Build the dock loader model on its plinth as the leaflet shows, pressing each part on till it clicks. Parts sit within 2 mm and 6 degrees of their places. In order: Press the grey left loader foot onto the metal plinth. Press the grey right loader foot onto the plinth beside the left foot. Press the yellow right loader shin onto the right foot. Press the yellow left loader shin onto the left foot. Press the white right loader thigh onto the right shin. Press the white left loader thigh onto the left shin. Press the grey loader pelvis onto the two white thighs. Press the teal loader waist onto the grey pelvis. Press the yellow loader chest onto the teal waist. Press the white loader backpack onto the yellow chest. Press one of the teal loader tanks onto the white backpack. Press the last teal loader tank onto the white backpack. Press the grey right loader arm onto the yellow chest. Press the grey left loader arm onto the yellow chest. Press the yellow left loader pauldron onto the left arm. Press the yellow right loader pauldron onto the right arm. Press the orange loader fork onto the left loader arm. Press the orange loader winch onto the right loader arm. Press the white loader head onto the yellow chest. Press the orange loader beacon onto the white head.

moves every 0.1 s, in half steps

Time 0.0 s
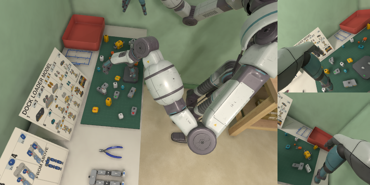C555 R508674532501600500402501518119t521486652i530630654m506630655e616692560 L493684406500600500598500481119t521513652i530370654m506370654e581680318

hold
B500501501
B501505504
B502510508
B503515511
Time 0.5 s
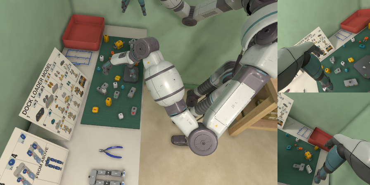C555 R507674529501600499401501517119t521486652i530630654m506630655e614692557 L493684403500600500598500483119t521513652i530370654m506370654e582680315

B505519515
B506523518
B506527521
B506531524
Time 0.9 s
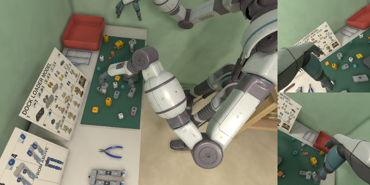C555 R498674511501600499401501512119t521486652i530630654m506630655e604692546 L491684385500600500599500488119t521513652i530370654m506370654e584680303

B507533526
B507535528
B507537529
B508538530
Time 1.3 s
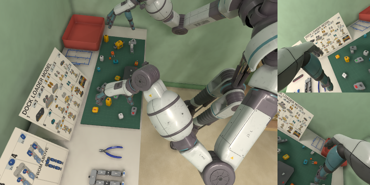C555 R487674484501600500400501504119t521486652i530630654m506630655e589692527 L491684357500600500600500496119t521513652i530370654m506370654e591680283

B508538530
B508537529
B507536528
B507534527
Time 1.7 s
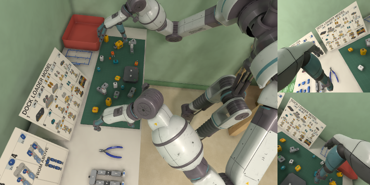C555 R478674453501600500400501495119t521486652i530630654m506630655e576692506 L493684328500600501600500505119t521513652i530370654m506370654e599680262

B506532525
B506529523
B506526520
B505522517
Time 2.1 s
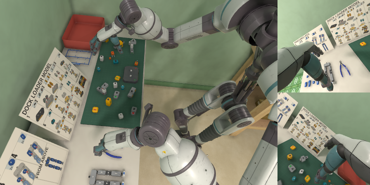C555 R473674428501600500401501488119t521486652i530630654m506630655e567692488 L496684304500600501599500512119t521513652i530370654m506370654e606680247

B504517514
B503512510
B502508506
hold
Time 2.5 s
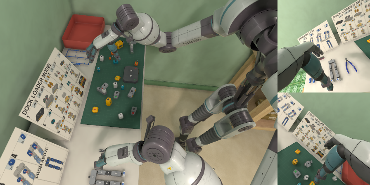C555 R471674417501600500401501485119t521486652i530630654m506630655e563692479 L498684294500600501599500515119t521513652i530370654m506370654e610680240

hold
hold
E492502
E470509
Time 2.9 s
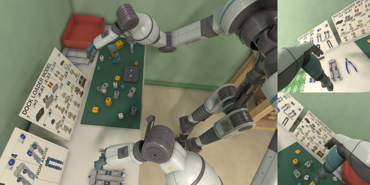C555 R471674418501600500401501485119t521486652i530630654m506630655e563692479 L498684294500600500599500515119t521513652i530370654m506370654e610680240

E438520
E404530
E379538
E365542
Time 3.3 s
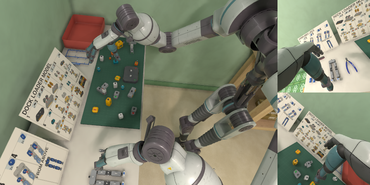C555 R471674417501600500401501485119t521486652i530630654m506630655e563692479 L498684294500600500599500515119t521513652i530370654m506370654e610680240

E367542
E384537
E414527
hold
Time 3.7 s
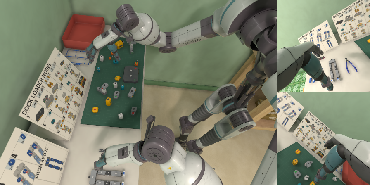C555 R471674417501600500401501485119t521486652i530630654m506630655e563692479 L498684294500600500599500515119t521513652i530370654m506370654e610680240

hold
hold
hold
hold
hold
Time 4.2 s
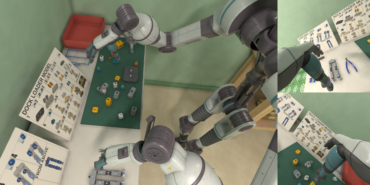C555 R471674417501600500401501485119t521486652i530630654m506630655e563692479 L498684294500600500599500515119t521513652i530370654m506370654e610680240

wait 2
Ri498500500m500488500
Ri495500500m500458491
Ri493500499m501433464
Ri494500499m503442446
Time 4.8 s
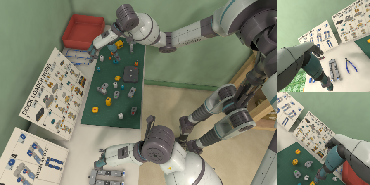C555 R471674417501600500401501485100t521486652i525629653m507584642e563692479 L498684294500600500599500515119t521513652i530370654m506370654e610680240

Rm501470456
Rm501492475
Rm501499489
hold
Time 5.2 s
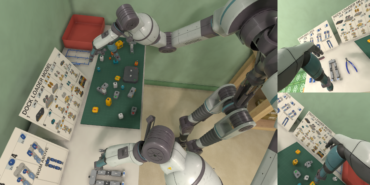C555 R471674417501600500401501485085t521486652i522629653m508554595e563692479 L498684294500600500599500515119t521513652i530370654m506370654e610680240

hold
R509502493503502500500t500501500i500493502
R519506482503504500500t500504501i500488502
R532516473503506500500t500507501i500487501
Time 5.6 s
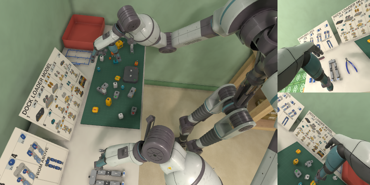C555 R473675416501600501401501486080t522488652i522622654m509555593e563693478 L498684294500600500599500515119t521513652i530370654m506370654e610680240

R540526466506506501500t500509501i500488500
R544534463506508501500t500510500i500490500
R542536462506508501500t500511500i500490500
R540540464506508501500t500511500i500490500
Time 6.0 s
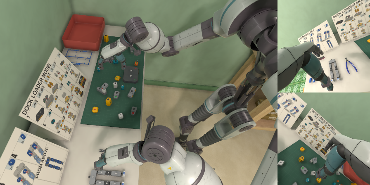C555 R482682408500600505400500492060t522501653i522607654m509555593e568698475 L498684294500600500599500515119t521513652i530370654m506370654e610680240

R541540465506508501500t500511500i500489500
R541542465504508499500t500511500i500489500
R540540464504508499500t500511500i500489500
R540542464506508498500t500511500i500496500
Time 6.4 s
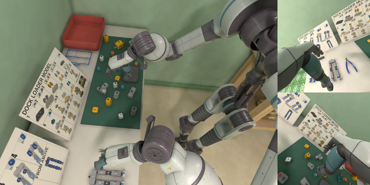C555 R490690401500600508400500498039t522514653i522593654m509555593e573702472 L498684294500600500599500515119t521513652i530370654m506370654e610680240

R540544466507508499500t500511500i500496500
R538544468507508499500t500499500i500499500
R538546468504508499500t500508499i501487498m500500499
R535546467504508499500t499500500i500499500m499500500
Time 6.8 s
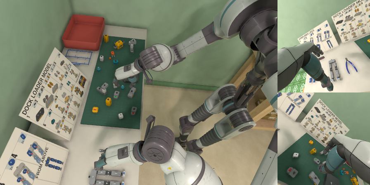C555 R499700394501599513400500504030t522521653i522588654m509555592e578707467 L498684294500600500599500515119t521513652i530370654m506370654e610680240

R535548467507508499500t500504500m500500501
R534548469507508499500t500507500i500497500m500499500e519514482
R533550471504508499500t502522496i503480495m500500497e520514484
R532552473504508499500t500501500i500502500m499500500e524516482
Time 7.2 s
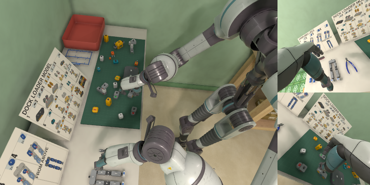C555 R506710387502598517401500511014t522533652i523580653m509554592e583710463 L498684294500600500599500515119t521513652i530370654m506370654e610680240

R532554473506508498500m500500501e527518479
R527552473506508501500m500500502e524514479
R526558477504508499500e526514482
R521558481504508499500e523512484
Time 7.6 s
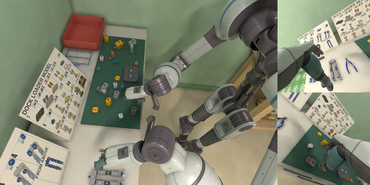C555 R513722382504598521401500517024t521527653i522589654m508554593e589714459 L498684294500600500599500515119t521513652i530370654m506370654e610681240

R515550486504508499500
R508536494
R505526496502502499500
R500512500
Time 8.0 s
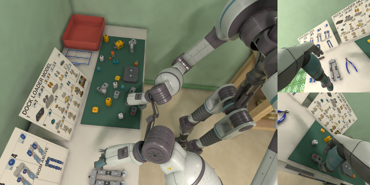C555 R515730380505597523402500521024t521527653i522589654m508554593e592715457 L498684294500600500599500515119t521513652i530370654m506370654e610680240

R500504500
hold
hold
hold
R497510502
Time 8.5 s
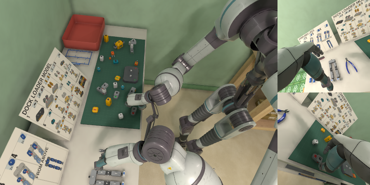C555 R515731380505597523402500521024t521527653i522589654m508554593e592715457 L498684294500600500599500515119t521513652i530370654m506370654e610680240

R495522504
R497530502
R498530501t500503500
R500524500t500506500i500497500
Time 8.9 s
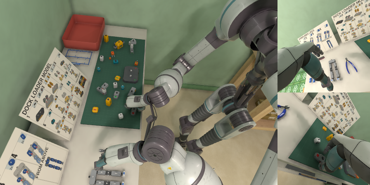C555 R514737381506597523402501521023t521528653i522589654m508554593e594716458 L498684294500600500599500515119t521513652i530370654m506370654e610680240

R500514500
Ri500497500
Ri500497500
R500500500t500502500i500497500
Rt500503500i500497500
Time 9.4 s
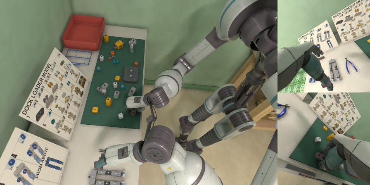C555 R514738381505597523402500521016t521533653i523585654m508554593e595716458 L498684294500600500599500515119t521513652i530370654m506370654e610680240

Rt500504500i500497500
Rt500504500i500497500
Rt501506499i501494499
Rt502523493i504477493m500500497
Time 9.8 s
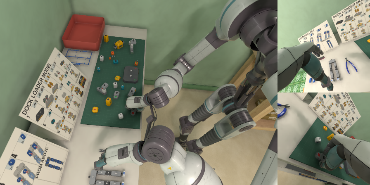C555 R514738381505597523402500521012t522536653i523583655m508554593e595716458 L498684294500600500599500515119t521513652i530370654m506370654e610680240

Rt504538484i507462484m500499496
Rt505543480i508458480m500500496
Rt506543480i508457480m500500496
Rm500500496
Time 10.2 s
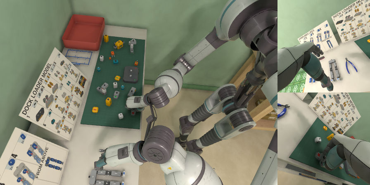C555 R514738381505597523402500521009t521539652i523581654m508554587e595716458 L498684294500600500599500515119t521513652i530370654m506370654e610680240

Rm500500496
Rm500500496
hold
R500500500m500500496
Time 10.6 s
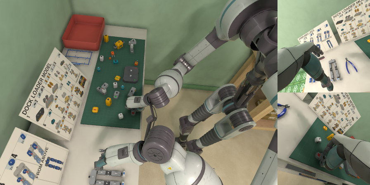C555 R514738381505597523402500521009t521539652i523581654m509554583e595716458 L498684294500600500599500515119t521513652i530370654m506370654e610680240

R500488500
R499474506502496499500e485492510
R497460525500478500500m500501498e483480549
R497454551500460500500e490466597
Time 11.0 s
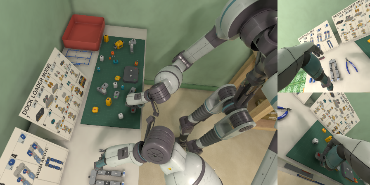C555 R514732384503597524401500510009t521539652i523582654m509555579e593714462 L498684293500600501599500515119t521513652i530370654m506370654e610680240

R499462577500446500500e502450638
R496472592500440500500e529440650
R496484602499438498500e566446639
R494486603499438498500e586448620
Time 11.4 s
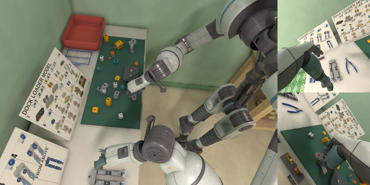C555 R512727404493597524406501467009t521539652i523582654m509555579e598703491 L498684294500600500599500515119t521513652i530370654m506370654e610680240

R496494602499438498500e589446611
R493494602497438500500e580436602
R493500605499438498500e570432593
R491500606500438500500e557430582
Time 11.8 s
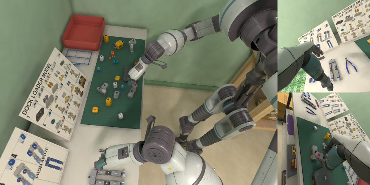C555 R511726425484597518430501428009t521539652i523582654m509555579e615690512 L498684294500600501599500515119t521513652i530370654m506370654e610680240

R493504605497440500500e537416583
R493508602499440498500e507388593
R491508599499442498500e485372591
R488512595499446498500e477384571
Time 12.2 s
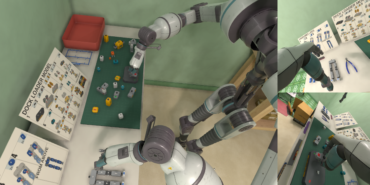C555 R509727446478597508468501405009t521539652i523582654m509555579e618668531 L498684294500600500599500515119t521513652i530370654m506370654e610680240

R492516580499454498500e480422543
R495518562500464497500e485460520
R497518535502478499500e491488505
R498516514
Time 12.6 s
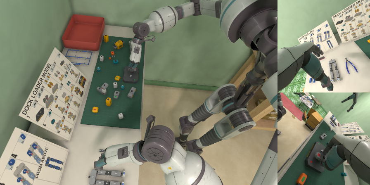C555 R508730457477597503490500401009t521539652i523582654m509555579e615657537 L498684294500600500599500515119t521513652i530370654m506370654e610680240

R501514502
Rt507542481m500501500
hold
hold
R500500500498500497500
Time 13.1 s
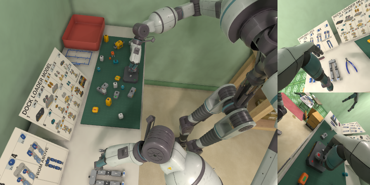C555 R508732457477597503490501401010t521539653i523581654m509556579e615658536 L498684294500600500599500515119t521513652i530370654m506370654e610680240

R500502500
R500506500498500497500
R500508500
R500510500
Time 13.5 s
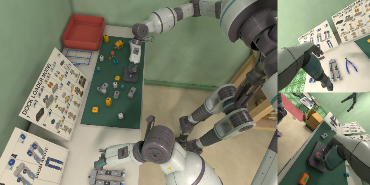C555 R508733457479598501490499401010t521539653i523581654m509556579e614659536 L498684294500600500599500515119t521513652i530370654m506370654e610680240

R500510500
R500508500
hold
hold
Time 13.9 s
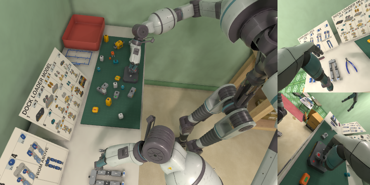C555 R508734457479598501490499401010t521539653i523581654m509556579e614660536 L498684294500600500599500515119t521513652i530370654m506370654e610680240

R500514500500498500500
R500522500
R500528500t508542480
R500534500t506543480
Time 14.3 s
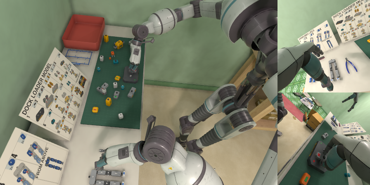C555 R508734457478598501491499400010t521538653i523581654m509556579e615660535 L499684294500600500599500515119t521513652i530370654m506370654e610680240

hold
R498534501
hold
hold
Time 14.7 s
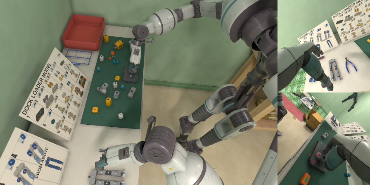C555 R508734457478598501490499400010t520538652i523581654m509556579e615660535 L499684294500600501599500515119t521513652i530370654m506370654e611680240

R500512500t505533487i506467487
R500494500499500498500t502512497i502488497
R500494500t500499500i499500500
R500494500i500501500
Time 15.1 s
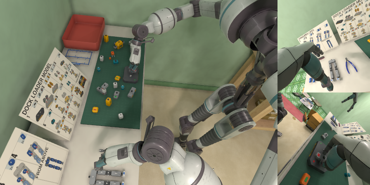C555 R508734457479598501490499401012t521537653i523582654m509556579e615659536 L498684294500600500599500515119t521513652i530370654m506370654e610681240

Rt499500500i500501500
R500494500t500500499
R500494500t500497500i499502500
R499490498500498500500
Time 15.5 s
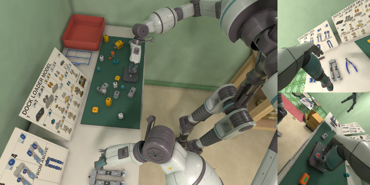C555 R508732457478598501490498400014t520536652i523584654m509556579e615659536 L498684294500600500599500515119t521513652i530370654m506370654e610680240

R499480496501492502500t500494501i499503500m500499506
R496472488500484503500t501495500i500503500m500500507
R487474467499468506500t501494500i499505500m500500507
R478482446501452507500t501496500i500503500m500500504
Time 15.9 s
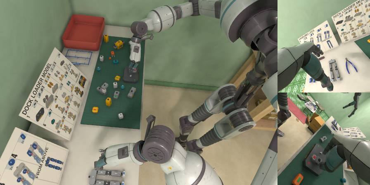C555 R507727453476597497504498400022t521529653i522588655m509556585e611659535 L498684294500600500599500515119t521513652i530370654m506370654e610680240

R469486435499442508500i500501500m500500503
R467490432498440507500m500500503
R467494432496440508500m500500503
R467496432496440508500m500500503
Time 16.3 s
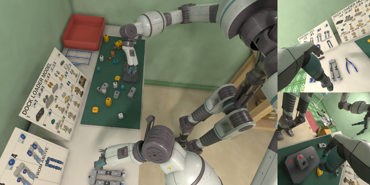C555 R500724439473595484546498411025t521527653i522590655m509555589e594669525 L498684294500600500599500515119t521513652i530370654m506370654e610680240

R469498431496440508500
R467498432495440507500m500500502
R466502430494442505500m500499502
R464504432494442505500
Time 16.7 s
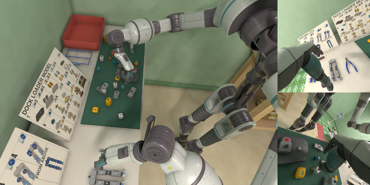C555 R493724423478592468580498440025t521527653i522590655m509555592e575677509 L498684294500600500599500515119t521513652i530370654m506370654e610680240

R468506436494446505500
R472506445495452504500
R482510461497464502500
R487510477497478502500
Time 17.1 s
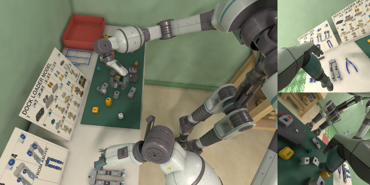C555 R488725411489590458596499473025t521527653i522590655m509554593e560679494 L498684294500600500599500515119t521513652i530370654m506370654e610680240

R495508491498490501500
hold
R500500500
hold
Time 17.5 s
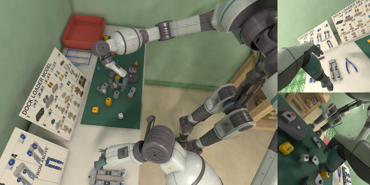C555 R487726410491590457597499477025t521527653i522590655m509554593e558679492 L498684294500600500599500515119t521513652i530370654m506370654e610680240

hold
hold
R500502500
R500502500
hold
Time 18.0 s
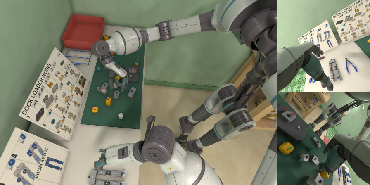C555 R487726409491590457597499477025t521527653i522590655m509554593e558679492 L498684294500600500599500515119t521513652i530370654m506370654e610680240

hold
R500520497
R499538496
R500550497
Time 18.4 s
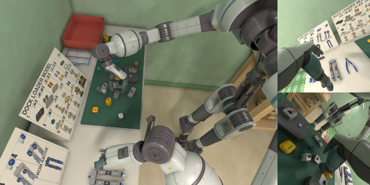C555 R487731409491590457597499477025t521527653i522590655m509554593e558681491 L498684294500600500599500515119t521513652i530370654m506370654e610680240

R500548500
R500538500
R500524500t500501500i500499500
R497510500t500504500i500496500
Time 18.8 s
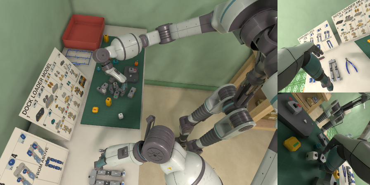C555 R487738409491590457597499477024t521528653i522589655m509554593e559683489 L498684294500600500599500515119t521513652i530370654m506370654e610680240

R496504501i500496500
Rt500503500i500496500
Rt500501500i500498500
Rt500508499i501492499m500500497
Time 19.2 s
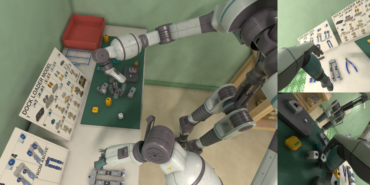C555 R486739409491590457597499477018t521531653i523585655m509554593e559683489 L498684294500600500599500515119t521513652i530370654m506370654e610680240

Rt500501500i500498500m499500500
Rt500502500i500496500m500500501
Rt501504499i501495499m500500501
Rt501516496i502484495m500500497
Rt503525492i504476492m500499496
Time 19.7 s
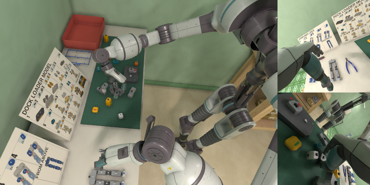C555 R486739409491590457597499477013t522534652i523580654m508554592e559683489 L498684294500600500599500515119t521513652i530370654m506370654e610680240

Rt503525492m500500496
Rt503526492i504476492m500500496
Rm500500496
R500500500m500500496
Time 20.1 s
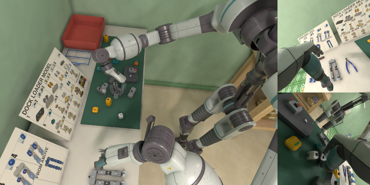C555 R486738409491590457597499477011t521535652i523580654m509554586e559683489 L498684294500600500599500515119t521513652i530370654m506370654e610680240

Rm500500496
R500498500
R500488500m500500496
R500472500501502502500
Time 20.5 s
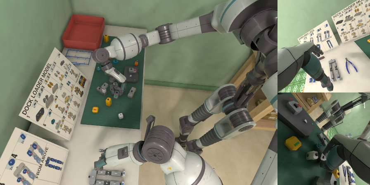C555 R486738409491590457597499477011t521536652i523580654m509554582e559682489 L498684294500600500599500515119t521513652i530370654m506370654e610680240

R500452500501508502500
R500440500500516500500m500502498
R501442504499534498500
R499450508499550498500
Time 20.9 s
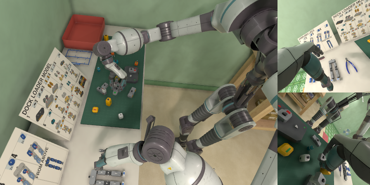C555 R486726409484590460593500464012t521536652i523580654m509556578e561681494 L498684294500600500599500515119t521513652i530370654m506370654e610680240

R495456514498556501500
R489458519498558501500
R484466522498560501500
R480472526498560501500
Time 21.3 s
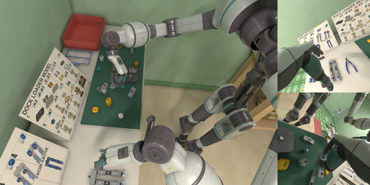C555 R483717413469590470569500428012t521536652i523580654m509556578e571680503 L498684294500600501599500515119t521513652i530370654m506370654e610680240

R476480531498558501500
R473486534498558501500
R471494535498560501500
R470498533498560501500
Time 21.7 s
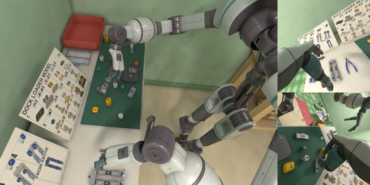C555 R477714421459590487532500405012t521536652i523580654m509556578e580680510 L498684294500600501599500515119t521513652i530370654m506370654e610680240

R473506534500558503500
R470512533501558502500
R472518532501560502500
R472522529501560502500
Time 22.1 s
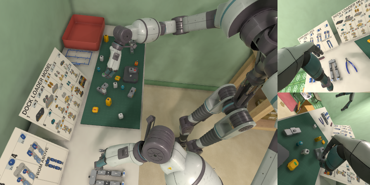C555 R471716429458590506489501401012t521536652i523580654m509556578e586682511 L498684294500600500599500515119t521513652i530370654m506370654e610680240

R475528527501560502500
R476534524501560502500e525552457
R478540520501560502500e526564442
R481544518501558502500e523566432
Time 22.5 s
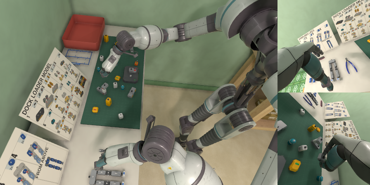C555 R466723435465591523447501415012t521536652i523580654m509556578e591692503 L498684294500600500599500515119t521513652i530370654m506370654e610680240

R484544512502558503500
R489544509504554502500
R494540502503546500500
R497532500503536500500
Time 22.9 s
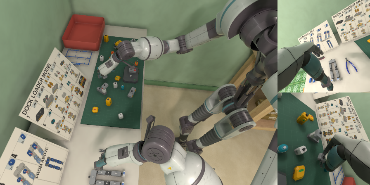C555 R464732437476591535419501441012t521536652i523580654m509556578e594704488 L498684294500600500599500515119t521513652i530370654m506370654e610680240

R499526498503520500500
R500520500
R500512500
hold
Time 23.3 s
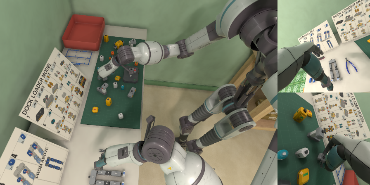C555 R464736437479590538414502448012t521536652i523580654m509556578e595706483 L498684294500600500599500515119t521513652i530370654m506370654e610680240

R500502500
hold
R500498500
R500486500
R500472500501500502500
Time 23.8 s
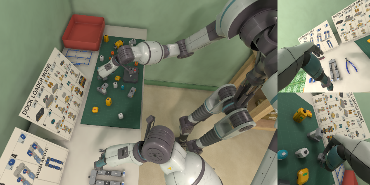C555 R464734437479590538415502448012t521536652i523580654m509556578e595706483 L498684294500600500599500515119t521513652i530370654m506370654e610680240

R500454500505502503500
R502444499509502508500
R503460495523504520500
R507488492540508532500
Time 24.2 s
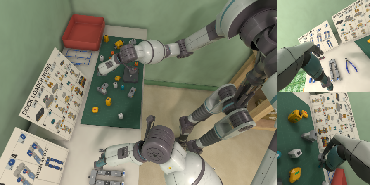C555 R464725437471582549413499450012t521536652i523580654m509556578e594706484 L498684294500600500599500515119t521513652i530370654m506370654e610680240

R509502488548510539500
R507500487551510539500
R509504488552510538500
R507508489551510536500e521520466
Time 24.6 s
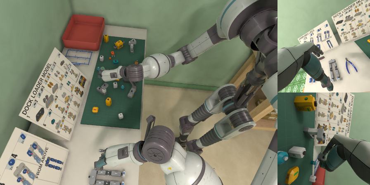C555 R465724437457548576411492455012t521536652i523580654m509556578e601712476 L498684294500600500599500515119t521513652i530370654m506370654e610680240

R505522491546508530500e515514473
R504534492536506523500t504525492e507512477
R501548494521502514500
R500558497t503525492
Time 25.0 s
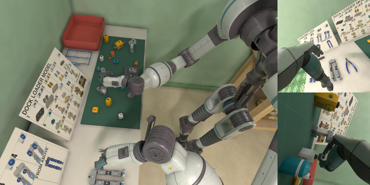C555 R465726436454528584411485457012t522536652i523580654m509556578e603714471 L499683294499600500599501515119t521513652i530370654m506370654e610680240

R503570500
R503570500516502495500
R503566500
R490508500499500498500 L487506500
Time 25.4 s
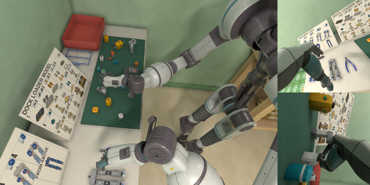C555 R465730435455541580411479460012t521536652i523580654m509556578e604715470 L500685294500600501599500515119t521513652i530370654m506370654e611681240

hold
L493490501500500500500
hold
hold
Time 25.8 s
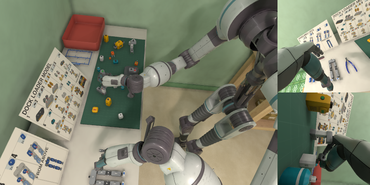C555 R464729435454539580411479459012t521536652i523580654m509556578e604715470 L499685294500600501599500515119t521513652i530370654m506370654e610681240

hold
hold
R500508500507500499500
R500500500
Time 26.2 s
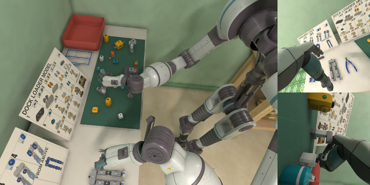C555 R464728435454537581411480459012t521536652i523580654m509556578e604715470 L498685294500600501599500515119t521513652i530370654m506370654e610681240

R502490499
R501488502497498492500
R501496507481494482500
R501508514471490472500e494480535
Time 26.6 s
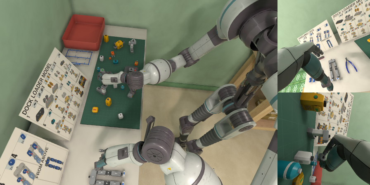C555 R464727436456547576411484458012t521536652i523580654m509556578e604714472 L498685294500600501599500515119t521513652i530370654m506370654e610681240

R501516517463488466500e487474545
R500518516460488462500e477470548
R500522513461488460500e470472546
R497516510466488463500
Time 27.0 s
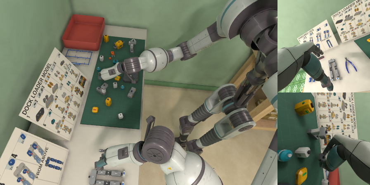C555 R464732438466576556412496452012t521536652i523580654m509556578e599708482 L498685294500600501599500515119t521513652i530370654m506370654e611680240

R496514508474490470500
R498516504484494480500 L500500500
R498516501491498489500
R501514502
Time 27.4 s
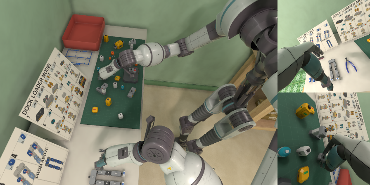C555 R464736438475585546414502449012t521536652i523580654m509556578e595705486 L498685294500600501599500515119t521513652i530370654m506370654e611680240

hold
R500504500
hold
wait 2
R501500502
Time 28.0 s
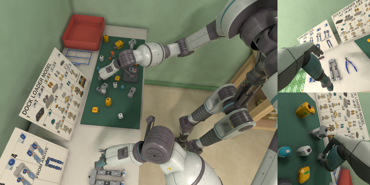C555 R464736438475585546414502449012t521536652i523580654m509556578e595705486 L498685294500600501599500515119t521513652i530370654m506370654e611680240

hold
hold
R501502502
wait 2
R502502493516504520500
R506504488530508538500
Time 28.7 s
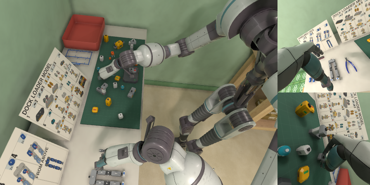C555 R464736439471581550413500450012t521536652i523580654m509556578e597706485 L498685294500600501599500515119t521513652i530370654m506370654e611680240

R509506485522506528500
R502498493510502513500
hold
hold
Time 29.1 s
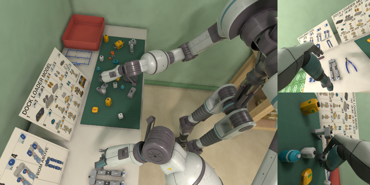C555 R464736437462572559413493452012t521536652i523580654m509556578e602710481 L498685294500600501599500515119t521513652i530370654m506370654e611680240

hold
hold
R502498499
hold
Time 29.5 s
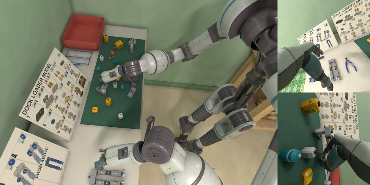C555 R464736437462572559413493452012t521536652i523580654m509556578e602710481 L498685294500600501599500515119t521513652i530370654m506370654e611680240

hold
R500500500
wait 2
R500506500498500501500
R500512500
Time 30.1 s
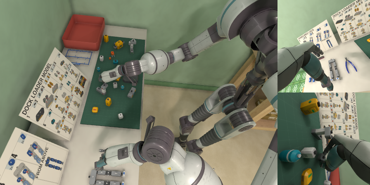C555 R464736437462572559413493452012t521536652i523580654m509556578e602710480 L498685294500600501599500515119t521513652i530370654m506370654e611680240

R501514502
R500510500499500498500
hold
hold
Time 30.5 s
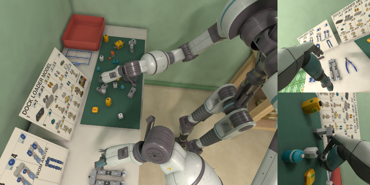C555 R464738437463573558412493452012t521536652i523580654m509556578e603710480 L498685294500600501599500515119t521513652i530370654m506370654e611680240

hold
Li499500500m500508500
Li496500500m500532494
Li493500499m501561471
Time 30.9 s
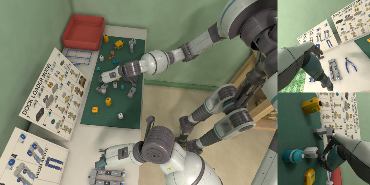C555 R464738437463573558412493452012t521536652i523580654m509556578e603710480 L498685294500600501599499515116t521514652i528371654m506383654e611680240

Li493500499m502562446
Lm502537453
Lm501512474
Lm501503491
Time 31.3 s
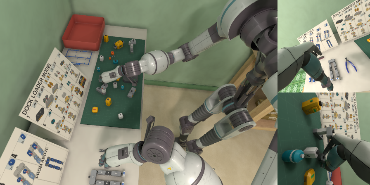C555 R464738437463573558412493452012t521536652i523580654m509556578e603710480 L498685294500600501599499515086t521514652i522371653m508444600e611680240

Lm501501493
hold
Rt504523493i504477492 Li500502501
R502502499t502511497i502489497 L497500512t500496501i500511502
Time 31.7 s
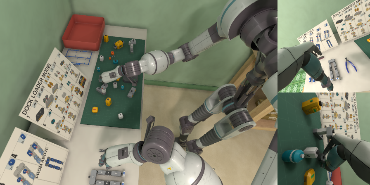C555 R464738437463573558412493452012t521536652i523580654m509556578e603710480 L498685294500600501599499515086t521514652i522371653m509445593e611680240

R502500499500500500500t499500500i500500501 L492498532500498500500t500493502i500514502
R500498500t500499500i500501500 L484502558500496500500t500491501i500514501
L480510584500494500500t500490501i500510500
Rt500499500i500500499 L476516600498492501500t500489500i500510500
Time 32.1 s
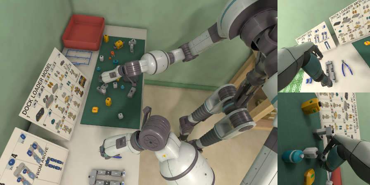C555 R464738437463573557412493452015t520534653i523582654m509556578e603710480 L496686305500600501598500518066t522504654i522388655m509445593e603684247

Rt500499500i499501500 L477518604498492501500t500490500i500510500
Rt500497500i499503500 L476520603500492500500t500491500i500511500
L477522604500492500500t500491500i500511500
R500496500t501497500m500499505 L474524604498492501500t500491500i500511500e446518577
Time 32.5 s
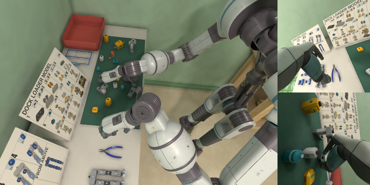C555 R464738437463573558412493452019t520531653i523585654m509556578e603710480 L490690327500600501597500524047t522491654i522402655m509445593e590691264

R500490500i500501500m500499507 L476524605498494501500t500491500i500505500e449516578
R502478506497500500500i500502500m500500507 L476524603500494500500t500491500i501505500e453514580
R505468513495500497500m500500505 L479528603500492500500t500490500e458516583
R510454533488500491500t500499501 L476524602498492501500t500490500i500503500e461512584
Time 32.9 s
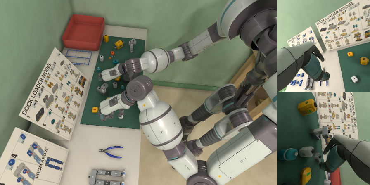C555 R465733438463574557412493452021t521530653i523587654m509555586e602709482 L485695349500600500596500529032t522480654i522409655m509445593e579694281

R520448558480500488500m500500503 L476526603501492502500t500490498i501513497m500500498e464508584
R527448580479500486500m500500503 L477528604501494502500t500500499i500501500m499500500
R531452592478500484500 L479528603498494501500t499500500m500500501
R531458595475500484500m500500503 L478528601498492501500t500501501i499494501
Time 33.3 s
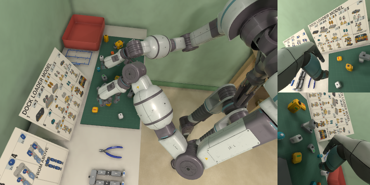C555 R470723453471584545412494453022t521529653i523587654m509555590e605700498 L480701372500600500594500534025t521474653i523413655m508445593e572696300

R532462597475500484500 L478530601501492502500e473498585
R534466598476500483500m500500502 L478532601501492502500t500499500e476494583
R534466598476500483500m500500502 L476532600498492501500e478492586
R532468599476502483500 L476532600500494503500e468478573
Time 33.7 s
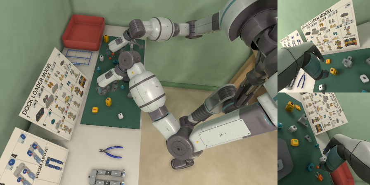C555 R478715473481594529411496454022t521529654i523587654m509555592e612687515 L475707393500600500591500540025t522473653i522411655m509445593e566694319

R532472599476502483500 L476534600501494502500e451456551
R532472599476500486500e539450546 L475534598501492502500e439440542
R532476599476500486500e536458536 L477536597501492502500e437432546
R534484595478500484500e528466529 L478542596501492502500e443432554
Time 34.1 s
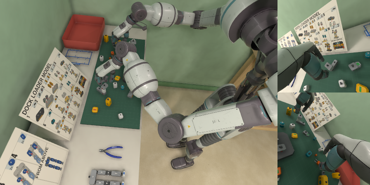C555 R486710493491599512411498455022t521529654i523587654m509555593e621676526 L470715415500600499589501545025t521473653i522411655m509445593e554683331

R529484589480500485500e519472521 L477542594501492502500e449428565
R521492570486500488500e511482514 L478544586503494500500e460434569
R514500547491502492500 L481548573503494500500e472444568
R508504524493502495500 L487544551503494500500e482456555
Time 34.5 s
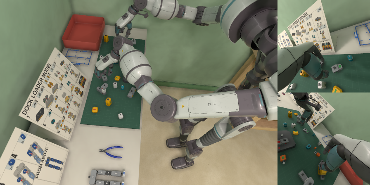C555 R491708508499600500411500455022t521529654i523587654m509555593e624672529 L466725434499600499587501550025t521473653i522411655m509445593e546669346

R503500508 L492534529e487468533
L496520511e491480512
L498510501e496494501
R500500500 Le499500498
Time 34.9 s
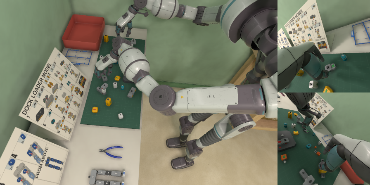C555 R491708509500600499411500455022t521529654i523587654m509555593e624672529 L465730438499600500586501551025t521473653i522411655m509445593e544664351

hold
hold
hold
hold
R498502501
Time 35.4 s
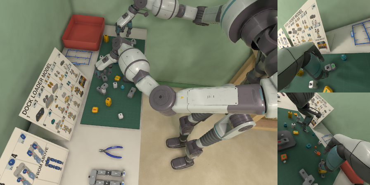C555 R491708509500600499411500455022t521529654i523587654m509555593e624672529 L465730438499600500586501551025t521473653i522411655m509445593e544664351

hold
hold
L500502500
L501504502499506498500e493496495
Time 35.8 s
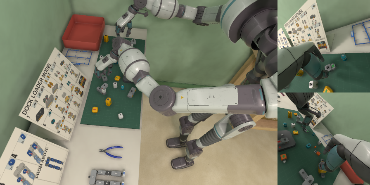C555 R491709509500600499411500455022t521529654i523587654m509555593e624672529 L465730438499600500586501551025t521473653i522411655m509445593e544664351

L502510506499512498500e490492490
L501516504499512498500e491490492
L500522503502508499500e495492494
L501524502502504499500
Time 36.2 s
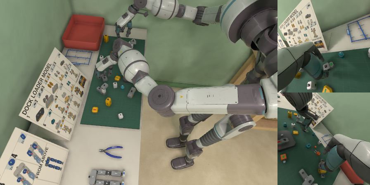C555 R491708509500600499411500455022t521529654i523587654m509555593e624672529 L465734439500600500590500544025t521473653i522411655m509445593e542662349

L503524500t500498500i500501500
L501516502t500495500i501505500
L500510500t500495500
Lt500499500i500501500
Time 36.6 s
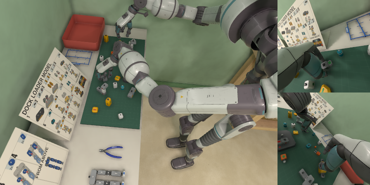C555 R491708509500600499411500455022t521529654i523587654m509555593e624672529 L465738439501600500590500544018t522469653i523415655m509445593e543663350

L499502498t501489498i501510498m500500498
Lt500499500i500501500m499500500
Lt499497500i500503500
Lt501487497i502513497m500500499
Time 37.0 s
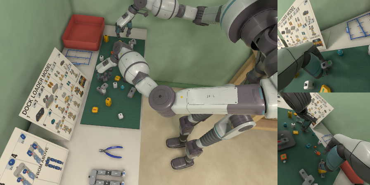C555 R491708509500600499411500455022t521529654i523587654m509555593e624672529 L465738439501600500590500544014t521466653i523418654m508445593e543664350

Lt503469489i505530489m500501496
Lt506457481i508541481
Lm500500496
Lt505457481i508542480m500500496
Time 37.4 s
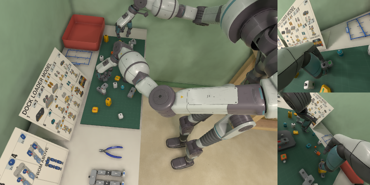C555 R491708509500600499411500455022t521529654i523587654m509555593e624672529 L465737439501600500590500544010t522463652i523420654m508446588e543664350

Lm500500496
Lt506458481m500500496
L500500500
L500490500500502500500m500500496
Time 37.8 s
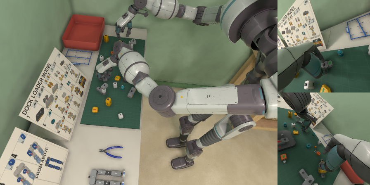C555 R491709509500600499411500455022t521529654i523587654m509555593e624672529 L465737439501600500590500544010t520463652i524420654m508446583e543664350

L503478500500506500500
L510472503500520500500m500500497
L521474504500538500500m500499498e484490444
L531480504500552500500e483490427
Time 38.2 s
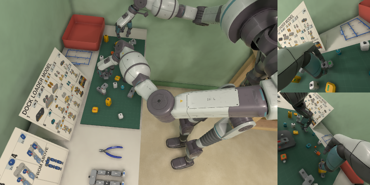C555 R491709509500600499411500455022t521529654i523587654m509555593e624672529 L468732440500600499597500525010t520463652i524420654m508445580e541662343

L539482505502558499500e485490423
L542486505500560497500e488490426
L543488507500560497500e489488430
L543492507502560499500e492486435
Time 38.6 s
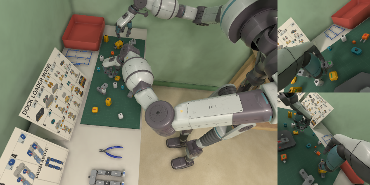C555 R491709509500600499411500455022t521529654i523587654m509555593e624672529 L477729441499600499598500481010t520463652i524420654m508445579e538660328

L543492507503560498500e493482439
L545492505502560496500t508458481m500499499e492478448
L545496506500560497500e491476453
L543494507502560499500e489472460
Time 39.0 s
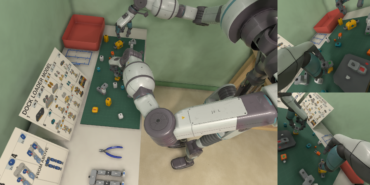C555 R491709509500600499411500455022t521529654i523587654m509555593e624672529 L487728442499600499581500441011t521463652i524420654m508444578e536655316

L545494508503560498500e490468467
L543496507502560496500e487464474
L546496507500560497500e485462484
L545498506500558497500e485462491
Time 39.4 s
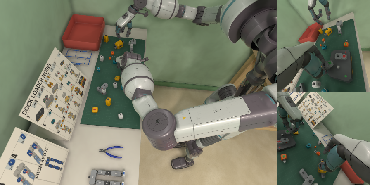C555 R491709509500600499411500455022t521529654i523587654m509555593e624672529 L497727443499600499547500412011t521463652i524420654m508444578e534648311

L543500507500558497500e487462500
L541500506502558496500
L539504508502554496500
L532508505500546497500
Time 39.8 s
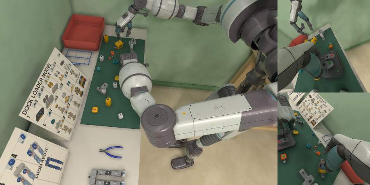C555 R491709509500600499411500455022t521529654i523587654m509555593e624672529 L506728445499600500509500400011t521463652i524420654m508444578e532642312

L522510506500536497500t508458481
L512514503500520497500
L506516501
L500510500
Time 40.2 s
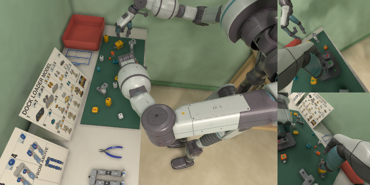C555 R491709509500600499411500455022t521529654i523587654m509555593e624672529 L508730445500600500496500400011t522463652i524420654m508444578e532645314

hold
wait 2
L498502501
L496506501
L497508500
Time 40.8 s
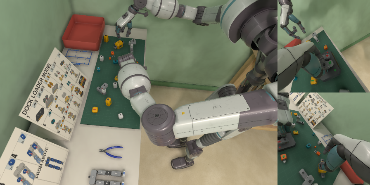C555 R491708509500600499411500455022t521529654i523587654m509555593e624672529 L508731445501600500496500400011t522463652i524420654m508444578e533646314

L499508498e498500501
L500510500e498500501
L500510500e501504502
L500506500e503504500
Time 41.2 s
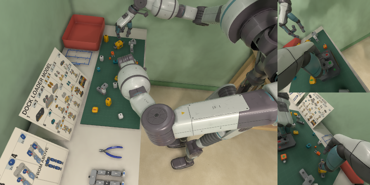C555 R491709509500600499411500455022t521529654i523587654m509555593e624672529 L508733445501600500496500400011t522463653i524420654m508444578e533646315

L500504500e502502499
Le500502500
Lt508457481
hold
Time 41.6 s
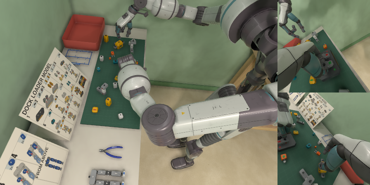C555 R491709509500600499411500455022t521529654i523587654m509555593e624672529 L508733445501600500496500400011t522463653i524420654m508444578e533646315

L500510500500498500500
R500500500 L500518500
L500524500500498500500
L500528500t504457480
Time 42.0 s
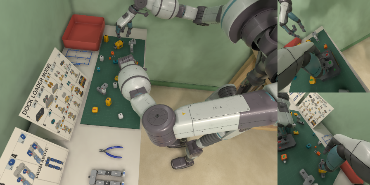C555 R492708509500600499411500455022t521529654i523587654m509555593e624672529 L508733445500600501497501400011t523463653i524420654m508444578e533647315

L500528500
hold
hold
hold
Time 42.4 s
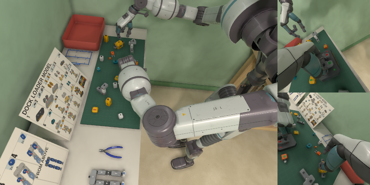C555 R492709509500600499411500455022t521529654i523587654m509555593e624672529 L508733445500600502498502400011t521464652i524421654m508444578e533647314

L500532500
L500536500
hold
L499536498
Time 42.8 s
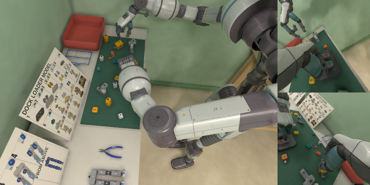C555 R492708509500600499411500455022t521529654i523587654m509555593e624672529 L508733445500600502498502400011t521464652i524421654m508444578e533648314

hold
hold
L500514500497500500500t502477493i503522493
L502496499498500501500t500499500i500501500e496488495
L500492500t500501500i501500500e496486495
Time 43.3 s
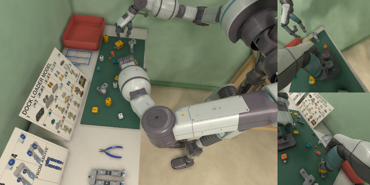C555 R491709509500600499411500455022t521529654i523587654m509555593e624672529 L508733445500600502498502400013t521465653i523419654m508444578e533647313

L499492498500500500500t501501500i501500500e499490498
Li500500499
L502494499t500501500i499500500
L502496499t500502500i499499500
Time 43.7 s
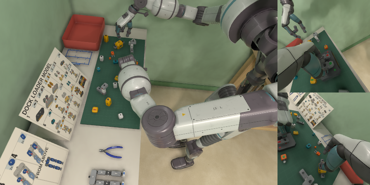C555 R491708509500600499411500455022t521529654i523587654m509555593e624672529 L508731445500600502498502400015t521466653i523418654m508444578e533646313

L499490498i500499500
L495478494500494500500
L490468485500484500500t500504500i499497500m500501506
L474468454500466500500t500506500i499494500m500500507
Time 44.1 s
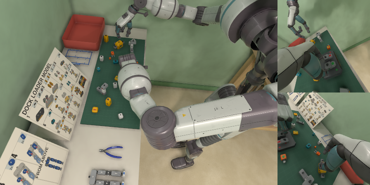C555 R491708509500600499411499455022t521529654i523587654m509555593e624672529 L506726442500600502507502400019t521469653i523416654m508445582e532642310

L458474424500450500500t500505501m500500507
L447480407500442500500m500500504
L446486405499440498500m500500503
L446490405499440498500i500500501m500500503
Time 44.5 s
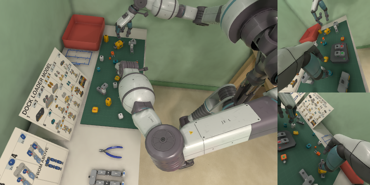C555 R491708509500600499411500455022t521529654i523587654m509555593e624672529 L494721423500600501548501412025t521473653i523411654m508444588e535640293

L445492406500440500500t501499500m500500503e529520434
L443496405498438501500m500500503e530520441
L446498405497440500500e529522452
L451504411497444500500m500500502e526522462
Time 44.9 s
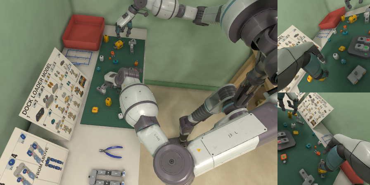C555 R491708509500600499411500455022t521529654i523587654m509555593e624672529 L482720402500600501581500441024t522472653i523411655m508445591e541644280

L455506423497450500500e519518472
L467510445498464501500m500501502e513514485
L479510466498476501500
L490508485
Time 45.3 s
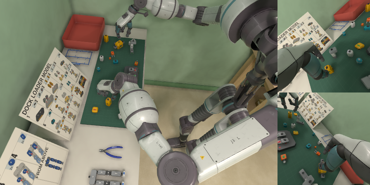C555 R491708509500600499411500455022t521529654i523587654m509555593e624672529 L476721392500600500593500463024t522472653i523411655m509446593e545647275

L499508496499496498500
hold
hold
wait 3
L501502502
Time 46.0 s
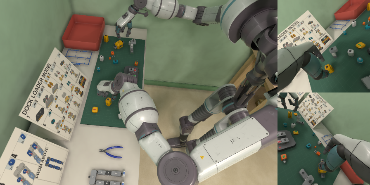C555 R491708509500600499411500455022t521529654i523587654m509555593e624672529 L476722392500600500593500463024t522472653i523411655m509446593e545648276

hold
hold
hold
L502514499500502500500
L500528497500504500500
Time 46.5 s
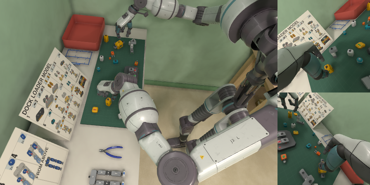C555 R491708509500600499411500455022t521529654i523587654m509555593e624672529 L476723392500600500593500463024t522472653i523411655m509446593e545648276

L500538497
L499538498t500498500i500503500
L500530500t500494500i500506500
L501518502
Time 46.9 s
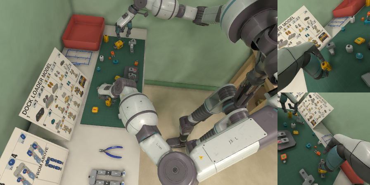C555 R491709509500600499411500455022t521529654i523587654m509555593e624672529 L476731391500600500592500462020t522470653i523414655m509446593e546653277

L498506501t500489498i501512498m500500499
L500504500t500499500i500502500m500500501
Li500499500m500500501
Lt500495499i501507499m500500499
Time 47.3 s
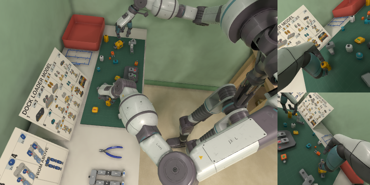C555 R491708509500600499411500455022t521529654i523587654m509555593e624672529 L476731392500600500592500462014t522466653i523418655m509446593e547653277

Lt502476493i504525492m500500496
Lt504461484i507539483
Lt506456480i509542479m500500496
Lt506456480i508543478m500500496
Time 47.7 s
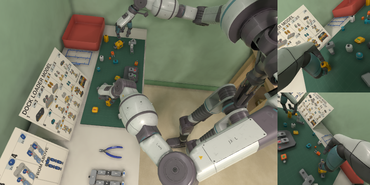C555 R491709509500600499411500455022t521529654i523587654m509555593e624672529 L476732392500600500592500462009t521463652i524422654m509446589e547653277

Lm500500496
Lm500500496
Lm500500496
hold
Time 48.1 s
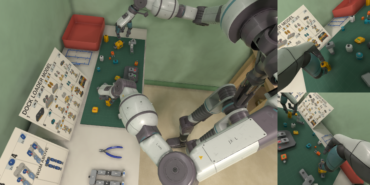C555 R491709509500600499411500455022t521529654i523587654m509555593e624672529 L476732391500600500592500462008t520462652i525422655m509445584e547653277

L500498500t508458481m500500496
L500488500500502500500e495486497
L502476503500504500500
L513464523500518500500m500499498
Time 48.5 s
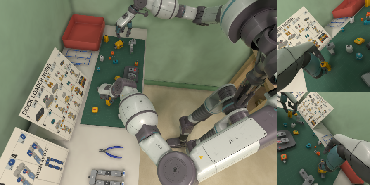C555 R491708509500600499411500455022t521529654i523587654m509555593e624672529 L476729392500600500592500460008t520462652i525422655m509445580e546651276

L527462545500536500500
L538464564501548502500e475462514
L544472575503552500500e471460525
L547480583502554499500
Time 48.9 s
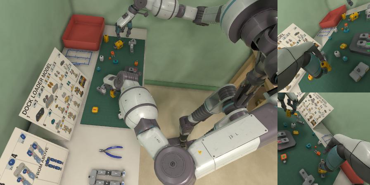C555 R491709509500600499411500455022t521529654i523587654m509555593e624672529 L484722404499600500575501434009t520462652i525422655m509444578e541644279

L548482584502554499500
L549484586502554499500
L548488584502554499500
L548488584504556499500t509457480e471466563
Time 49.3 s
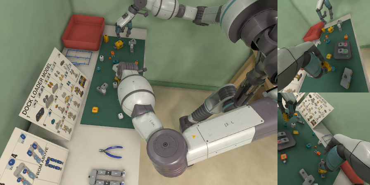C555 R491708509500600499411500455022t521529654i523587654m509555593e624672529 L494719422499600501543501410009t520462652i525422655m509444578e535637290

L548492584503556498500e475476568
L546494581502552499500e480494572
L545500577502548499500e489514570
L535502561502540499500e496522559
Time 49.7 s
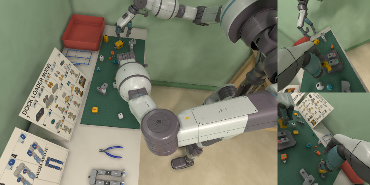C555 R491709509500600499411500455022t521529654i523587654m509555593e624672529 L504718439500600502505502400009t521462652i525421655m509444578e530635305

L526508546502532499500e500524548
L514514525502518499500e502520529
L506516508
hold
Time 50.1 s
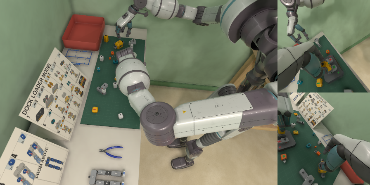C555 R491708509500600499411500455022t521529654i523587654m509555593e624672529 L508720445501600503490503401009t521462652i525421655m509444578e530639312

L502504499
hold
hold
L500502500500492500500
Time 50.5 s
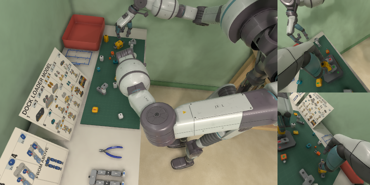C555 R491709509500600499411500455022t521529654i523587654m509555593e624672529 L508720445501600503491503400009t521462652i525421655m509444578e531639312

L500504500501486502500
L500506500500488503500
L500508500t509457481
L500510500
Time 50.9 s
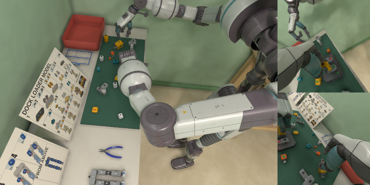C555 R491708509500600499411500455022t521529654i523587654m509555593e624672529 L508722445500600503498503400009t522462653i525422655m509444578e530638311

L500512500
L500508500
hold
hold
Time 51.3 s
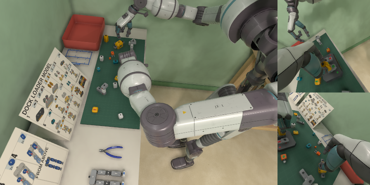C555 R491709509500600499411500455022t521529654i523587654m509555593e624672529 L508723445499600503498503400009t522462653i525422655m509444578e531639311

L500514500500502500500
L500526500500504500500
L502534499500504500500
L502542499t505457480
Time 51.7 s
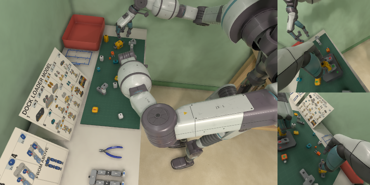C555 R492708509500600499411500455022t521529654i523587654m509555593e624672529 L508723445499600504496504400009t522462652i524422654m509444578e531640312

L502542499
Le502514503
hold
hold
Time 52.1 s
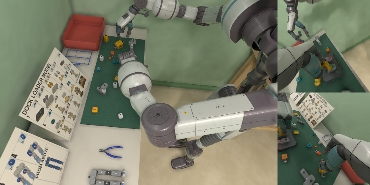C555 R492709509500600499411500455022t521529654i523587654m509555593e624672529 L508724445499600504496504400009t521462652i524422654m509444578e531640312

R481494512503492500500t500498500i499502501 L500516500t504467488i506533486
R466490524505486503500t500496500i499504501 L500494500500500500500t501488497i501512497
R442496540508478507500i499503500 L498492501t501500500i501500500
R431508549511470507500 L500492500t501500500
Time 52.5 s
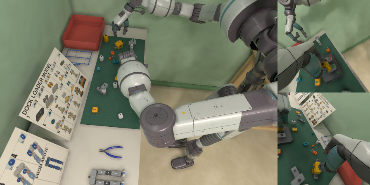C555 R483708515497600504417500444027t521525653i522591655m509555593e618669531 L508723445499600504496504400012t521465653i524420655m509444578e531640311

R426514555512468509500 L500492500i500499500
R428524557512466509500 L500494500t500500499
R428532557510466510500 L500494500t500502499i500498499
R428536557511468511500 L500488500i500497499
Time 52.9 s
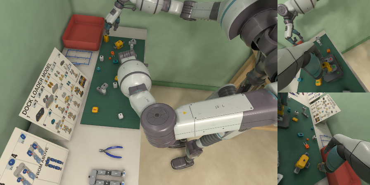C555 R467713527489599509434500425028t521525653i522591655m509555593e600665530 L508721445499600504496504400014t521466652i524419654m509444578e531639311

R434540549509470511500 L500474497500496500500t500502500i500497500m500500501
R448542541507472509500 L501462489500490500500t500502501m500501507e492466481
R467536526506480508500 L502458460500474500500i499499501m500502509
R484528512507488505500 L505462428499458498500t500501501m500502509
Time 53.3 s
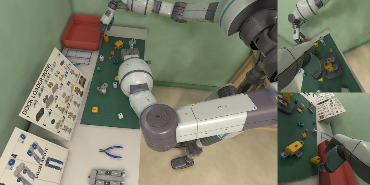C555 R456721535481598510448499414028t521525653i522591655m509555593e584665523 L508713440498600503510503401017t521468653i523415655m509446586e529632306

R495516504505494503500 L506468407499448498500m500500507
L508474400499446498500m500499504
L508482400498446497500m500499503
L506488401498446497500
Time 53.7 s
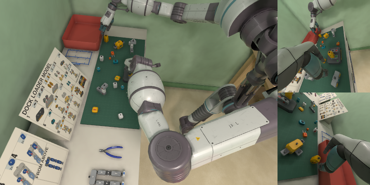C555 R456722535479597512450500413028t521525653i522591655m509555593e583666522 L509708418498600502548502412018t521469653i523415655m509446592e535631284

L504490401499446498500e544526417
L505494402498446497500m500500501e545522424
L504496408498450497500e542518437
L506502417498456497500e536518449
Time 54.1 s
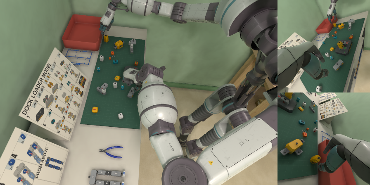C555 R456722535479597512450500413028t521525653i522591655m509555593e583666522 L510706398499600501577501437018t521469653i523415655m509446593e545636267

L503508439497468500500
L502512463497480500500
L500508484497490500500
hold
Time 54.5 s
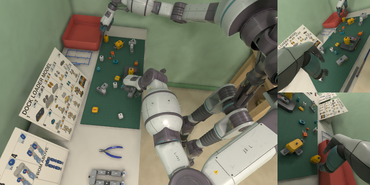C555 R456722535479597512450500413028t521525653i522591655m509555593e583666522 L510707390500600500585501448018t521469653i523415655m509446593e550639261

L501504502499500498500
hold
R502504499
R503516498500504500500 L500500500
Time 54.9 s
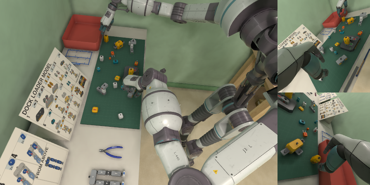C555 R456723535479597512450500414028t521525653i522591655m509555593e583666522 L510707391500600500585500448018t521469653i523415655m509446593e549639262

R505532496500506500500
R503542498
R502544499500502500500t500504500i500498500
R500534497t501506500i501495500
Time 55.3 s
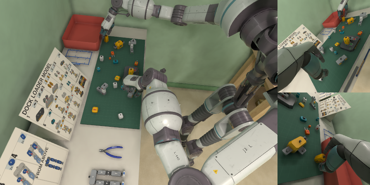C555 R457731535480597512447500415025t521527654i522590655m509555593e584669521 L510707391500600500585500447018t521469653i523415655m509446593e549639262

R499522498
Rt501511498i501490498m500500498
Rt500501500i500499500m500499500
Rt500507499i501493499m500500499
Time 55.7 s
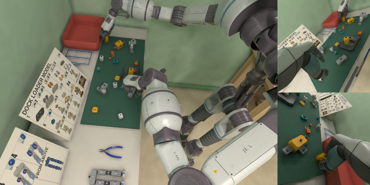C555 R457733535480597512447500415017t522532653i523585654m509554593e584670520 L510707391500600500585500447018t521469653i523415655m509446593e549639262

Rt502523493i504477493m500500497
Rt504540484i507462484m500499496
Rt505543481i507459481m500500496
Rt505543481i508458481m500500496
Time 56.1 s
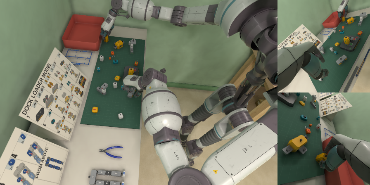C555 R457733535480597513447500415012t521536652i524583654m509554588e584670520 L510707391500600500585500447018t521469653i523415655m509446593e549639262

Rm500500496
Rt506542482i507457481m500500496
Rm500500496
R502494499
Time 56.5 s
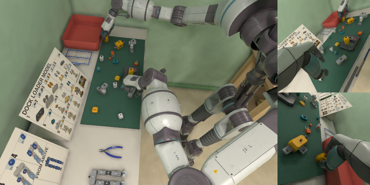C555 R457733535480597513447500415012t520536652i523583654m509554583e584670520 L510707391500600500585500447018t521469653i523415655m509446593e549639262

R502480499500502500500m500500496
R509466488500508500500
R523452467500518500500 L500500500
R538452442498528501500m500501499e579516520
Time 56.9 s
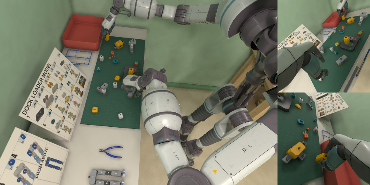C555 R460725530481597515439501421012t520536652i523583654m509554579e590669523 L510707391500600500585500447018t521469653i523415655m509446593e549639262

R550460421498532501500e591526513
R558472412498534501500e590526508
R560482408498534501500
R559486406498536501500
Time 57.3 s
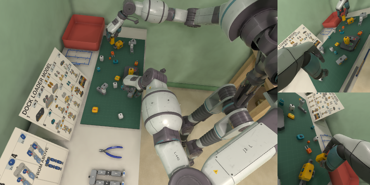C555 R472719512485597519421500439013t520536652i523583654m509555579e609674525 L510707391500600500585500447018t521469653i523415655m509446593e549639262

R560490408497536500500t508542482
R558492409497536500500e554548468
R560496408498534501500e547558456
R560498408498534501500e541562448
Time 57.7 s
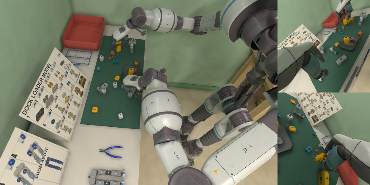C555 R486718492490597522408499462013t522536653i523583654m509555579e621684519 L510707391500600500585500447018t521469653i523415655m509446593e549639262

R558498409500536500500
R557498407500536500500
R557502407500536500500
R558506409499534498500
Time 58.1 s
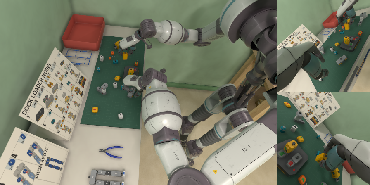C555 R498718472495597523401498488013t522536653i523583654m509555579e628697506 L510707391500600500585500447018t521469653i523415655m509446593e549640262

R556506413499534498500
R548510422502530499500
R538514438502524499500
R524518459502516499500
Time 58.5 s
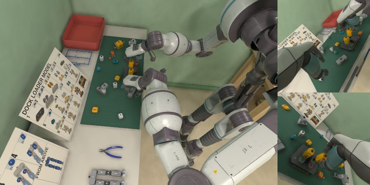C555 R508720457499597524400497508013t522536653i523583654m509555579e631708491 L510707391500600500585500447018t521469653i523415655m509446593e549640262

R511520481
R502516496500500497500
R500508503
hold
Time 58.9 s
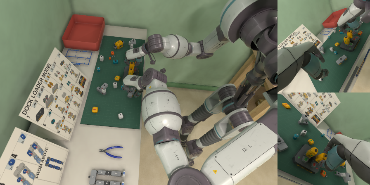C555 R509722456500597524400498509013t522536653i523583654m509555579e631709488 L510707391500600500585500447018t521469653i523415655m509446593e549640262

hold
hold
hold
R499502498497498500500
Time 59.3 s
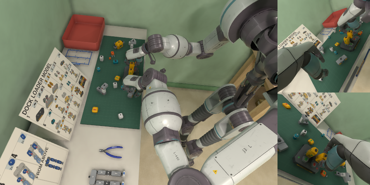C555 R509722456501597524400498509013t522536653i523583654m509555579e632709488 L510707391500600500585500447018t521469653i523415655m509446593e549640262

R497504500496496501500
R497508500
R500510500
R502510499
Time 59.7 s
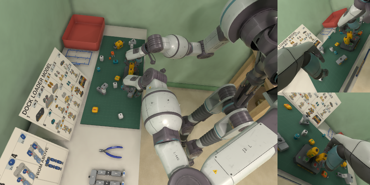C555 R509724456500597523400498508013t522536653i523583654m509555579e633709488 L510707391500600500585500447018t521469653i523415655m509446593e549640262

R500510500
hold
hold
hold
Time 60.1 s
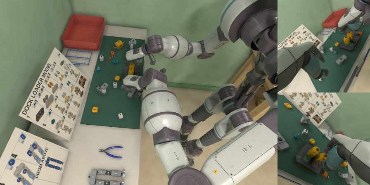C555 R509725456500597523400498508013t521536653i523583654m509555579e633709488 L510707391500600500585500447018t521469653i523415655m509446593e549640262

R499516498500502500500
R499528498500506500500
R500538500t506543481i508458481
R500546500
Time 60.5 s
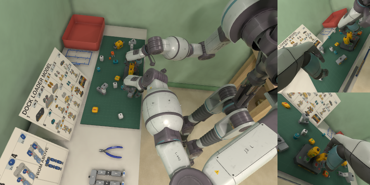C555 R509726456499597523401496510012t519536652i523583654m509555579e634710486 L511707390500600500585500447018t521469653i523415655m509446593e549640262

R498546501
hold
hold
hold
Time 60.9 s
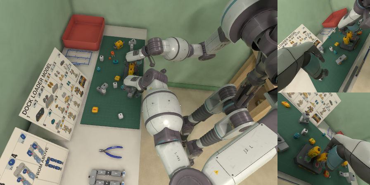C555 R508727456499597523401496511013t517536652i523582654m509555579e634710486 L511708390500600500585500447018t521469653i523415655m509446593e549640262

R500514500499500498500t507533488i506468488 L496486488
R500496500t502512497i502488497 L498476471
R499492498500500500500t499499500i499500500 L499480447e527472453
Ri498500500 L505494432e540474444
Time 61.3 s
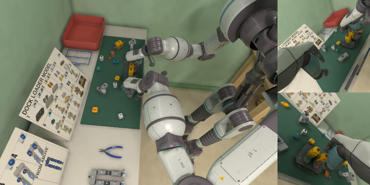C555 R508726456499597523401496511016t518532653i523583654m509555579e634710486 L511705383500600500585500447018t521469653i523415655m509446593e552637256

R500494497t499500500i499501500 L507508441
R500494500 L509518465
R500494503t501499499i500502499 L503516488
R500488503t501498499i500502499
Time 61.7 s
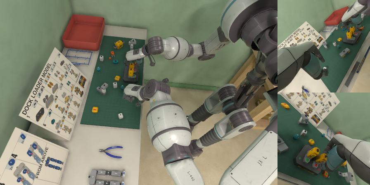C555 R508724456498597523401496511018t518532652i523585654m509555579e634710486 L512707376500600500585500447018t521469653i523415655m509446593e558636249

R500472500499498498500t500498499
R496458495497496500500
R479448473494488499500t501497501i499501501m500499506
R459452448488478497500t503499502i499503502m500499514 L500502500
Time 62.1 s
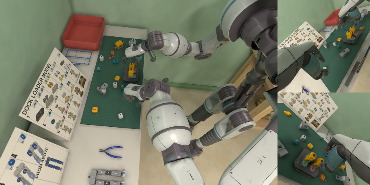C555 R505715452497598520400496505022t518529652i522588654m509554583e628709487 L512707376500600500585500447018t521469653i523415655m509446593e558636249

R442472429485474497500t504500501i500499501
R433498421485474497500t503505500i501496500m500500507
R432518419485472494500t502516497i502485497m500500498
R434530422485472494500t500499500i500499500m500500501
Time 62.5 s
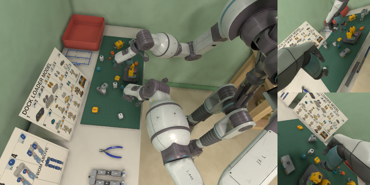C555 R491715435498600509401500485008t522538652i523579653m509554591e611710483 L512707376500600500585500447018t521469653i523415655m509446593e558636249

R444546432485474497500t500495501i499504501
R457556448486478498500
R474550470490484497500
R487538487493490498500t500499500
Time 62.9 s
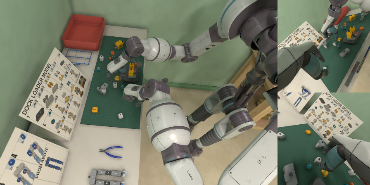C555 R483724425500600501404501471019t522530653i522586655m509554593e603710479 L512707376500600500585500447018t521469653i523415655m509446593e558636249

R498522497
hold
hold
hold
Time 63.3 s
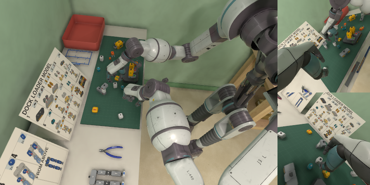C555 R483726424500600500405500470020t522530653i522586655m509554593e604711479 L512707376500600500585500447018t521469653i523415655m509446593e558636249

R498516501500498500500
R498530501
R498540501499498498500
R500540500
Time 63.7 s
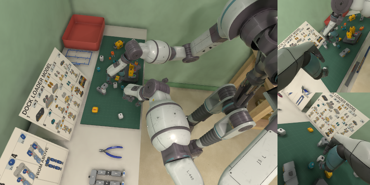C555 R483733425501600499405501468020t521530653i522586655m509554593e606711479 L512707376500600500585500447018t521469653i523415655m509446593e558636249

R500532500
R500518500t500501500i500497500
R497508500t500505500i501494500
R496504498
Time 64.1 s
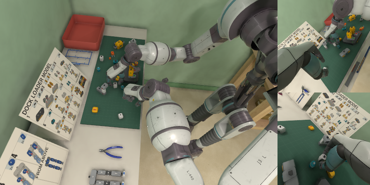C555 R483736424501600499405501468015t522533653i523582655m509554593e607711479 L512707376500600500585500447018t521469653i523415655m509446593e558636249

Rt500504500
Rt500508498i501490497m500500498
Rt500499500i500498500m499500500
Rt500501500i500499500
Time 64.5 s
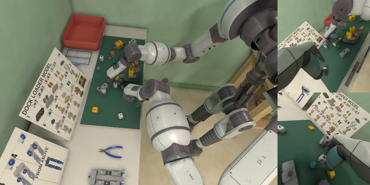C555 R482736424501600499405501468011t521535653i523579655m508554593e607711478 L512707376500600500585500447018t521469653i523415655m509446593e558636249

Rt502518495i503483495m500500498
Rt504535487i506467486m500499496
Rt505543481i508459479
Rm500500496
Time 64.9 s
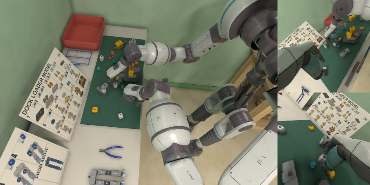C555 R482736424501600499405501468006t520539652i524577654m508553589e607711478 L512707376500600500585500447018t521469653i523415655m509446593e558636249

Rt507542481i508458479m500500496
Rm501500496
Rm500500496
R500498500
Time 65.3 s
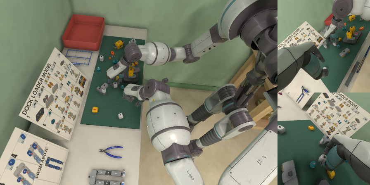C555 R482736424501600499405501468006t519539652i524577654m509554584e607711478 L512707376500600500585500447018t521469653i523415655m509446593e558636249

R500486500m500500496
R500474500500498500500
R501466502500484500500
R502464503500468500500t509542481m500501498
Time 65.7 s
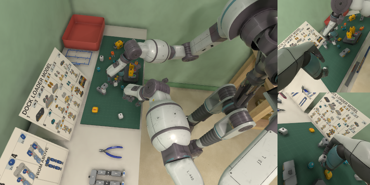C555 R483731424501600500408501461006t520539652i524577654m509554581e605710481 L512707376500600500585500447018t521469653i523415655m509446593e558636249

R505466506500454500500
R509470508500444500500e470460559
R513474510499440498500m500501499
R514476512499440498500
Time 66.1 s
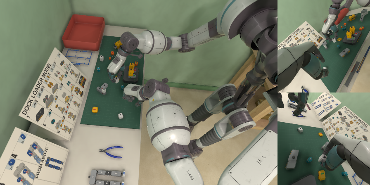C555 R485724426500600501431501428007t520539652i524576654m509555579e598702493 L512707376500600500585500447018t521469653i523415655m509446593e558636249

R517476515499440498500 L500498500498500501500
R520478515499440498500e466460537 L500500500
R518480516499440498500e464466528
R518482516498438497500e462466522
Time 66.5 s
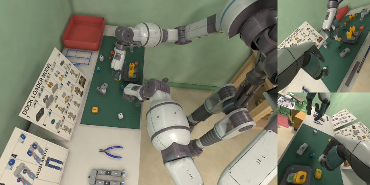C555 R489720429500600501468500405007t520539652i524576654m509555579e592693502 L512707376500600499585500447018t521469653i523415655m509446593e558636249

R518482516498438497500e460468516
R518480516499440498500
R522486516500440497500
R521484517500440497500
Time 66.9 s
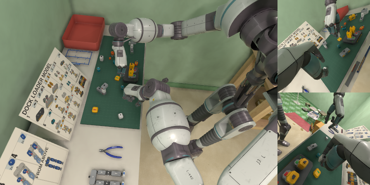C555 R493716433500600500513500401007t520539652i524576654m509555579e584687505 L512707376500600499585500447018t521469653i523415655m509446593e558636249

R521484517500438497500
R521486517500438497500e456462512
R521486517502440499500t510542481e453436531
R522486518502440499500e451418541
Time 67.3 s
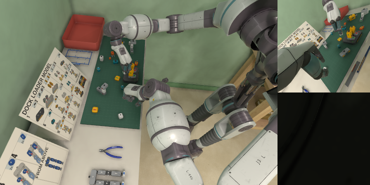C555 R498713436500600501554501416007t521538652i524576654m509555579e575677509 L512707376500600499585500447018t521469653i523415655m509446593e558636249

R523486520500440497500e451412538
R525490519500438497500e453416531
R522490518499438498500e456420524
R523490520500440497500e459426519
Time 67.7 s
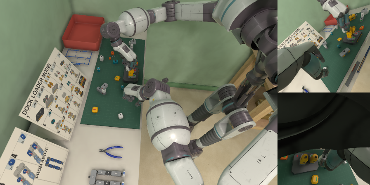C555 R502711440500600500586500448007t522538652i524576654m509555579e565660516 L512707376500600499585500447018t521469653i523415655m509446593e558636249

R522492518500442497500e464436513
R521494517500446497500e471446508
R517500515499454498500e477456506
R513504510500466500500e481468502
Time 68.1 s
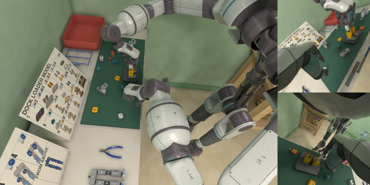C555 R507710444500600500599500483007t522538652i524576654m509555579e559648518 L512707376500600499585500447018t521469653i523415655m509446593e558636249

R508512504502480499500e487480500
R501512502e492488499
R500510500e497494500
hold
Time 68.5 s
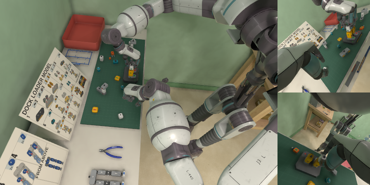C555 R507712444501600501599499488007t522538652i524576654m509555579e557645518 L512707376500600499585500447018t521469653i523415655m509446593e558636249

hold
hold
R497502500
R496502498499498498500
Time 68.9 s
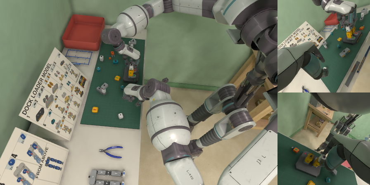C555 R507712444501600501599499488007t522538652i524576654m509555579e557645518 L512707376500600499585500447018t521469653i523415655m509446593e558636249

R497504500
R500508500
R500510500
R500510500
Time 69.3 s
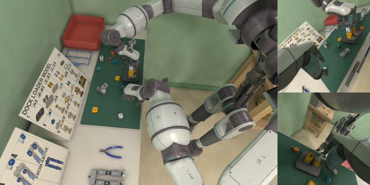C555 R507714444502600500599498489007t522538652i524576654m509555579e557645517 L512707376500600499585500447018t521469653i523415655m509446593e558636249

R500506500
hold
hold
R500514500
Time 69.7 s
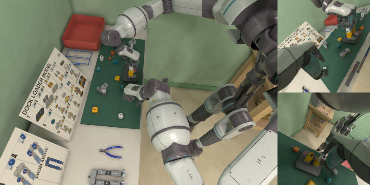C555 R507714444501600500599499489007t522538652i524576654m509555579e557646517 L512707376500600499585500447018t521469653i523415655m509446593e558636249

R500526500
R500534500
R498542501t505542481
R498542501
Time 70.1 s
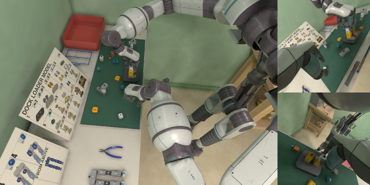C555 R507715444501600500599499489007t522539652i524577654m509555579e557646517 L513707376500600499585500447018t521469653i523415655m509446593e558636249

hold
hold
hold
R500514500500500500500t504532487i506467486
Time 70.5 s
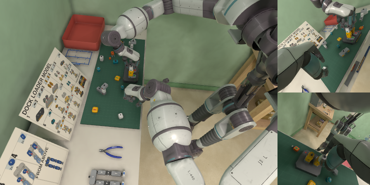C555 R507715444501600501599499489007t522539652i524576654m509555579e557646517 L513707376500600500585500447018t521469653i523415655m509446593e558636249

R500494500t501511497i502488497
R497490500t500501500i500501500
Rt500500499
R500492500t500500499i500500499
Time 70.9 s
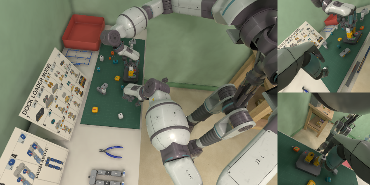C555 R506714444501600500599499489010t522537652i523580655m509555579e557646517 L511707376500600499585500447018t521469653i523415655m509446593e558636249

R502494499t500499500i500499499
R500492500t500498500i500501499
R500488500500502500500t500498500i499501500
R498474501500506500500
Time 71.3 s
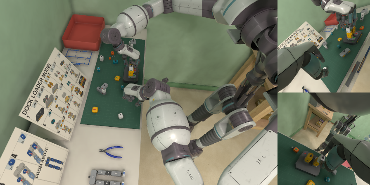C555 R506711444501600500599499488013t522535652i523581654m509555579e557645518 L512707376500600499585500447018t521469653i523415655m509446593e558636249

R495464507500512500500t500496500i499504500m500499504
R470462523500530500500t500496501i499504500m500500507
R445472543499550498500t500496501i499504500m500500507
R428486554499560498500m500500508e511480517
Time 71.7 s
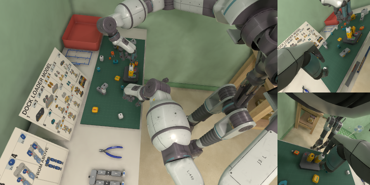C555 R498704450501600500592499462019t521530653i523585654m509555586e559642520 L512707376499600499585500447018t521469653i523415655m509446593e558636249

R423502558499564498500m500500503e510484515
R422510559500564500500i500501500m500500503
R422514556501564502500m500500503
R422518556500562503500
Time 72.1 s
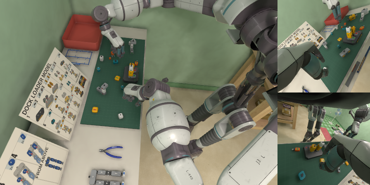C555 R481705462502600500565499424020t521530653i523586654m509554591e560640522 L512707376500600499585500447018t521469653i523415655m509446593e558636249

R425524556500562503500m500500503
R426532555500564503500
R425536554501564502500
R427542552501564502500e504504499
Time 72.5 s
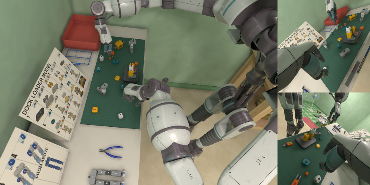C555 R465712474502600499523498403020t521530653i523587654m509554593e561642522 L512707376500600499585500447018t521469653i523415655m509446593e558636249

R431548549502562503500
R444554542502558503500
R457558533501552504500
R473548521501538504500
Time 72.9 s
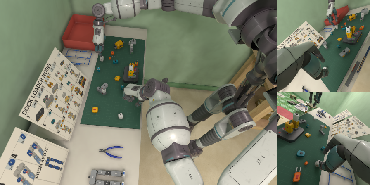C555 R454723482502600499482499402020t521530653i523586654m509554593e561644521 L512707376500600499585500447018t521469653i523415655m509446593e558636249

R489534509502524503500
R498518501501512502500
hold
R500502500
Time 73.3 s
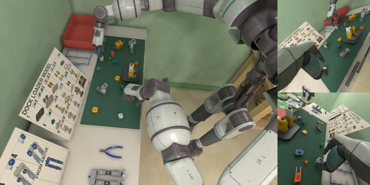C555 R453726483501600499475500403020t521530653i523586654m509554593e563646522 L512707376500600499585500447018t521469653i523415655m509446593e558636249

hold
hold
hold
R500516500501500502500
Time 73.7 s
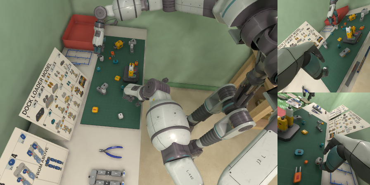C555 R453726483500600499475500403020t521530653i523586654m509554593e563646522 L512707376500600499585500447018t521469653i523415655m509446593e558636249

R500530500501498502500
R502540499
R499540498t500501500
R499532498t500504500i500497500
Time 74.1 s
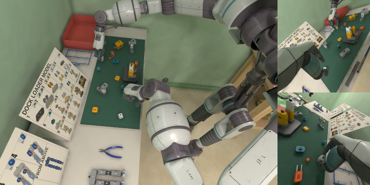C555 R453734482500600500476500403020t521530653i523586654m509554593e562649519 L512707376500600499585500447018t521469653i523415655m509446593e558636249

R500520500
Rt500504500i500497500
Rt500503500i500497500
Rt500503500i500497500
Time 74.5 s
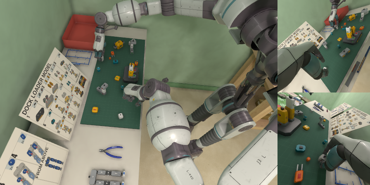C555 R453736482500600500476500403013t522535653i523583654m509554593e562650519 L512707376500600499585500447018t521469653i523415655m509446593e558636249

Rt500503500i501497500
Rt500503500i501497500
Rt499503500i500497500
Rt500499500i500501500
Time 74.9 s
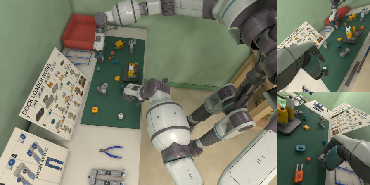C555 R453736482500600500476500403010t521537653i523580655m509554593e562650519 L512707376500600499585500447018t521469653i523415655m509446593e558636249

Rt502516495i502485495m500500498
Rt504532488i505469488m500499496
Rt506543480i508459480
Rm500500496
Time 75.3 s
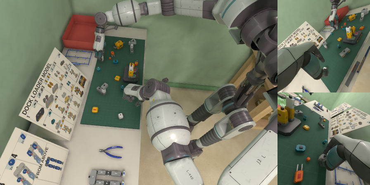C555 R453736482500600500476500403006t521540652i524578654m509554589e562650519 L512707376500600499585500447018t521469653i523415655m509446593e558636249

Rm500500496
Ri508459480m500500496
Rm500500496
hold
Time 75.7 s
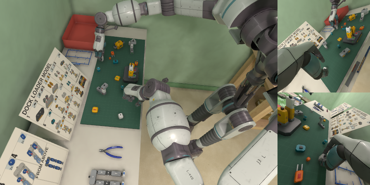C555 R453736482500600500476500403005t521540652i524578654m509554584e562650519 L512707376500600499585500447018t521469653i523415655m509446593e558636249

R500498500m500500496
R500488500
R503474500500506500500m500501497e509478518
R519456492501522502500
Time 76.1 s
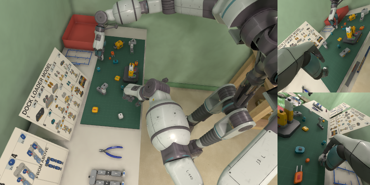C555 R453732482500600500472500404006t521540652i524578654m509555580e562648520 L512707376500600499585500447018t521469653i523415655m509446593e558636249

R539446485501540502500
R562448475498552501500
R574452468498556501500
R573464466498552501500
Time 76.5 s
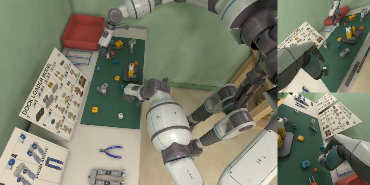C555 R466721477499600502439501421006t521540652i524578654m509555580e579636535 L512707376500600499585500447018t521469653i523415655m509446593e558636249

R564472468496546501500
R559478469496542501500
R556478471497540500500
R557478473497538500500
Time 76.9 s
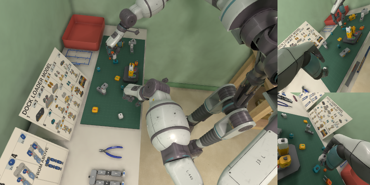C555 R479716471499600501417500444006t521540652i524578654m509555580e590624542 L512707376500600499585500447018t521469653i523415655m509446593e558636249

R557482473500538500500
R559482472500540500500e533482513
R561482470500544500500e530492509
R567484468500548500500
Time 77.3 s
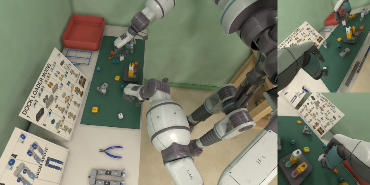C555 R492713465499600501404500472006t521540652i524578654m509555580e597619545 L512707376500600499585500447018t521469653i523415655m509446593e558636249

R571482465500552500500
R571486465500552500500
R561492470500544500500
R544502478500532500500
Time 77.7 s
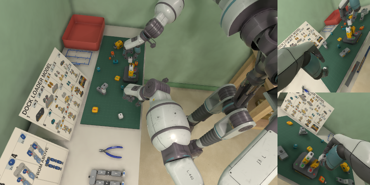C555 R506710458499600501400499505006t521540652i524578654m509555580e598619546 L512707376500600499585500447018t521469653i523415655m509446593e558636249

R523512490502518499500
R506516498502506499500
R498510501
hold
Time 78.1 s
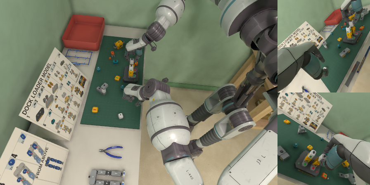C555 R508712457499600502401499511006t521540652i524578654m509555580e598622545 L512707376500600499585500447018t521469653i523415655m509446593e558636249

hold
R502502499503506500500
R502504499503512500500
R500508497
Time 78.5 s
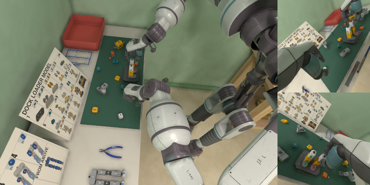C555 R508713457499600503401498516006t521540652i524578654m509555580e597624544 L512707376500600499585500447018t521469653i523415655m509446593e558636249

R500510500
R500512500
R500510500
R500506500
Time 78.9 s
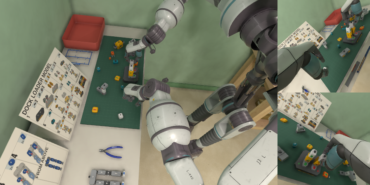C555 R508715457499600503401498516006t521541652i524578654m509555580e597626544 L512707376500600499585500447018t521469653i523415655m509446593e558636249

hold
Rt508541481m500501499
hold
R500504500
R500514500500502500500
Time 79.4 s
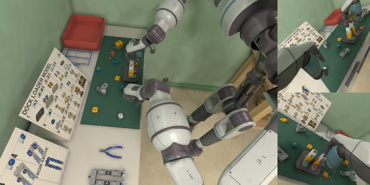C555 R508715457499600503401498516006t522540652i524578654m509556579e597626544 L512707376500600499585500447018t521469653i523415655m509446593e558636249

R500524500500504500500
R500532500500504500500
R500538500t506541481
R500538500
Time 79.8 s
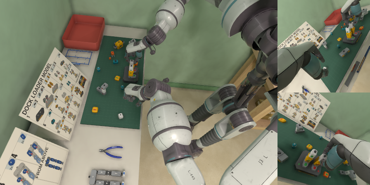C555 R508716457497600503402497518006t520541652i524579654m509556579e597628543 L513707376500600499585500447018t521469653i523415655m509446593e558636249

R498538501
hold
R500538503
R500534503t505531488i506468487 L492498503t500502500i500498500
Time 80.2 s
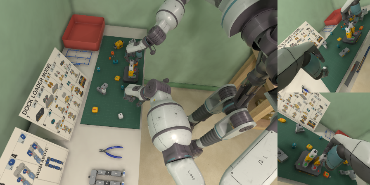C555 R508716457497600503402497518006t520541652i523579654m509556579e597628543 L513707376500600500585500447018t521469653i523415655m509446593e558636249

R500514500t502511497i502488497 L492496519500498500500t500505500i499495499
R499496498500500500500t500499500i500499500 L491496537500496500500
R499492498i500499500 L491508560500494500500i499497500e463516554
Ri500500499 L495520578500492500500e457528574
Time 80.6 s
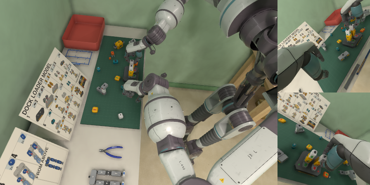C555 R508715457498600503402497518010t519538652i523580654m509556579e597627544 L511708385500600500587500450025t521473653i522410655m509446593e553639256

R502494499t501501499i500501499 L498532585500490500500e460540585
R502494499t501500500i500501500 L498542585500490500500e467548587
R500490500t501500499 L496548582500490503500e474548587
R500488500t502498501i500502501m499498514 L498556578500490500500e480550584
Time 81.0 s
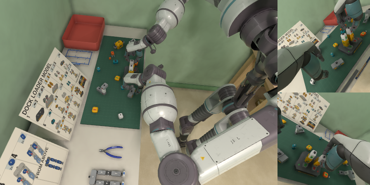C555 R508713457497600503402497518011t520538652i523582654m509556579e597627544 L510717403500600499590499457025t521473653i522410655m509446593e546648274

R498476504500496500500t502504500i501495499m500498512 L497558568500492500500e489548574
R497470512500490500500t501496502i500501501m500500506 L499558554501492502500e497546561
R488470543499474498500m500500503 L500544533501494502500
R480480572498458497500t500495501m500500503 L503532513
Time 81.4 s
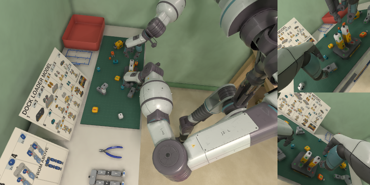C555 R506707463498600503400497504013t521535653i523583655m509554590e599617546 L510727413501600499592499462025t521473653i522410655m509446593e544657287

R472484591498450497500m500500503 L501518504501498502500
R471492593498450497500
R474496581497458500500
R478498566497466500500
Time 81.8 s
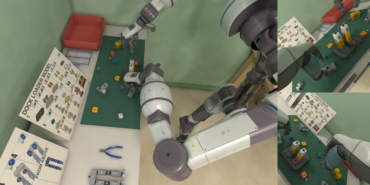C555 R500705480498600501404499471015t521534653i523583655m509554592e606595548 L510729414500600500593500463025t521473653i522410655m509446593e545659288

R482500555499470498500
R483502549499472498500
R483502546499476498500e489474496
R483502544500478500500e489482496
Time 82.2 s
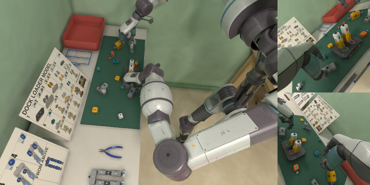C555 R497705491499600500412499453015t521534653i523583655m509554592e605589547 L510729414500600500593500462025t521473653i522410655m509446593e545659288

R485502542500478500500e497502500
R486504541499478498500e505524503 L502502499
R486502547499476498500e512538506
R483508554500470497500e504548505
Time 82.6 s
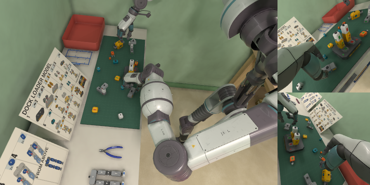C555 R494706500500600500421500438015t521534653i523583655m509554592e605593548 L510729413500600500593500462025t521473653i522410655m509446593e545659288

R480508556502468499500
R486512544500472500500
R489510529500480500500
R495506514
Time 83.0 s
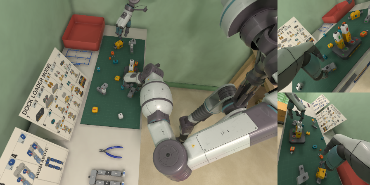C555 R490708509500600499434499425015t521534653i523583655m509554592e604601548 L510729414500600500593500462025t521473653i522410655m509446593e545659288

hold
hold
hold
L503514500
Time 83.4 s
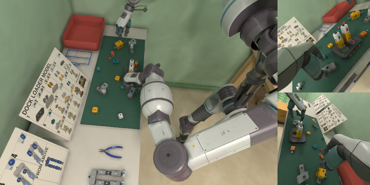C555 R491708509500600500434500425015t521534653i523583655m509554592e604601548 L510729414500600500593500462025t521473653i522410655m509446593e545659288

L504528499
L504536499
L502534499498502501500t500498500i500502500
L500526497t501495500i501505500e502506503
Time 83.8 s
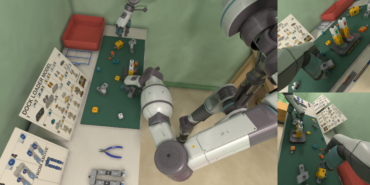C555 R491708509500600500434500425015t521534653i523583655m509554592e604601548 L511736413500600499592500462024t521472653i522411655m509446593e546662288

L500516500500500500500t500495500i500505500e501502502
L500508500t500497500i500504500
Lt501483496i502517495m500500497
Lt500499500i500501500m499500500
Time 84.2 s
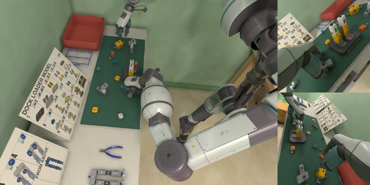C555 R491708509500600500434500425015t521534653i523583655m509554592e604602548 L511738413500600500592500462013t522466652i523419654m509446591e547663289

Lt501490498i502511498m500500499
Lt503473492i505527491m500500497
Lt505458482i508542480
Lt505458482m500500496
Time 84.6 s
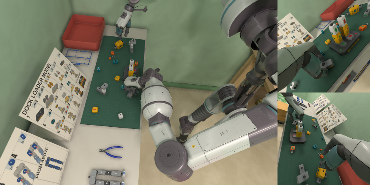C555 R491708509500600500434500425015t521534653i523583655m509554592e604601548 L511738413500600500592500462011t521464652i524420654m509446589e547663289

Lt506457481i507542479m500500496
Lm500500496
Lm500500496
hold
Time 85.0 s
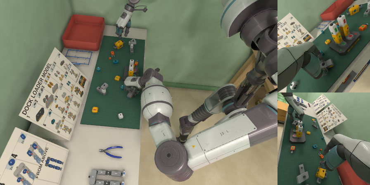C555 R491708509500600500434500425015t521534653i523583655m509554592e604601548 L511738413500600500592500462010t521464652i524420654m509446584e547663289

Lm500500496
L500498500
L500486500
L500470503m500499498
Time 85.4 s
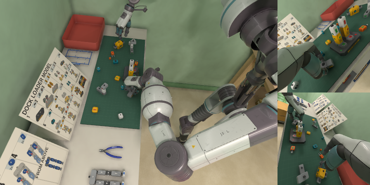C555 R491708509500600500434500425015t521534653i523583655m509554592e604602548 L511736413500600500593500462010t521464652i524420654m509446580e547662288

L499446506500494500500e485478504
L500424513500488500500e479472512
L497408525500486500500e474470528
L499406541500484500500e470472546
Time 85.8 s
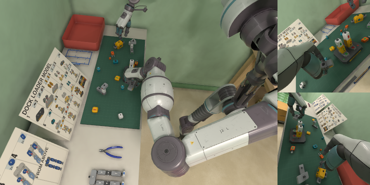C555 R491708509500600500434500425015t521534653i523583655m509554592e604601548 L510719417500600500595500470011t520464652i524420654m509445579e543657291

L498410555499482498500t508457481i508542480e466474567
L497418571499484498500e467478584
L496430582500484500500e471480599
L495442591498484501500e477484607
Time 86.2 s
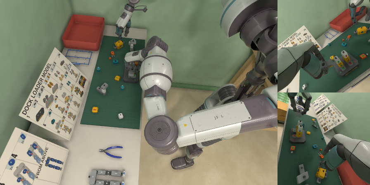C555 R491708509500600500434500425015t521534653i523583655m509554592e604601548 L510703432501600500598500482011t521464652i523420654m509445579e536652308

L496464595498484501500e486492612
L495484591498484501500e494498606
L497510568501488502500e502508580
L498530542501492502500e508516549
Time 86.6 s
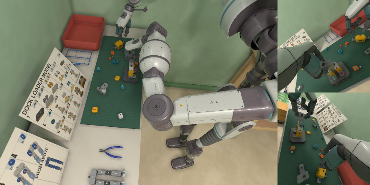C555 R491708509500600500434500425015t521534653i523583655m509554592e604601548 L509701449501600500600499492011t521464652i523420654m509445579e535652329

L498534517501494502500e508516524
L498522504
hold
L502504499
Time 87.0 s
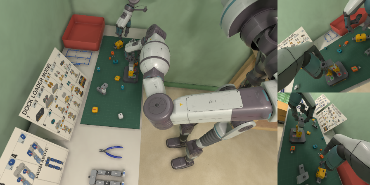C555 R491708509500600500434500425015t521534653i523583655m509554592e604601548 L509705450500600500600500494011t521464652i523420654m509445579e536654332

hold
hold
L500504500500498500500
L502506499498496501500
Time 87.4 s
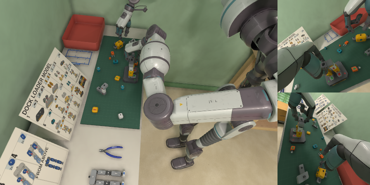C555 R491708509500600500434500425015t521534653i523583655m509554592e604601548 L509706450500600500600500495011t521464652i523420654m509445579e536654332

L502508499498496501500
L500508500
L500510500
L500512500
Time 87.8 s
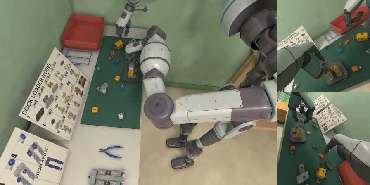C555 R491708509500600500434500425015t521534653i523583655m509554592e604601548 L509708450499600500600501496011t521464652i523420654m509445579e536655333

hold
hold
hold
L500502500t504477493i504523493
L500500500t500501500i500501500
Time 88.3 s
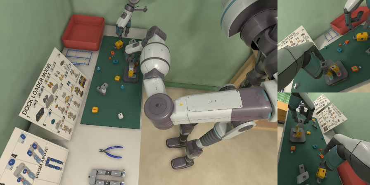C555 R491708509500600500434500425015t521534653i523583655m509554592e604602548 L509708450499600500600501496012t521464652i523419655m509445579e537656333

Li500499500
L500500500
Lt500500499
L500498500i500500499
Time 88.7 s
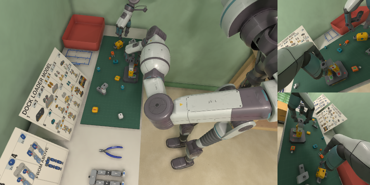C555 R491708509500600500434500425015t521534653i523583655m509554592e604601548 L509708450499600500600501496015t521467652i523418655m509445579e537656333

L500492500t500504500i499497500
L500486500i499496500
L500478500m500500501
L504474505i500499500m500501506
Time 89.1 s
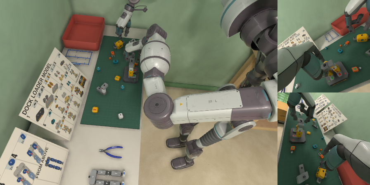C555 R491708509500600500434500425015t521534653i523583655m509554592e604601548 L509704450499600500600501496020t521470652i522414654m509445580e536655333

L527482525m500500507e498492527
L549494543m500500507e503500543
L539506533t500500501m500500507
L515512513m500500506
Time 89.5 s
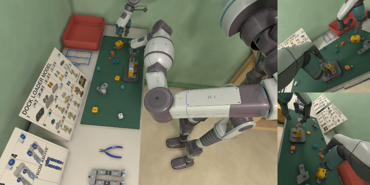C555 R491708509500600500434500425015t521534653i523583655m509554592e604601548 L516703457499600499600501496020t521470653i523414654m509446589e537655340

L502520499m500501504
L499526496m500500502
L499538496
L500546497i499499501
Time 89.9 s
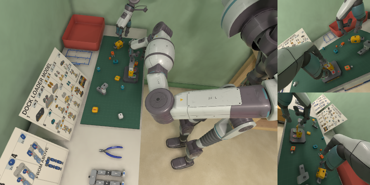C555 R491707508500600500434500425015t521534653i523583655m509554592e604602548 L516705457497600501600503496019t521470653i523415653m509446592e537656340

L500546497i499498502
hold
Li499498502
hold
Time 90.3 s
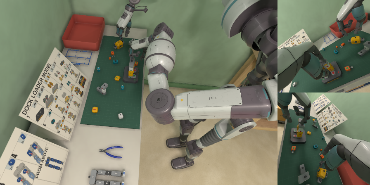C555 R492708508500600500434500425015t521534653i523583655m509554592e603602548 L516705457494600502600506497019t521470653i523415654m509446592e538656339

R491500502 L498540497i499497502
R487498490500506500500t500496500i499503500 L499512498497502492500i499496502e499496498
R483498475500514500500t500492500i499507499 L500482497499502498500i499496502e492484496
R474508454500524500500t500492500i499508499 L496468488499504498500
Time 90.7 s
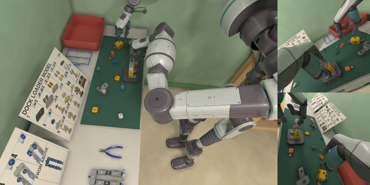C555 R489708505501600500428501430022t521528653i522588655m509554592e603602548 L516702457493600502600507495021t521470653i522411656m509446592e537655339

R474522437500532500500 L495466471500506497500i500501500
R473534427500536500500 L494478441499512496500i500502499m500500501
R473542430500536500500 L493488419499518496500e490484403
R471550431500536503500t500499500 L491494408499520496500i500501499e494480388
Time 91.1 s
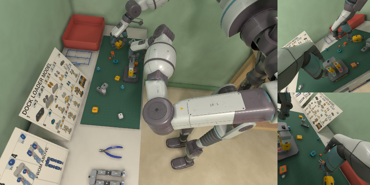C555 R483716491501600500413501451028t521525653i522592654m509554592e600614547 L515698443495600502599505485020t521470653i522413655m509446593e534652326

R472556435501536502500 L490500403499522496500e502482382
R477560444501534502500 L490502403499522496500e509482379
R481558456501532502500 L489502402499522496500e515482379
R489548473501524502500 L492504402499520496500e522480382
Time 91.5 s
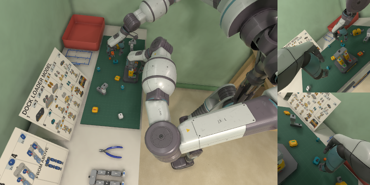C555 R478727480501600499404500473028t521524653i522592654m509554592e596631543 L513698423498600501595503469020t521470653i522414655m509446593e536648300

R496538485500516500500 L492506402498520497500e527480385
R499520496501508502500 L492508402499522498500e533476386
L490512403499522496500e538476389
L493512409499520496500e541478400
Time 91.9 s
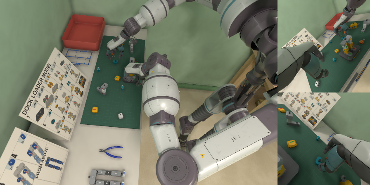C555 R478730479500600500402500478028t521524653i522592654m509554592e595636541 L511700402499600500589501454020t521470653i522414655m509446593e543643276

L491512421499518498500e539478416
L494516441499512498500
L497514464499508498500
L499510486
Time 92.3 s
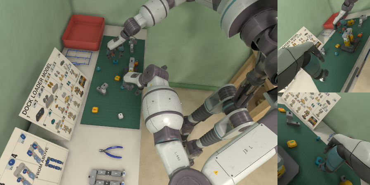C555 R478730479500600500402500478028t521524653i522592654m509554592e595636541 L510702391499600500585500447020t521470653i522414655m509446593e549640262

hold
R500502500
hold
hold
hold
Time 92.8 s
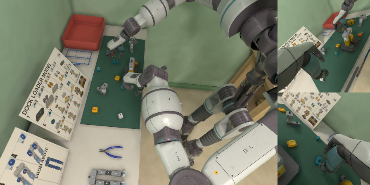C555 R478730479500600500402500478028t521524653i522592654m509554592e595636541 L510702391500600500585500447020t521470653i522414655m509446593e550640262

R504506499
R506512498499502498500
R506522498
R504528499
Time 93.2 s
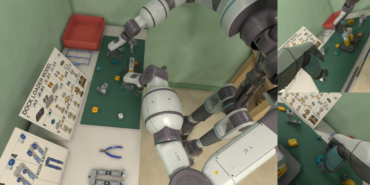C555 R479734478501600499402500479028t521524653i522592654m509554592e596637541 L510703391500600499585500447020t521470653i522414655m509446593e550640262

R503528500502500499500
R500524500t500502500i500499500
R500518500t500506500i500496500
R500512500
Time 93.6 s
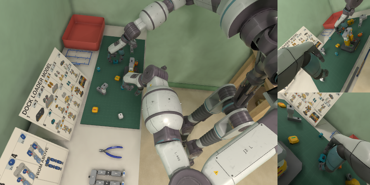C555 R479738478501600500402501479023t521528653i522590654m509554592e595641540 L510703391500600499585500447020t521470653i522414655m509446593e550640262

R500506500i500496500
Rt500504499i500497500
Rt501516496i502484497m500500498
Rt500501500i500499500m500500501
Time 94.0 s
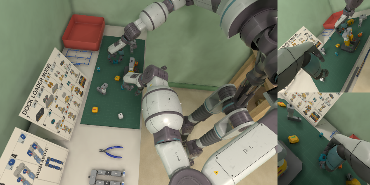C555 R479739478501600500402501479016t521533652i523585654m509554591e595641540 L510703391500600499585500447020t521470653i522414655m509446593e550640262

Rt501507499i501493499m499500500
Rt503524493i504476493m500500498
Rt505540484i507461484m500499496
Rt505543482i508458482m500500496
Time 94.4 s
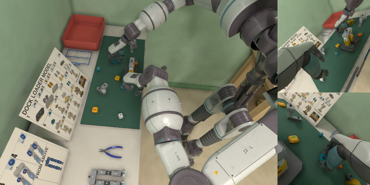C555 R479739478501600500402501479014t521535652i524584654m509554589e595641540 L510703391500600499585500447020t521470653i522414655m509446593e550640262

Rt505544481i507457481m500500496
Rt506543482m500500496
Rm500500496
Rm500500496
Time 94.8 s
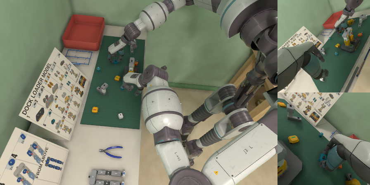C555 R479739478501600500402501479014t521535653i524583654m509554584e595641540 L510703391500600499585500447020t521470653i522414655m509446593e550640262

R500498500
R500488500t507544481m500500496
R500474500500496500500
R503456498500480500500
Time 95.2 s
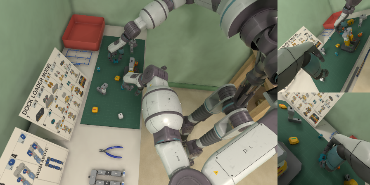C555 R479735478501600500403501476014t521535653i524583654m509554580e595639540 L510703391500600499585500447020t521470653i522414655m509446593e550640262

R508440491500464500500m500502499
R518430484500452500500
R526426475499446498500
R534430469499444498500
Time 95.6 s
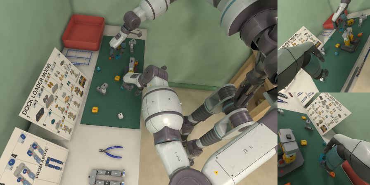C555 R483720474501600501417501444014t521535653i524583654m509556579e595627543 L510703391500600499585500447020t521470653i522414655m509446593e550640262

R540434461499444498500
R545440457499444498500
R547444453499444498500
R550450451498444497500
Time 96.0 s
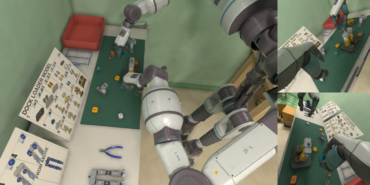C555 R493707465500600502447501415015t521535653i524583654m509556579e596621545 L510703391500600499585500447020t521470653i522414655m509446593e550640262

R553456448498444497500
R553462448499446498500
R550468451499448498500
R542482457500456497500t509544481i507458482
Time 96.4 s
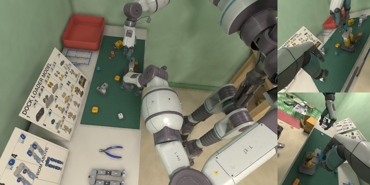C555 R504700454499600501482501402015t521535653i524583654m509556579e595622544 L510703391500600499585500447020t521470653i522414655m509446593e550640262

R533496467500468497500
R518508481499482498500
R506512495
hold
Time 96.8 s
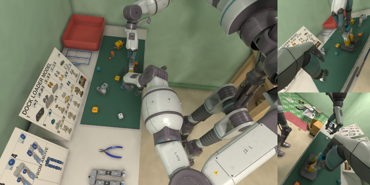C555 R507701451499600501494501400015t524534653i523583654m509556579e593626543 L510703391500600499585500447020t521470653i522414655m509446593e550640262

R500504500
hold
Rt504544481i508459482
R500500500502498499500
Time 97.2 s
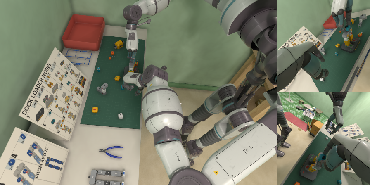C555 R507701451500600501494501400015t524534653i523583654m509556579e593626543 L510703391500600499585500447020t521470653i522414655m509446593e550640262

R498502497502494499500
R495504497501488502500
R498508497
R499510498
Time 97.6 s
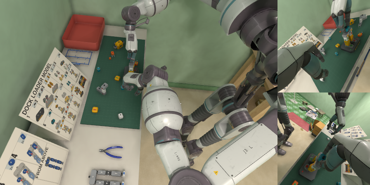C555 R506702450499600501499501400015t524534653i523583654m509556579e591629542 L510703391500600499585500447020t521470653i522414655m509446593e550640262

R500510500
R500510500
R502508499
hold
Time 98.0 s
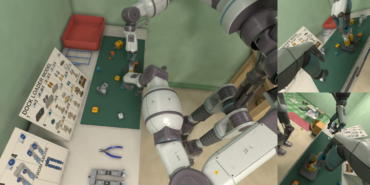C555 R506704451499600502499502400015t524534653i523583654m509556579e591630541 L510703391500600499585500447020t521470653i522414655m509446593e550640262

hold
Rt503544481
hold
R499504498499504498500
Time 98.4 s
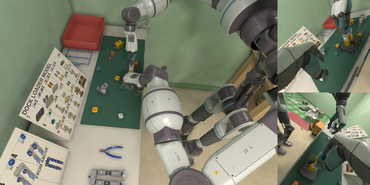C555 R506704451499600502499502400015t523534653i523583654m509556579e591630541 L510703391500600499585500447020t521470653i522414655m509446593e550640262

R499504498499508498500
R500514500
R500524500
R500530500e499504498
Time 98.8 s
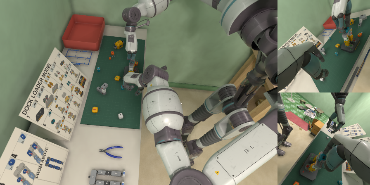C555 R506704451500600502496502400015t522534653i523583654m509556579e592629542 L511702391500600500585500447020t521470653i522414655m509446593e550640262

R500536500500500500500
R499536498
hold
hold
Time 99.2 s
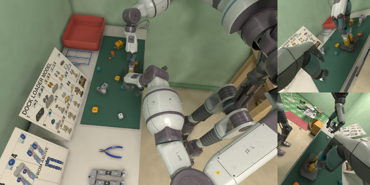C555 R506705450499600501496501400015t522533653i523582654m509556579e591629542 L511703391500600500585500447020t521470653i522414655m509446593e550640262

hold
R500512500t502524493i504478493
R500496500t500501500i500499500
R497492500t500499500i500501500
hold
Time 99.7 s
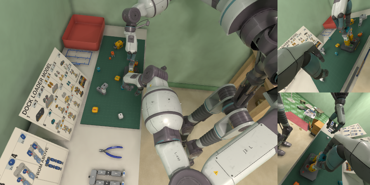C555 R506705450500600502496501400019t522531653i523584654m509556579e591629542 L510703391500600500585500447020t521470653i522414655m509446593e550640262

Rt500500499
R502496499i500500499
R502492499t500498500i500503500
R500488500t500497500
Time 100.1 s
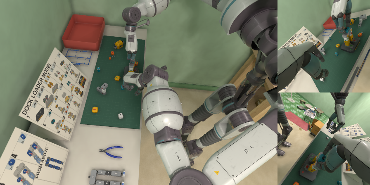C555 R506703450499600502496502400020t522530653i523585653m509556579e592628542 L510702391499600499585500447020t521470653i522414655m509446593e550640262

R498474504500496500500t500498500i500502500
R497460512500490500500t499495500i499504500m500499506
R486456541500482500500t500494500i499507500m500500507
R475466573499474498500t500495500i499506501m500500507
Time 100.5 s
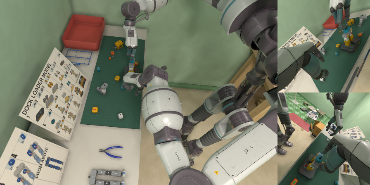C555 R505695454499600502503502400028t522525653i522590654m509555584e592625542 L510702391499600500585500447020t521470653i522414655m509446593e550640262

R467490594499468498500m500500507
R463512602500468497500m500499506
R463526602500468497500m500499505
R465534601502466499500
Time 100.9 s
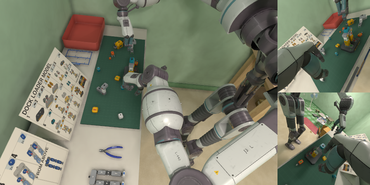C555 R498696475499600499526500404032t522522653i522594655m509554592e589629541 L510703391500600499585500447020t521470653i522414655m509446593e550640262

R466540600502466499500
R465544598503466498500e459536474
R464550597503468498500
R466554596504468499500
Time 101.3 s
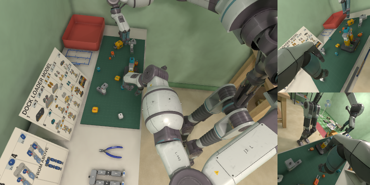C555 R491704496500600498549499413032t522522653i522594655m509554593e581636536 L510703391500600499585500447020t521470653i522414655m509446593e550640262

R467558591504466499500
R468560589503466500500
R472562578503470500500
R478560566504474499500
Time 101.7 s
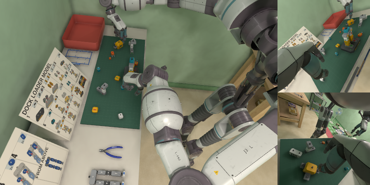C555 R484716514500600497568498427032t522522653i522594655m509554593e570644527 L510703391500600499585500447020t521470653i522414655m509446593e550640262

R485550542504480499500
R492536522504486499500
R497520510506492501500
hold
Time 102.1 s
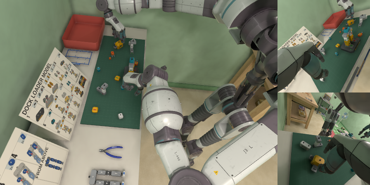C555 R482724520501600499576498435032t522522653i522594655m509554593e564647522 L510703391500600499585500447020t521470653i522414655m509446593e550640262

hold
hold
R500516500500502500500
R500528500500504500500
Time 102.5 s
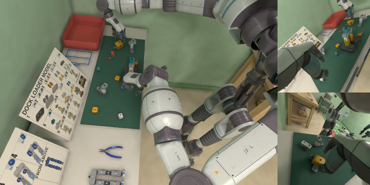C555 R482725521500600500576499434032t522522653i522594655m509554593e564647522 L510702391500600499585500447020t521470653i522414655m509446593e550640262

R502538499
R499536498t499501500i500498500
R499528498t499505500i500495500
R500516500
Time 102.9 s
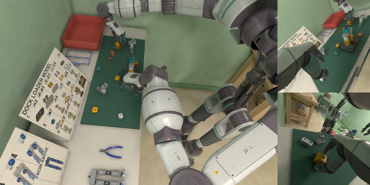C555 R482732520501600499575499433029t521523653i522592655m509554593e563650520 L510703391500600499585500447020t521470653i522414655m509446593e550640262

R500508500i500496500
Rt500502500i500496500
R500500500t502516497i503483496m500500497
Rt500501500i500498500m500500501
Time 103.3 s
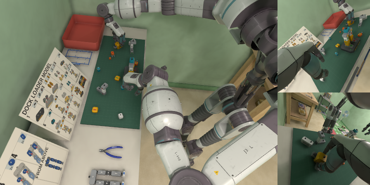C555 R482733520501600500575499434019t522530652i523585654m509554592e563651519 L510703391500600499585500447020t521470653i522414655m509446593e550640262

Rt500500501i500499500m500500501
Rt501517496i502483496m500500499
Rt504535489i506466488m500499496
Rt505543483i508458482
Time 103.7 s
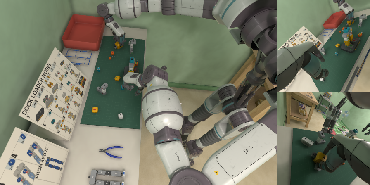C555 R482733520500600500575499434017t521531653i523583654m509554591e563651519 L510703391500600499585500447020t521470653i522414655m509446593e550640262

Rm500500496
Rt505544483i507457481m500500496
Rm500500496
Rt506544482m500500496
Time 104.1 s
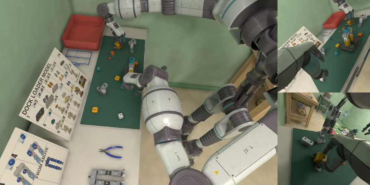C555 R482733520500600500575500434016t521532653i524582654m509554586e563651519 L510703391500600499585500447020t521470653i522414655m509446593e550640262

R500500500
R500488500m500500496
R500472497500498500500e507482515
R506448482500492500500e514472525
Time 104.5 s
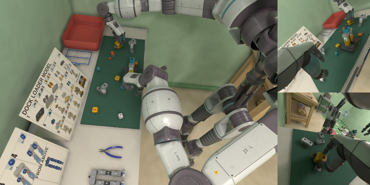C555 R482730520500600500575500434016t521532653i524582654m509554581e564649521 L510703391500600499585500447020t521470653i522414655m509446593e550640262

R516432462500486500500m500501498
R523426439500480500500
R529430424500478500500e523468526
R532438414499478498500m500501499e516464523
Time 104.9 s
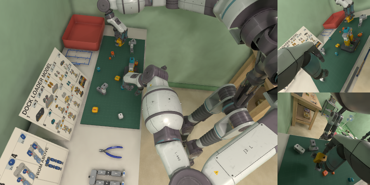C555 R487716509499600501583501445016t521531653i524582654m509555579e569643527 L510703391500600499585500447020t521470653i522414655m509446593e550640262

R533440409499478498500e508470517
R536450406499476498500e505484509
R533448406497476500500e497476505
R533452403499478498500e489480499
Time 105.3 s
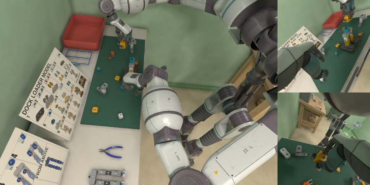C555 R494704489499600501592502460017t521531653i524582654m509555578e570637530 L510702391500600499585500447020t521470653i522414655m509446593e550640262

R535456402499478498500e482482496 L502502499
R536460400498478497500e477484493
R535460402498478497500e471482489
R533462403497478500500e469486483
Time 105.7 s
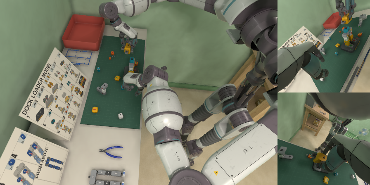C555 R501695468499600502597501476017t521531653i524582654m509555578e566633529 L510703391500600499585500447020t521470653i522414655m509446593e550640261

R531468407497478500500e464486480
R527478421499482498500t507545481i507459481e466486479
R522490440499486498500e472496481
R511504466e486504488
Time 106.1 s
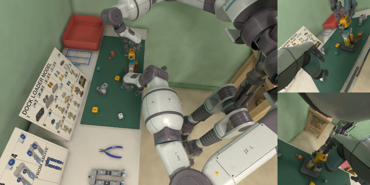C555 R507689451498600501599502489017t521532653i524582654m509555578e559630525 L510702390499600499585500447020t521470653i522414655m509446593e550640262

R504516489
hold
R498502501
hold
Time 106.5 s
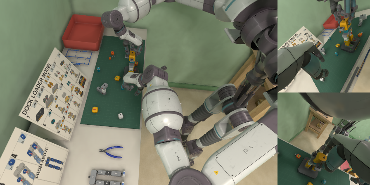C555 R508692450499600501599501490017t521532653i524582654m509555578e559631524 L510703391500600499585500447020t521470653i522414655m509446593e550640262

hold
hold
hold
R499500498503500500500
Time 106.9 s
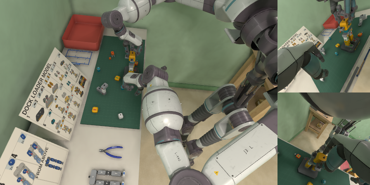C555 R508692450499600500599501490017t521532653i524582654m509555578e559631524 L510703391500600499585500447020t521470653i522414655m509446593e550640262

R499502498505500503500
R499504498
R499508498
R500510500t508545481
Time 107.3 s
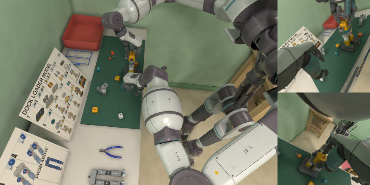C555 R507693450497600503599503490017t521532653i524582654m509555578e558632524 L510703391500600499585500447020t521470653i522414655m509446593e550640262

R500510500
R500506500
hold
hold
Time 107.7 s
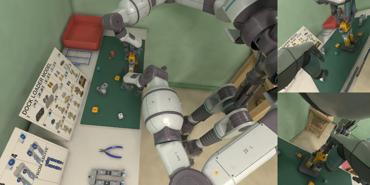C555 R507694450497600503599503490017t522532653i523582654m509555578e558632524 L510703391500600499585500447020t521470653i522414655m509446593e550640262

R500500500500496500500
R500500500500492500500
hold
hold
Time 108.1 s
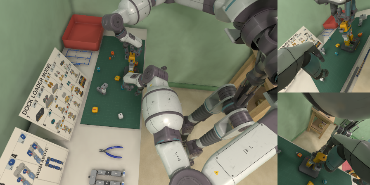C555 R507694450497600502600503493017t523532653i523582654m509555578e558632523 L510703391500600499585500447020t521470653i522414655m509446593e550640262

R500512500
R500524500
R500532500
R498538501502498499500t504544482i508458481
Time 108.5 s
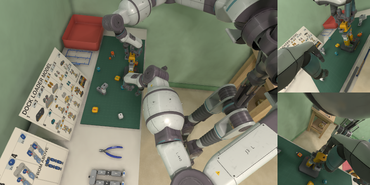C555 R508695449497600503600504494017t523531653i523582654m509555578e558633523 L511703390500600500585500447020t521470653i522414655m509446593e550640262

R498538501
hold
hold
hold
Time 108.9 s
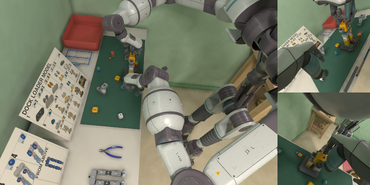C555 R508695449497600503600503494017t523531653i523581654m509555578e558633523 L511703390500600500585500447020t521470653i522414655m509446593e550640262

R498514501t503535489i506468488
R500492500500500500500t501512497i502488497e498482504
R500490500t500499500i499500500e497474505
R498490501i497500500e497476502 L497494500500500500500
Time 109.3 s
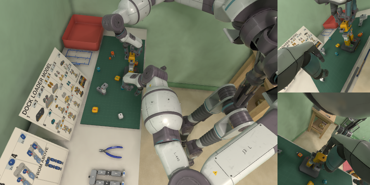C555 R507694449497600503600504494020t523529653i524583654m509555578e557630524 L510703391500600500585500447020t521470653i522414655m509446593e550640261

Rt499499500i499500500
R502494499t500499500i500500499
R502496499t500497500i500502499
R498490501t499495500i499506500m500499504
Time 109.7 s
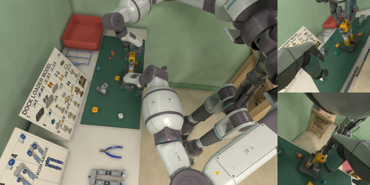C555 R508692449497600503600504494022t523528653i523584654m509555578e557629524 L510703390500600500585500447020t521470653i522414655m509446593e550640261

R498474504500506500500t499496500m500500507
R500460510500516500500i499504501m500500507
R501446534499532498500t499496500i499506500m500500508
R501440563499548498500t499493500i499509500m500500507
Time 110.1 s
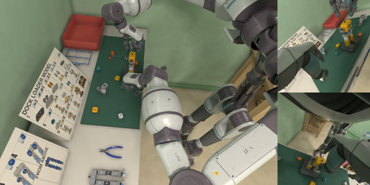C555 R507682454497600504597503477030t522523653i522592654m509555588e560625527 L510702390500600500585500447020t521470653i522414655m509446593e550640261

R499452587499556498500t499491500i499511500m500500506
R499468600499558498500t500491500i500509500
R499486605499558498500i500506500
R498496608499558498500
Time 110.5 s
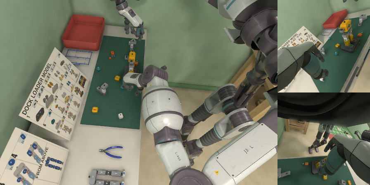C555 R507676476500600504579502438045t521513653i521603654m509555593e577617538 L510703391500600500585500447020t521470653i522414655m509446593e550640261

R497506606498558501500
R497514606498558501500
R499524605498556501500
R499532602498556501500
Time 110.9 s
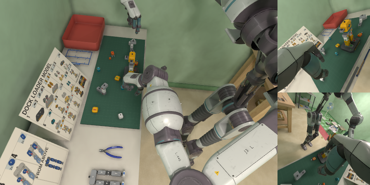C555 R507680498501600502546501411046t522513653i521603654m509555593e593610545 L510703390500600500585500447020t521470653i522414655m509446593e550640261

R498544598498558501500
R499552592500558500500
R498562585501558502500
R498572578500558503500
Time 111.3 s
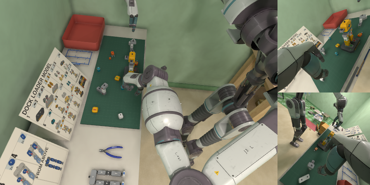C555 R506691518502600501503501400046t522513653i521603654m509555593e604604548 L510703390500600500585500447020t521470653i522414655m509446593e550640261

R499582570500558503500
R501590560500556503500
R501596547501556504500
R500600536501556504500
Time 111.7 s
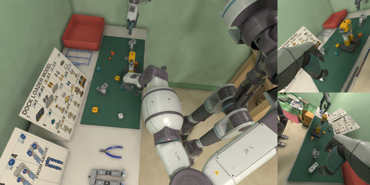C555 R506710530502600500461501408046t522513653i521603654m509555593e608602549 L510703391500600500585500447020t521470653i522414655m509446593e550640261

R500596523500554503500
R500588510500548503500
R501566502502534503500
R500544497501520502500
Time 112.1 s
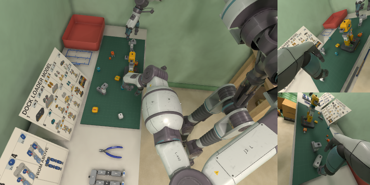C555 R506727533501600500435501424046t522513653i521603654m509555593e608603549 L510703391500600500585500447020t521470653i522414655m509446593e550640261

R499520496500510503500
R502508496
hold
hold
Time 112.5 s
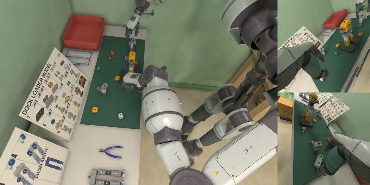C555 R506728533500600500433500426046t522513653i521603654m509555593e608604549 L510703390500600500585500447020t521470653i522414655m509446593e550640261

hold
hold
R499502498
R498500497
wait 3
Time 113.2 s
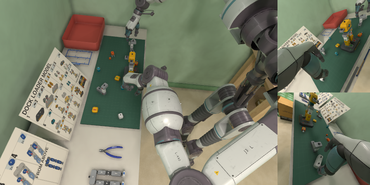C555 R506728533500600500433500426046t522513653i521603654m509555593e608604549 L510703390500600500585500447020t521470653i522414655m509446593e550640261

R503514500
R506530501502500499500
R503538500
R500538503t500504500i500498500
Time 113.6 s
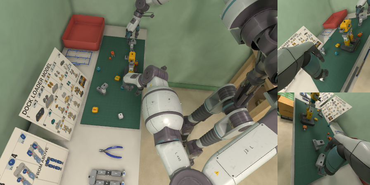C555 R507733533500600500433500426046t522513653i521603654m509555593e606606548 L510703390500600500585500447020t521470653i522414655m509446593e550640261

R500530500t500506500i500494500
R502518499
R501506502t500509500i501492500m500500499
Rt500500501i500499500m500499500
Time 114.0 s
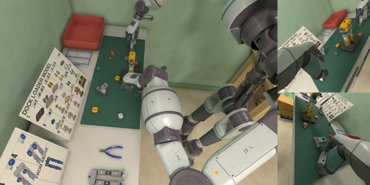C555 R506738533500600500433500426036t522519653i521597654m509555593e604608548 L510703391500600500585500447020t521470653i522414655m509446593e550640261

Rt500505500i501494500
hold
Rt501518497i502482497m500500497
Rt502530493i504471493m500499496
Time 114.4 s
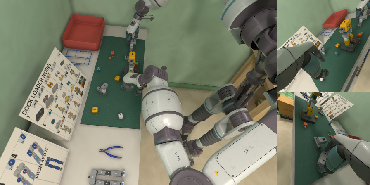C555 R507738533500600500433501426033t521521653i522594654m509554592e604608548 L510703390500600500585500447020t521470653i522414655m509446593e550640261

Rt503534491i505467491m500500496
Rt503535491i505465491m500500496
Rm500500496
Rm500500496
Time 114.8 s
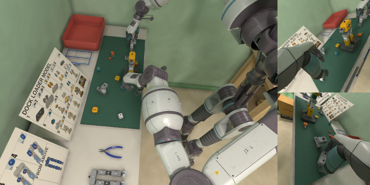C555 R507738533500600500433501426031t521522653i521594654m509554586e604608548 L510703390500600500585500447020t521470653i522414655m509446593e550640261

Rm500500496
hold
Rm500500496
hold
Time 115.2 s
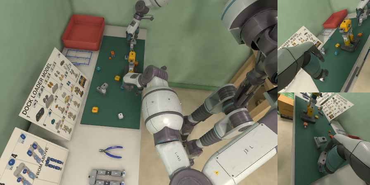C555 R507738533500600500433501426031t521523653i521594654m509554582e604608548 L510703390500600500585500447020t521470653i522414655m509446593e550640261

hold
Rm500502498
hold
hold
R500486500
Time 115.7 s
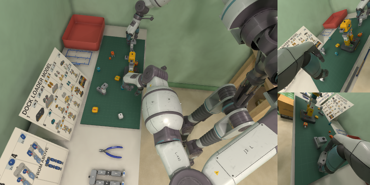C555 R507738533500600500433501426032t521523653i521594654m509556579e604608548 L510703390500600500585500447020t521470653i522414655m509446593e550640261

R500468500
R500442500500496500500
R500422497500490500500
R499404496500488500500
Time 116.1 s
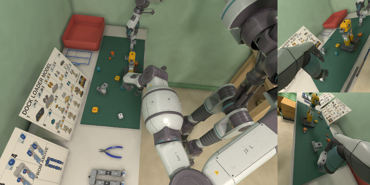C555 R507724533500600501436501423032t521523653i521594654m509556579e608603549 L510703391500600500585500447020t521470653i522414655m509446593e550640261

R498398491499486498500
R496394488499486498500
R494394482499486498500
R493396475500486500500
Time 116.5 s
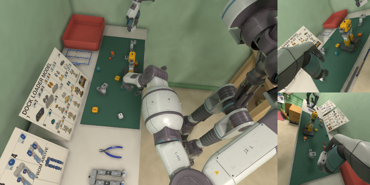C555 R506701529500600501445501417032t521523653i521594654m509556579e615594549 L510703391500600500585500447020t521470653i522414655m509446593e550640261

R492398471500486500500
R492400461499484498500
R489404453499484498500
R486412443499486498500
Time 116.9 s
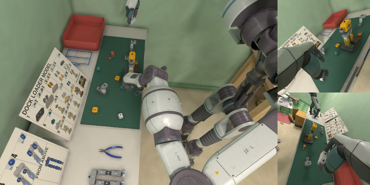C555 R504680521500600501454501411032t521523653i521594654m509556579e618590549 L510703390500600500585500447020t521470653i522414655m509446593e550640261

R484422431499486498500
R482434418500486500500
R480446409500486500500
R480464404500486500500
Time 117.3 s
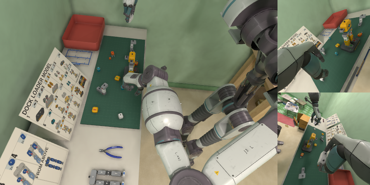C555 R500666503500600502464502407032t521523653i521594654m509556579e614592549 L510703390500600500585500447020t521470653i522414655m509446593e550640261

R480482399499486498500
R480498396497486500500
R481512395498484501500
R486526397500484500500
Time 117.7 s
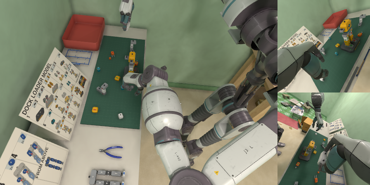C555 R496667480500600502475502403032t521523653i521594654m509556579e604602548 L510703391500600499585500447020t521470653i522414655m509446593e550640262

R488536400500486500500
R492546405498486501500
R495556410498486501500
R504566421498486501500e455542482
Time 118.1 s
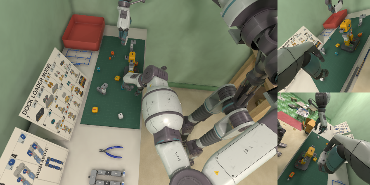C555 R494678460500600502485502401032t521523653i521594654m509556579e591614544 L510703390500600500585500447020t521470653i522414655m509446593e550640261

R509568434498488501500e464534483
R516560455498490501500e477526487
R519552475500492500500e489518493
R513538490
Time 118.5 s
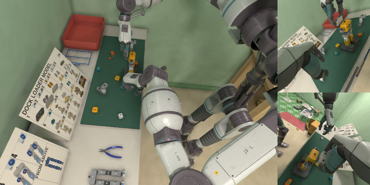C555 R497690451500600502492502400032t521523653i521594654m509556579e586620541 L510703390500600500585500447020t521470653i522414655m509446593e550640261

R506524498 L501500502
R500510500
hold
hold
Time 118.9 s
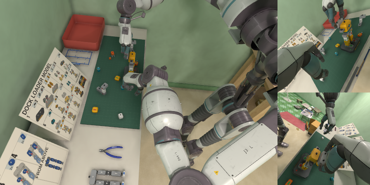C555 R498692451500600501492501400032t521523653i521594654m509556579e586621541 L510703391500600500585500447020t521470653i522414655m509446593e550640262

R500500500500498500500
hold
hold
R502502499
R503506500498500501500
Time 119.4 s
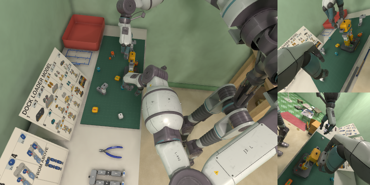C555 R498693451500600501493501400032t521523653i521594654m509556579e586621541 L510703391500600500585500447020t521470653i522414655m509446593e550640262

R503508500
R502508499
R500510500
R500512500
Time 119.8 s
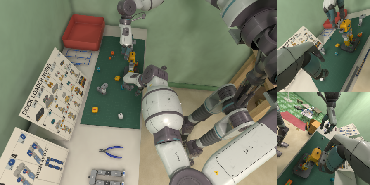C555 R498694451499600501493501400032t521523653i521594654m509556579e586621541 L510703391500600500585500447020t521470653i522414655m509446593e550640262

hold
hold
hold
R500512500500504500500t505540489i507459488
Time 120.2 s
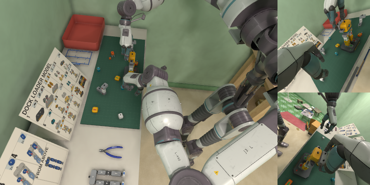C555 R498695451499600501493501400032t521523653i521594654m509556579e586622541 L510703391500600500585500447020t521470653i522414655m509446593e550640262

R500524500500506500500t505545486i508455485
R501530502t506546485i508454484
R504538502t505546485
R507538502
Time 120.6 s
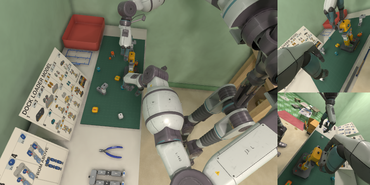C555 R498696451499600500490500401032t517522652i522593654m509556579e586622541 L511703390500600500585500447020t521470653i522414655m509446593e550640262

hold
R501534502
hold
R502530503t507536491i506465491
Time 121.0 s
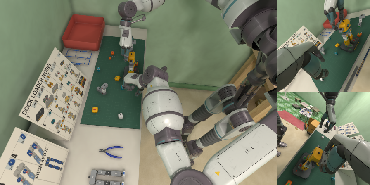C555 R498697451498600501490501401032t516522652i522593654m509556579e586622541 L511703390500600500585500447020t521470653i522414655m509446593e550640262

R501512502t502513498i501488498
R501494502500500500500t500499500i500500501
R498492501i500501500
hold
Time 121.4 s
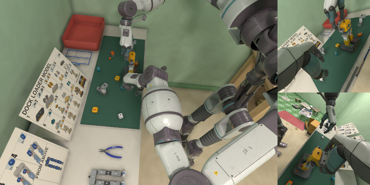C555 R498696451499600501490501400035t517520653i522595655m509556579e587621542 L510703391500600500585500447020t521470653i522414655m509446593e550640261

Rt499500500i500500499
R500496500t500498500i500502500
R500492500t501494500i499506500m500499504
R500488500t503495500i499506500m500500507
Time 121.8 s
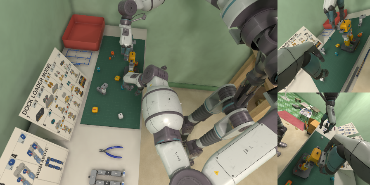C555 R498694451498600501490500401039t517517653i522598654m509555579e587621542 L510702391500600500585500447020t521470653i522414655m509446593e550640262

R500478500t504498500i500503500m500500507
R494470502i500499501m500500508
R465488504500502500500m500499506
R432516507500504500500t501503500i500498500m500499506
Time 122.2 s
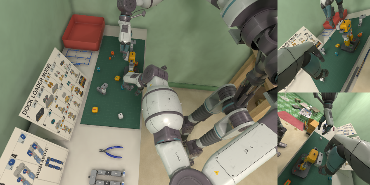C555 R495690452498600501489500401042t520515653i521600655m509555590e586621541 L510702391500600500585500447020t521470653i522414655m509446593e550640262

R413538509499504498500t501506501i500495500
R412546511499504498500t501509501i500492500e444542465
R416554510500504500500t500510500i500490500
R422554510501504502500t500510500i501490500
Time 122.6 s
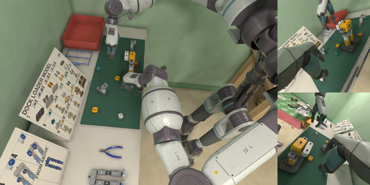C555 R476698454499600499487499401029t521524653i522592655m509554593e574631534 L510702391500600499585500447020t521470653i522414655m509446593e550639262

R426562509503504500500t500508500i501494500
R425562508501504502500t500502500i500495500
R428566508501504502500t500498500i500499500
R432572510t501508498i502489498m500500498
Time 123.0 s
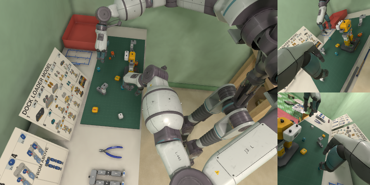C555 R461712455500600499484499401020t521529653i522585655m509554593e563641524 L510703391500600499585500447020t521470653i522414655m509446593e550639262

R442572507501504502500t500501500i500499500m499500500
R457566503501504502500t500504499i500496499e468528462
R477552503t500498501i499504501m500500501e479518476
R490534503501502502500
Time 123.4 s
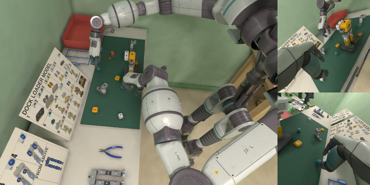C555 R451725456500600499482499402014t521533653i523581654m508554593e556648515 L510703391500600500585500447020t521470653i522414655m509446593e550640262

R498518501
hold
R500502500i500501500
hold
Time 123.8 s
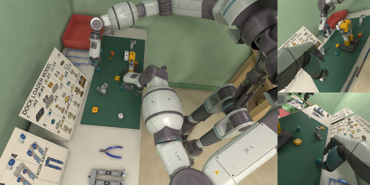C555 R451727457500600500481500402017t521532653i523584655m509554593e556649515 L510703391500600500585500447020t521470653i522414655m509446593e550640262

hold
R500500500
R500506500
R498520501
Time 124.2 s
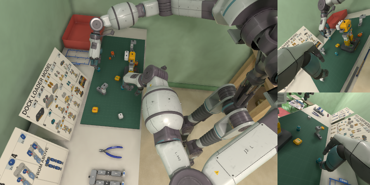C555 R451728457500600500481500402017t521532653i523584655m509554593e556649515 L510703391500600500585500447020t521470653i522414655m509446593e550640262

R500534500
R500540500502500499500
R501534502t500504500i500496500
R500524500t500506500i501495500
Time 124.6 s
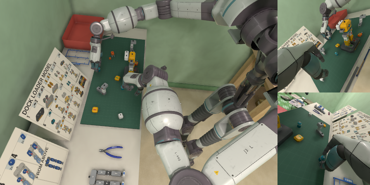C555 R451736457500600500481500402014t522534653i523582655m509554593e555652512 L510703391500600500585500447020t521470653i522414655m509446593e550640262

R500512500t500502500i500498500
Rt500505499i501495499m500500499
Rt500501500i500498500m500500501
Rt499504500i500496500m500500501
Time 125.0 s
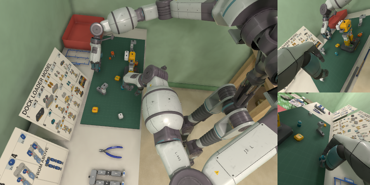C555 R451737457500600500481500402008t522538653i524578655m509554593e555653512 L510703391500600500585500447020t521470653i522414655m509446593e550640262

Rt500503500i500497500
Rt500504500i501495500
Rt500503499i500497499m500500499
Rt501509497i501491497m500500497
Rt501516495i502485495m500499496
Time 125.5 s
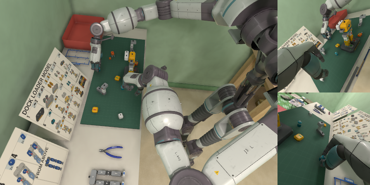C555 R451737457500600500481500402005t521540653i524576655m509554592e555653512 L510703391500600500585500447020t521470653i522414655m509446593e550640262

Rt502517495i503484495m500499496
Rm500500496
Rm500500496
Rm500500496
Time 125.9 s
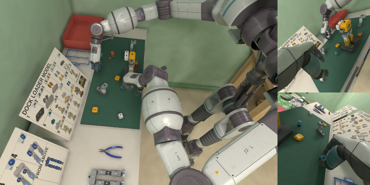C555 R451737457500600500481500402003t521541653i524575655m509554587e555653512 L510703391500600500585500447020t521470653i522414655m509446593e550640262

Rm500500496
R500494500
R500480500m500500496
R504458499500506500500
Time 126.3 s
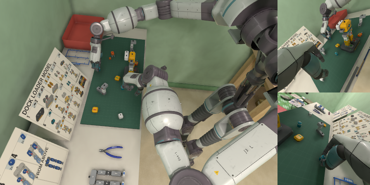C555 R451735457500600501481501402003t521541653i524575655m509554582e555652512 L510703391500600500585500447020t521470653i522414655m509446593e550640262

R510434497500516500500e524464540
R523416497500526500500m500501498e537450557
R541408494497532500500e551442565
R554408491497532500500
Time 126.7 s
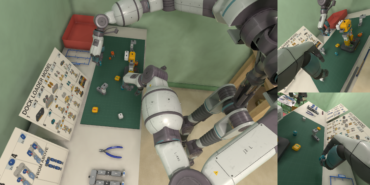C555 R456719456500600501465501406003t521541653i524575655m509555579e563642523 L510703391500600500585500447020t521470653i522414655m509446593e550640262

R563412489498532501500
R572422485500532500500
R576426484499532498500
R579428484497534500500
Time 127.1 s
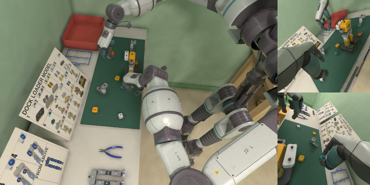C555 R470701453500600501443501418004t521541653i524575655m509555579e577629536 L510703391500600500585500447020t521470653i522414655m509446593e550640262

R583434483497534500500
R586440483499532498500
R583446483499530498500
R576458484499528498500
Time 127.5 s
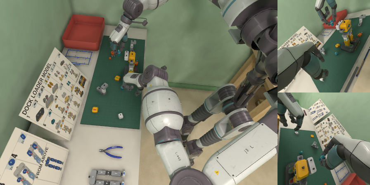C555 R488687450499600501425500434004t521541653i524575655m509555579e590616543 L510703391500600500585500447020t521470653i522414655m509446593e550640262

R564474488499522498500
R544492491499514498500
R518508496
R503514500500502497500
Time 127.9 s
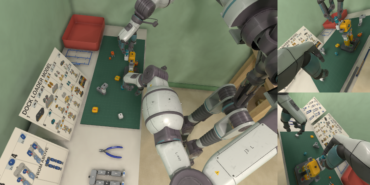C555 R498685448500600501418500443004t521541653i524575655m509555579e596611546 L510703391500600500585500447020t521470653i522414655m509446593e550640262

hold
hold
hold
hold
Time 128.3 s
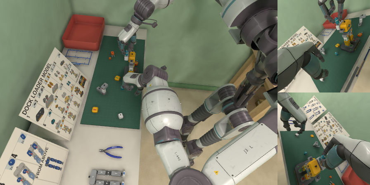C555 R498686448501600501418501443004t521541653i524575655m509555579e596611546 L510703391500600500585500447020t521470653i522414655m509446593e550640262

R502500499500500503500
R500502500497500505500t504516495m500501499
R500506500
R500508500
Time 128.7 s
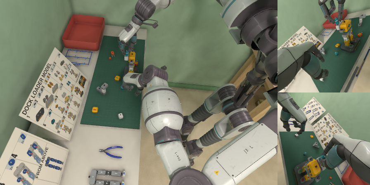C555 R498686448498600499418498443004t523541653i524575655m509556578e597610546 L510703391500600500585500447020t521470653i522414655m509446593e550640262

R500508500
R500508500
hold
hold
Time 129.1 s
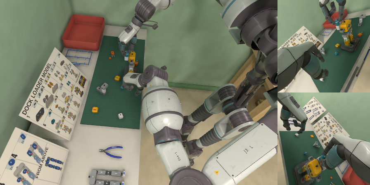C555 R498688448498600499418498443004t523541653i524575655m509556578e597611546 L510703391500600500585500447020t521470653i522414655m509446593e550640262

hold
R500504500t502518494i503481493
R499510498
R500512500
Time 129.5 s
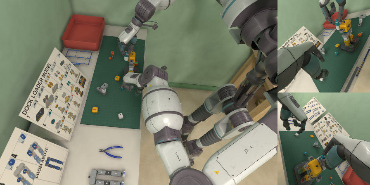C555 R498688448498600499418498443004t523541653i525575655m509556578e597611546 L510703391500600500585500447020t521470653i522414655m509446593e550640262

R502514499i502481493
R502514499
hold
R501512502
hold
Rt502514496i502485495 L497498502t500498500i500502500
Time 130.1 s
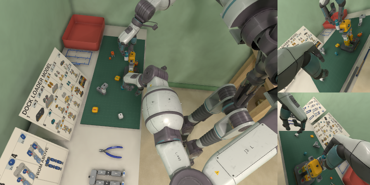C555 R498689448498600499418498443003t522542652i524575654m509556578e596611546 L510703391500600500585500447020t521470653i522414655m509446593e550640262

R502504499t501505499i501495499 L491498515500502500500t501496499i501504499m500500499
R502498499500500500500t500499500i500501500 L483500531500504500500t501488498i501511498m500500497
R499498498 L475514550500506500500t500498500i500501500m499500500
R499498498t500499500 L469528565500508500500t501493499i501506499m500500498e470512559
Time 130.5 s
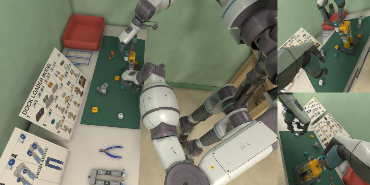C555 R498688447498600499418498443007t521539653i524577655m509556578e597611546 L507704397500600500583500445009t522462652i523421654m509446591e547641267

R500498500i500501500 L466542570500510500500t499506501i499495501m500500502e471518566
R500496500t501499500i500502500 L465546568501510502500t500505501e475522565
R500494500 L468552566501510502500e482528565
R500486500 L470556562501510502500e485530562
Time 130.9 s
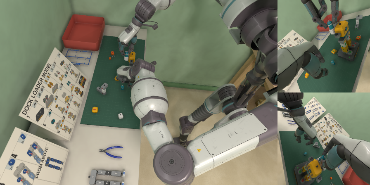C555 R498687447498600499418498443009t522538653i524578655m509556578e597611546 L500713411501600499579499439016t521467653i523416655m509446593e541645282

R501474507 L475560553501508502500t500501500e492530555
R498468520 L482560542501508502500e498530542
R493474553t500499500i500501500m500499505 L488544524e503522526
R491490589t500498500m500499507 L496534511501504502500e504518512
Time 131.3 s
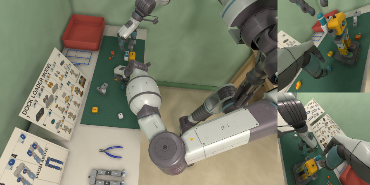C555 R497682453498600499418498443009t522538653i524579655m509555579e600606547 L495725421500600499576499435017t521468653i523416655m509446593e539650291

R488500608m500500507 L500518503e504512502
R487506614500502497500i500501500m500500504 Le502504499
R486510612t500499500m500500503 L500500500
R485514611m500500503
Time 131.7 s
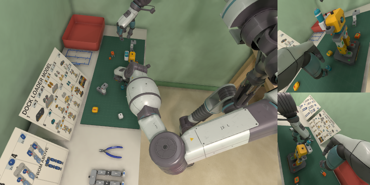C555 R495682476499600499417499444011t522536653i524580655m509555587e610597549 L495727421500600500575500434017t521468653i523416655m509446593e540651292

R485516611e528484503
R488518611502502499500m500500503
R488520601m500500503
R489524587
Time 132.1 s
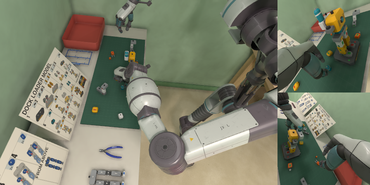C555 R492686500499600499417499444012t522536653i524581655m509555590e614594549 L495727421500600500575500434017t521468653i523416655m509446593e540651292

R491524560m500500502
R496522536m500500502
R497512515502500499500
R500504503
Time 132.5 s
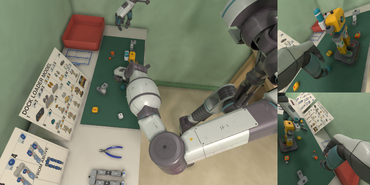C555 R491690509500600499417499444012t522536653i524581655m509555593e614595549 L495727421500600500575500434017t521468653i523416655m509446593e540651292

hold
hold
L500514500
L500528500500498497500
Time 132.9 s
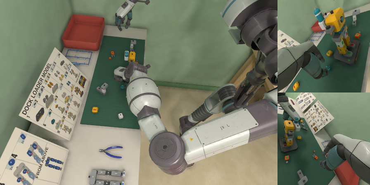C555 R491690509500600500417500444012t522536653i524581655m509555593e614595549 L495728421500600500575500434017t521468653i523416655m509446593e540652292

R500500500 L502538499
L500536500t500498500i500501500
L500528500t500494500i501504500
L502516499
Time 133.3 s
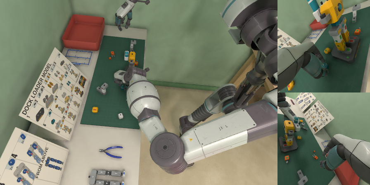C555 R491690509500600500417500444012t522536653i524581655m509555593e614595549 L496735421501600500575499434014t521466653i523417655m509446593e542656293

L502508499i500504500
Lt500496499i500503499m500500499
Lt499500500i499500500m499500500
Lt500499500i500501500m500500499
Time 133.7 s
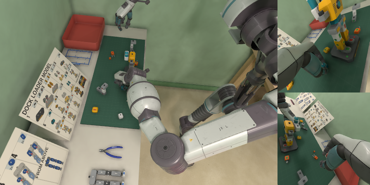C555 R491690509500600500417500444012t522536653i524581655m509555593e614595549 L496736421501600500575499434007t521461653i523421654m508446593e542657293

Lt501493498i501507499m500500498
Lt501486496i502514496m500501496
Lt502484495i503515495m500500496
Lm500500496
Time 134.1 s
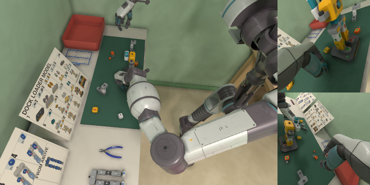C555 R491690509500600500417500444012t522536653i524581655m509555593e614595549 L496736421501600500575499434003t521459652i524424654m508446589e542657293

Li502514496m500500496
Lm500500496
Lm500500496
Lm500500496
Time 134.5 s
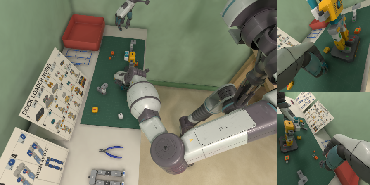C555 R491690509500600500417500444012t522536653i524581655m509555593e614595549 L496736421501600500575499434003t521458652i524424654m509446584e542657293

L500498500
L500486500m500500497e493486498
L500470500
L498442501m500499498
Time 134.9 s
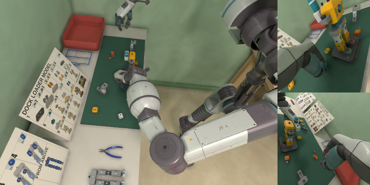C555 R491690509500600500417500444012t522536653i524581655m509555593e614595549 L496733421501600500575500434003t521458652i524424654m509446580e541655293

L501420504500500500500
L501400507e479446493
L503396510500500500500e476440498
L501390517e475438504
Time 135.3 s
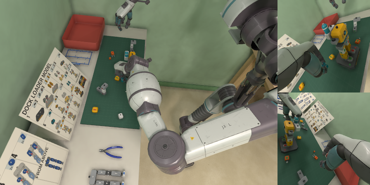C555 R491690509500600500417500444012t522536653i524581655m509555593e614595549 L496713422500600501576500435003t521458652i524424654m509445579e537644291

L503392523e477442513
L503392530e476442521
L506394536e475444530
L507402548500500500500e475448540
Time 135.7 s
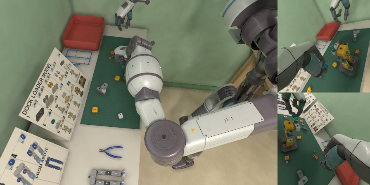C555 R491690509500600500417500444012t522536653i524581655m509555593e614595549 L497690428500600500575500434003t521458652i524424654m509445579e532632295

L507406558e475450553
L508420572e477456568
L511442585e480468582
L511486588e487492584
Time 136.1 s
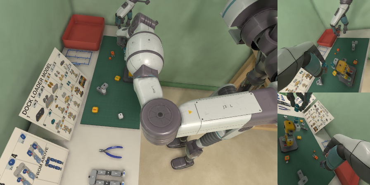C555 R491690509500600500417500444012t522536653i524581655m509555593e614595549 L499673443500600501575500434003t521458652i524424654m509445579e527623309

L509528579e495514575
L507552551501500502500
L503552523
L501542504
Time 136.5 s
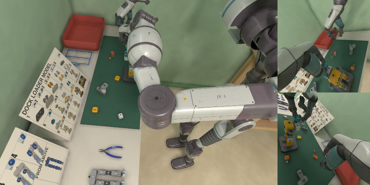C555 R491690509500600500417500444012t522536653i524581655m509555593e614595549 L500681455500600500575500434003t521458652i524424654m509445579e527628321

L502528499
L499512498
hold
hold
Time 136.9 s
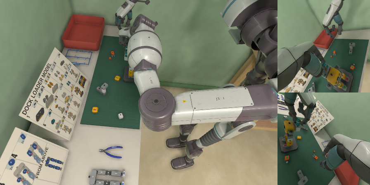C555 R491690509500600500417500444012t522536653i524581655m509555593e614595549 L500685455499600501575501434003t521458652i524424654m509445579e528630321

hold
L502504499
L502506499501500502500
L500508500
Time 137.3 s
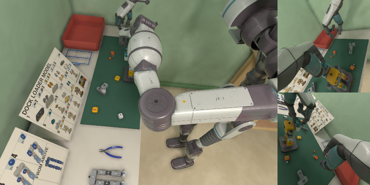C555 R491690509500600500417500444012t522536653i524581655m509555593e614595549 L500686455499600501575502434003t521458652i524424654m509445579e528631321

L500508500
L500510500
L500510500
hold
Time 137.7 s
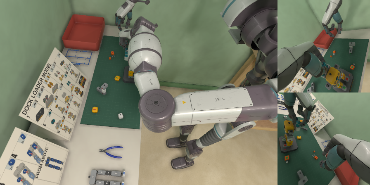C555 R491690509500600500417500444012t522536653i524581655m509555593e614595549 L500688455499600501575502434003t521458652i524424654m509445579e528632320

hold
hold
L500506500t503484495i503516494m500499499
L500510500t503483495i503517494
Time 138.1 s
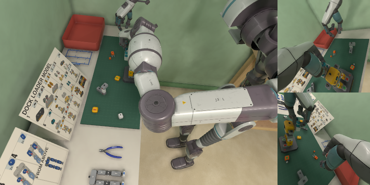C555 R491690509500600500417500444012t522536653i524581655m509555593e614595549 L500688455498600502575502434004t522458652i524424654m509444579e528632320

L500512500
L502516499i503517494
hold
hold
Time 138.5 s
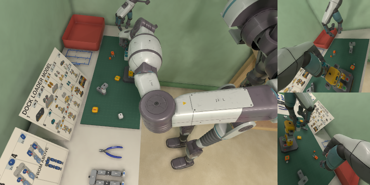C555 R491690509500600500417500444012t522536653i524581655m509555593e614595549 L500688455498600502575503434003t522457652i525424654m509444578e528633320

hold
hold
R509500505500490500500t500495500i499505500 L500504500t501492498i501509498e497494500
R521502511500476500500t500493500i499507500 L500498500500500500500t501500500i500501500e497492500
R535518519500460500500 L501498502t500501500i500499500
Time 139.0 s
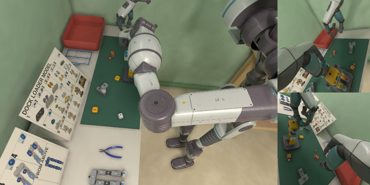C555 R493691510500600500422500438018t521532653i523585655m509555593e614594549 L500688455498600502575503434005t522458652i524423654m509444578e528632320

R544536524500446500500
R547550521500440500500 L500500500i500499500
R544556521499438498500 L500498500t500500499
R543560520500438497500 L500492500
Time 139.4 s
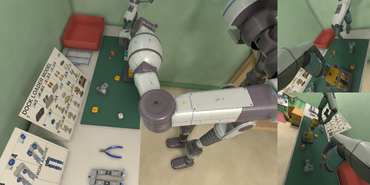C555 R503700514499600500454499411022t521529653i523587655m509555593e612598549 L500688455498600502575503434007t521460652i524421654m509444578e528632320

R539564518500438497500 L500486500
R532562515500442497500 L499472498
R523558510500448497500 L501460494
R514544505502462499500 L504452469t500502501m500501503
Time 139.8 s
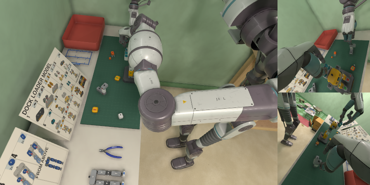C555 R510712518499600499495499400022t521529653i523587655m509555593e605605548 L500682455498600502575503434007t521460652i524421654m509444578e527629319

R507530502502476499500 L509456440t500503501i499499500m500502508e498470443
R504514499502488499500 L512476415499500498500t500504501m500502509e506478419
R500504497 L516500404i499498500m500500508e514496408
L516522401m500500506e522512404
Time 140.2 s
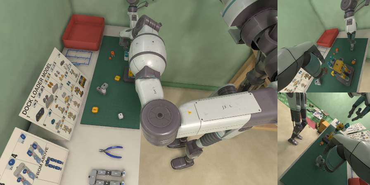C555 R510716518499600499506499400022t521529653i523587655m509555593e602608547 L503677439498600502575503434010t521463653i523420655m509446588e529625304

L516534404m500500503e526518406
L515540405498500497500m500500503e529518411
L514544408e533518413
L514548411e539520416
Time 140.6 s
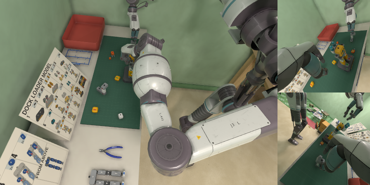C555 R510716518499600499506499400022t521529653i523587655m509555593e601608547 L506684418499600501575502434011t521464653i523419655m509446592e535629284

L514552411e541522420
L513556413e544522423
L513558419499500498500e544522430
R500500500 L510558429e543522441
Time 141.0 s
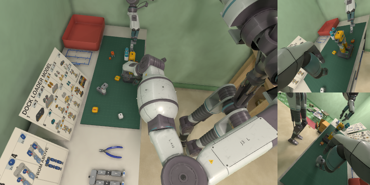C555 R510716518499600500506500400022t521529653i523587655m509555593e602608547 L509696400499600501575501434011t521464653i523419655m509446592e545634267

L509558440
L506548462499500498500
L504532482
L501516494
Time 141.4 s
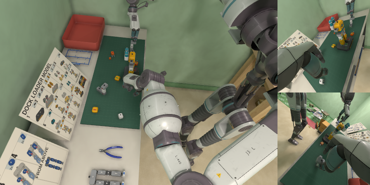C555 R511716518499600500506500400022t521529653i523587655m509555593e602608547 L510706391500600500575500434011t521464653i523419655m509446592e551639259

hold
hold
hold
hold
hold
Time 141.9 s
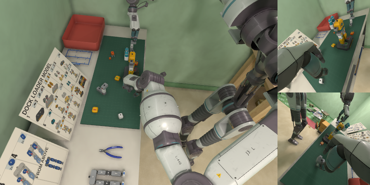C555 R511716518499600500506500400022t521529653i523587655m509555593e602608547 L510707390500600500575500434011t521464653i523419655m509446592e551639259

R500514500502498499500
R499530498500496497500
R499540498500496497500
R498538501t500501500i500499500
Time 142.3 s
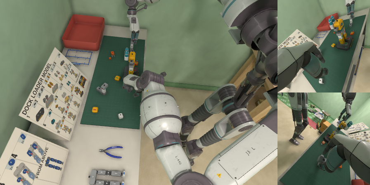C555 R511721518501600500508500400022t521529653i523587655m509555593e599611546 L510707390500600500575500434011t521464653i523419655m509446592e551639259

R500528500t500505500i500496500
R500516500
R500508500i500496500
Rt500502500i500496500
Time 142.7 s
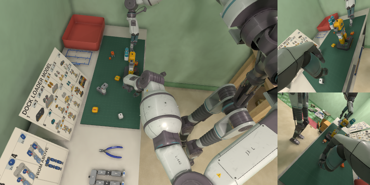C555 R510726518501600500508500400015t522533653i523584655m509555593e597613546 L510706391500600500575500434011t521464653i523419655m509446592e551639259

Rt501516496i502483495m500500497 L500502500
Rt500501500i500498500m499500500
Rt500501500i500498500
Rt502518495i503482495m500500499
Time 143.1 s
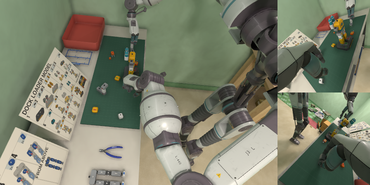C555 R510726518501600500508500400011t522536653i523580654m508555592e597613546 L510707391500600500575500434011t521464653i523419655m509446592e551639259

Rt504535486i507465485m500500496
Rt505542481i508460480
Rm500500496
Rt506542481i508459479m500500496
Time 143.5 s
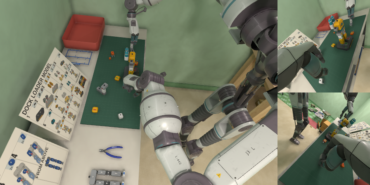C555 R510726518501600500508500400007t521539652i524577654m508555588e597613546 L510707391500600500575500434011t521464653i523419655m509446592e551639259

Rm500500496
Rm500500496
R500498500
R500486500500498500500m500500496
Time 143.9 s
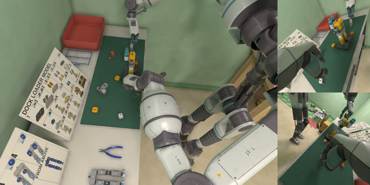C555 R510726518501600500508500400007t520539652i524577654m508555583e597613546 L510707391500600500575500434011t521464653i523419655m509446592e551639259

R500470500500496500500
R500446497500488500500t508541481m500501497
R502424493500480500500
R502408486500474500500
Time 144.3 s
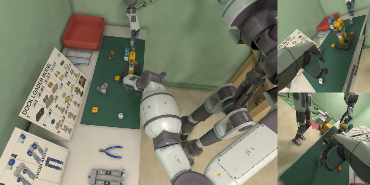C555 R511715517500600500517500401007t520539652i525577654m508556579e600610547 L510707391500600500575500434011t521464653i523419655m509446592e551639259

R500402477500470500500
R501402466500468497500
R503404455500468497500
R501412443499468498500
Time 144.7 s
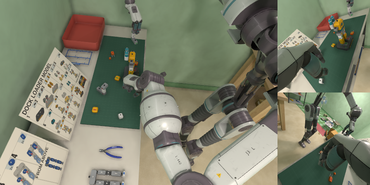C555 R511694510500600500539500408008t520539652i525577654m508556579e600607547 L510707391500600500575500434011t521464653i523419655m509446592e551639259

R502418435499468498500
R504428424500468497500
R503436416500468497500
R501446408499468498500
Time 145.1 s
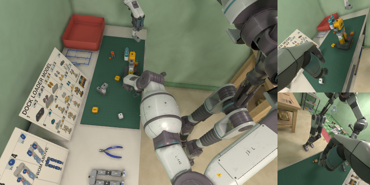C555 R512678495500600501560500420008t520539652i525577654m508556579e596609546 L510707391500600500575500434011t521464653i523419655m509446592e551639259

R502456405499468498500t509541481m500500499e448520482
R502466399500468497500e440520478
R503472396502470499500
R503484396499470498500
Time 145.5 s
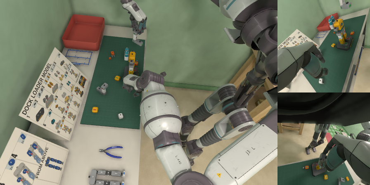C555 R512670473500600502577501436008t522539652i525577654m508556578e583614541 L510707391500600500575500434011t521464653i523419655m509446592e551639259

R501488395499468498500
R500498396499468498500
R500506396499470498500
R498514397499470498500e418532444
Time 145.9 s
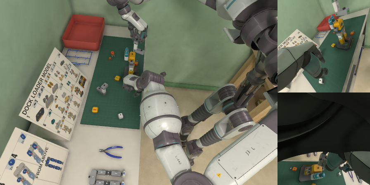C555 R513669451501600501590500455008t522539652i525577654m508556578e567622532 L510707391500600500575500434011t521464653i523419655m509446592e551639259

R497524398500468500500e418532437
R493540407500468500500e425538434
R488556423499470498500
R481570469497470500500e460522458
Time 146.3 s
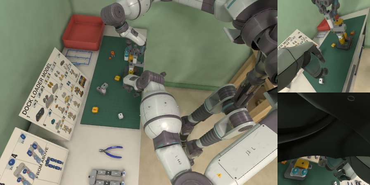C555 R511677431501600502597499478008t522539652i525577654m508556578e550630518 L510707390500600500575500434011t521464653i523419655m509446592e551639259

R478574514498472501500e482502484
R481554540498476501500e498492501
R486536544500482500500e503488508
R494524528501490502500e503486508
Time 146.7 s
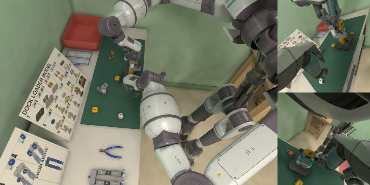C555 R507690437502600501600499496008t522539652i525577654m508556578e549629516 L510707391500600500575500434011t521464653i523419655m509446592e551639259

R497518510e501488504
Re498492501
R500504500t509541481
hold
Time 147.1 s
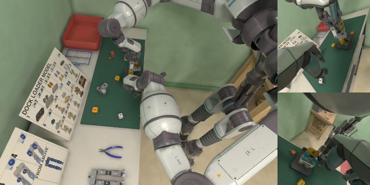C555 R507692438501600502600499497008t522539652i525577654m508556578e548628517 L510707390500600500575500434011t521464653i523419655m509446592e551639259

hold
hold
hold
R498502501499504498500
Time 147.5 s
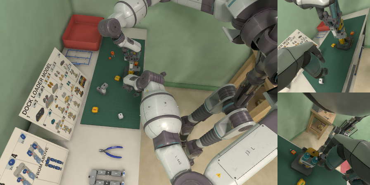C555 R506692438501600502600499497008t525538652i524577654m508556578e548627517 L510707391500600500575500434011t521464653i523419655m509446592e551639259

R498504504496508498500
R498508504
R500508503
R500510500500502500500
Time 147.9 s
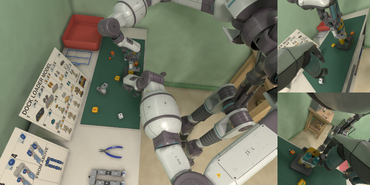C555 R506694438501600500600499493008t525538652i524577654m508556578e549628518 L510707391500600500575500434011t521464653i523419655m509446592e551639259

R500510497
R500510500
hold
Rt505541481
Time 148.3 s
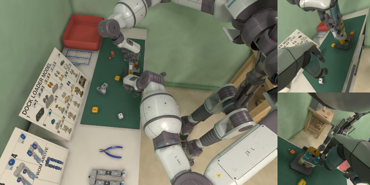C555 R506695438501600500600499493008t525539652i524577654m508556578e550629518 L510707390500600500575500434011t521464653i523419655m509446592e551639259

hold
R500502500500498500500
R500502500500490500500
R501500502500484500500
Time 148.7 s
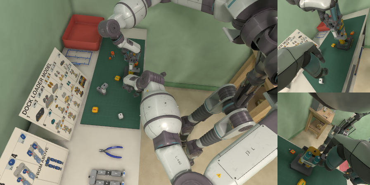C555 R506695438501600500600499496008t525539652i524577654m508556578e549629517 L510707391500600500575500434011t521464653i523419655m509446592e551639259

R501500502500488500500
R500502500
Rt504541481
hold
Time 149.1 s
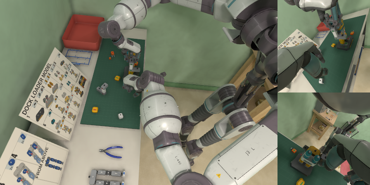C555 R506695438501600500600499501008t525539652i524578654m508556578e549629517 L510707390500600500575500434011t521464653i523419655m509446592e551639259

hold
R500500500500504500500
R500500500500508500500
hold
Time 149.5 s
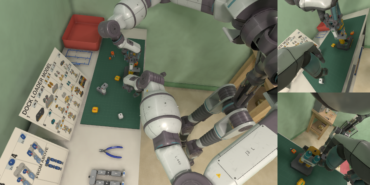C555 R506695438501600500600499498008t524539652i524578654m508556578e549629517 L510707391500600500575500434011t521464653i523419655m509446592e551639259

R500502500500502500500
hold
hold
R500500500500506500500
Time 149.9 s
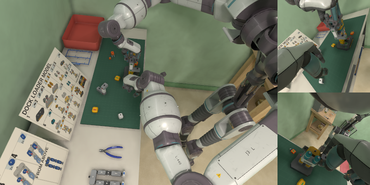C555 R506695438501600500600499497008t524539652i524578654m508556578e549629517 L510707390500600500575500434011t521464653i523419655m509446592e551639259

R498500501500508500500
R498502501500506500500
hold
hold
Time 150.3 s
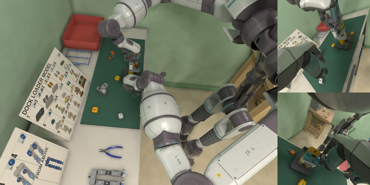C555 R506695438501600500600499493008t524539652i524578654m508556578e550629517 L510707391500600500575500434011t521464653i523419655m509446592e551639259

R500510500
R500518500500502500500
R500524500
R498528501
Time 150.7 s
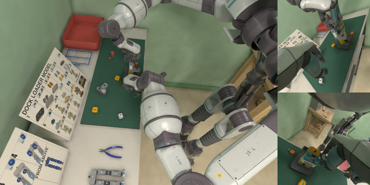C555 R506696438501600500600499492008t523539652i524578654m508556578e550629517 L510707390500600500575500434011t521464653i523419655m509446592e551639259

R500526503t504541481
hold
hold
hold
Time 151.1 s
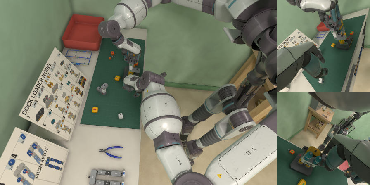C555 R506696438501600500600499492008t523539652i524577654m508556578e550630517 L511707390500600500575500434011t521464653i523419655m509446592e551640259

R500508500t503532488i505468487
R500496500t501511497i502488497
R500496500t499500500i499500500
Rt499500500i498500500
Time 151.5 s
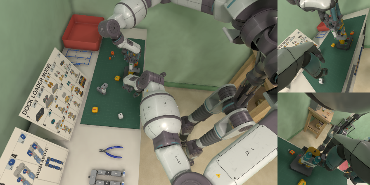C555 R506695438502600500600498492010t523537652i525578654m508556578e550629518 L510707391500600500575500434011t521464653i523419655m509446592e551640259

R500498497t499500499i499501499
R500496497t500500499e499490498
R500494497t500499499i500502499
R500486500i500502500
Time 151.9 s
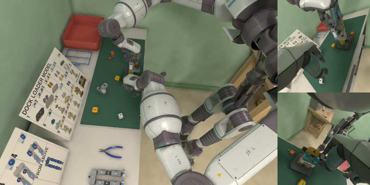C555 R506694438501600500600499492013t523535652i524580654m508556578e550628517 L510706391500600500575500434011t521464653i523419655m509446592e551639259

R501476502t500499500
R497462500500502500500t498498501i499503501m500498515
R483450488500510500500t499508499i500493499m500498512
R463450476500518500500t500514497i501487497m500500507
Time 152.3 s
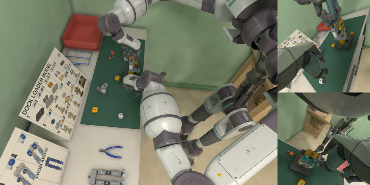C555 R505687437501600500599499489012t522535652i523581654m509553589e549626518 L510706391500600500575500434011t521464653i523419655m509446592e551639259

R439476461500522500500t501509498i501492498m500501501
R426516454500522500500t500494501i499506501m500500502e455510452
R423542451500522500500t499485503i498515503m500500503e454518447
R429552454501522502500t499486503m500500503e459524448
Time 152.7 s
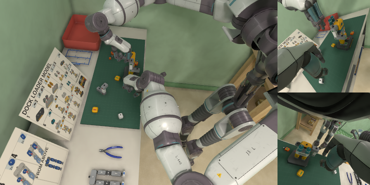C555 R491687428502600500596499473010t522537652i523581654m509554592e540627508 L510707390500600500575500434011t521464653i523419655m509446592e551639259

R434558458500522503500e465528449
R435562459500524503500e469528451
R439568461500524503500e473530450
R443576463500522503500e477534452
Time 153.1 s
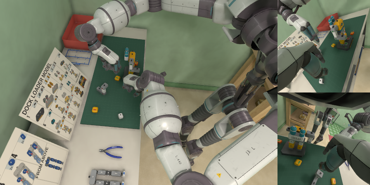C555 R477700419502600500590499457021t521529653i523587655m509554593e533634497 L510707391500600500575500434011t521464653i523419655m509446592e551639259

R451574470500520503500e482532458
R462570477500518503500
R476554486500514503500
R489536493500510503500
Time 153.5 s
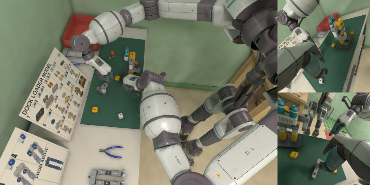C555 R468713414501600500584499445022t521528653i523587655m509554593e530640489 L510707390500600500575500434011t521464653i523419655m509446592e551639259

R499520498
hold
hold
hold
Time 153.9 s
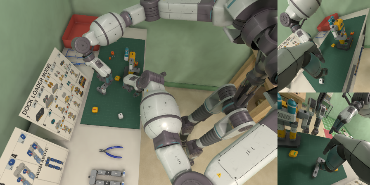C555 R468716413500600500583500444022t521528653i523587655m509554593e530641488 L510707391500600500575500434011t521464653i523419655m509446592e551639259

hold
hold
R500514500
R499530498500502500500
R499542498
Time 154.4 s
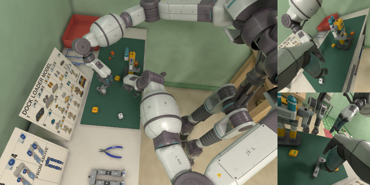C555 R468719413500600500582500443022t521528653i523587655m509554593e530643488 L510707391500600500575500434011t521464653i523419655m509446592e551639259

R497540500t500503500i500498500
R498530501t500506500i500495500
R501518502t500502500i500498500
R502506499t501512497i502489497m500500498e498496501
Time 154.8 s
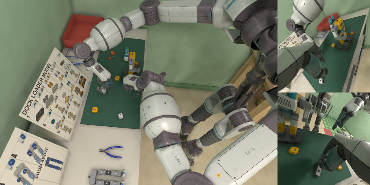C555 R468725413501600500582499443016t521533653i523584655m509554593e531646486 L510707391500600500575500434011t521464653i523419655m509446592e551639259

R502502499t500501500i500498500m500500499
Rt500507499i500494499
Rt502520494i503480494m500500497
Rt504536486i506465485m500500496
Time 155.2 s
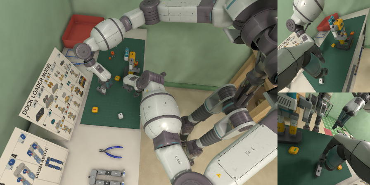C555 R468726413500600500582500443009t522537653i523579654m509554591e530645486 L510707391500600500575500434011t521464653i523419655m509446592e551639259

Rt505541482i508461481m500500496
Rt506541481i507459479m500500496
Ri505459479m500500496
Rm500500496
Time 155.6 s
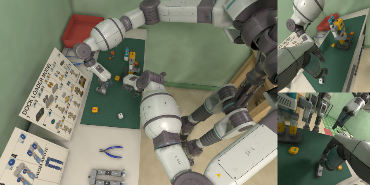C555 R468726413500600500582500443006t519539652i524578654m509554586e530645486 L510707391500600500575500434011t521464653i523419655m509446592e551639259

Rt509541481i508459480m500500496
R500498500
R500486500m500500496
R501470502500506500500
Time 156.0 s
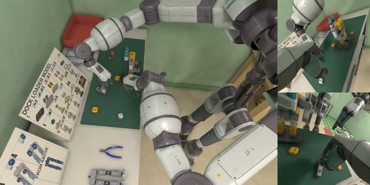C555 R468725413500600500582500443006t520539652i524578654m509554581e530645486 L510707391500600500575500434011t521464653i523419655m509446592e551639259

R502444506500524500500
R507424512500542500500m500501499
R513410523498554501500e542460584
R520404535497560500500e557454595
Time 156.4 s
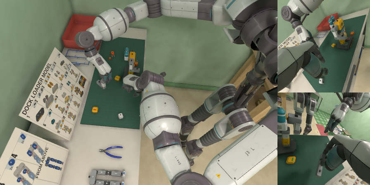C555 R469710415500600501564501423007t520539652i524578654m509555579e536639499 L510707390500600500575500434011t521464653i523419655m509446592e551639259

R527406547497562500500e571452604
R534414557497562500500
R539424566497564500500
R541426572497564500500
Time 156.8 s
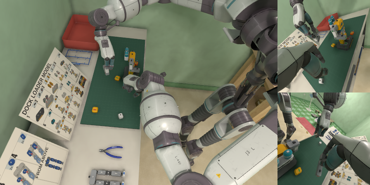C555 R476691427499600500522501403007t520539652i524578654m509555579e553629520 L510707391500600500575500434011t521464653i523419655m509446592e551639259

R546436578497562500500
R548446581497562500500
R552454583497562500500
R552460586498562501500
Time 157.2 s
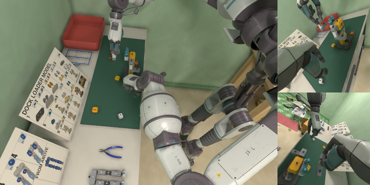C555 R486679444499600500476500403007t520539652i524578654m509555579e578617538 L510707391500600500575500434011t521464653i523419655m509446592e551639259

R553466588498562501500
R556472588498562501500
R559480588500562500500t509541481
R559488588500562500500
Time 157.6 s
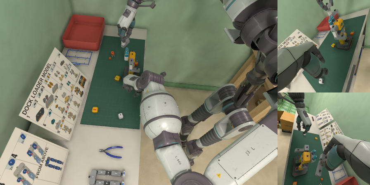C555 R498673463498600500435499424007t520539652i524578654m509555579e606602548 L510707391500600500575500434011t521464653i523419655m509446592e551639259

R561500584498562501500e621442512
R560512577498560501500
R546534543500556500500
R529552505502550499500e517506502
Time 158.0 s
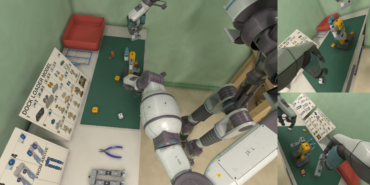C555 R510676479498600500408498460007t521539652i523578654m509555579e627591550 L510706391500600500575500434011t521464653i523419655m509446592e551639259

R512560473502548499500
R492554451500550500500
R481548436501548502500
R478538436501542502500
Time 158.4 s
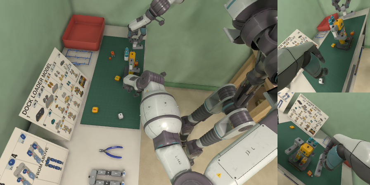C555 R510687470498600501400498495007t522539652i523578654m509555579e616599550 L510707391500600500575500434011t521464653i523419655m509446592e551639259

R482528448503534500500
R489524470503520500500
R496518488
R502510499
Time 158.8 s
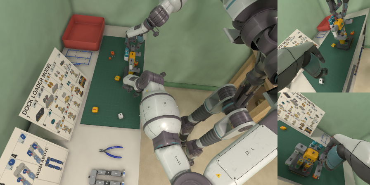C555 R507693463498600502401497511007t522539652i523578654m509555579e604606548 L510707390500600500575500434011t521464653i523419655m509446592e551639259

hold
hold
hold
hold
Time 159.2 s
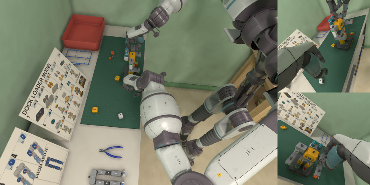C555 R508693463498600502401497511007t522539652i523578654m509555579e604606548 L510707391500600500575500434011t521464653i523419655m509446592e551639259

R499500498
R499502496500498497500
R499502493502496496500
R499504496
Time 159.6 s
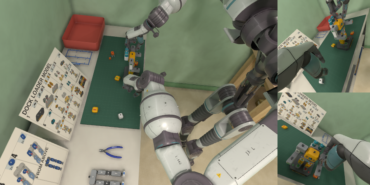C555 R508693462499600503400499509007t522539652i523578654m509555579e603606548 L510707391500600500575500434011t521464653i523419655m509446592e551639259

R499508498
R500512500
R500512500
hold
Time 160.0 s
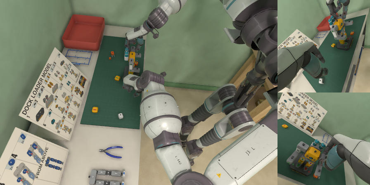C555 R508695462499600503400499509007t521539652i523578654m509555579e602607547 L510707391500600500575500434011t521464653i523419655m509446592e551639259

hold
hold
R499512498500502500500
R499520498500504500500
R500524500
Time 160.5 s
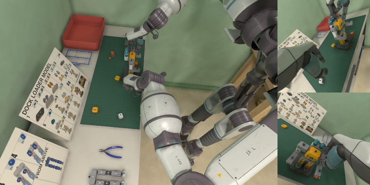C555 R508696462499600503401498511007t521539652i523578654m509555579e601607547 L510707391500600500575500434011t521464653i523419655m509446592e551639259

R500528500t506541481
R499530498
hold
hold
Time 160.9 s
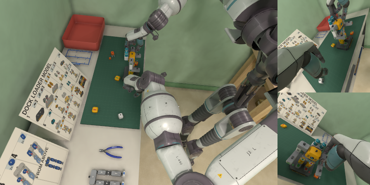C555 R508697462498600503401498511007t519540652i523578654m509555579e601608547 L511707390500600500575500434011t521464653i523419655m509446592e551639259

R500522500
R500520500t506532488i506468487
R499508498t502511497i502488497
R497498500t500499500i500500501
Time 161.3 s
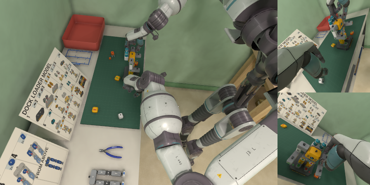C555 R508696462499600503401499511008t519538652i523579654m509555579e601608547 L511707390500600500575500434011t521464653i523419655m509446592e551639259

R497496500i500501500
hold
Rt500501499i500501499
R500498500t500499499i500502499
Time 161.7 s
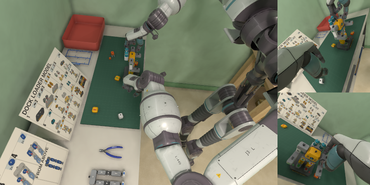C555 R507696462499600503401499511012t519536652i523581654m509555579e601608547 L510706390500600500575500434011t521464653i523419655m509446592e551639259

R498492501i499503500
R498488501
R500484500i500500501
R502476499i500498500
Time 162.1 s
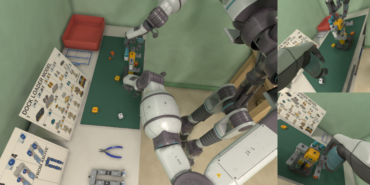C555 R507693462499600503401499511014t519535651i523583654m509555579e602607547 L510707391500600500575500434011t521464653i523419655m509446592e551639259

R502464499i500497500
R500456500t501498501i500499500m500499506
R501462502t502497501i500501500m500500507
R500474500t502498501i500502500m500499506
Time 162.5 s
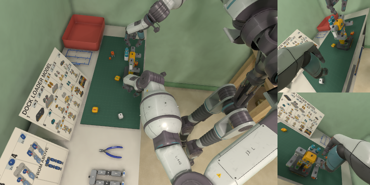C555 R507684462499600503401499511015t520533652i523582654m509555585e604605548 L510707390500600500575500434011t521464653i523419655m509446592e551639259

R500490500500500500500t502499501m500500503
Ri500501501m500500503
Rm500500503
R500500500m500500503
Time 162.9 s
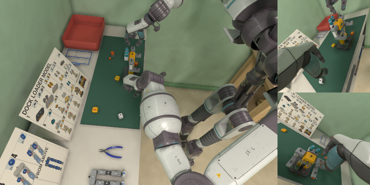C555 R507683462499600503401499511016t521532653i523584655m509554589e604605548 L510707391500600500575500434011t521464653i523419655m509446592e551639259

Ri499500500m500500503
Rt500495501i499507501
Rt500481503i499522502m500500502
Rt500466501i499536499m500500502
Rt501462498i500533497
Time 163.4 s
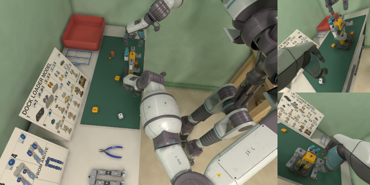C555 R507683462499600503401499511046t521514656i522606657m509554592e604605548 L510707391500600500575500434011t521464653i523419655m509446592e551639259

Rt500472496i500523496
Rt500486497m500500501
Ri500504499
hold
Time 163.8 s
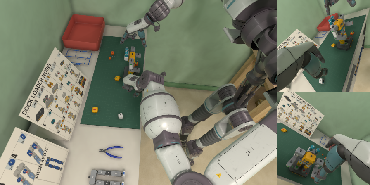C555 R507683462499600503401499511085t521487652i522629653m509554593e604605548 L510707391500600500575500434011t521464653i523419655m509446592e551639259

R499500498500498500500t500503501i500499501
R493494488500488500500t500506501i500495501
R483488472500476500500t500509501i500493501
R470486452500460500500t500510500i500491501
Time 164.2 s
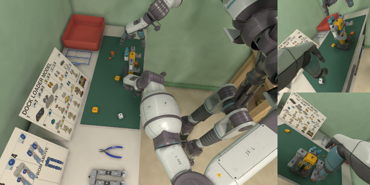C555 R506682459499600503400499502076t521493653i522624654m509554593e603605548 L510707391500600500575500434011t521464653i523419655m509446592e551639259

R461488437500446500500t500510500i500490501
R455492429497438500500t500511500i500490500
R452496426497436500500t500511500i500490500
R452500426497436500500t500510499i500490499e430520476
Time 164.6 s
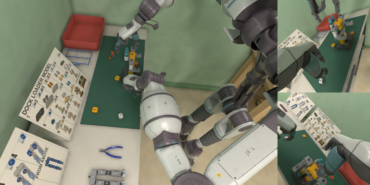C555 R497680445498600502409499460056t521506653i522611654m509554593e592610545 L510707391500600500575500434011t521464653i523419655m509446592e551639259

R454504425497436500500t501510494i500490494
R451506424498438501500t502511485i501490488 L500500500
R452512423500438500500t502510482i502491484
R454514425499436498500t501504489i502494489
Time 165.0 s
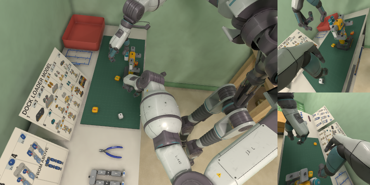C555 R487682428498600501437500422033t524521639i523596642m509554593e574615537 L510707391500600500575500434011t521464653i523419655m509446592e551639259

R453516427497436500500t500504494i501496493
R453522427498436501500t500505497i500499501
R453526427500436500500t501513495i501492500m500500497e404532426
R456530428500436500500t500500499i500498498m499500500e403532416
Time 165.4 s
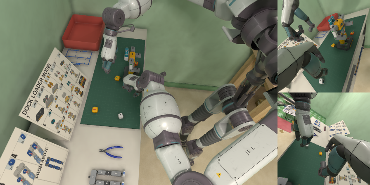C555 R477686412499600499480499402023t524529633i524591638m509554592e554622523 L510707391500600500575500434011t521464653i523419655m509446592e551639259

R456532430500438500500t501504501i502492495m500500499e410534408
R458540434500438500500t500496502i500501499m500500502
R459544435503436500500t500497501i500503501m500500501
R462554438503436500500i499505501
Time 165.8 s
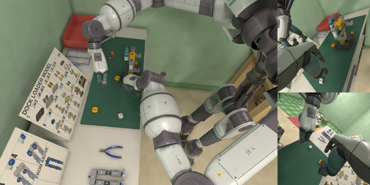C555 R468694398500600499527499404023t524528634i525588635m509554593e535630501 L510707391500600500575500434011t521464653i523419655m509446592e551639259

R462554438501436502500
R465560446501438502500e436524375
R469568451504438502500e443518372
R472572458504436502500e452520367
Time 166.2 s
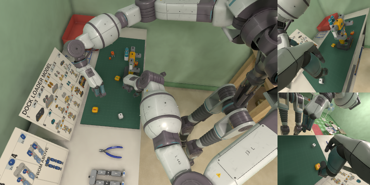C555 R461707386500600498568498427026t524526634i525591635m508554593e522637474 L510707391500600500575500434011t521464653i523419655m509446592e551639259

R476576463502436503500e464522366
R481582472502436503500e473520369
R486584478504438502500e481518372
R492582486505442503500e490520383
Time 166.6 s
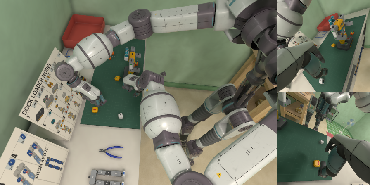C555 R457724379501600498594498466026t524526634i525591635m508554593e516642446 L510707391500600500575500434011t521464653i523419655m509446592e551639259

R492572493504448505500e499518402
R493550498504462505500e501512430
R498536501504476502500
R499520506504488502500
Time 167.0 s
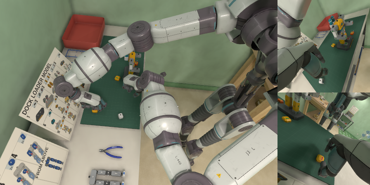C555 R456736378501600499600499494026t524526634i525591635m508554593e516645429 L510707390500600500575500434011t521464653i523419655m509446592e551639259

hold
hold
R501502502
hold
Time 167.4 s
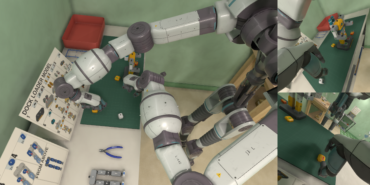C555 R456737378500600500600500496026t524526634i525591635m508554593e516645429 L510707391500600500575500434011t521464653i523419655m509446592e551639259

hold
hold
R498500501
hold
hold
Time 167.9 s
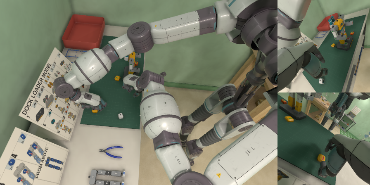C555 R455736378500600500600500496026t524526634i525591635m508554593e516645429 L510707391500600500575500434011t521464653i523419655m509446592e551639259

hold
R502510499500498500500
R503520498
R503528498500498500500
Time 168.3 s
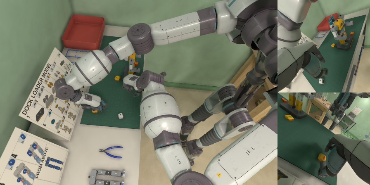C555 R456739378500600500600500497026t524526634i525591635m508554593e516646427 L510707391500600500575500434011t521464653i523419655m509446592e551639259

R499526498t500502500i500498500
R499518498t500505500i501495500
R500512500
Rt500500499i500499500
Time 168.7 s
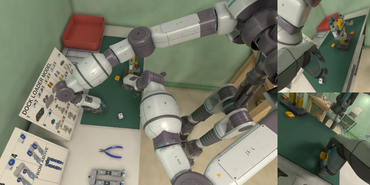C555 R456743378500600500600500497019t524530634i525586635m508554593e517648424 L510707391500600500575500434011t521464653i523419655m509446592e551639259

Rt500503499i500496499m500500498
Rt500500499i500497500m500501500
Rt500503500i501495500
Rt500503501i501496501m500500501
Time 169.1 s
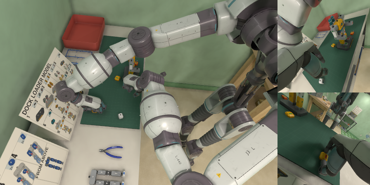C555 R456743378500600500600500497016t524532633i526582635m508555593e517649424 L510707391500600500575500434011t521464653i523419655m509446592e551639259

Ri501495500
Rt500500499i500498499
Rt500505497i500494497m500500497
Rt500503498i500497498m500499496
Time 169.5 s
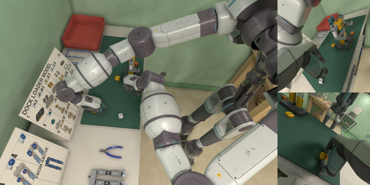C555 R456743378500600500600500497014t524533633i526581635m508554591e517649424 L510707391500600500575500434011t521464653i523419655m509446592e551639259

Rm500500496
Rt500503499i500496499m500500497
Ri501495499m500500497
Rt500504499
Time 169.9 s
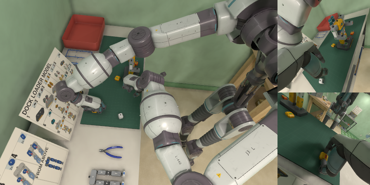C555 R456743378500600500600500497014t524533633i526581635m508554587e517648424 L510707391500600500575500434011t521464653i523419655m509446592e551639259

R500498500i501494498m500500498
R500488500500502500500t501505498i501493498
R501472502500506500500t501507497i501492497m500501498
R505452509500522500500
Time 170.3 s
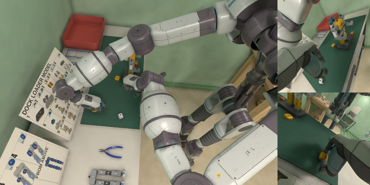C555 R456739378500600500600500493014t525533633i526581635m508555585e517647427 L510707390500600500575500434011t521464653i523419655m509446592e551639259

R509436518500542500500t500508497i501491497m500500498e494476603
R516426533500556500500e503474637
R523422543497562500500t501510496i502490496m500500498e517476654
R531428552496564498500e530482659
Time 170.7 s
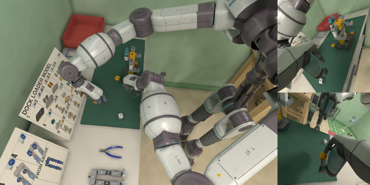C555 R460724385499600501589502454014t524533634i526581636m508555583e517642454 L510707391500600500575500434011t521464653i523419655m509446592e551639259

R533430555496566498500t501511496i502489495e542482655
R536436558496566498500e551482650
R537436560496566498500t501512495i502488494m500500498e561478643
R538440562496564498500e568474635
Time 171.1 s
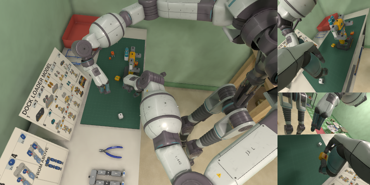C555 R467710397499600501557502418014t524533634i526581636m508555581e528638486 L510707391500600500575500434011t521464653i523419655m509446592e551639259

R538442564497564500500t501513495i502487494m500501498e574468627
R539446566497566500500e580466622
R539448566497566500500e586462613
R540450568496564498500e590460605
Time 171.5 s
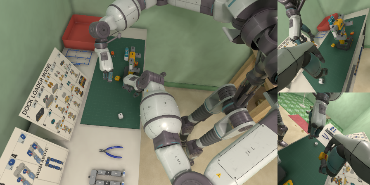C555 R476699411499600501513502401014t524533634i526581636m508556580e544630512 L510707391500600500575500434011t521464653i523419655m509446592e551639259

R541450569497564500500e595454596
R543456571499564498500
R543454571497564500500
R544460570499564498500
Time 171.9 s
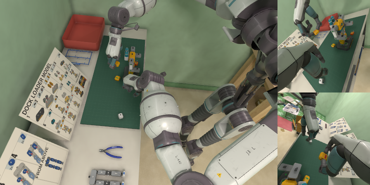C555 R485689427500600501465501406014t524533634i526581636m508556580e565620531 L510707391500600500575500434011t521464653i523419655m509446592e551639259

R543464571500562500500
R543464571500562500500
R545468574500564500500
R546474575500564500500
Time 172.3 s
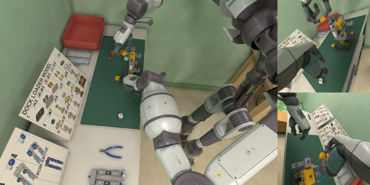C555 R494681442500600501426501432014t524533634i526581636m508556580e586611542 L510707391500600500575500434011t521464653i523419655m509446592e551639259

R546480575500564500500
R545490577499564498500
R544500575500564500500
R540520568500562500500
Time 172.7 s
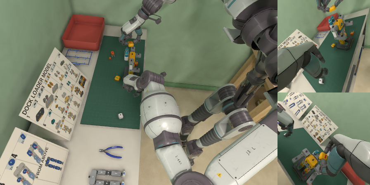C555 R504680459500600500404500474014t524533634i526581636m508556580e605604548 L510707391500600500575500434011t521464653i523419655m509446592e551639259

R533538555500558500500
R520548535502548499500
R508548517502536499500
R501540504502522499500
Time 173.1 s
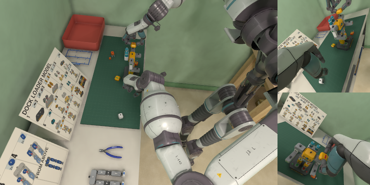C555 R508689466500600500400500506014t524533634i526581636m508556580e609603549 L510707391500600500575500434011t521464653i523419655m509446592e551639259

R500528500
hold
R500504500
hold
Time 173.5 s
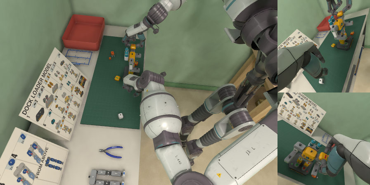C555 R508692466500600501400500507014t524533634i526581636m508556580e607604548 L510707391500600500575500434011t521464653i523419655m509446592e551639259

hold
R500500500
hold
hold
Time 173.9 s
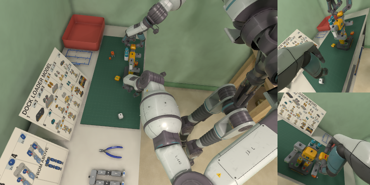C555 R508692466500600501400500507014t524533634i526581636m508556580e606604548 L510707391500600500575500434011t521464653i523419655m509446592e551639259

R503500500
hold
hold
hold
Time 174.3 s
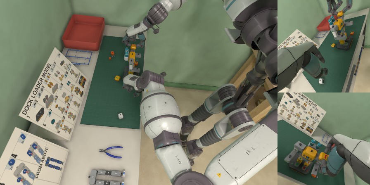C555 R508692466500600501400500507014t524533634i526581636m508556580e607604548 L510707391500600500575500434011t521464653i523419655m509446592e551639259

R497500500499498498500
R496498501498496497500
R496502501
R500506500497500500500
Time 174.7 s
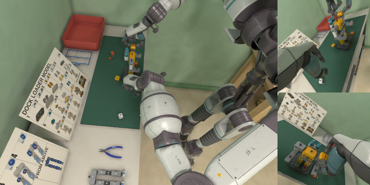C555 R507692466502600499400502505014t524533634i526581636m508556580e607604548 L510707391500600500575500434011t521464653i523419655m509446592e551639259

R500510500
R500508500500500500500
R500506500
hold
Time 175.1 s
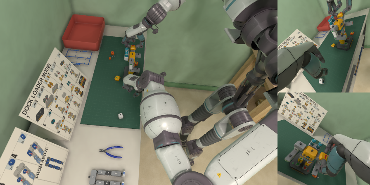C555 R507694466502600499400502506014t524533634i526581636m508556580e606604548 L510707391500600500575500434011t521464653i523419655m509446592e551639259

hold
R500508500500502500500t501515494i503486494m500500499
R500514500500504500500t501515493
R500518500i502485493
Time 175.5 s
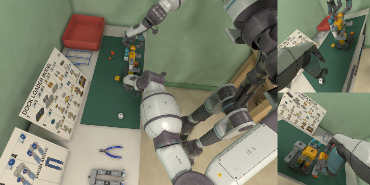C555 R507694466501600499400501507014t524534633i527581635m508556579e606604548 L510707391500600500575500434011t521464653i523419655m509446592e551639259

R502522499
R500522497
hold
hold
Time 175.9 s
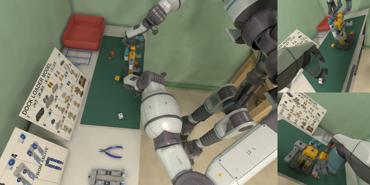C555 R507695466501600499400501507014t523534632i526582635m508556579e606605548 L511707391500600500575500434011t521464653i523419655m509446592e551639259

hold
R500506500t502511497i502488496
R500496500t501504499i501496499
R499496498500500500500t500500499i500501500
Rt500499500
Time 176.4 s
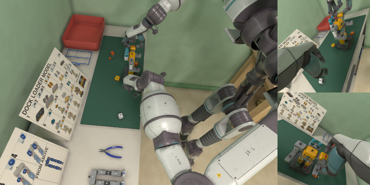C555 R507694466502600499400502507015t523534633i526582635m508556579e606604548 L510707390500600500576500434011t521464653i523419655m509446592e551639259

R500498500t500498500
R500496500i500501500
R500492500t500497500i500503500
R500490503i499504500m500499505
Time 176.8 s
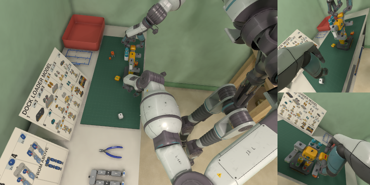C555 R507693466501600499400502507018t523531633i526584635m508556579e606604548 L510707391500600500575500434011t521464653i523419655m509446592e551639259

R498484517498494501500m500498509
R493480531494484499500t501499500m500498509e541484506
R474476538492474499500t501496501i500504500m500500507
R449476535487464500500t501495501i500505500m500501505
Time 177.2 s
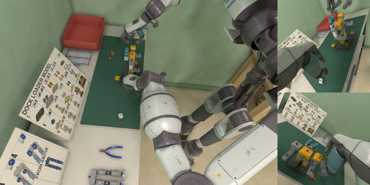C555 R505689471502600496400502496021t524529633i525587635m508554589e612601549 L510707391500600500575500434011t521464653i523419655m509446592e551639259

R426488502484460500500t500496500m500501504
R414506465483458498500
R419524439486458495500m500500501
R427534433488458497500
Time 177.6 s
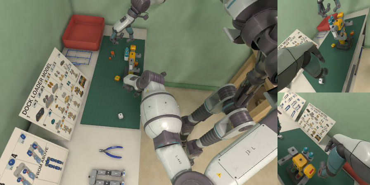C555 R489689465507599486406502466028t524525633i525591635m508555593e600607547 L510707391500600500575500434011t521464653i523419655m509446592e551639259

R440544430486458495500
R450552433486458495500
R458564434488458494500e406550457
R466574437488458491500e408552450
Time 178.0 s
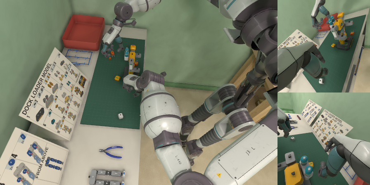C555 R478700450516597481421501438028t524525633i525592635m508555593e579618539 L510707391500600500575500434011t521464653i523419655m509446592e551639259

R478584446490458490500
R491592456490458490500
R509598470491458492500
R522596483493458491500
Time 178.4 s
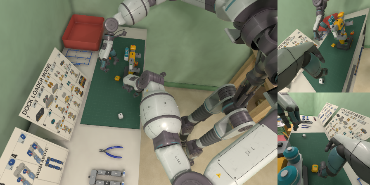C555 R476720440530593481445500417028t524525633i525592635m508555593e564632527 L510707390500600500575500434011t521464653i523419655m509446592e551639259

R529586498494462489500e461552457
R531576504495466491500e468542462
R525554506497474492500
R517532505499484496500
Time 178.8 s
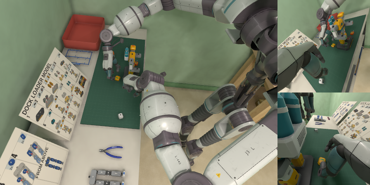C555 R483735440540590485467499405028t524525633i525592635m508555593e557641519 L510707391500600500575500434011t521464653i523419655m509446592e551639259

R508516504500492497500
hold
R500500500
hold
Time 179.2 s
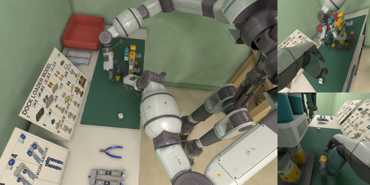C555 R484737441542590487471499404028t524525633i525592635m508555593e556643518 L510707391500600500575500434011t521464653i523419655m509446592e551639259

hold
hold
R500508500502502499500
R501518502503504500500
R501526502501504502500
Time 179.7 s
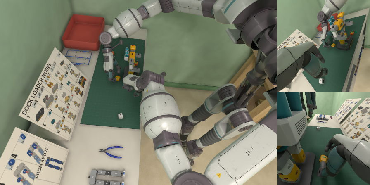C555 R484739441542590487469501405028t524525633i525592635m508555593e556643518 L510707391500600500575500434011t521464653i523419655m509446592e551639259

R500524503500504500500t500502500i499498500
R500518500t500505500i500495500
R500512500
Rt500501500i500498499
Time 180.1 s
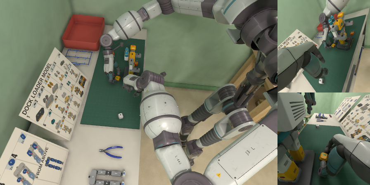C555 R484743441542590486468501405022t524529633i525587635m508555593e557645517 L510707391500600500575500434011t521464653i523419655m509446592e551639259

Rt501505499i501495498m500500497
Rt500501500i500497500m500500501
Rt500503500i500496501m500500501
Rt500502500i500496501
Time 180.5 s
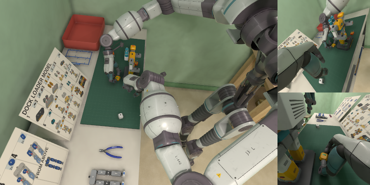C555 R484743441542590486468501405017t524531633i526583635m508554593e557645517 L510707391500600500575500434011t521464653i523419655m509446592e551639259

Rt500503500i500501500
Rt500501500i500497499m500500499
Rt500502499m500500497
R500502500t500502499i501495499m500500496
Rt500503499
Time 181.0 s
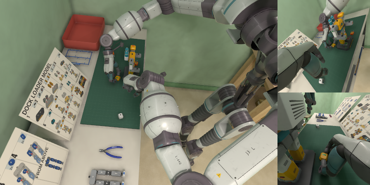C555 R484743441542590486468501405016t524532633i526583635m508555589e557645517 L510707391500600500575500434011t521464653i523419655m509446592e551639259

Ri501495499m500500498
Rt500504499m500500498
Rt500505498i501494498m500500497
R500500500
R500490500
R500472500500498500500t501506498i501492497m500500498
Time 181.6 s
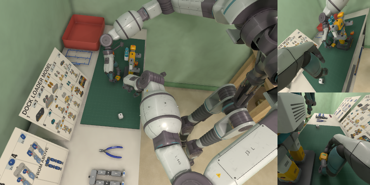C555 R484742441542590486468501405016t524532633i526583635m508555586e557645517 L510707391500600500575500434011t521464653i523419655m509446592e551639259

R500446500500496500500m500500496
R503426500500494500500t500505498i500494498e502460519
R503410500500492500500m500500496e503454520
R502400499500492500500t500506498i501493498m500501497e505456519
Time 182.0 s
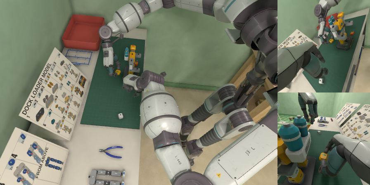C555 R484725441542590489473501404016t524532634i526583635m509555581e558638521 L510707391500600500575500434011t521464653i523419655m509446592e551639259

R503396498500492500500t500507497i501492497e505460516
R504396499499490498500t501508496i502491496m500501498e504462515
R506396498499490498500t501510496i502490496e503464513
R509398498500492497500t501511496i502488495e503466513
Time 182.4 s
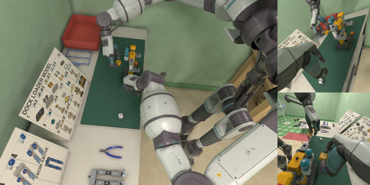C555 R486703441542590491479500402016t525532633i526583636m509556579e559629525 L510707391500600500575500434011t521464653i523419655m509446592e551639259

R509396498500492497500t501512496e504464512
R513398497499490498500t501513495i502486494e503466510
R519398495499490498500e510468513
R529408492500492500500e509472511
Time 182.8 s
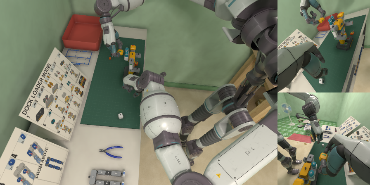C555 R489681440543590494485500401016t525532634i526582636m509556578e560622528 L510707391500600500575500434011t521464653i523419655m509446592e551639259

R550440489500490500500e521478517
R567482488500490497500e529488521
R564530488500492497500
R550562489499492498500
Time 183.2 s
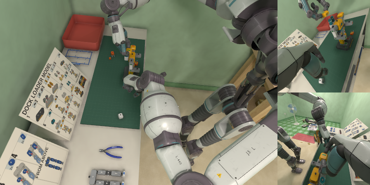C555 R502679438543590498492501400016t525532634i526582636m509556578e566619532 L510707391500600500575500434011t521464653i523419655m509446592e551639259

R534570491t500512495i502488495
R518560494499496498500t500508497i501492497
R509540498t500507497
R504524499t500506498i501493498
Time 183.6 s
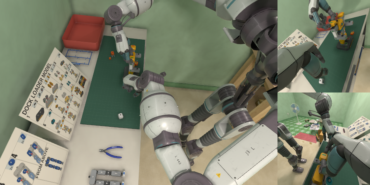C555 R506691437544590498495500400017t524532634i526582636m509556578e567623532 L510707391500600500575500434011t521464653i523419655m509446592e551639259

R500510500
hold
Ri501493497
hold
hold
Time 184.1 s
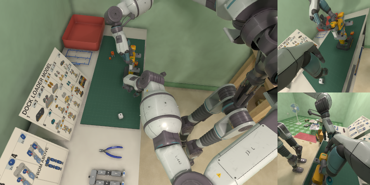C555 R506692437544590498495500400017t524532634i526582636m509556578e567623531 L510707391500600500575500434011t521464653i523419655m509446592e551639259

R499500498500498500500
R496500498499498498500
R497504500
R500508500
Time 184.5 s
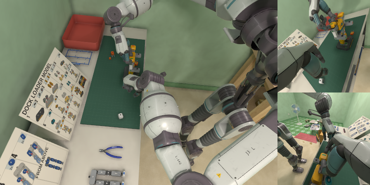C555 R505692437544590498496500400017t524532634i526582636m509556578e566624531 L510707391500600500575500434011t521464653i523419655m509446592e551639259

R500510500
R500508500
hold
R500502500
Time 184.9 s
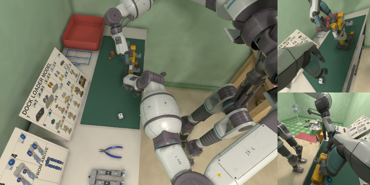C555 R505693437544590498495500400017t524532634i526582636m509556578e566624531 L510707391500600500575500434011t521464653i523419655m509446592e551639259

hold
hold
R500508500t501507497
R500516500500498500500i501492497
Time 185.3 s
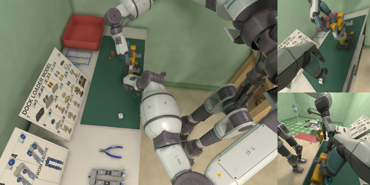C555 R505694437544590498495500400017t525532633i526583636m509556578e566624531 L510707391500600500575500434011t521464653i523419655m509446592e551639259

R500520500t500508497
R501522502t500509497i502490496
R500520503t499511497i502488496
Rt499512496i502487495
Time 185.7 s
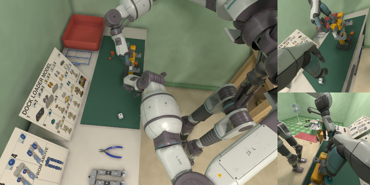C555 R505695436544590498496500400017t526532633i526583635m509556578e565625530 L511707390500600500575500434011t521464653i523419655m509446592e551639259

Rt499514496i502485495
Rt500515495i503484494
hold
Ri502484494
Rt499513496i501486495
R501508502t499505498i500494498e498494501
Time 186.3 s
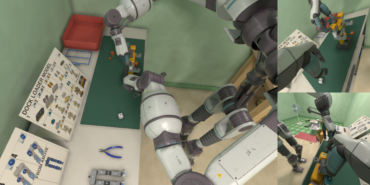C555 R505695436544590498496500400017t526532633i526583635m509556578e565625530 L510707390500600500575500434011t521464653i523419655m509446592e551639259

R500498500t501500500i501500500
R500496500500500500500t501499500
Ri500501500
R500498500t500498500i500502500
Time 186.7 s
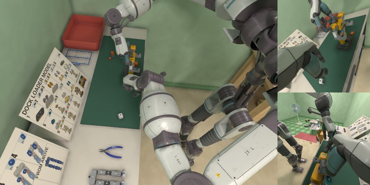C555 R505694437544590498496500400018t527531633i527584635m509556578e565624530 L510707391500600500575500434011t521464653i523419655m509446592e551639259

R502498499t500497500i500503500
R500494500t500495500i500504500
R500490500t499498500i499503500m500499504
R498476501t498499500m500500507
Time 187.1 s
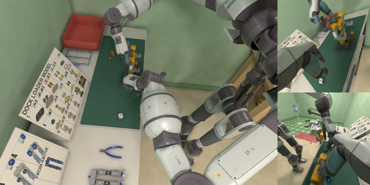C555 R505692437544590498496500400024t527527633i526588635m509555581e565624531 L510707391500600500575500434011t521464653i523419655m509446592e551639259

R500462503500504503500t497501500i498500500m500499514
R492452522500514510500
R482452545501526514500t499505499i500496499m500499505
R471470566502532516500t500502500i500498500m500500501
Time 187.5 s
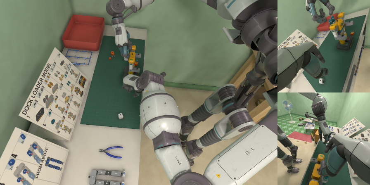C555 R502683443536593494483500401020t524530633i525586634m509554592e572619535 L510707390500600500575500434011t521464653i523419655m509446592e551639259

R465494578504532518500t500503500i500497500
R462516581505532516500t500499501i500501501
R460526579506534518500t500501500i500499500
R461534576506534518500t499500500i500501500
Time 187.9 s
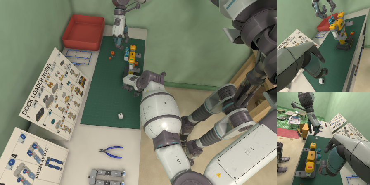C555 R493686460522597490459500409018t524531633i525585635m509554592e584614541 L510707391500600500575500434011t521464653i523419655m509446592e551639259

R462538575508532517500t500501500
R464544571511532517500t500499500
R465548568511534517500
R468552566511534517500
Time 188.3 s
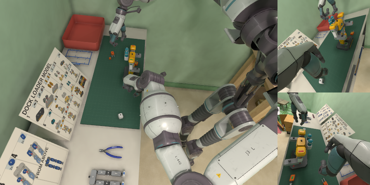C555 R484696475509599493438500421019t524530633i525586635m509554592e592612544 L510707391500600500575500434011t521464653i523419655m509446592e551639259

R468558563512532516500
R468562560514532515500
R470566556514534515500
R472570552515534513500
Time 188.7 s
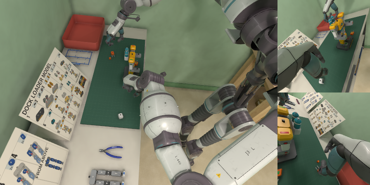C555 R477709489499600502421500439019t524530633i525586635m509554592e594612545 L510707391500600500575500434011t521464653i523419655m509446592e551639259

R476574547517532512500
R477576538517532512500e478516492
R479580532516532510500
R483580524517530509500
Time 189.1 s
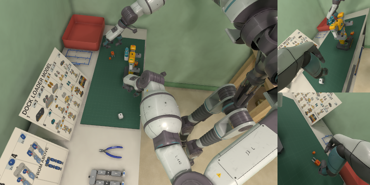C555 R472725498494599514409500459019t524530633i525586635m509554592e591615544 L510707391500600500575500434011t521464653i523419655m509446592e551639259

R490580516518528506500
R492562506513522507500
R496542501509514505500
R499524498507508502500
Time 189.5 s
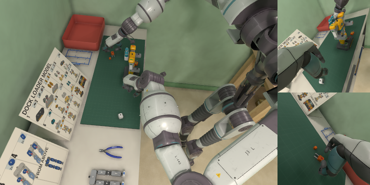C555 R471737500494597523404500473019t524530633i525586635m509554592e586622541 L510707391500600500575500434011t521464653i523419655m509446592e551639259

hold
hold
hold
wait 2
R501508502
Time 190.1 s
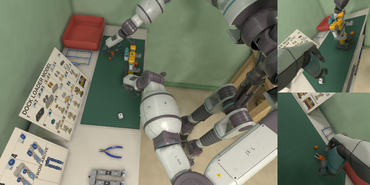C555 R471737500494597524404500473019t524530633i525586635m509554592e586623541 L510707391500600500575500434011t521464653i523419655m509446592e551639259

R502518503
R502524503499500498500
R501524502t500502500i500499500
R500518500t500505500i500496500
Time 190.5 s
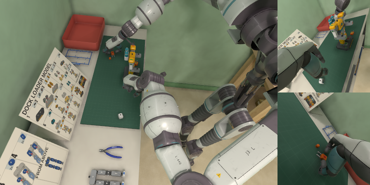C555 R471742500494597523404501474019t524531633i525586635m509554592e585625540 L510707391500600500575500434011t521464653i523419655m509446592e551639259

R500510500
Ri500496501
Rt500502500
Ri500496500
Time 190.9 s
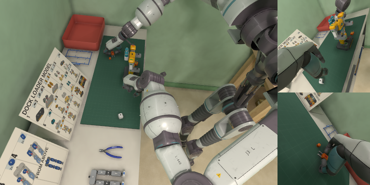C555 R471743500494597523404501473012t524535633i526581636m509554592e584626540 L510707391500600500575500434011t521464653i523419655m509446592e551639259

R500502500t500502500i501495500
Rt500503500i501495500
Rt500503500i501495500
Rt500500499i500498499
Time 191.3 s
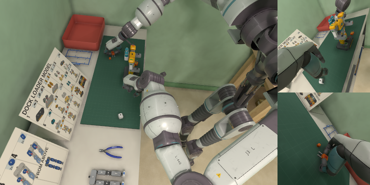C555 R471743500494597523404501473007t524537634i527576636m509554592e584626540 L510707391500600500575500434011t521464653i523419655m509446592e551639259

Rt501504498i501494497m500500498
Rt501509496i501490495m500499496
Rt501511495i502490495
Rt501513495i502488495m500500496
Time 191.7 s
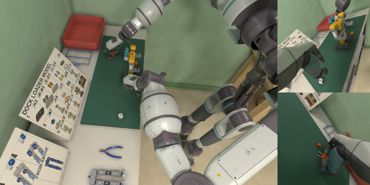C555 R471743500494597523404501473006t524538633i527575635m509554589e584626540 L510707391500600500575500434011t521464653i523419655m509446592e551639259

Rm500500496
Rm500500496
Rm500500496
R500500500
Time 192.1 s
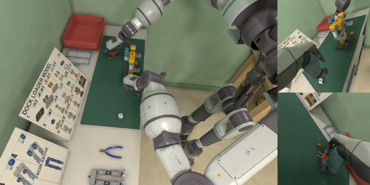C555 R471743500494597523404501473006t524538633i526575636m509554584e584626540 L510707391500600500575500434011t521464653i523419655m509446592e551639259

R500498500m500500496
R500488500
R502472499500498500500
R507448499500488500500m500501498
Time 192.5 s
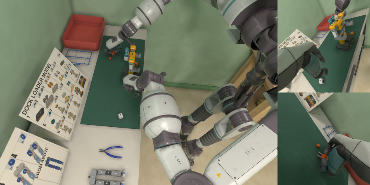C555 R472740500494597524404501473006t524538633i526575636m509554580e585624540 L510707391500600500575500434011t521464653i523419655m509446592e551639259

R517428499500478500500
R533418497500470500500
R548414493499466498500
R559418492499464498500
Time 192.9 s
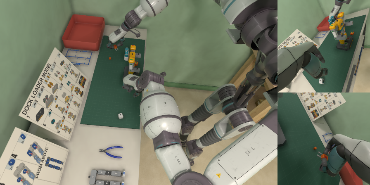C555 R478723499489597522411501454006t524538633i526575636m509555579e595614545 L510707391500600500575500434011t521464653i523419655m509446592e551639259

R568424490499464498500
R574430488499466498500
R577434485499466498500
R582442482499464498500
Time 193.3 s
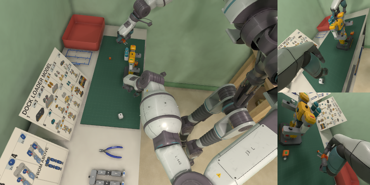C555 R493708497484597519426501433006t524538633i526575636m509555579e610602549 L510707391500600500575500434011t521464653i523419655m509446592e551639259

R584446478498464497500e572460507
R586450473499464496500
R588456469499464496500
R587464462499464496500
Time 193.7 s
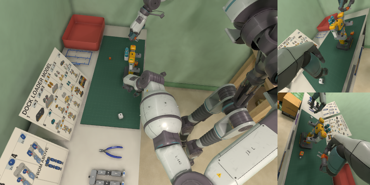C555 R511697491480597515446502416006t524538633i526575636m509555579e625593550 L510707391500600500575500434011t521464653i523419655m509446592e551639259

R583472453499464498500
R568492437499464498500
R545512424499466496500
R506532424499466496500
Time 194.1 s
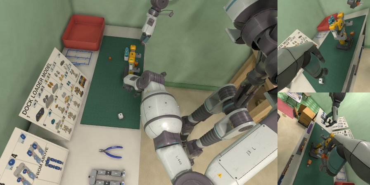C555 R525694478477597509470502405006t524538633i526575636m509555579e629591550 L511707391500600500575500434011t521464653i523419655m509446592e551639259

R473544433499468498500
R462544448499472498500
R467534465499480498500
R481524482500490500500
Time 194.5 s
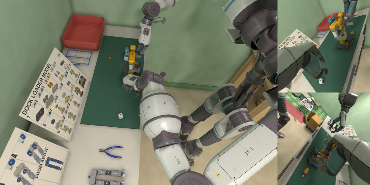C555 R518703466477597504489502401006t524538633i526575636m509555579e613601549 L510707391500600500575500434011t521464653i523419655m509446592e551639259

R495516494
R503508500
R503504500500500500500
hold
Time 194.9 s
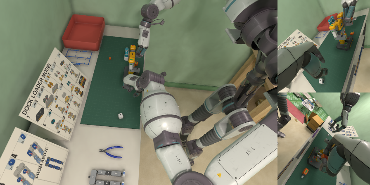C555 R518705466477597504491502400006t524538633i526575636m509555579e611602549 L510707391500600500575500434011t521464653i523419655m509446592e551639259

R497500500
hold
hold
R499500498500502500500
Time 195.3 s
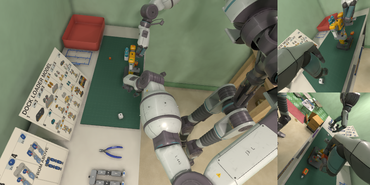C555 R518705466477597504491502400006t524538633i526575636m509555579e611602549 L510707391500600500575500434011t521464653i523419655m509446592e551639259

R496502498
R497506500503502500500
R498508501
R500510500
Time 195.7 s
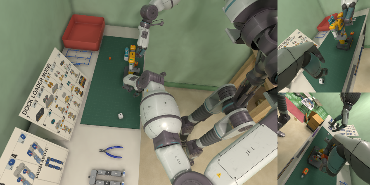C555 R517706465477597505489503401006t524538633i526575636m509555579e610602549 L510707391500600500575500434011t521464653i523419655m509446592e551639259

R500508500
R500506500
hold
hold
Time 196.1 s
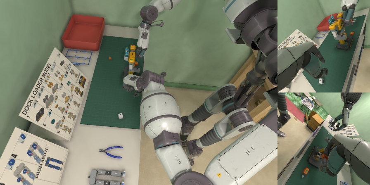C555 R517707466477597505489503401006t524538633i527575636m509555579e610603549 L510707391500600500575500434011t521464653i523419655m509446592e551639259

hold
R500500500500504500500t502513495i503487493m500501500
R500502500500506500500t502514494i503486492
R500510500
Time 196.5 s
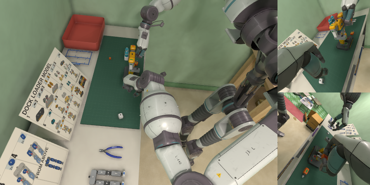C555 R517707466477597506487503401007t524538633i527574636m509556579e610603549 L510707391500600500575500434011t521464653i523419655m509446592e551639259

R500520500500502500500
R500526500
R500528500
R497526500
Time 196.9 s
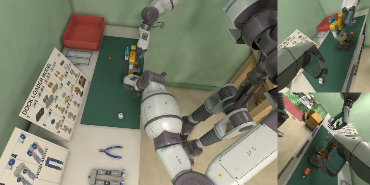C555 R518709465476597506486502401007t524537632i527574634m509555578e610603549 L511707391500600500575500434011t521464653i523419655m509446592e551639259

hold
hold
R497506500t501511497i501490496
R500494500500500500500t500504499i500496499
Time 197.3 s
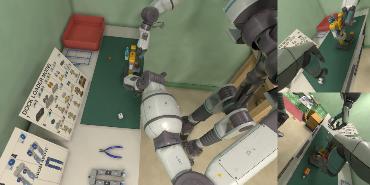C555 R518709465477597506486502401007t523537632i527574635m509556579e610603549 L511707391500600500575500434011t521464653i523419655m509446592e551639259

R499496498t500499500i501500500m500500499
R499498498i501501499m500500499
Rt500498500i500501499
R502498499t500498500i499501500
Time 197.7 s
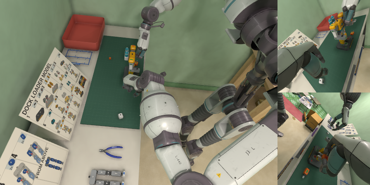C555 R518708465476597505486502401010t523535632i527576634m509556578e610602549 L510707391500600500575500434011t521464653i523419655m509446592e551639259

R500494500t500497500i499503500
R500488500t501497500i500503500
R500474500i500504500m500499503
R501458502500498500500t501500501i500504501m500499507
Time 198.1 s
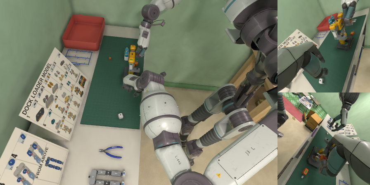C555 R518704465476597505486502401015t524532632i527579634m509555580e611601549 L510707391500600500575500434011t521464653i523419655m509446592e551639259

R503444513500486500500t500502501i499503501m500500507
R505442529502472499500t500499501i499504501m500500508
R508470552500456497500t500498500i499504500m500500507e514504502
R507506568499446498500m500499506e497514500
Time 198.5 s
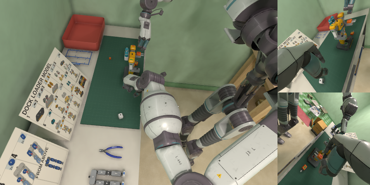C555 R519695473476597500511503401018t524531633i526584635m509555590e616599550 L510707390500600500575500434011t521464653i523419655m509446592e551639259

R505538568496440498500m500500504
R501556560499440498500
R500574543500440497500
R497580525500440497500
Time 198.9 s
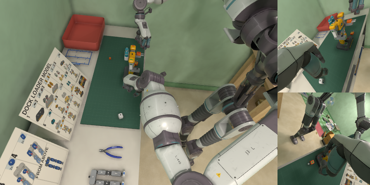C555 R520707483479597487553500415018t524531633i525585635m509555593e608604549 L510707391500600500575500434011t521464653i523419655m509446592e551639259

R492582509502440499500
R488584497502440499500
R486584485502440499500
R487580477502440499500
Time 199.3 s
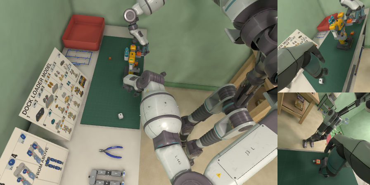C555 R518724482486597478584500446019t524531633i525585635m509555593e590615544 L510707391500600500575500434011t521464653i523419655m509446592e551639259

R488572471502444499500
R488562471503452498500
R492546476504464499500e444530468
R495530484503476500500
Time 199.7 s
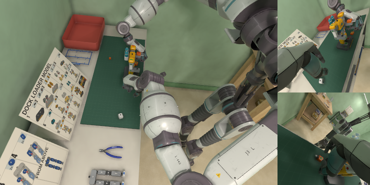C555 R516736476494597476597499475019t524531633i525585635m509555593e576625536 L510707391500600500575500434011t521464653i523419655m509446592e551639259

R497512492501488502500
hold
hold
hold
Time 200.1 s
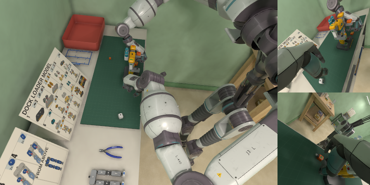C555 R516737476495597476598500478019t524531633i525585635m509555593e574626535 L510707391500600500575500434011t521464653i523419655m509446592e551639259

R500510500
R500520500500498500500
R500526500
R500524500t500502500i500498500
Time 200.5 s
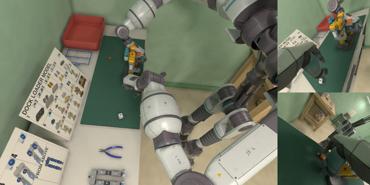C555 R516741476495597476598500479018t524531633i525585635m509555593e573627534 L510707391500600500575500434011t521464653i523419655m509446592e551639259

R500518500t500505500i500495500
R500510500
R500504500
R500502500
Rt500501500i500497500
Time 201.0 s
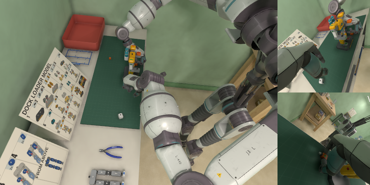C555 R516743476495597476598500479011t524536633i526580635m509555593e572629533 L510707391500600500575500434011t521464653i523419655m509446592e551639259

Rt500496500i500495500
hold
Ri500495500
Ri500495500
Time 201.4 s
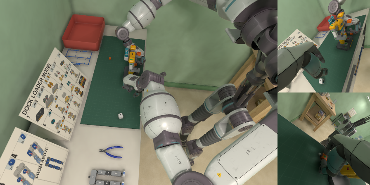C555 R515743476495597476598500479012t524532633i526575635m509555593e572629533 L510707391500600500575500434011t521464653i523419655m509446592e551639259

Ri500495500
Ri500495500
Ri500498500
Rt501505499i501497498m500500499
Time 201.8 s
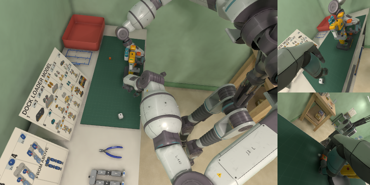C555 R516743476495597476598500479011t524531633i527571636m509555593e572629533 L510707391500600500575500434011t521464653i523419655m509446592e551639259

Rt501510497i501493495m500499496
Rt501513496i502490494
Rt501510496i503488493m500500496
Rt501511496i503485493m500500496
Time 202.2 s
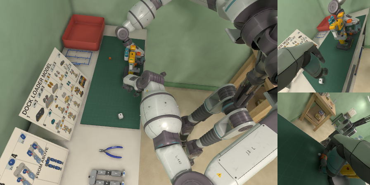C555 R515743476495597476598500479007t525536633i527572636m509554588e572629533 L510707391500600500575500434011t521464653i523419655m509446592e551639259

Rm500500496
Rt500511495m500500496
R500500500
R501488502i502486492m500500496
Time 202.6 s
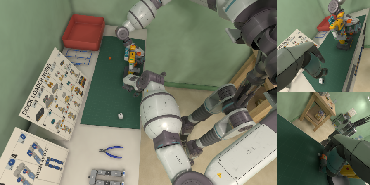C555 R516742476495597476598500479007t525536634i528572637m509554583e572628533 L510707391500600500575500434011t521464653i523419655m509446592e551639259

R501472504500504500500
R504446512500518500500m500501497
R510424523500532500500
R517404528500540500500
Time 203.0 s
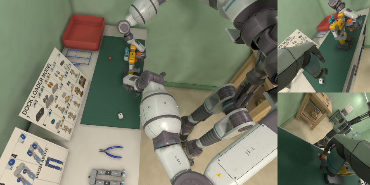C555 R516732478492597478594500467007t524536634i528572637m509555580e579623538 L510707391500600500575500434011t521464653i523419655m509446592e551639259

R518394526500544500500
R518390519499546498500
R516390508499548498500
R515392486497548500500
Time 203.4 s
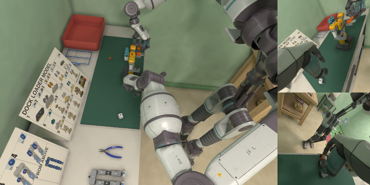C555 R520709483485597482578501437007t524536634i528572637m509555580e597610546 L510707391500600500575500434011t521464653i523419655m509446592e551639259

R514398466497548500500
R512416437497546500500t501511495m500501499
R508438413497546500500
R501468395497546500500
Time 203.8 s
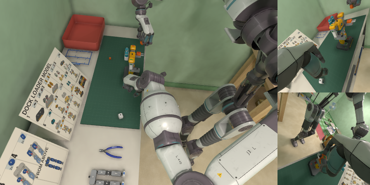C555 R522690471479597488551501414008t524536634i528572637m509556579e608603549 L510707391500600500575500434011t521464653i523419655m509446592e551639259

R495492387497546500500
R490514386498546501500
R488530390498548501500
R486542397497546502500
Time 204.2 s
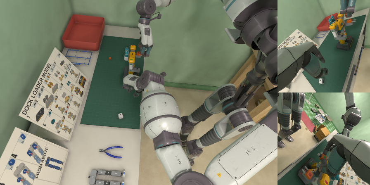C555 R520692448477597497518501402008t524536634i528572637m509556579e602606547 L510707391500600500575500434011t521464653i523419655m509446592e551639259

R480546409497542502500
R475546436497534502500e445528482
R473544463497526502500e459520486
R480536480497518502500
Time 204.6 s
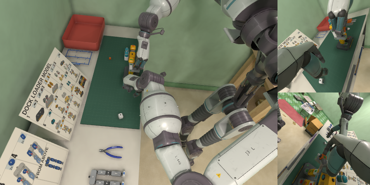C555 R515701434477597502493500400008t524536634i528572637m509556579e592612544 L510707391500600500575500434011t521464653i523419655m509446592e551639259

R494526492
R498514501
R501506502
hold
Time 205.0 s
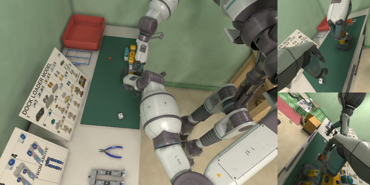C555 R514705433476597502489499401008t524536634i528572637m509556579e590614544 L510707391500600500575500434011t521464653i523419655m509446592e551639259

hold
R498502501502500499500
R498504501
R500506500
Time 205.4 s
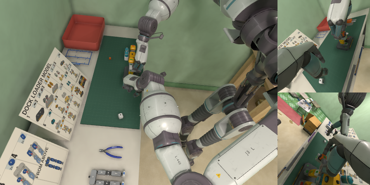C555 R514705433477597503489500401008t524536634i528572637m509556579e590614544 L510707391500600500575500434011t521464653i523419655m509446592e551639259

R500508500
R500510500
R500510500
hold
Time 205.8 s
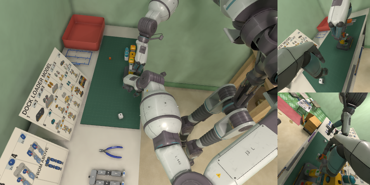C555 R514707433477597502489500401008t524536634i528572637m509556579e589614543 L510707391500600500575500434011t521464653i523419655m509446592e551639259

hold
hold
R502508499500502500500t502512494i502484490
R502516499500504500500
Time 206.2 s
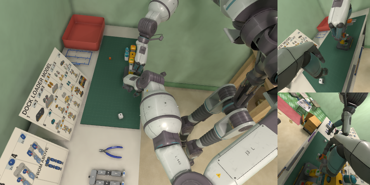C555 R514708433476597503489500401008t525536634i529571636m509556579e589615543 L510707391500600500575500434011t521464653i523419655m509446592e551639259

R500520500t502513494
R502522499
R502522499
hold
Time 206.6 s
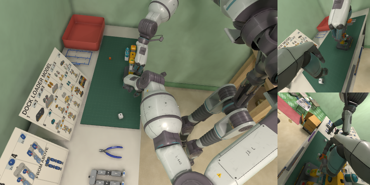C555 R514709433477597503488500401007t524536633i530572636m509556579e589615543 L511707391500600500575500434011t521464653i523419655m509446592e551639259

hold
R500516500
hold
Rt501510496i500487493 L496498498t500503500i499497500
R500506500t500503499i499496498 L487498487500506500500t500507500i499494500
R500498500t500499500i501500500 L477502474500514500500t500507500i499494500
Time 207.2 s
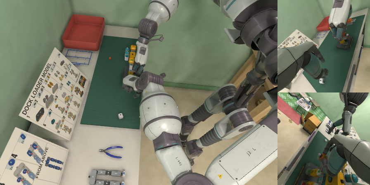C555 R514708433477597503488500401008t523536633i528573636m509556579e589615543 L509707389500600500573500432018t521469653i523415655m509446593e551639258

R499498498501500502500i501500500 L466518456500522500500
Rt501498500i501500500 L458536444500530500500e515464468
R500500497i500501500 L455552439500534500500i500499500
R500498500t501497500i500503500 L456560443502534499500
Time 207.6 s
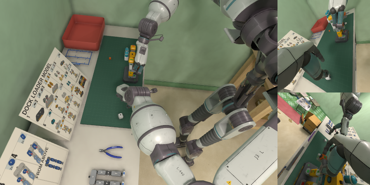C555 R514708433476597504488501401011t524534633i530574636m509556579e589615543 L500715378500600500556500417022t521471653i522413655m509446593e554632252

R500496500t501494501i499508500m500499504 L465566451500532497500
R500486500t501494500i498508499m500498508 L470562462500528500500
R500472500t500498500i497506499m500498509 L483548478500520500500
R501458502t500502500m500500508 L494534489500514500500
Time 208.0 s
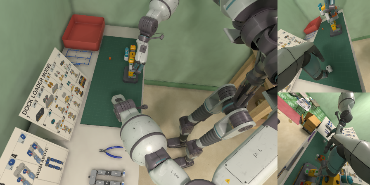C555 R514704433476597504488501401019t524529633i527582635m509554587e590614544 L495727371500600500540500408022t521472653i522412655m509446593e554631252

R498434507500504497500t500504500m500500506 L498516497
R495418519499510496500t500504500i499500500 Le497496505
R484424545498516494500t500503500m500500502
R477442574498520491500t500502500
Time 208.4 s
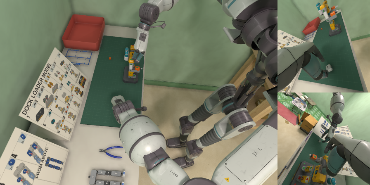C555 R512688440480598505479500402015t524533633i526583635m509554592e596608546 L495728371500600500539500408022t521472653i522412655m509446593e553631253

R472464591498520491500
R467478597498520491500t500501500
R465488598498522491500
R466494600498522491500
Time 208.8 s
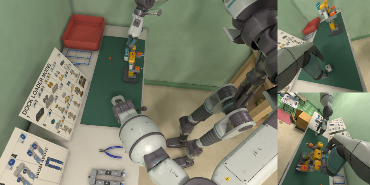C555 R506683461487599505464500407014t524534633i526583635m509554592e606603548 L495729371500600500539500408022t521472653i522412655m509446593e553631253

R466500600497522492500
R466506600497520492500
R468510601498520494500
R468512601498522494500
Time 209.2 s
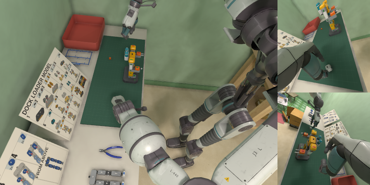C555 R499684482493600504450500413014t524534633i526583635m509554592e611601549 L495729371500600500539500408022t521472653i522412655m509446593e553631253

R468514599497522492500e510506503
R468516596497520492500
R469518590498518494500
R476522580498518494500
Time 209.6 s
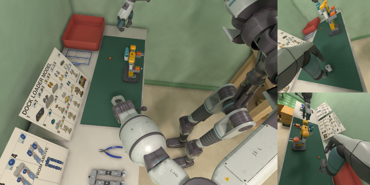C555 R493688503499600501438500422014t524534633i526583635m509554592e612602549 L495728371500600500539500408022t521472653i522412655m509446593e553631253

R483520556498514497500
R489516534499508498500
R494508515
hold
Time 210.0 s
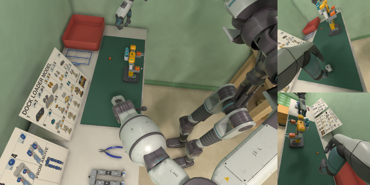C555 R491690509500600500434500425014t524534633i526583635m509554592e611602549 L495729371500600500539500408022t521472653i522412655m509446593e553631253

hold
hold
L503514500500502500500
L503528500500504500500
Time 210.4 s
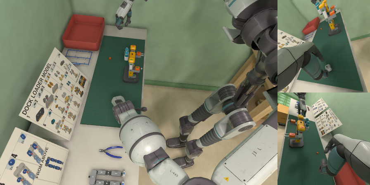C555 R491690509500600500434500425014t524534633i526583635m509554592e611602549 L495730371500600500538500407022t521472653i522412655m509446593e553631253

R500502500 L503540500499504498500
L500538500t500499500i500501500
L502530499t500496500i500504500
L502516499
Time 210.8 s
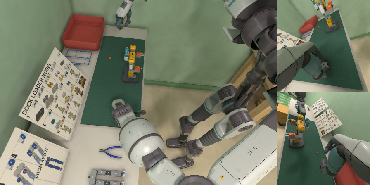C555 R490690509500600500434500425014t524534633i526583635m509554592e611602549 L495737371501600499536499407019t521469653i522414655m509446593e553636255

L501506502t500497500i500504500
Lt500501500i500501500
L500502500t501491498i502511498m500500499
Lt500501500i500501500m500500501
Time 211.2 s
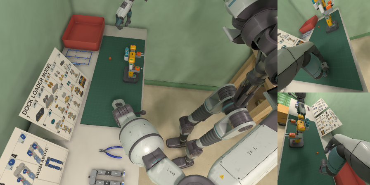C555 R491690509500600500434500425014t524534633i526583635m509554592e611602549 L496738371501600499537499407012t522465652i524421654m509446592e553636256

Lt500498501i500502501m500500501
Lt501493499i501507498m500500499
Lt503473492i505527491m500500496
Lt505458482i508541480
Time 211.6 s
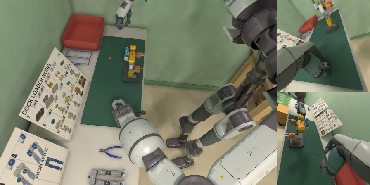C555 R491690509500600500434500425014t524534633i526583635m509554592e611602549 L496738371501600499537499407009t522463652i525423654m509446590e553636256

Lt505457481i507541480m500500496
Li507541479m500500496
Lm500500496
Lm500500496
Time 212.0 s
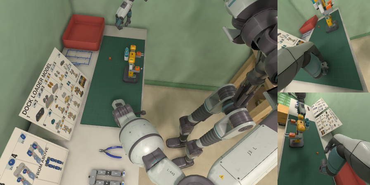C555 R491690509500600500434500425014t524534633i526583635m509554592e611602549 L496738371501600499537499407008t520462652i524423654m509446585e553636256

Lt508458481m500500496
hold
L500498500m500500496
L500486500
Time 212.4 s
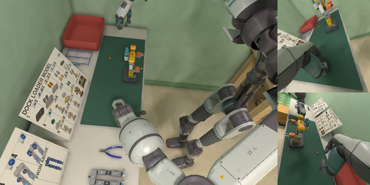C555 R491690509500600500434500425014t524534633i526583635m509554592e611602549 L496738371501600499537499407008t520462652i524423654m509446581e553636256

L501470502
L500446510500504500500m500498498e493466495
L502426522500508500500e484456500
L506412541500510500500e479454509
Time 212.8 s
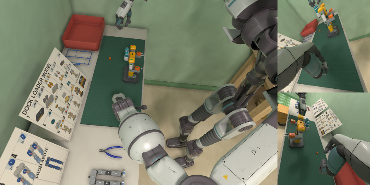C555 R491690509500600500434500425014t524534633i526583635m509554592e611602549 L496725374500600500533500406009t520462652i524423654m509444578e552630255

L512416557502510499500e473460521
L510414568500510500500
L511422575500510500500
L513426581502510499500
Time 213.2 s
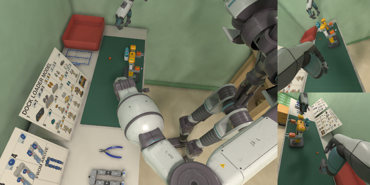C555 R491690509500600500434500425014t524534633i526583635m509554592e611602549 L499707389500600500526500403009t520462652i524423654m509444578e545622261

L511430583500510497500e462466555
L511434585500510500500e461464561
L513438589500510500500e464468564
L516444592502510499500e465476568
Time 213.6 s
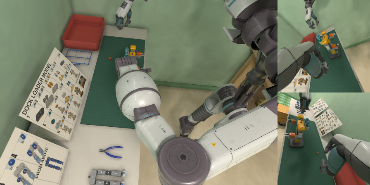C555 R491690509500600500434500425014t524534633i526583635m509554592e611602549 L502694407501600500518499402009t520462652i524423654m509444578e537615273

L514444593500510500500t509458481i508541480
L515448595500510500500
L514454596501510502500e470482579
L514458599501510502500e472482585
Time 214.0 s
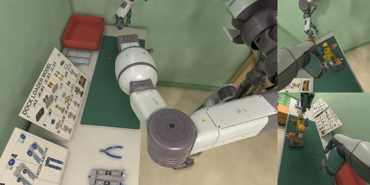C555 R491690509500600500434500425014t524534633i526583635m509554592e611602549 L505683427500600500511500401009t521462652i524422654m509444578e530610290

L516466599500510500500e476486590
L518482600502510499500e479498590
L514498593503510500500e485508585
L509522567501508502500
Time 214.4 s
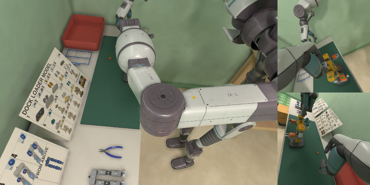C555 R491691509500600500434500425014t524534633i526583635m509554592e611603549 L508680448501600500503500400009t522462652i524422654m509444578e526609309

L505534539501506502500
L504536515
L501524502
hold
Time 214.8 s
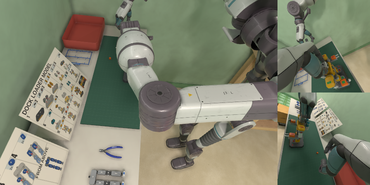C555 R490690509500600500434500425014t524534633i526583635m509554592e611602549 L509686451500600500502500400009t522462652i524422654m509444578e526614315

hold
hold
hold
L497504500
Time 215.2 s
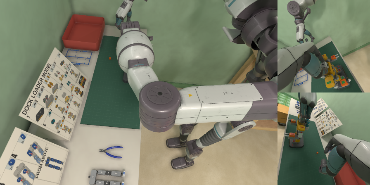C555 R491690509500600500434500425014t524534633i526583635m509554592e611602549 L509686451500600500502500400009t522462652i524422654m509444578e526614314

L497506500498500501500
L499508498
L500508500
L500510500
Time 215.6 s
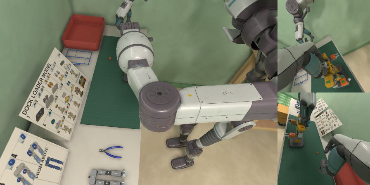C555 R491690509500600500434500425014t524534633i526583635m509554592e611602549 L508688451500600500502500400009t522462652i524422654m509444578e526615315

L500510500
L500508500
hold
hold
L500512500500496500500
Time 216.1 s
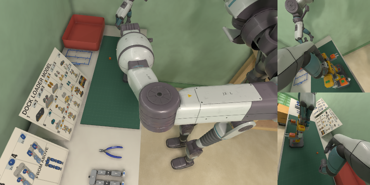C555 R491690509500600500434500425014t524534633i526583635m509554592e611602549 L508689451500600500502500400009t522462652i524422654m509444578e526616315

L500522500500494500500
L499528498
L499534498t505458481i508541479e500510503
L497534500
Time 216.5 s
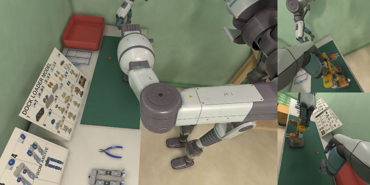C555 R491690509500600500434500425014t524534633i526583635m509554592e611602549 L509689451499600501504501400009t521462652i524422654m509444578e526616315

L497534500
hold
hold
R484506492500490500500 L497514500t504468488i506532487
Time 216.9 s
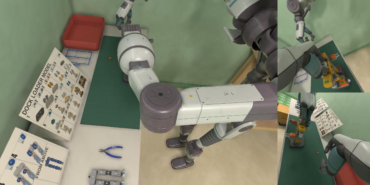C555 R491690509500600500434500425014t524534633i526583635m509554592e610602549 L508690451500600501505501400009t521462652i524423654m509444578e526615315

R471516479500480500500 L498496501500500500500t501489497i502512497
R456538466500466500500 L497492502t500501500i501500500
R450556458500456500500
R450568453500452500500 Li500500499
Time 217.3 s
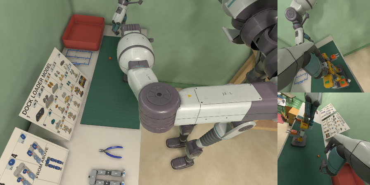C555 R483698502500600500453500412014t524534633i526583635m509554592e597608546 L508689451500600501505501400013t521465653i524421654m509444578e526615314

R453574453500450500500 L500494500t500499499i499500499
R456580456500448500500 L500490500t500501500i499498500
R457584458500450500500 L500486500t500502499i499497500
R459586461502450499500 L500476497i500498500
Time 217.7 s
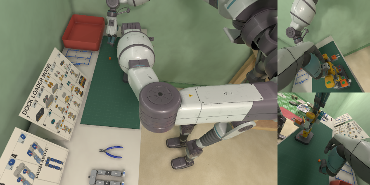C555 R473714493500600499489499401014t524534633i526583635m509554592e574621536 L508686451499600501505501400015t521466652i523419654m509444578e526614314

R463588466502450499500e403554431 L501466492500496500500t500502500i500499500m500501505
R471584472503454500500e413548431 L502462463500490500500t500501501i500499500m500501507e502464463
R478574479501460502500e431544437 L503468432499484498500i500498501m500500507e508462433
R490556487503470500500 L504480411499482498500m500500505e515470415
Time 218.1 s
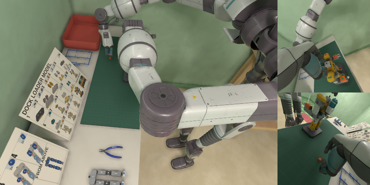C555 R467732487500600499524499403014t524534633i526583635m509554592e556632522 L508679444499600500511501401017t521468652i523417654m509445585e526607306

R498538494503480500500 L506498404499482498500e520484408
R499518498 L505506402500482500500m500500503e524490407
L503512404499482498500m500500503e528496409
L504516405499480498500e532500411
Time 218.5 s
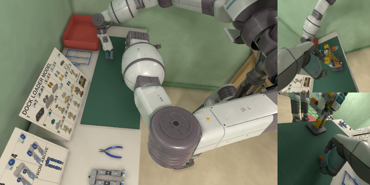C555 R466737486500600500532500405014t524534633i526583635m509554592e552635518 L509680423499600500525501403017t521468653i523416655m509445589e531605286

R501500502500500500500 L504520405499480498500m500500503e535504414
L504524405499482498500e537508418
L503526406499482498500e540512421
L502528415499482498500m500501502e539512429
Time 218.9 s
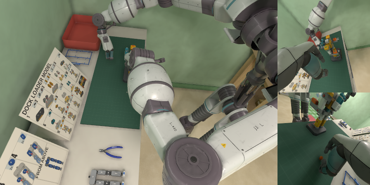C555 R466737486500600500532500405014t524534633i526583635m509554592e552635518 L510684403499600500539500408017t521468653i523416655m509445592e540606267

L502530428499484498500e536514442
L502528450499490498500
R498500501 L501520472498494501500
L500514490
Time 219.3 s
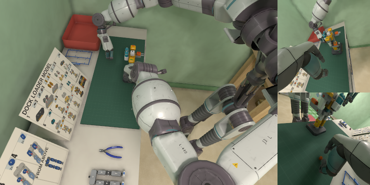C555 R466737486500600500532500405014t524534633i526583635m509554592e552635518 L510689391500600500547500412017t521468653i523416655m509446593e546609258

hold
hold
hold
R503510500 L502500499
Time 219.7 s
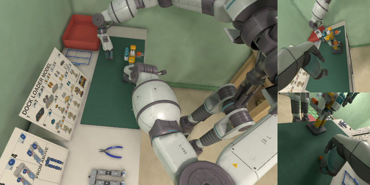C555 R466737486500600500532500405014t524534633i526583635m509554592e552635518 L510690391499600499547500412017t521468653i523416655m509446593e546610258

R504518499502498499500
R504524499
R503524500t500501500i500498500
R501520502t500504500i501495500
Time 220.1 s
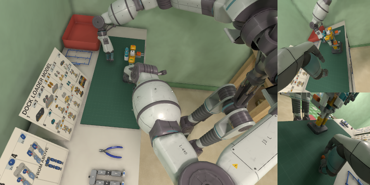C555 R467741486501600500533500406013t524534633i526582635m509554592e551637516 L510690390499600499547500412017t521468653i523416655m509446593e546610258

R500512500
Ri500496500
Rt500502500
Ri500497500
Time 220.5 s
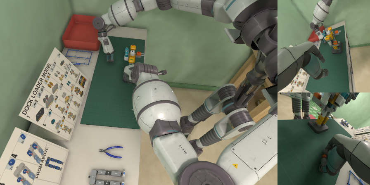C555 R467743486501600500533500406006t525539633i526577635m509554592e551638516 L510690391499600499547500412017t521468653i523416655m509446593e546610258

Rt500502500i501495500
Rt500503500i501495500
Rt500504500i501495500
Rt500500499i500499500
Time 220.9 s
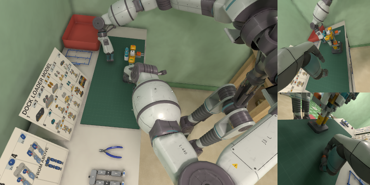C555 R467743486501600500533500406002t524541634i527572636m509554592e551638516 L510690391499600499547500412017t521468653i523416655m509446593e546610258

Rt500502498i500497498m500500499
Rt501506497i501494496m500499496
Rt501508497i501493496
Rm500500496
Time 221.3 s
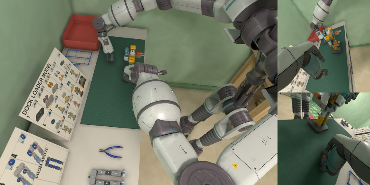C555 R467743486501600500533500406000t525542633i527571635m509553589e551638516 L510690391500600499547500412017t521468653i523416655m509446593e546610258

Rt500508497i501492497m500500496
Rm500500496
Rm500500496
Rt501508497m500500496
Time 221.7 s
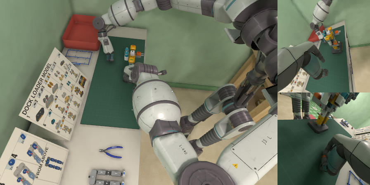C555 R467743486501600500533500406000t524542633i527571635m509554584e551638516 L510690391499600499547500412017t521468653i523416655m509446593e546610258

R500498500
R500488500m500501497
R500470500501502502500
R503444498501510502500
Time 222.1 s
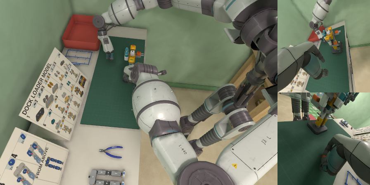C555 R467739486500600501532501405000t524542633i527571635m509555580e552636517 L510690391500600499547500412017t521468653i523416655m509446593e546610258

R508420494500520500500m500501498
R517406486497524500500e548446551
R525400480497526500500e556440555
R533398471497528500500
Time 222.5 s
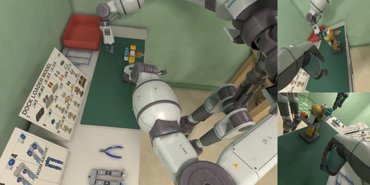C555 R471718482500600501514501401001t524542633i527571635m509556579e562625528 L510690391500600500547500412017t521468653i523416655m509446593e546610258

R542404462499530498500
R545408457500530500500
R551412452497528500500
R557420450497528500500
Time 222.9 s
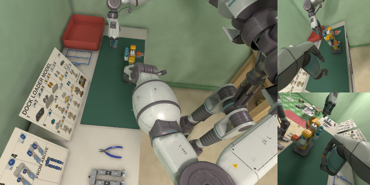C555 R481699473500600501492501400001t524542633i527571635m509556579e577616538 L510690391500600500547500412017t521468653i523416655m509446593e546610258

R561424448497528500500
R564432442497528500500
R566438438497528500500
R569450436499528498500
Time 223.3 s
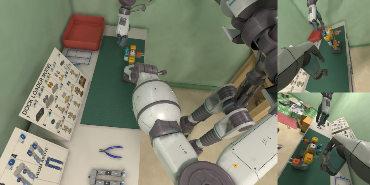C555 R495685460500600501471501404001t524542633i527571635m509556579e591609544 L510690391500600500547500412017t521468653i523416655m509446593e546610258

R567464440499526498500
R555490450497520500500
R539512465497516500500
R519524482
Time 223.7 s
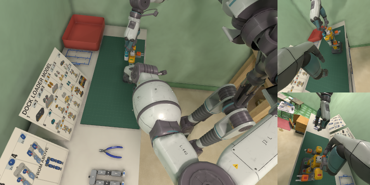C555 R506684451500600501458501409001t524542633i527571635m509556579e598607546 L510690390500600500547500412017t521468653i523416655m509446593e546610258

R503520495
R500512500
R500504500500500500500
hold
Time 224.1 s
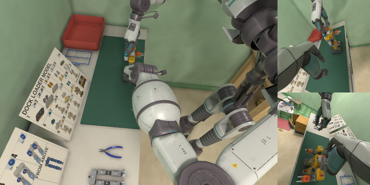C555 R506686451500600500457500409001t524542633i527571635m509556579e598607546 L510690391500600499547500412017t521468653i523416655m509446593e546610258

R500500500
hold
R498504501
R498506501
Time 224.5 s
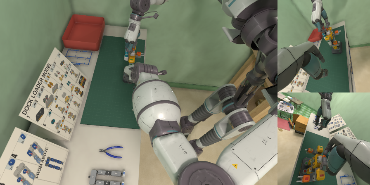C555 R506686451500600500458500409001t524542633i527571635m509556579e598607546 L510690391500600499547500412017t521468653i523416655m509446593e546610258

R500508500
R500508500
R500508500
R500508500
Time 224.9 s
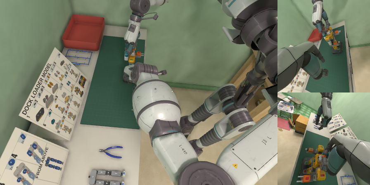C555 R506688451500600500458500409001t524542633i527571635m509556579e598607546 L510690391499600499547500412017t521468653i523416655m509446593e546610258

hold
R500502500
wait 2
R500506500t502510496i502489494
R500512500t502511496
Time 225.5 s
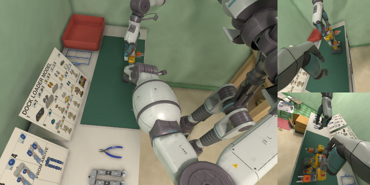C555 R506688450500600500458500409001t524542633i527571635m509556579e597608546 L510690390499600499547500412017t521468653i523416655m509446593e546610258

R500514500499500498500t502511495
R500516500
R498516501
hold
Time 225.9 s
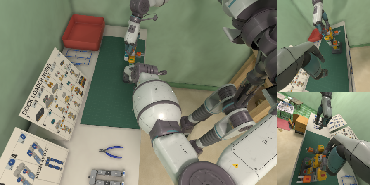C555 R505689450501600500458500409001t524541632i527571634m509556579e597608546 L510690390500600500547500412017t521468653i523416655m509446593e546610258

R501514502
hold
R501512502t501509497i501492496
R500506500t500503499i500497499
R498498501t500499500i500500501
R497496500i500501500
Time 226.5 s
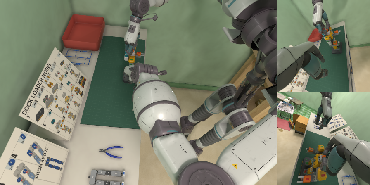C555 R506689450501600500458500409002t524541632i527571635m509556579e597608546 L510690391500600499547500412017t521468653i523416655m509446593e546610258

Rt500499500
Rt500499500i500501500
R500498500t500497500i499503500
R500494500t500496500
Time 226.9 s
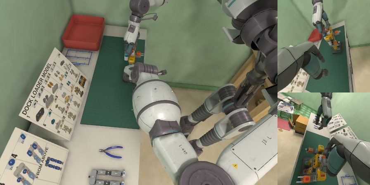C555 R505688450501600500458500409005t524538632i527573635m509556579e597608546 L510690391499600499547500412017t521468653i523416655m509446593e546610258

R501488502t500498500i499503500m500500502
R500478503i499504500m500499507
R499470508i499505500m500500507
R495464529t500496501i499507500m500500507
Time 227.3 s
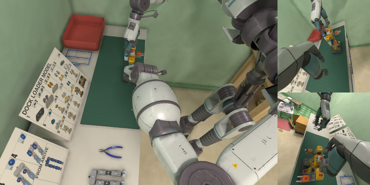C555 R505684451501600500458500409009t524537632i526578635m509555584e598607547 L510690391499600499547500412017t521468653i523416655m509446593e546610258

R488464553t500492501i499509500m500500507
R485470568t500490501i499510500m500499506
R484476574t499489503i498511502
R484482576t498489509i497510508m500500502
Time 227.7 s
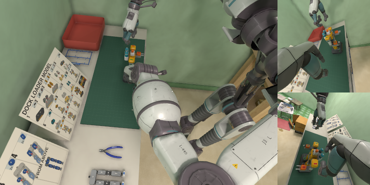C555 R502677464501600499458500409026t524526634i525590636m509554592e604604548 L510690391499600500547500412017t521468653i523416655m509446593e546610258

R482484575t497492509i498507508
R482486575t497496506i499504506
R482488575
R484492576e514502502 Le500498500
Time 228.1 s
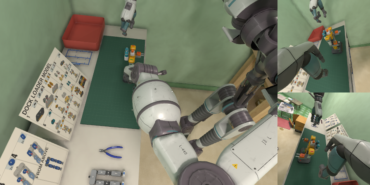C555 R499674481501600499458500409038t520518643i523598644m509554593e608602549 L510690390499600500547500412017t521468653i523416655m509446593e546610258

R482492578t501500500
R481494573t502499500
R486502564
R490506543t501500500
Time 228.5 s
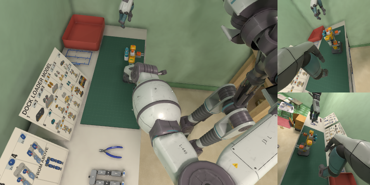C555 R495673496501600499458499409038t522518643i523598645m509554593e610602549 L510690391499600499547500412017t521468653i523416655m509446593e546610258

R495506526
R497506512
hold
hold
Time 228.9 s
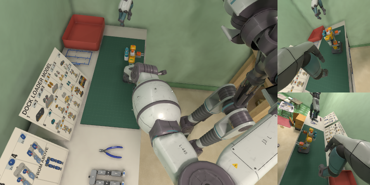C555 R495674500501600499458500409038t522518643i523598645m509554593e610603549 L510690391499600499547500412017t521468653i523416655m509446593e546610258

hold
hold
hold
hold
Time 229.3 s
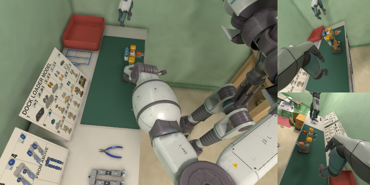C555 R495674499501600500458500409038t522518643i523598645m509554593e610603549 L510690391499600499547500412017t521468653i523416655m509446593e546610258

hold
hold
hold
hold
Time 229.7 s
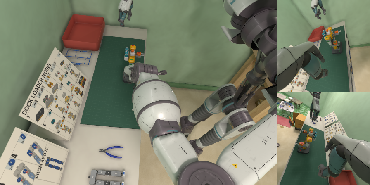C555 R495674499501600500458500409038t522518643i523598645m509554593e610603549 L510690391499600499547500412017t521468653i523416655m509446593e546610258

done
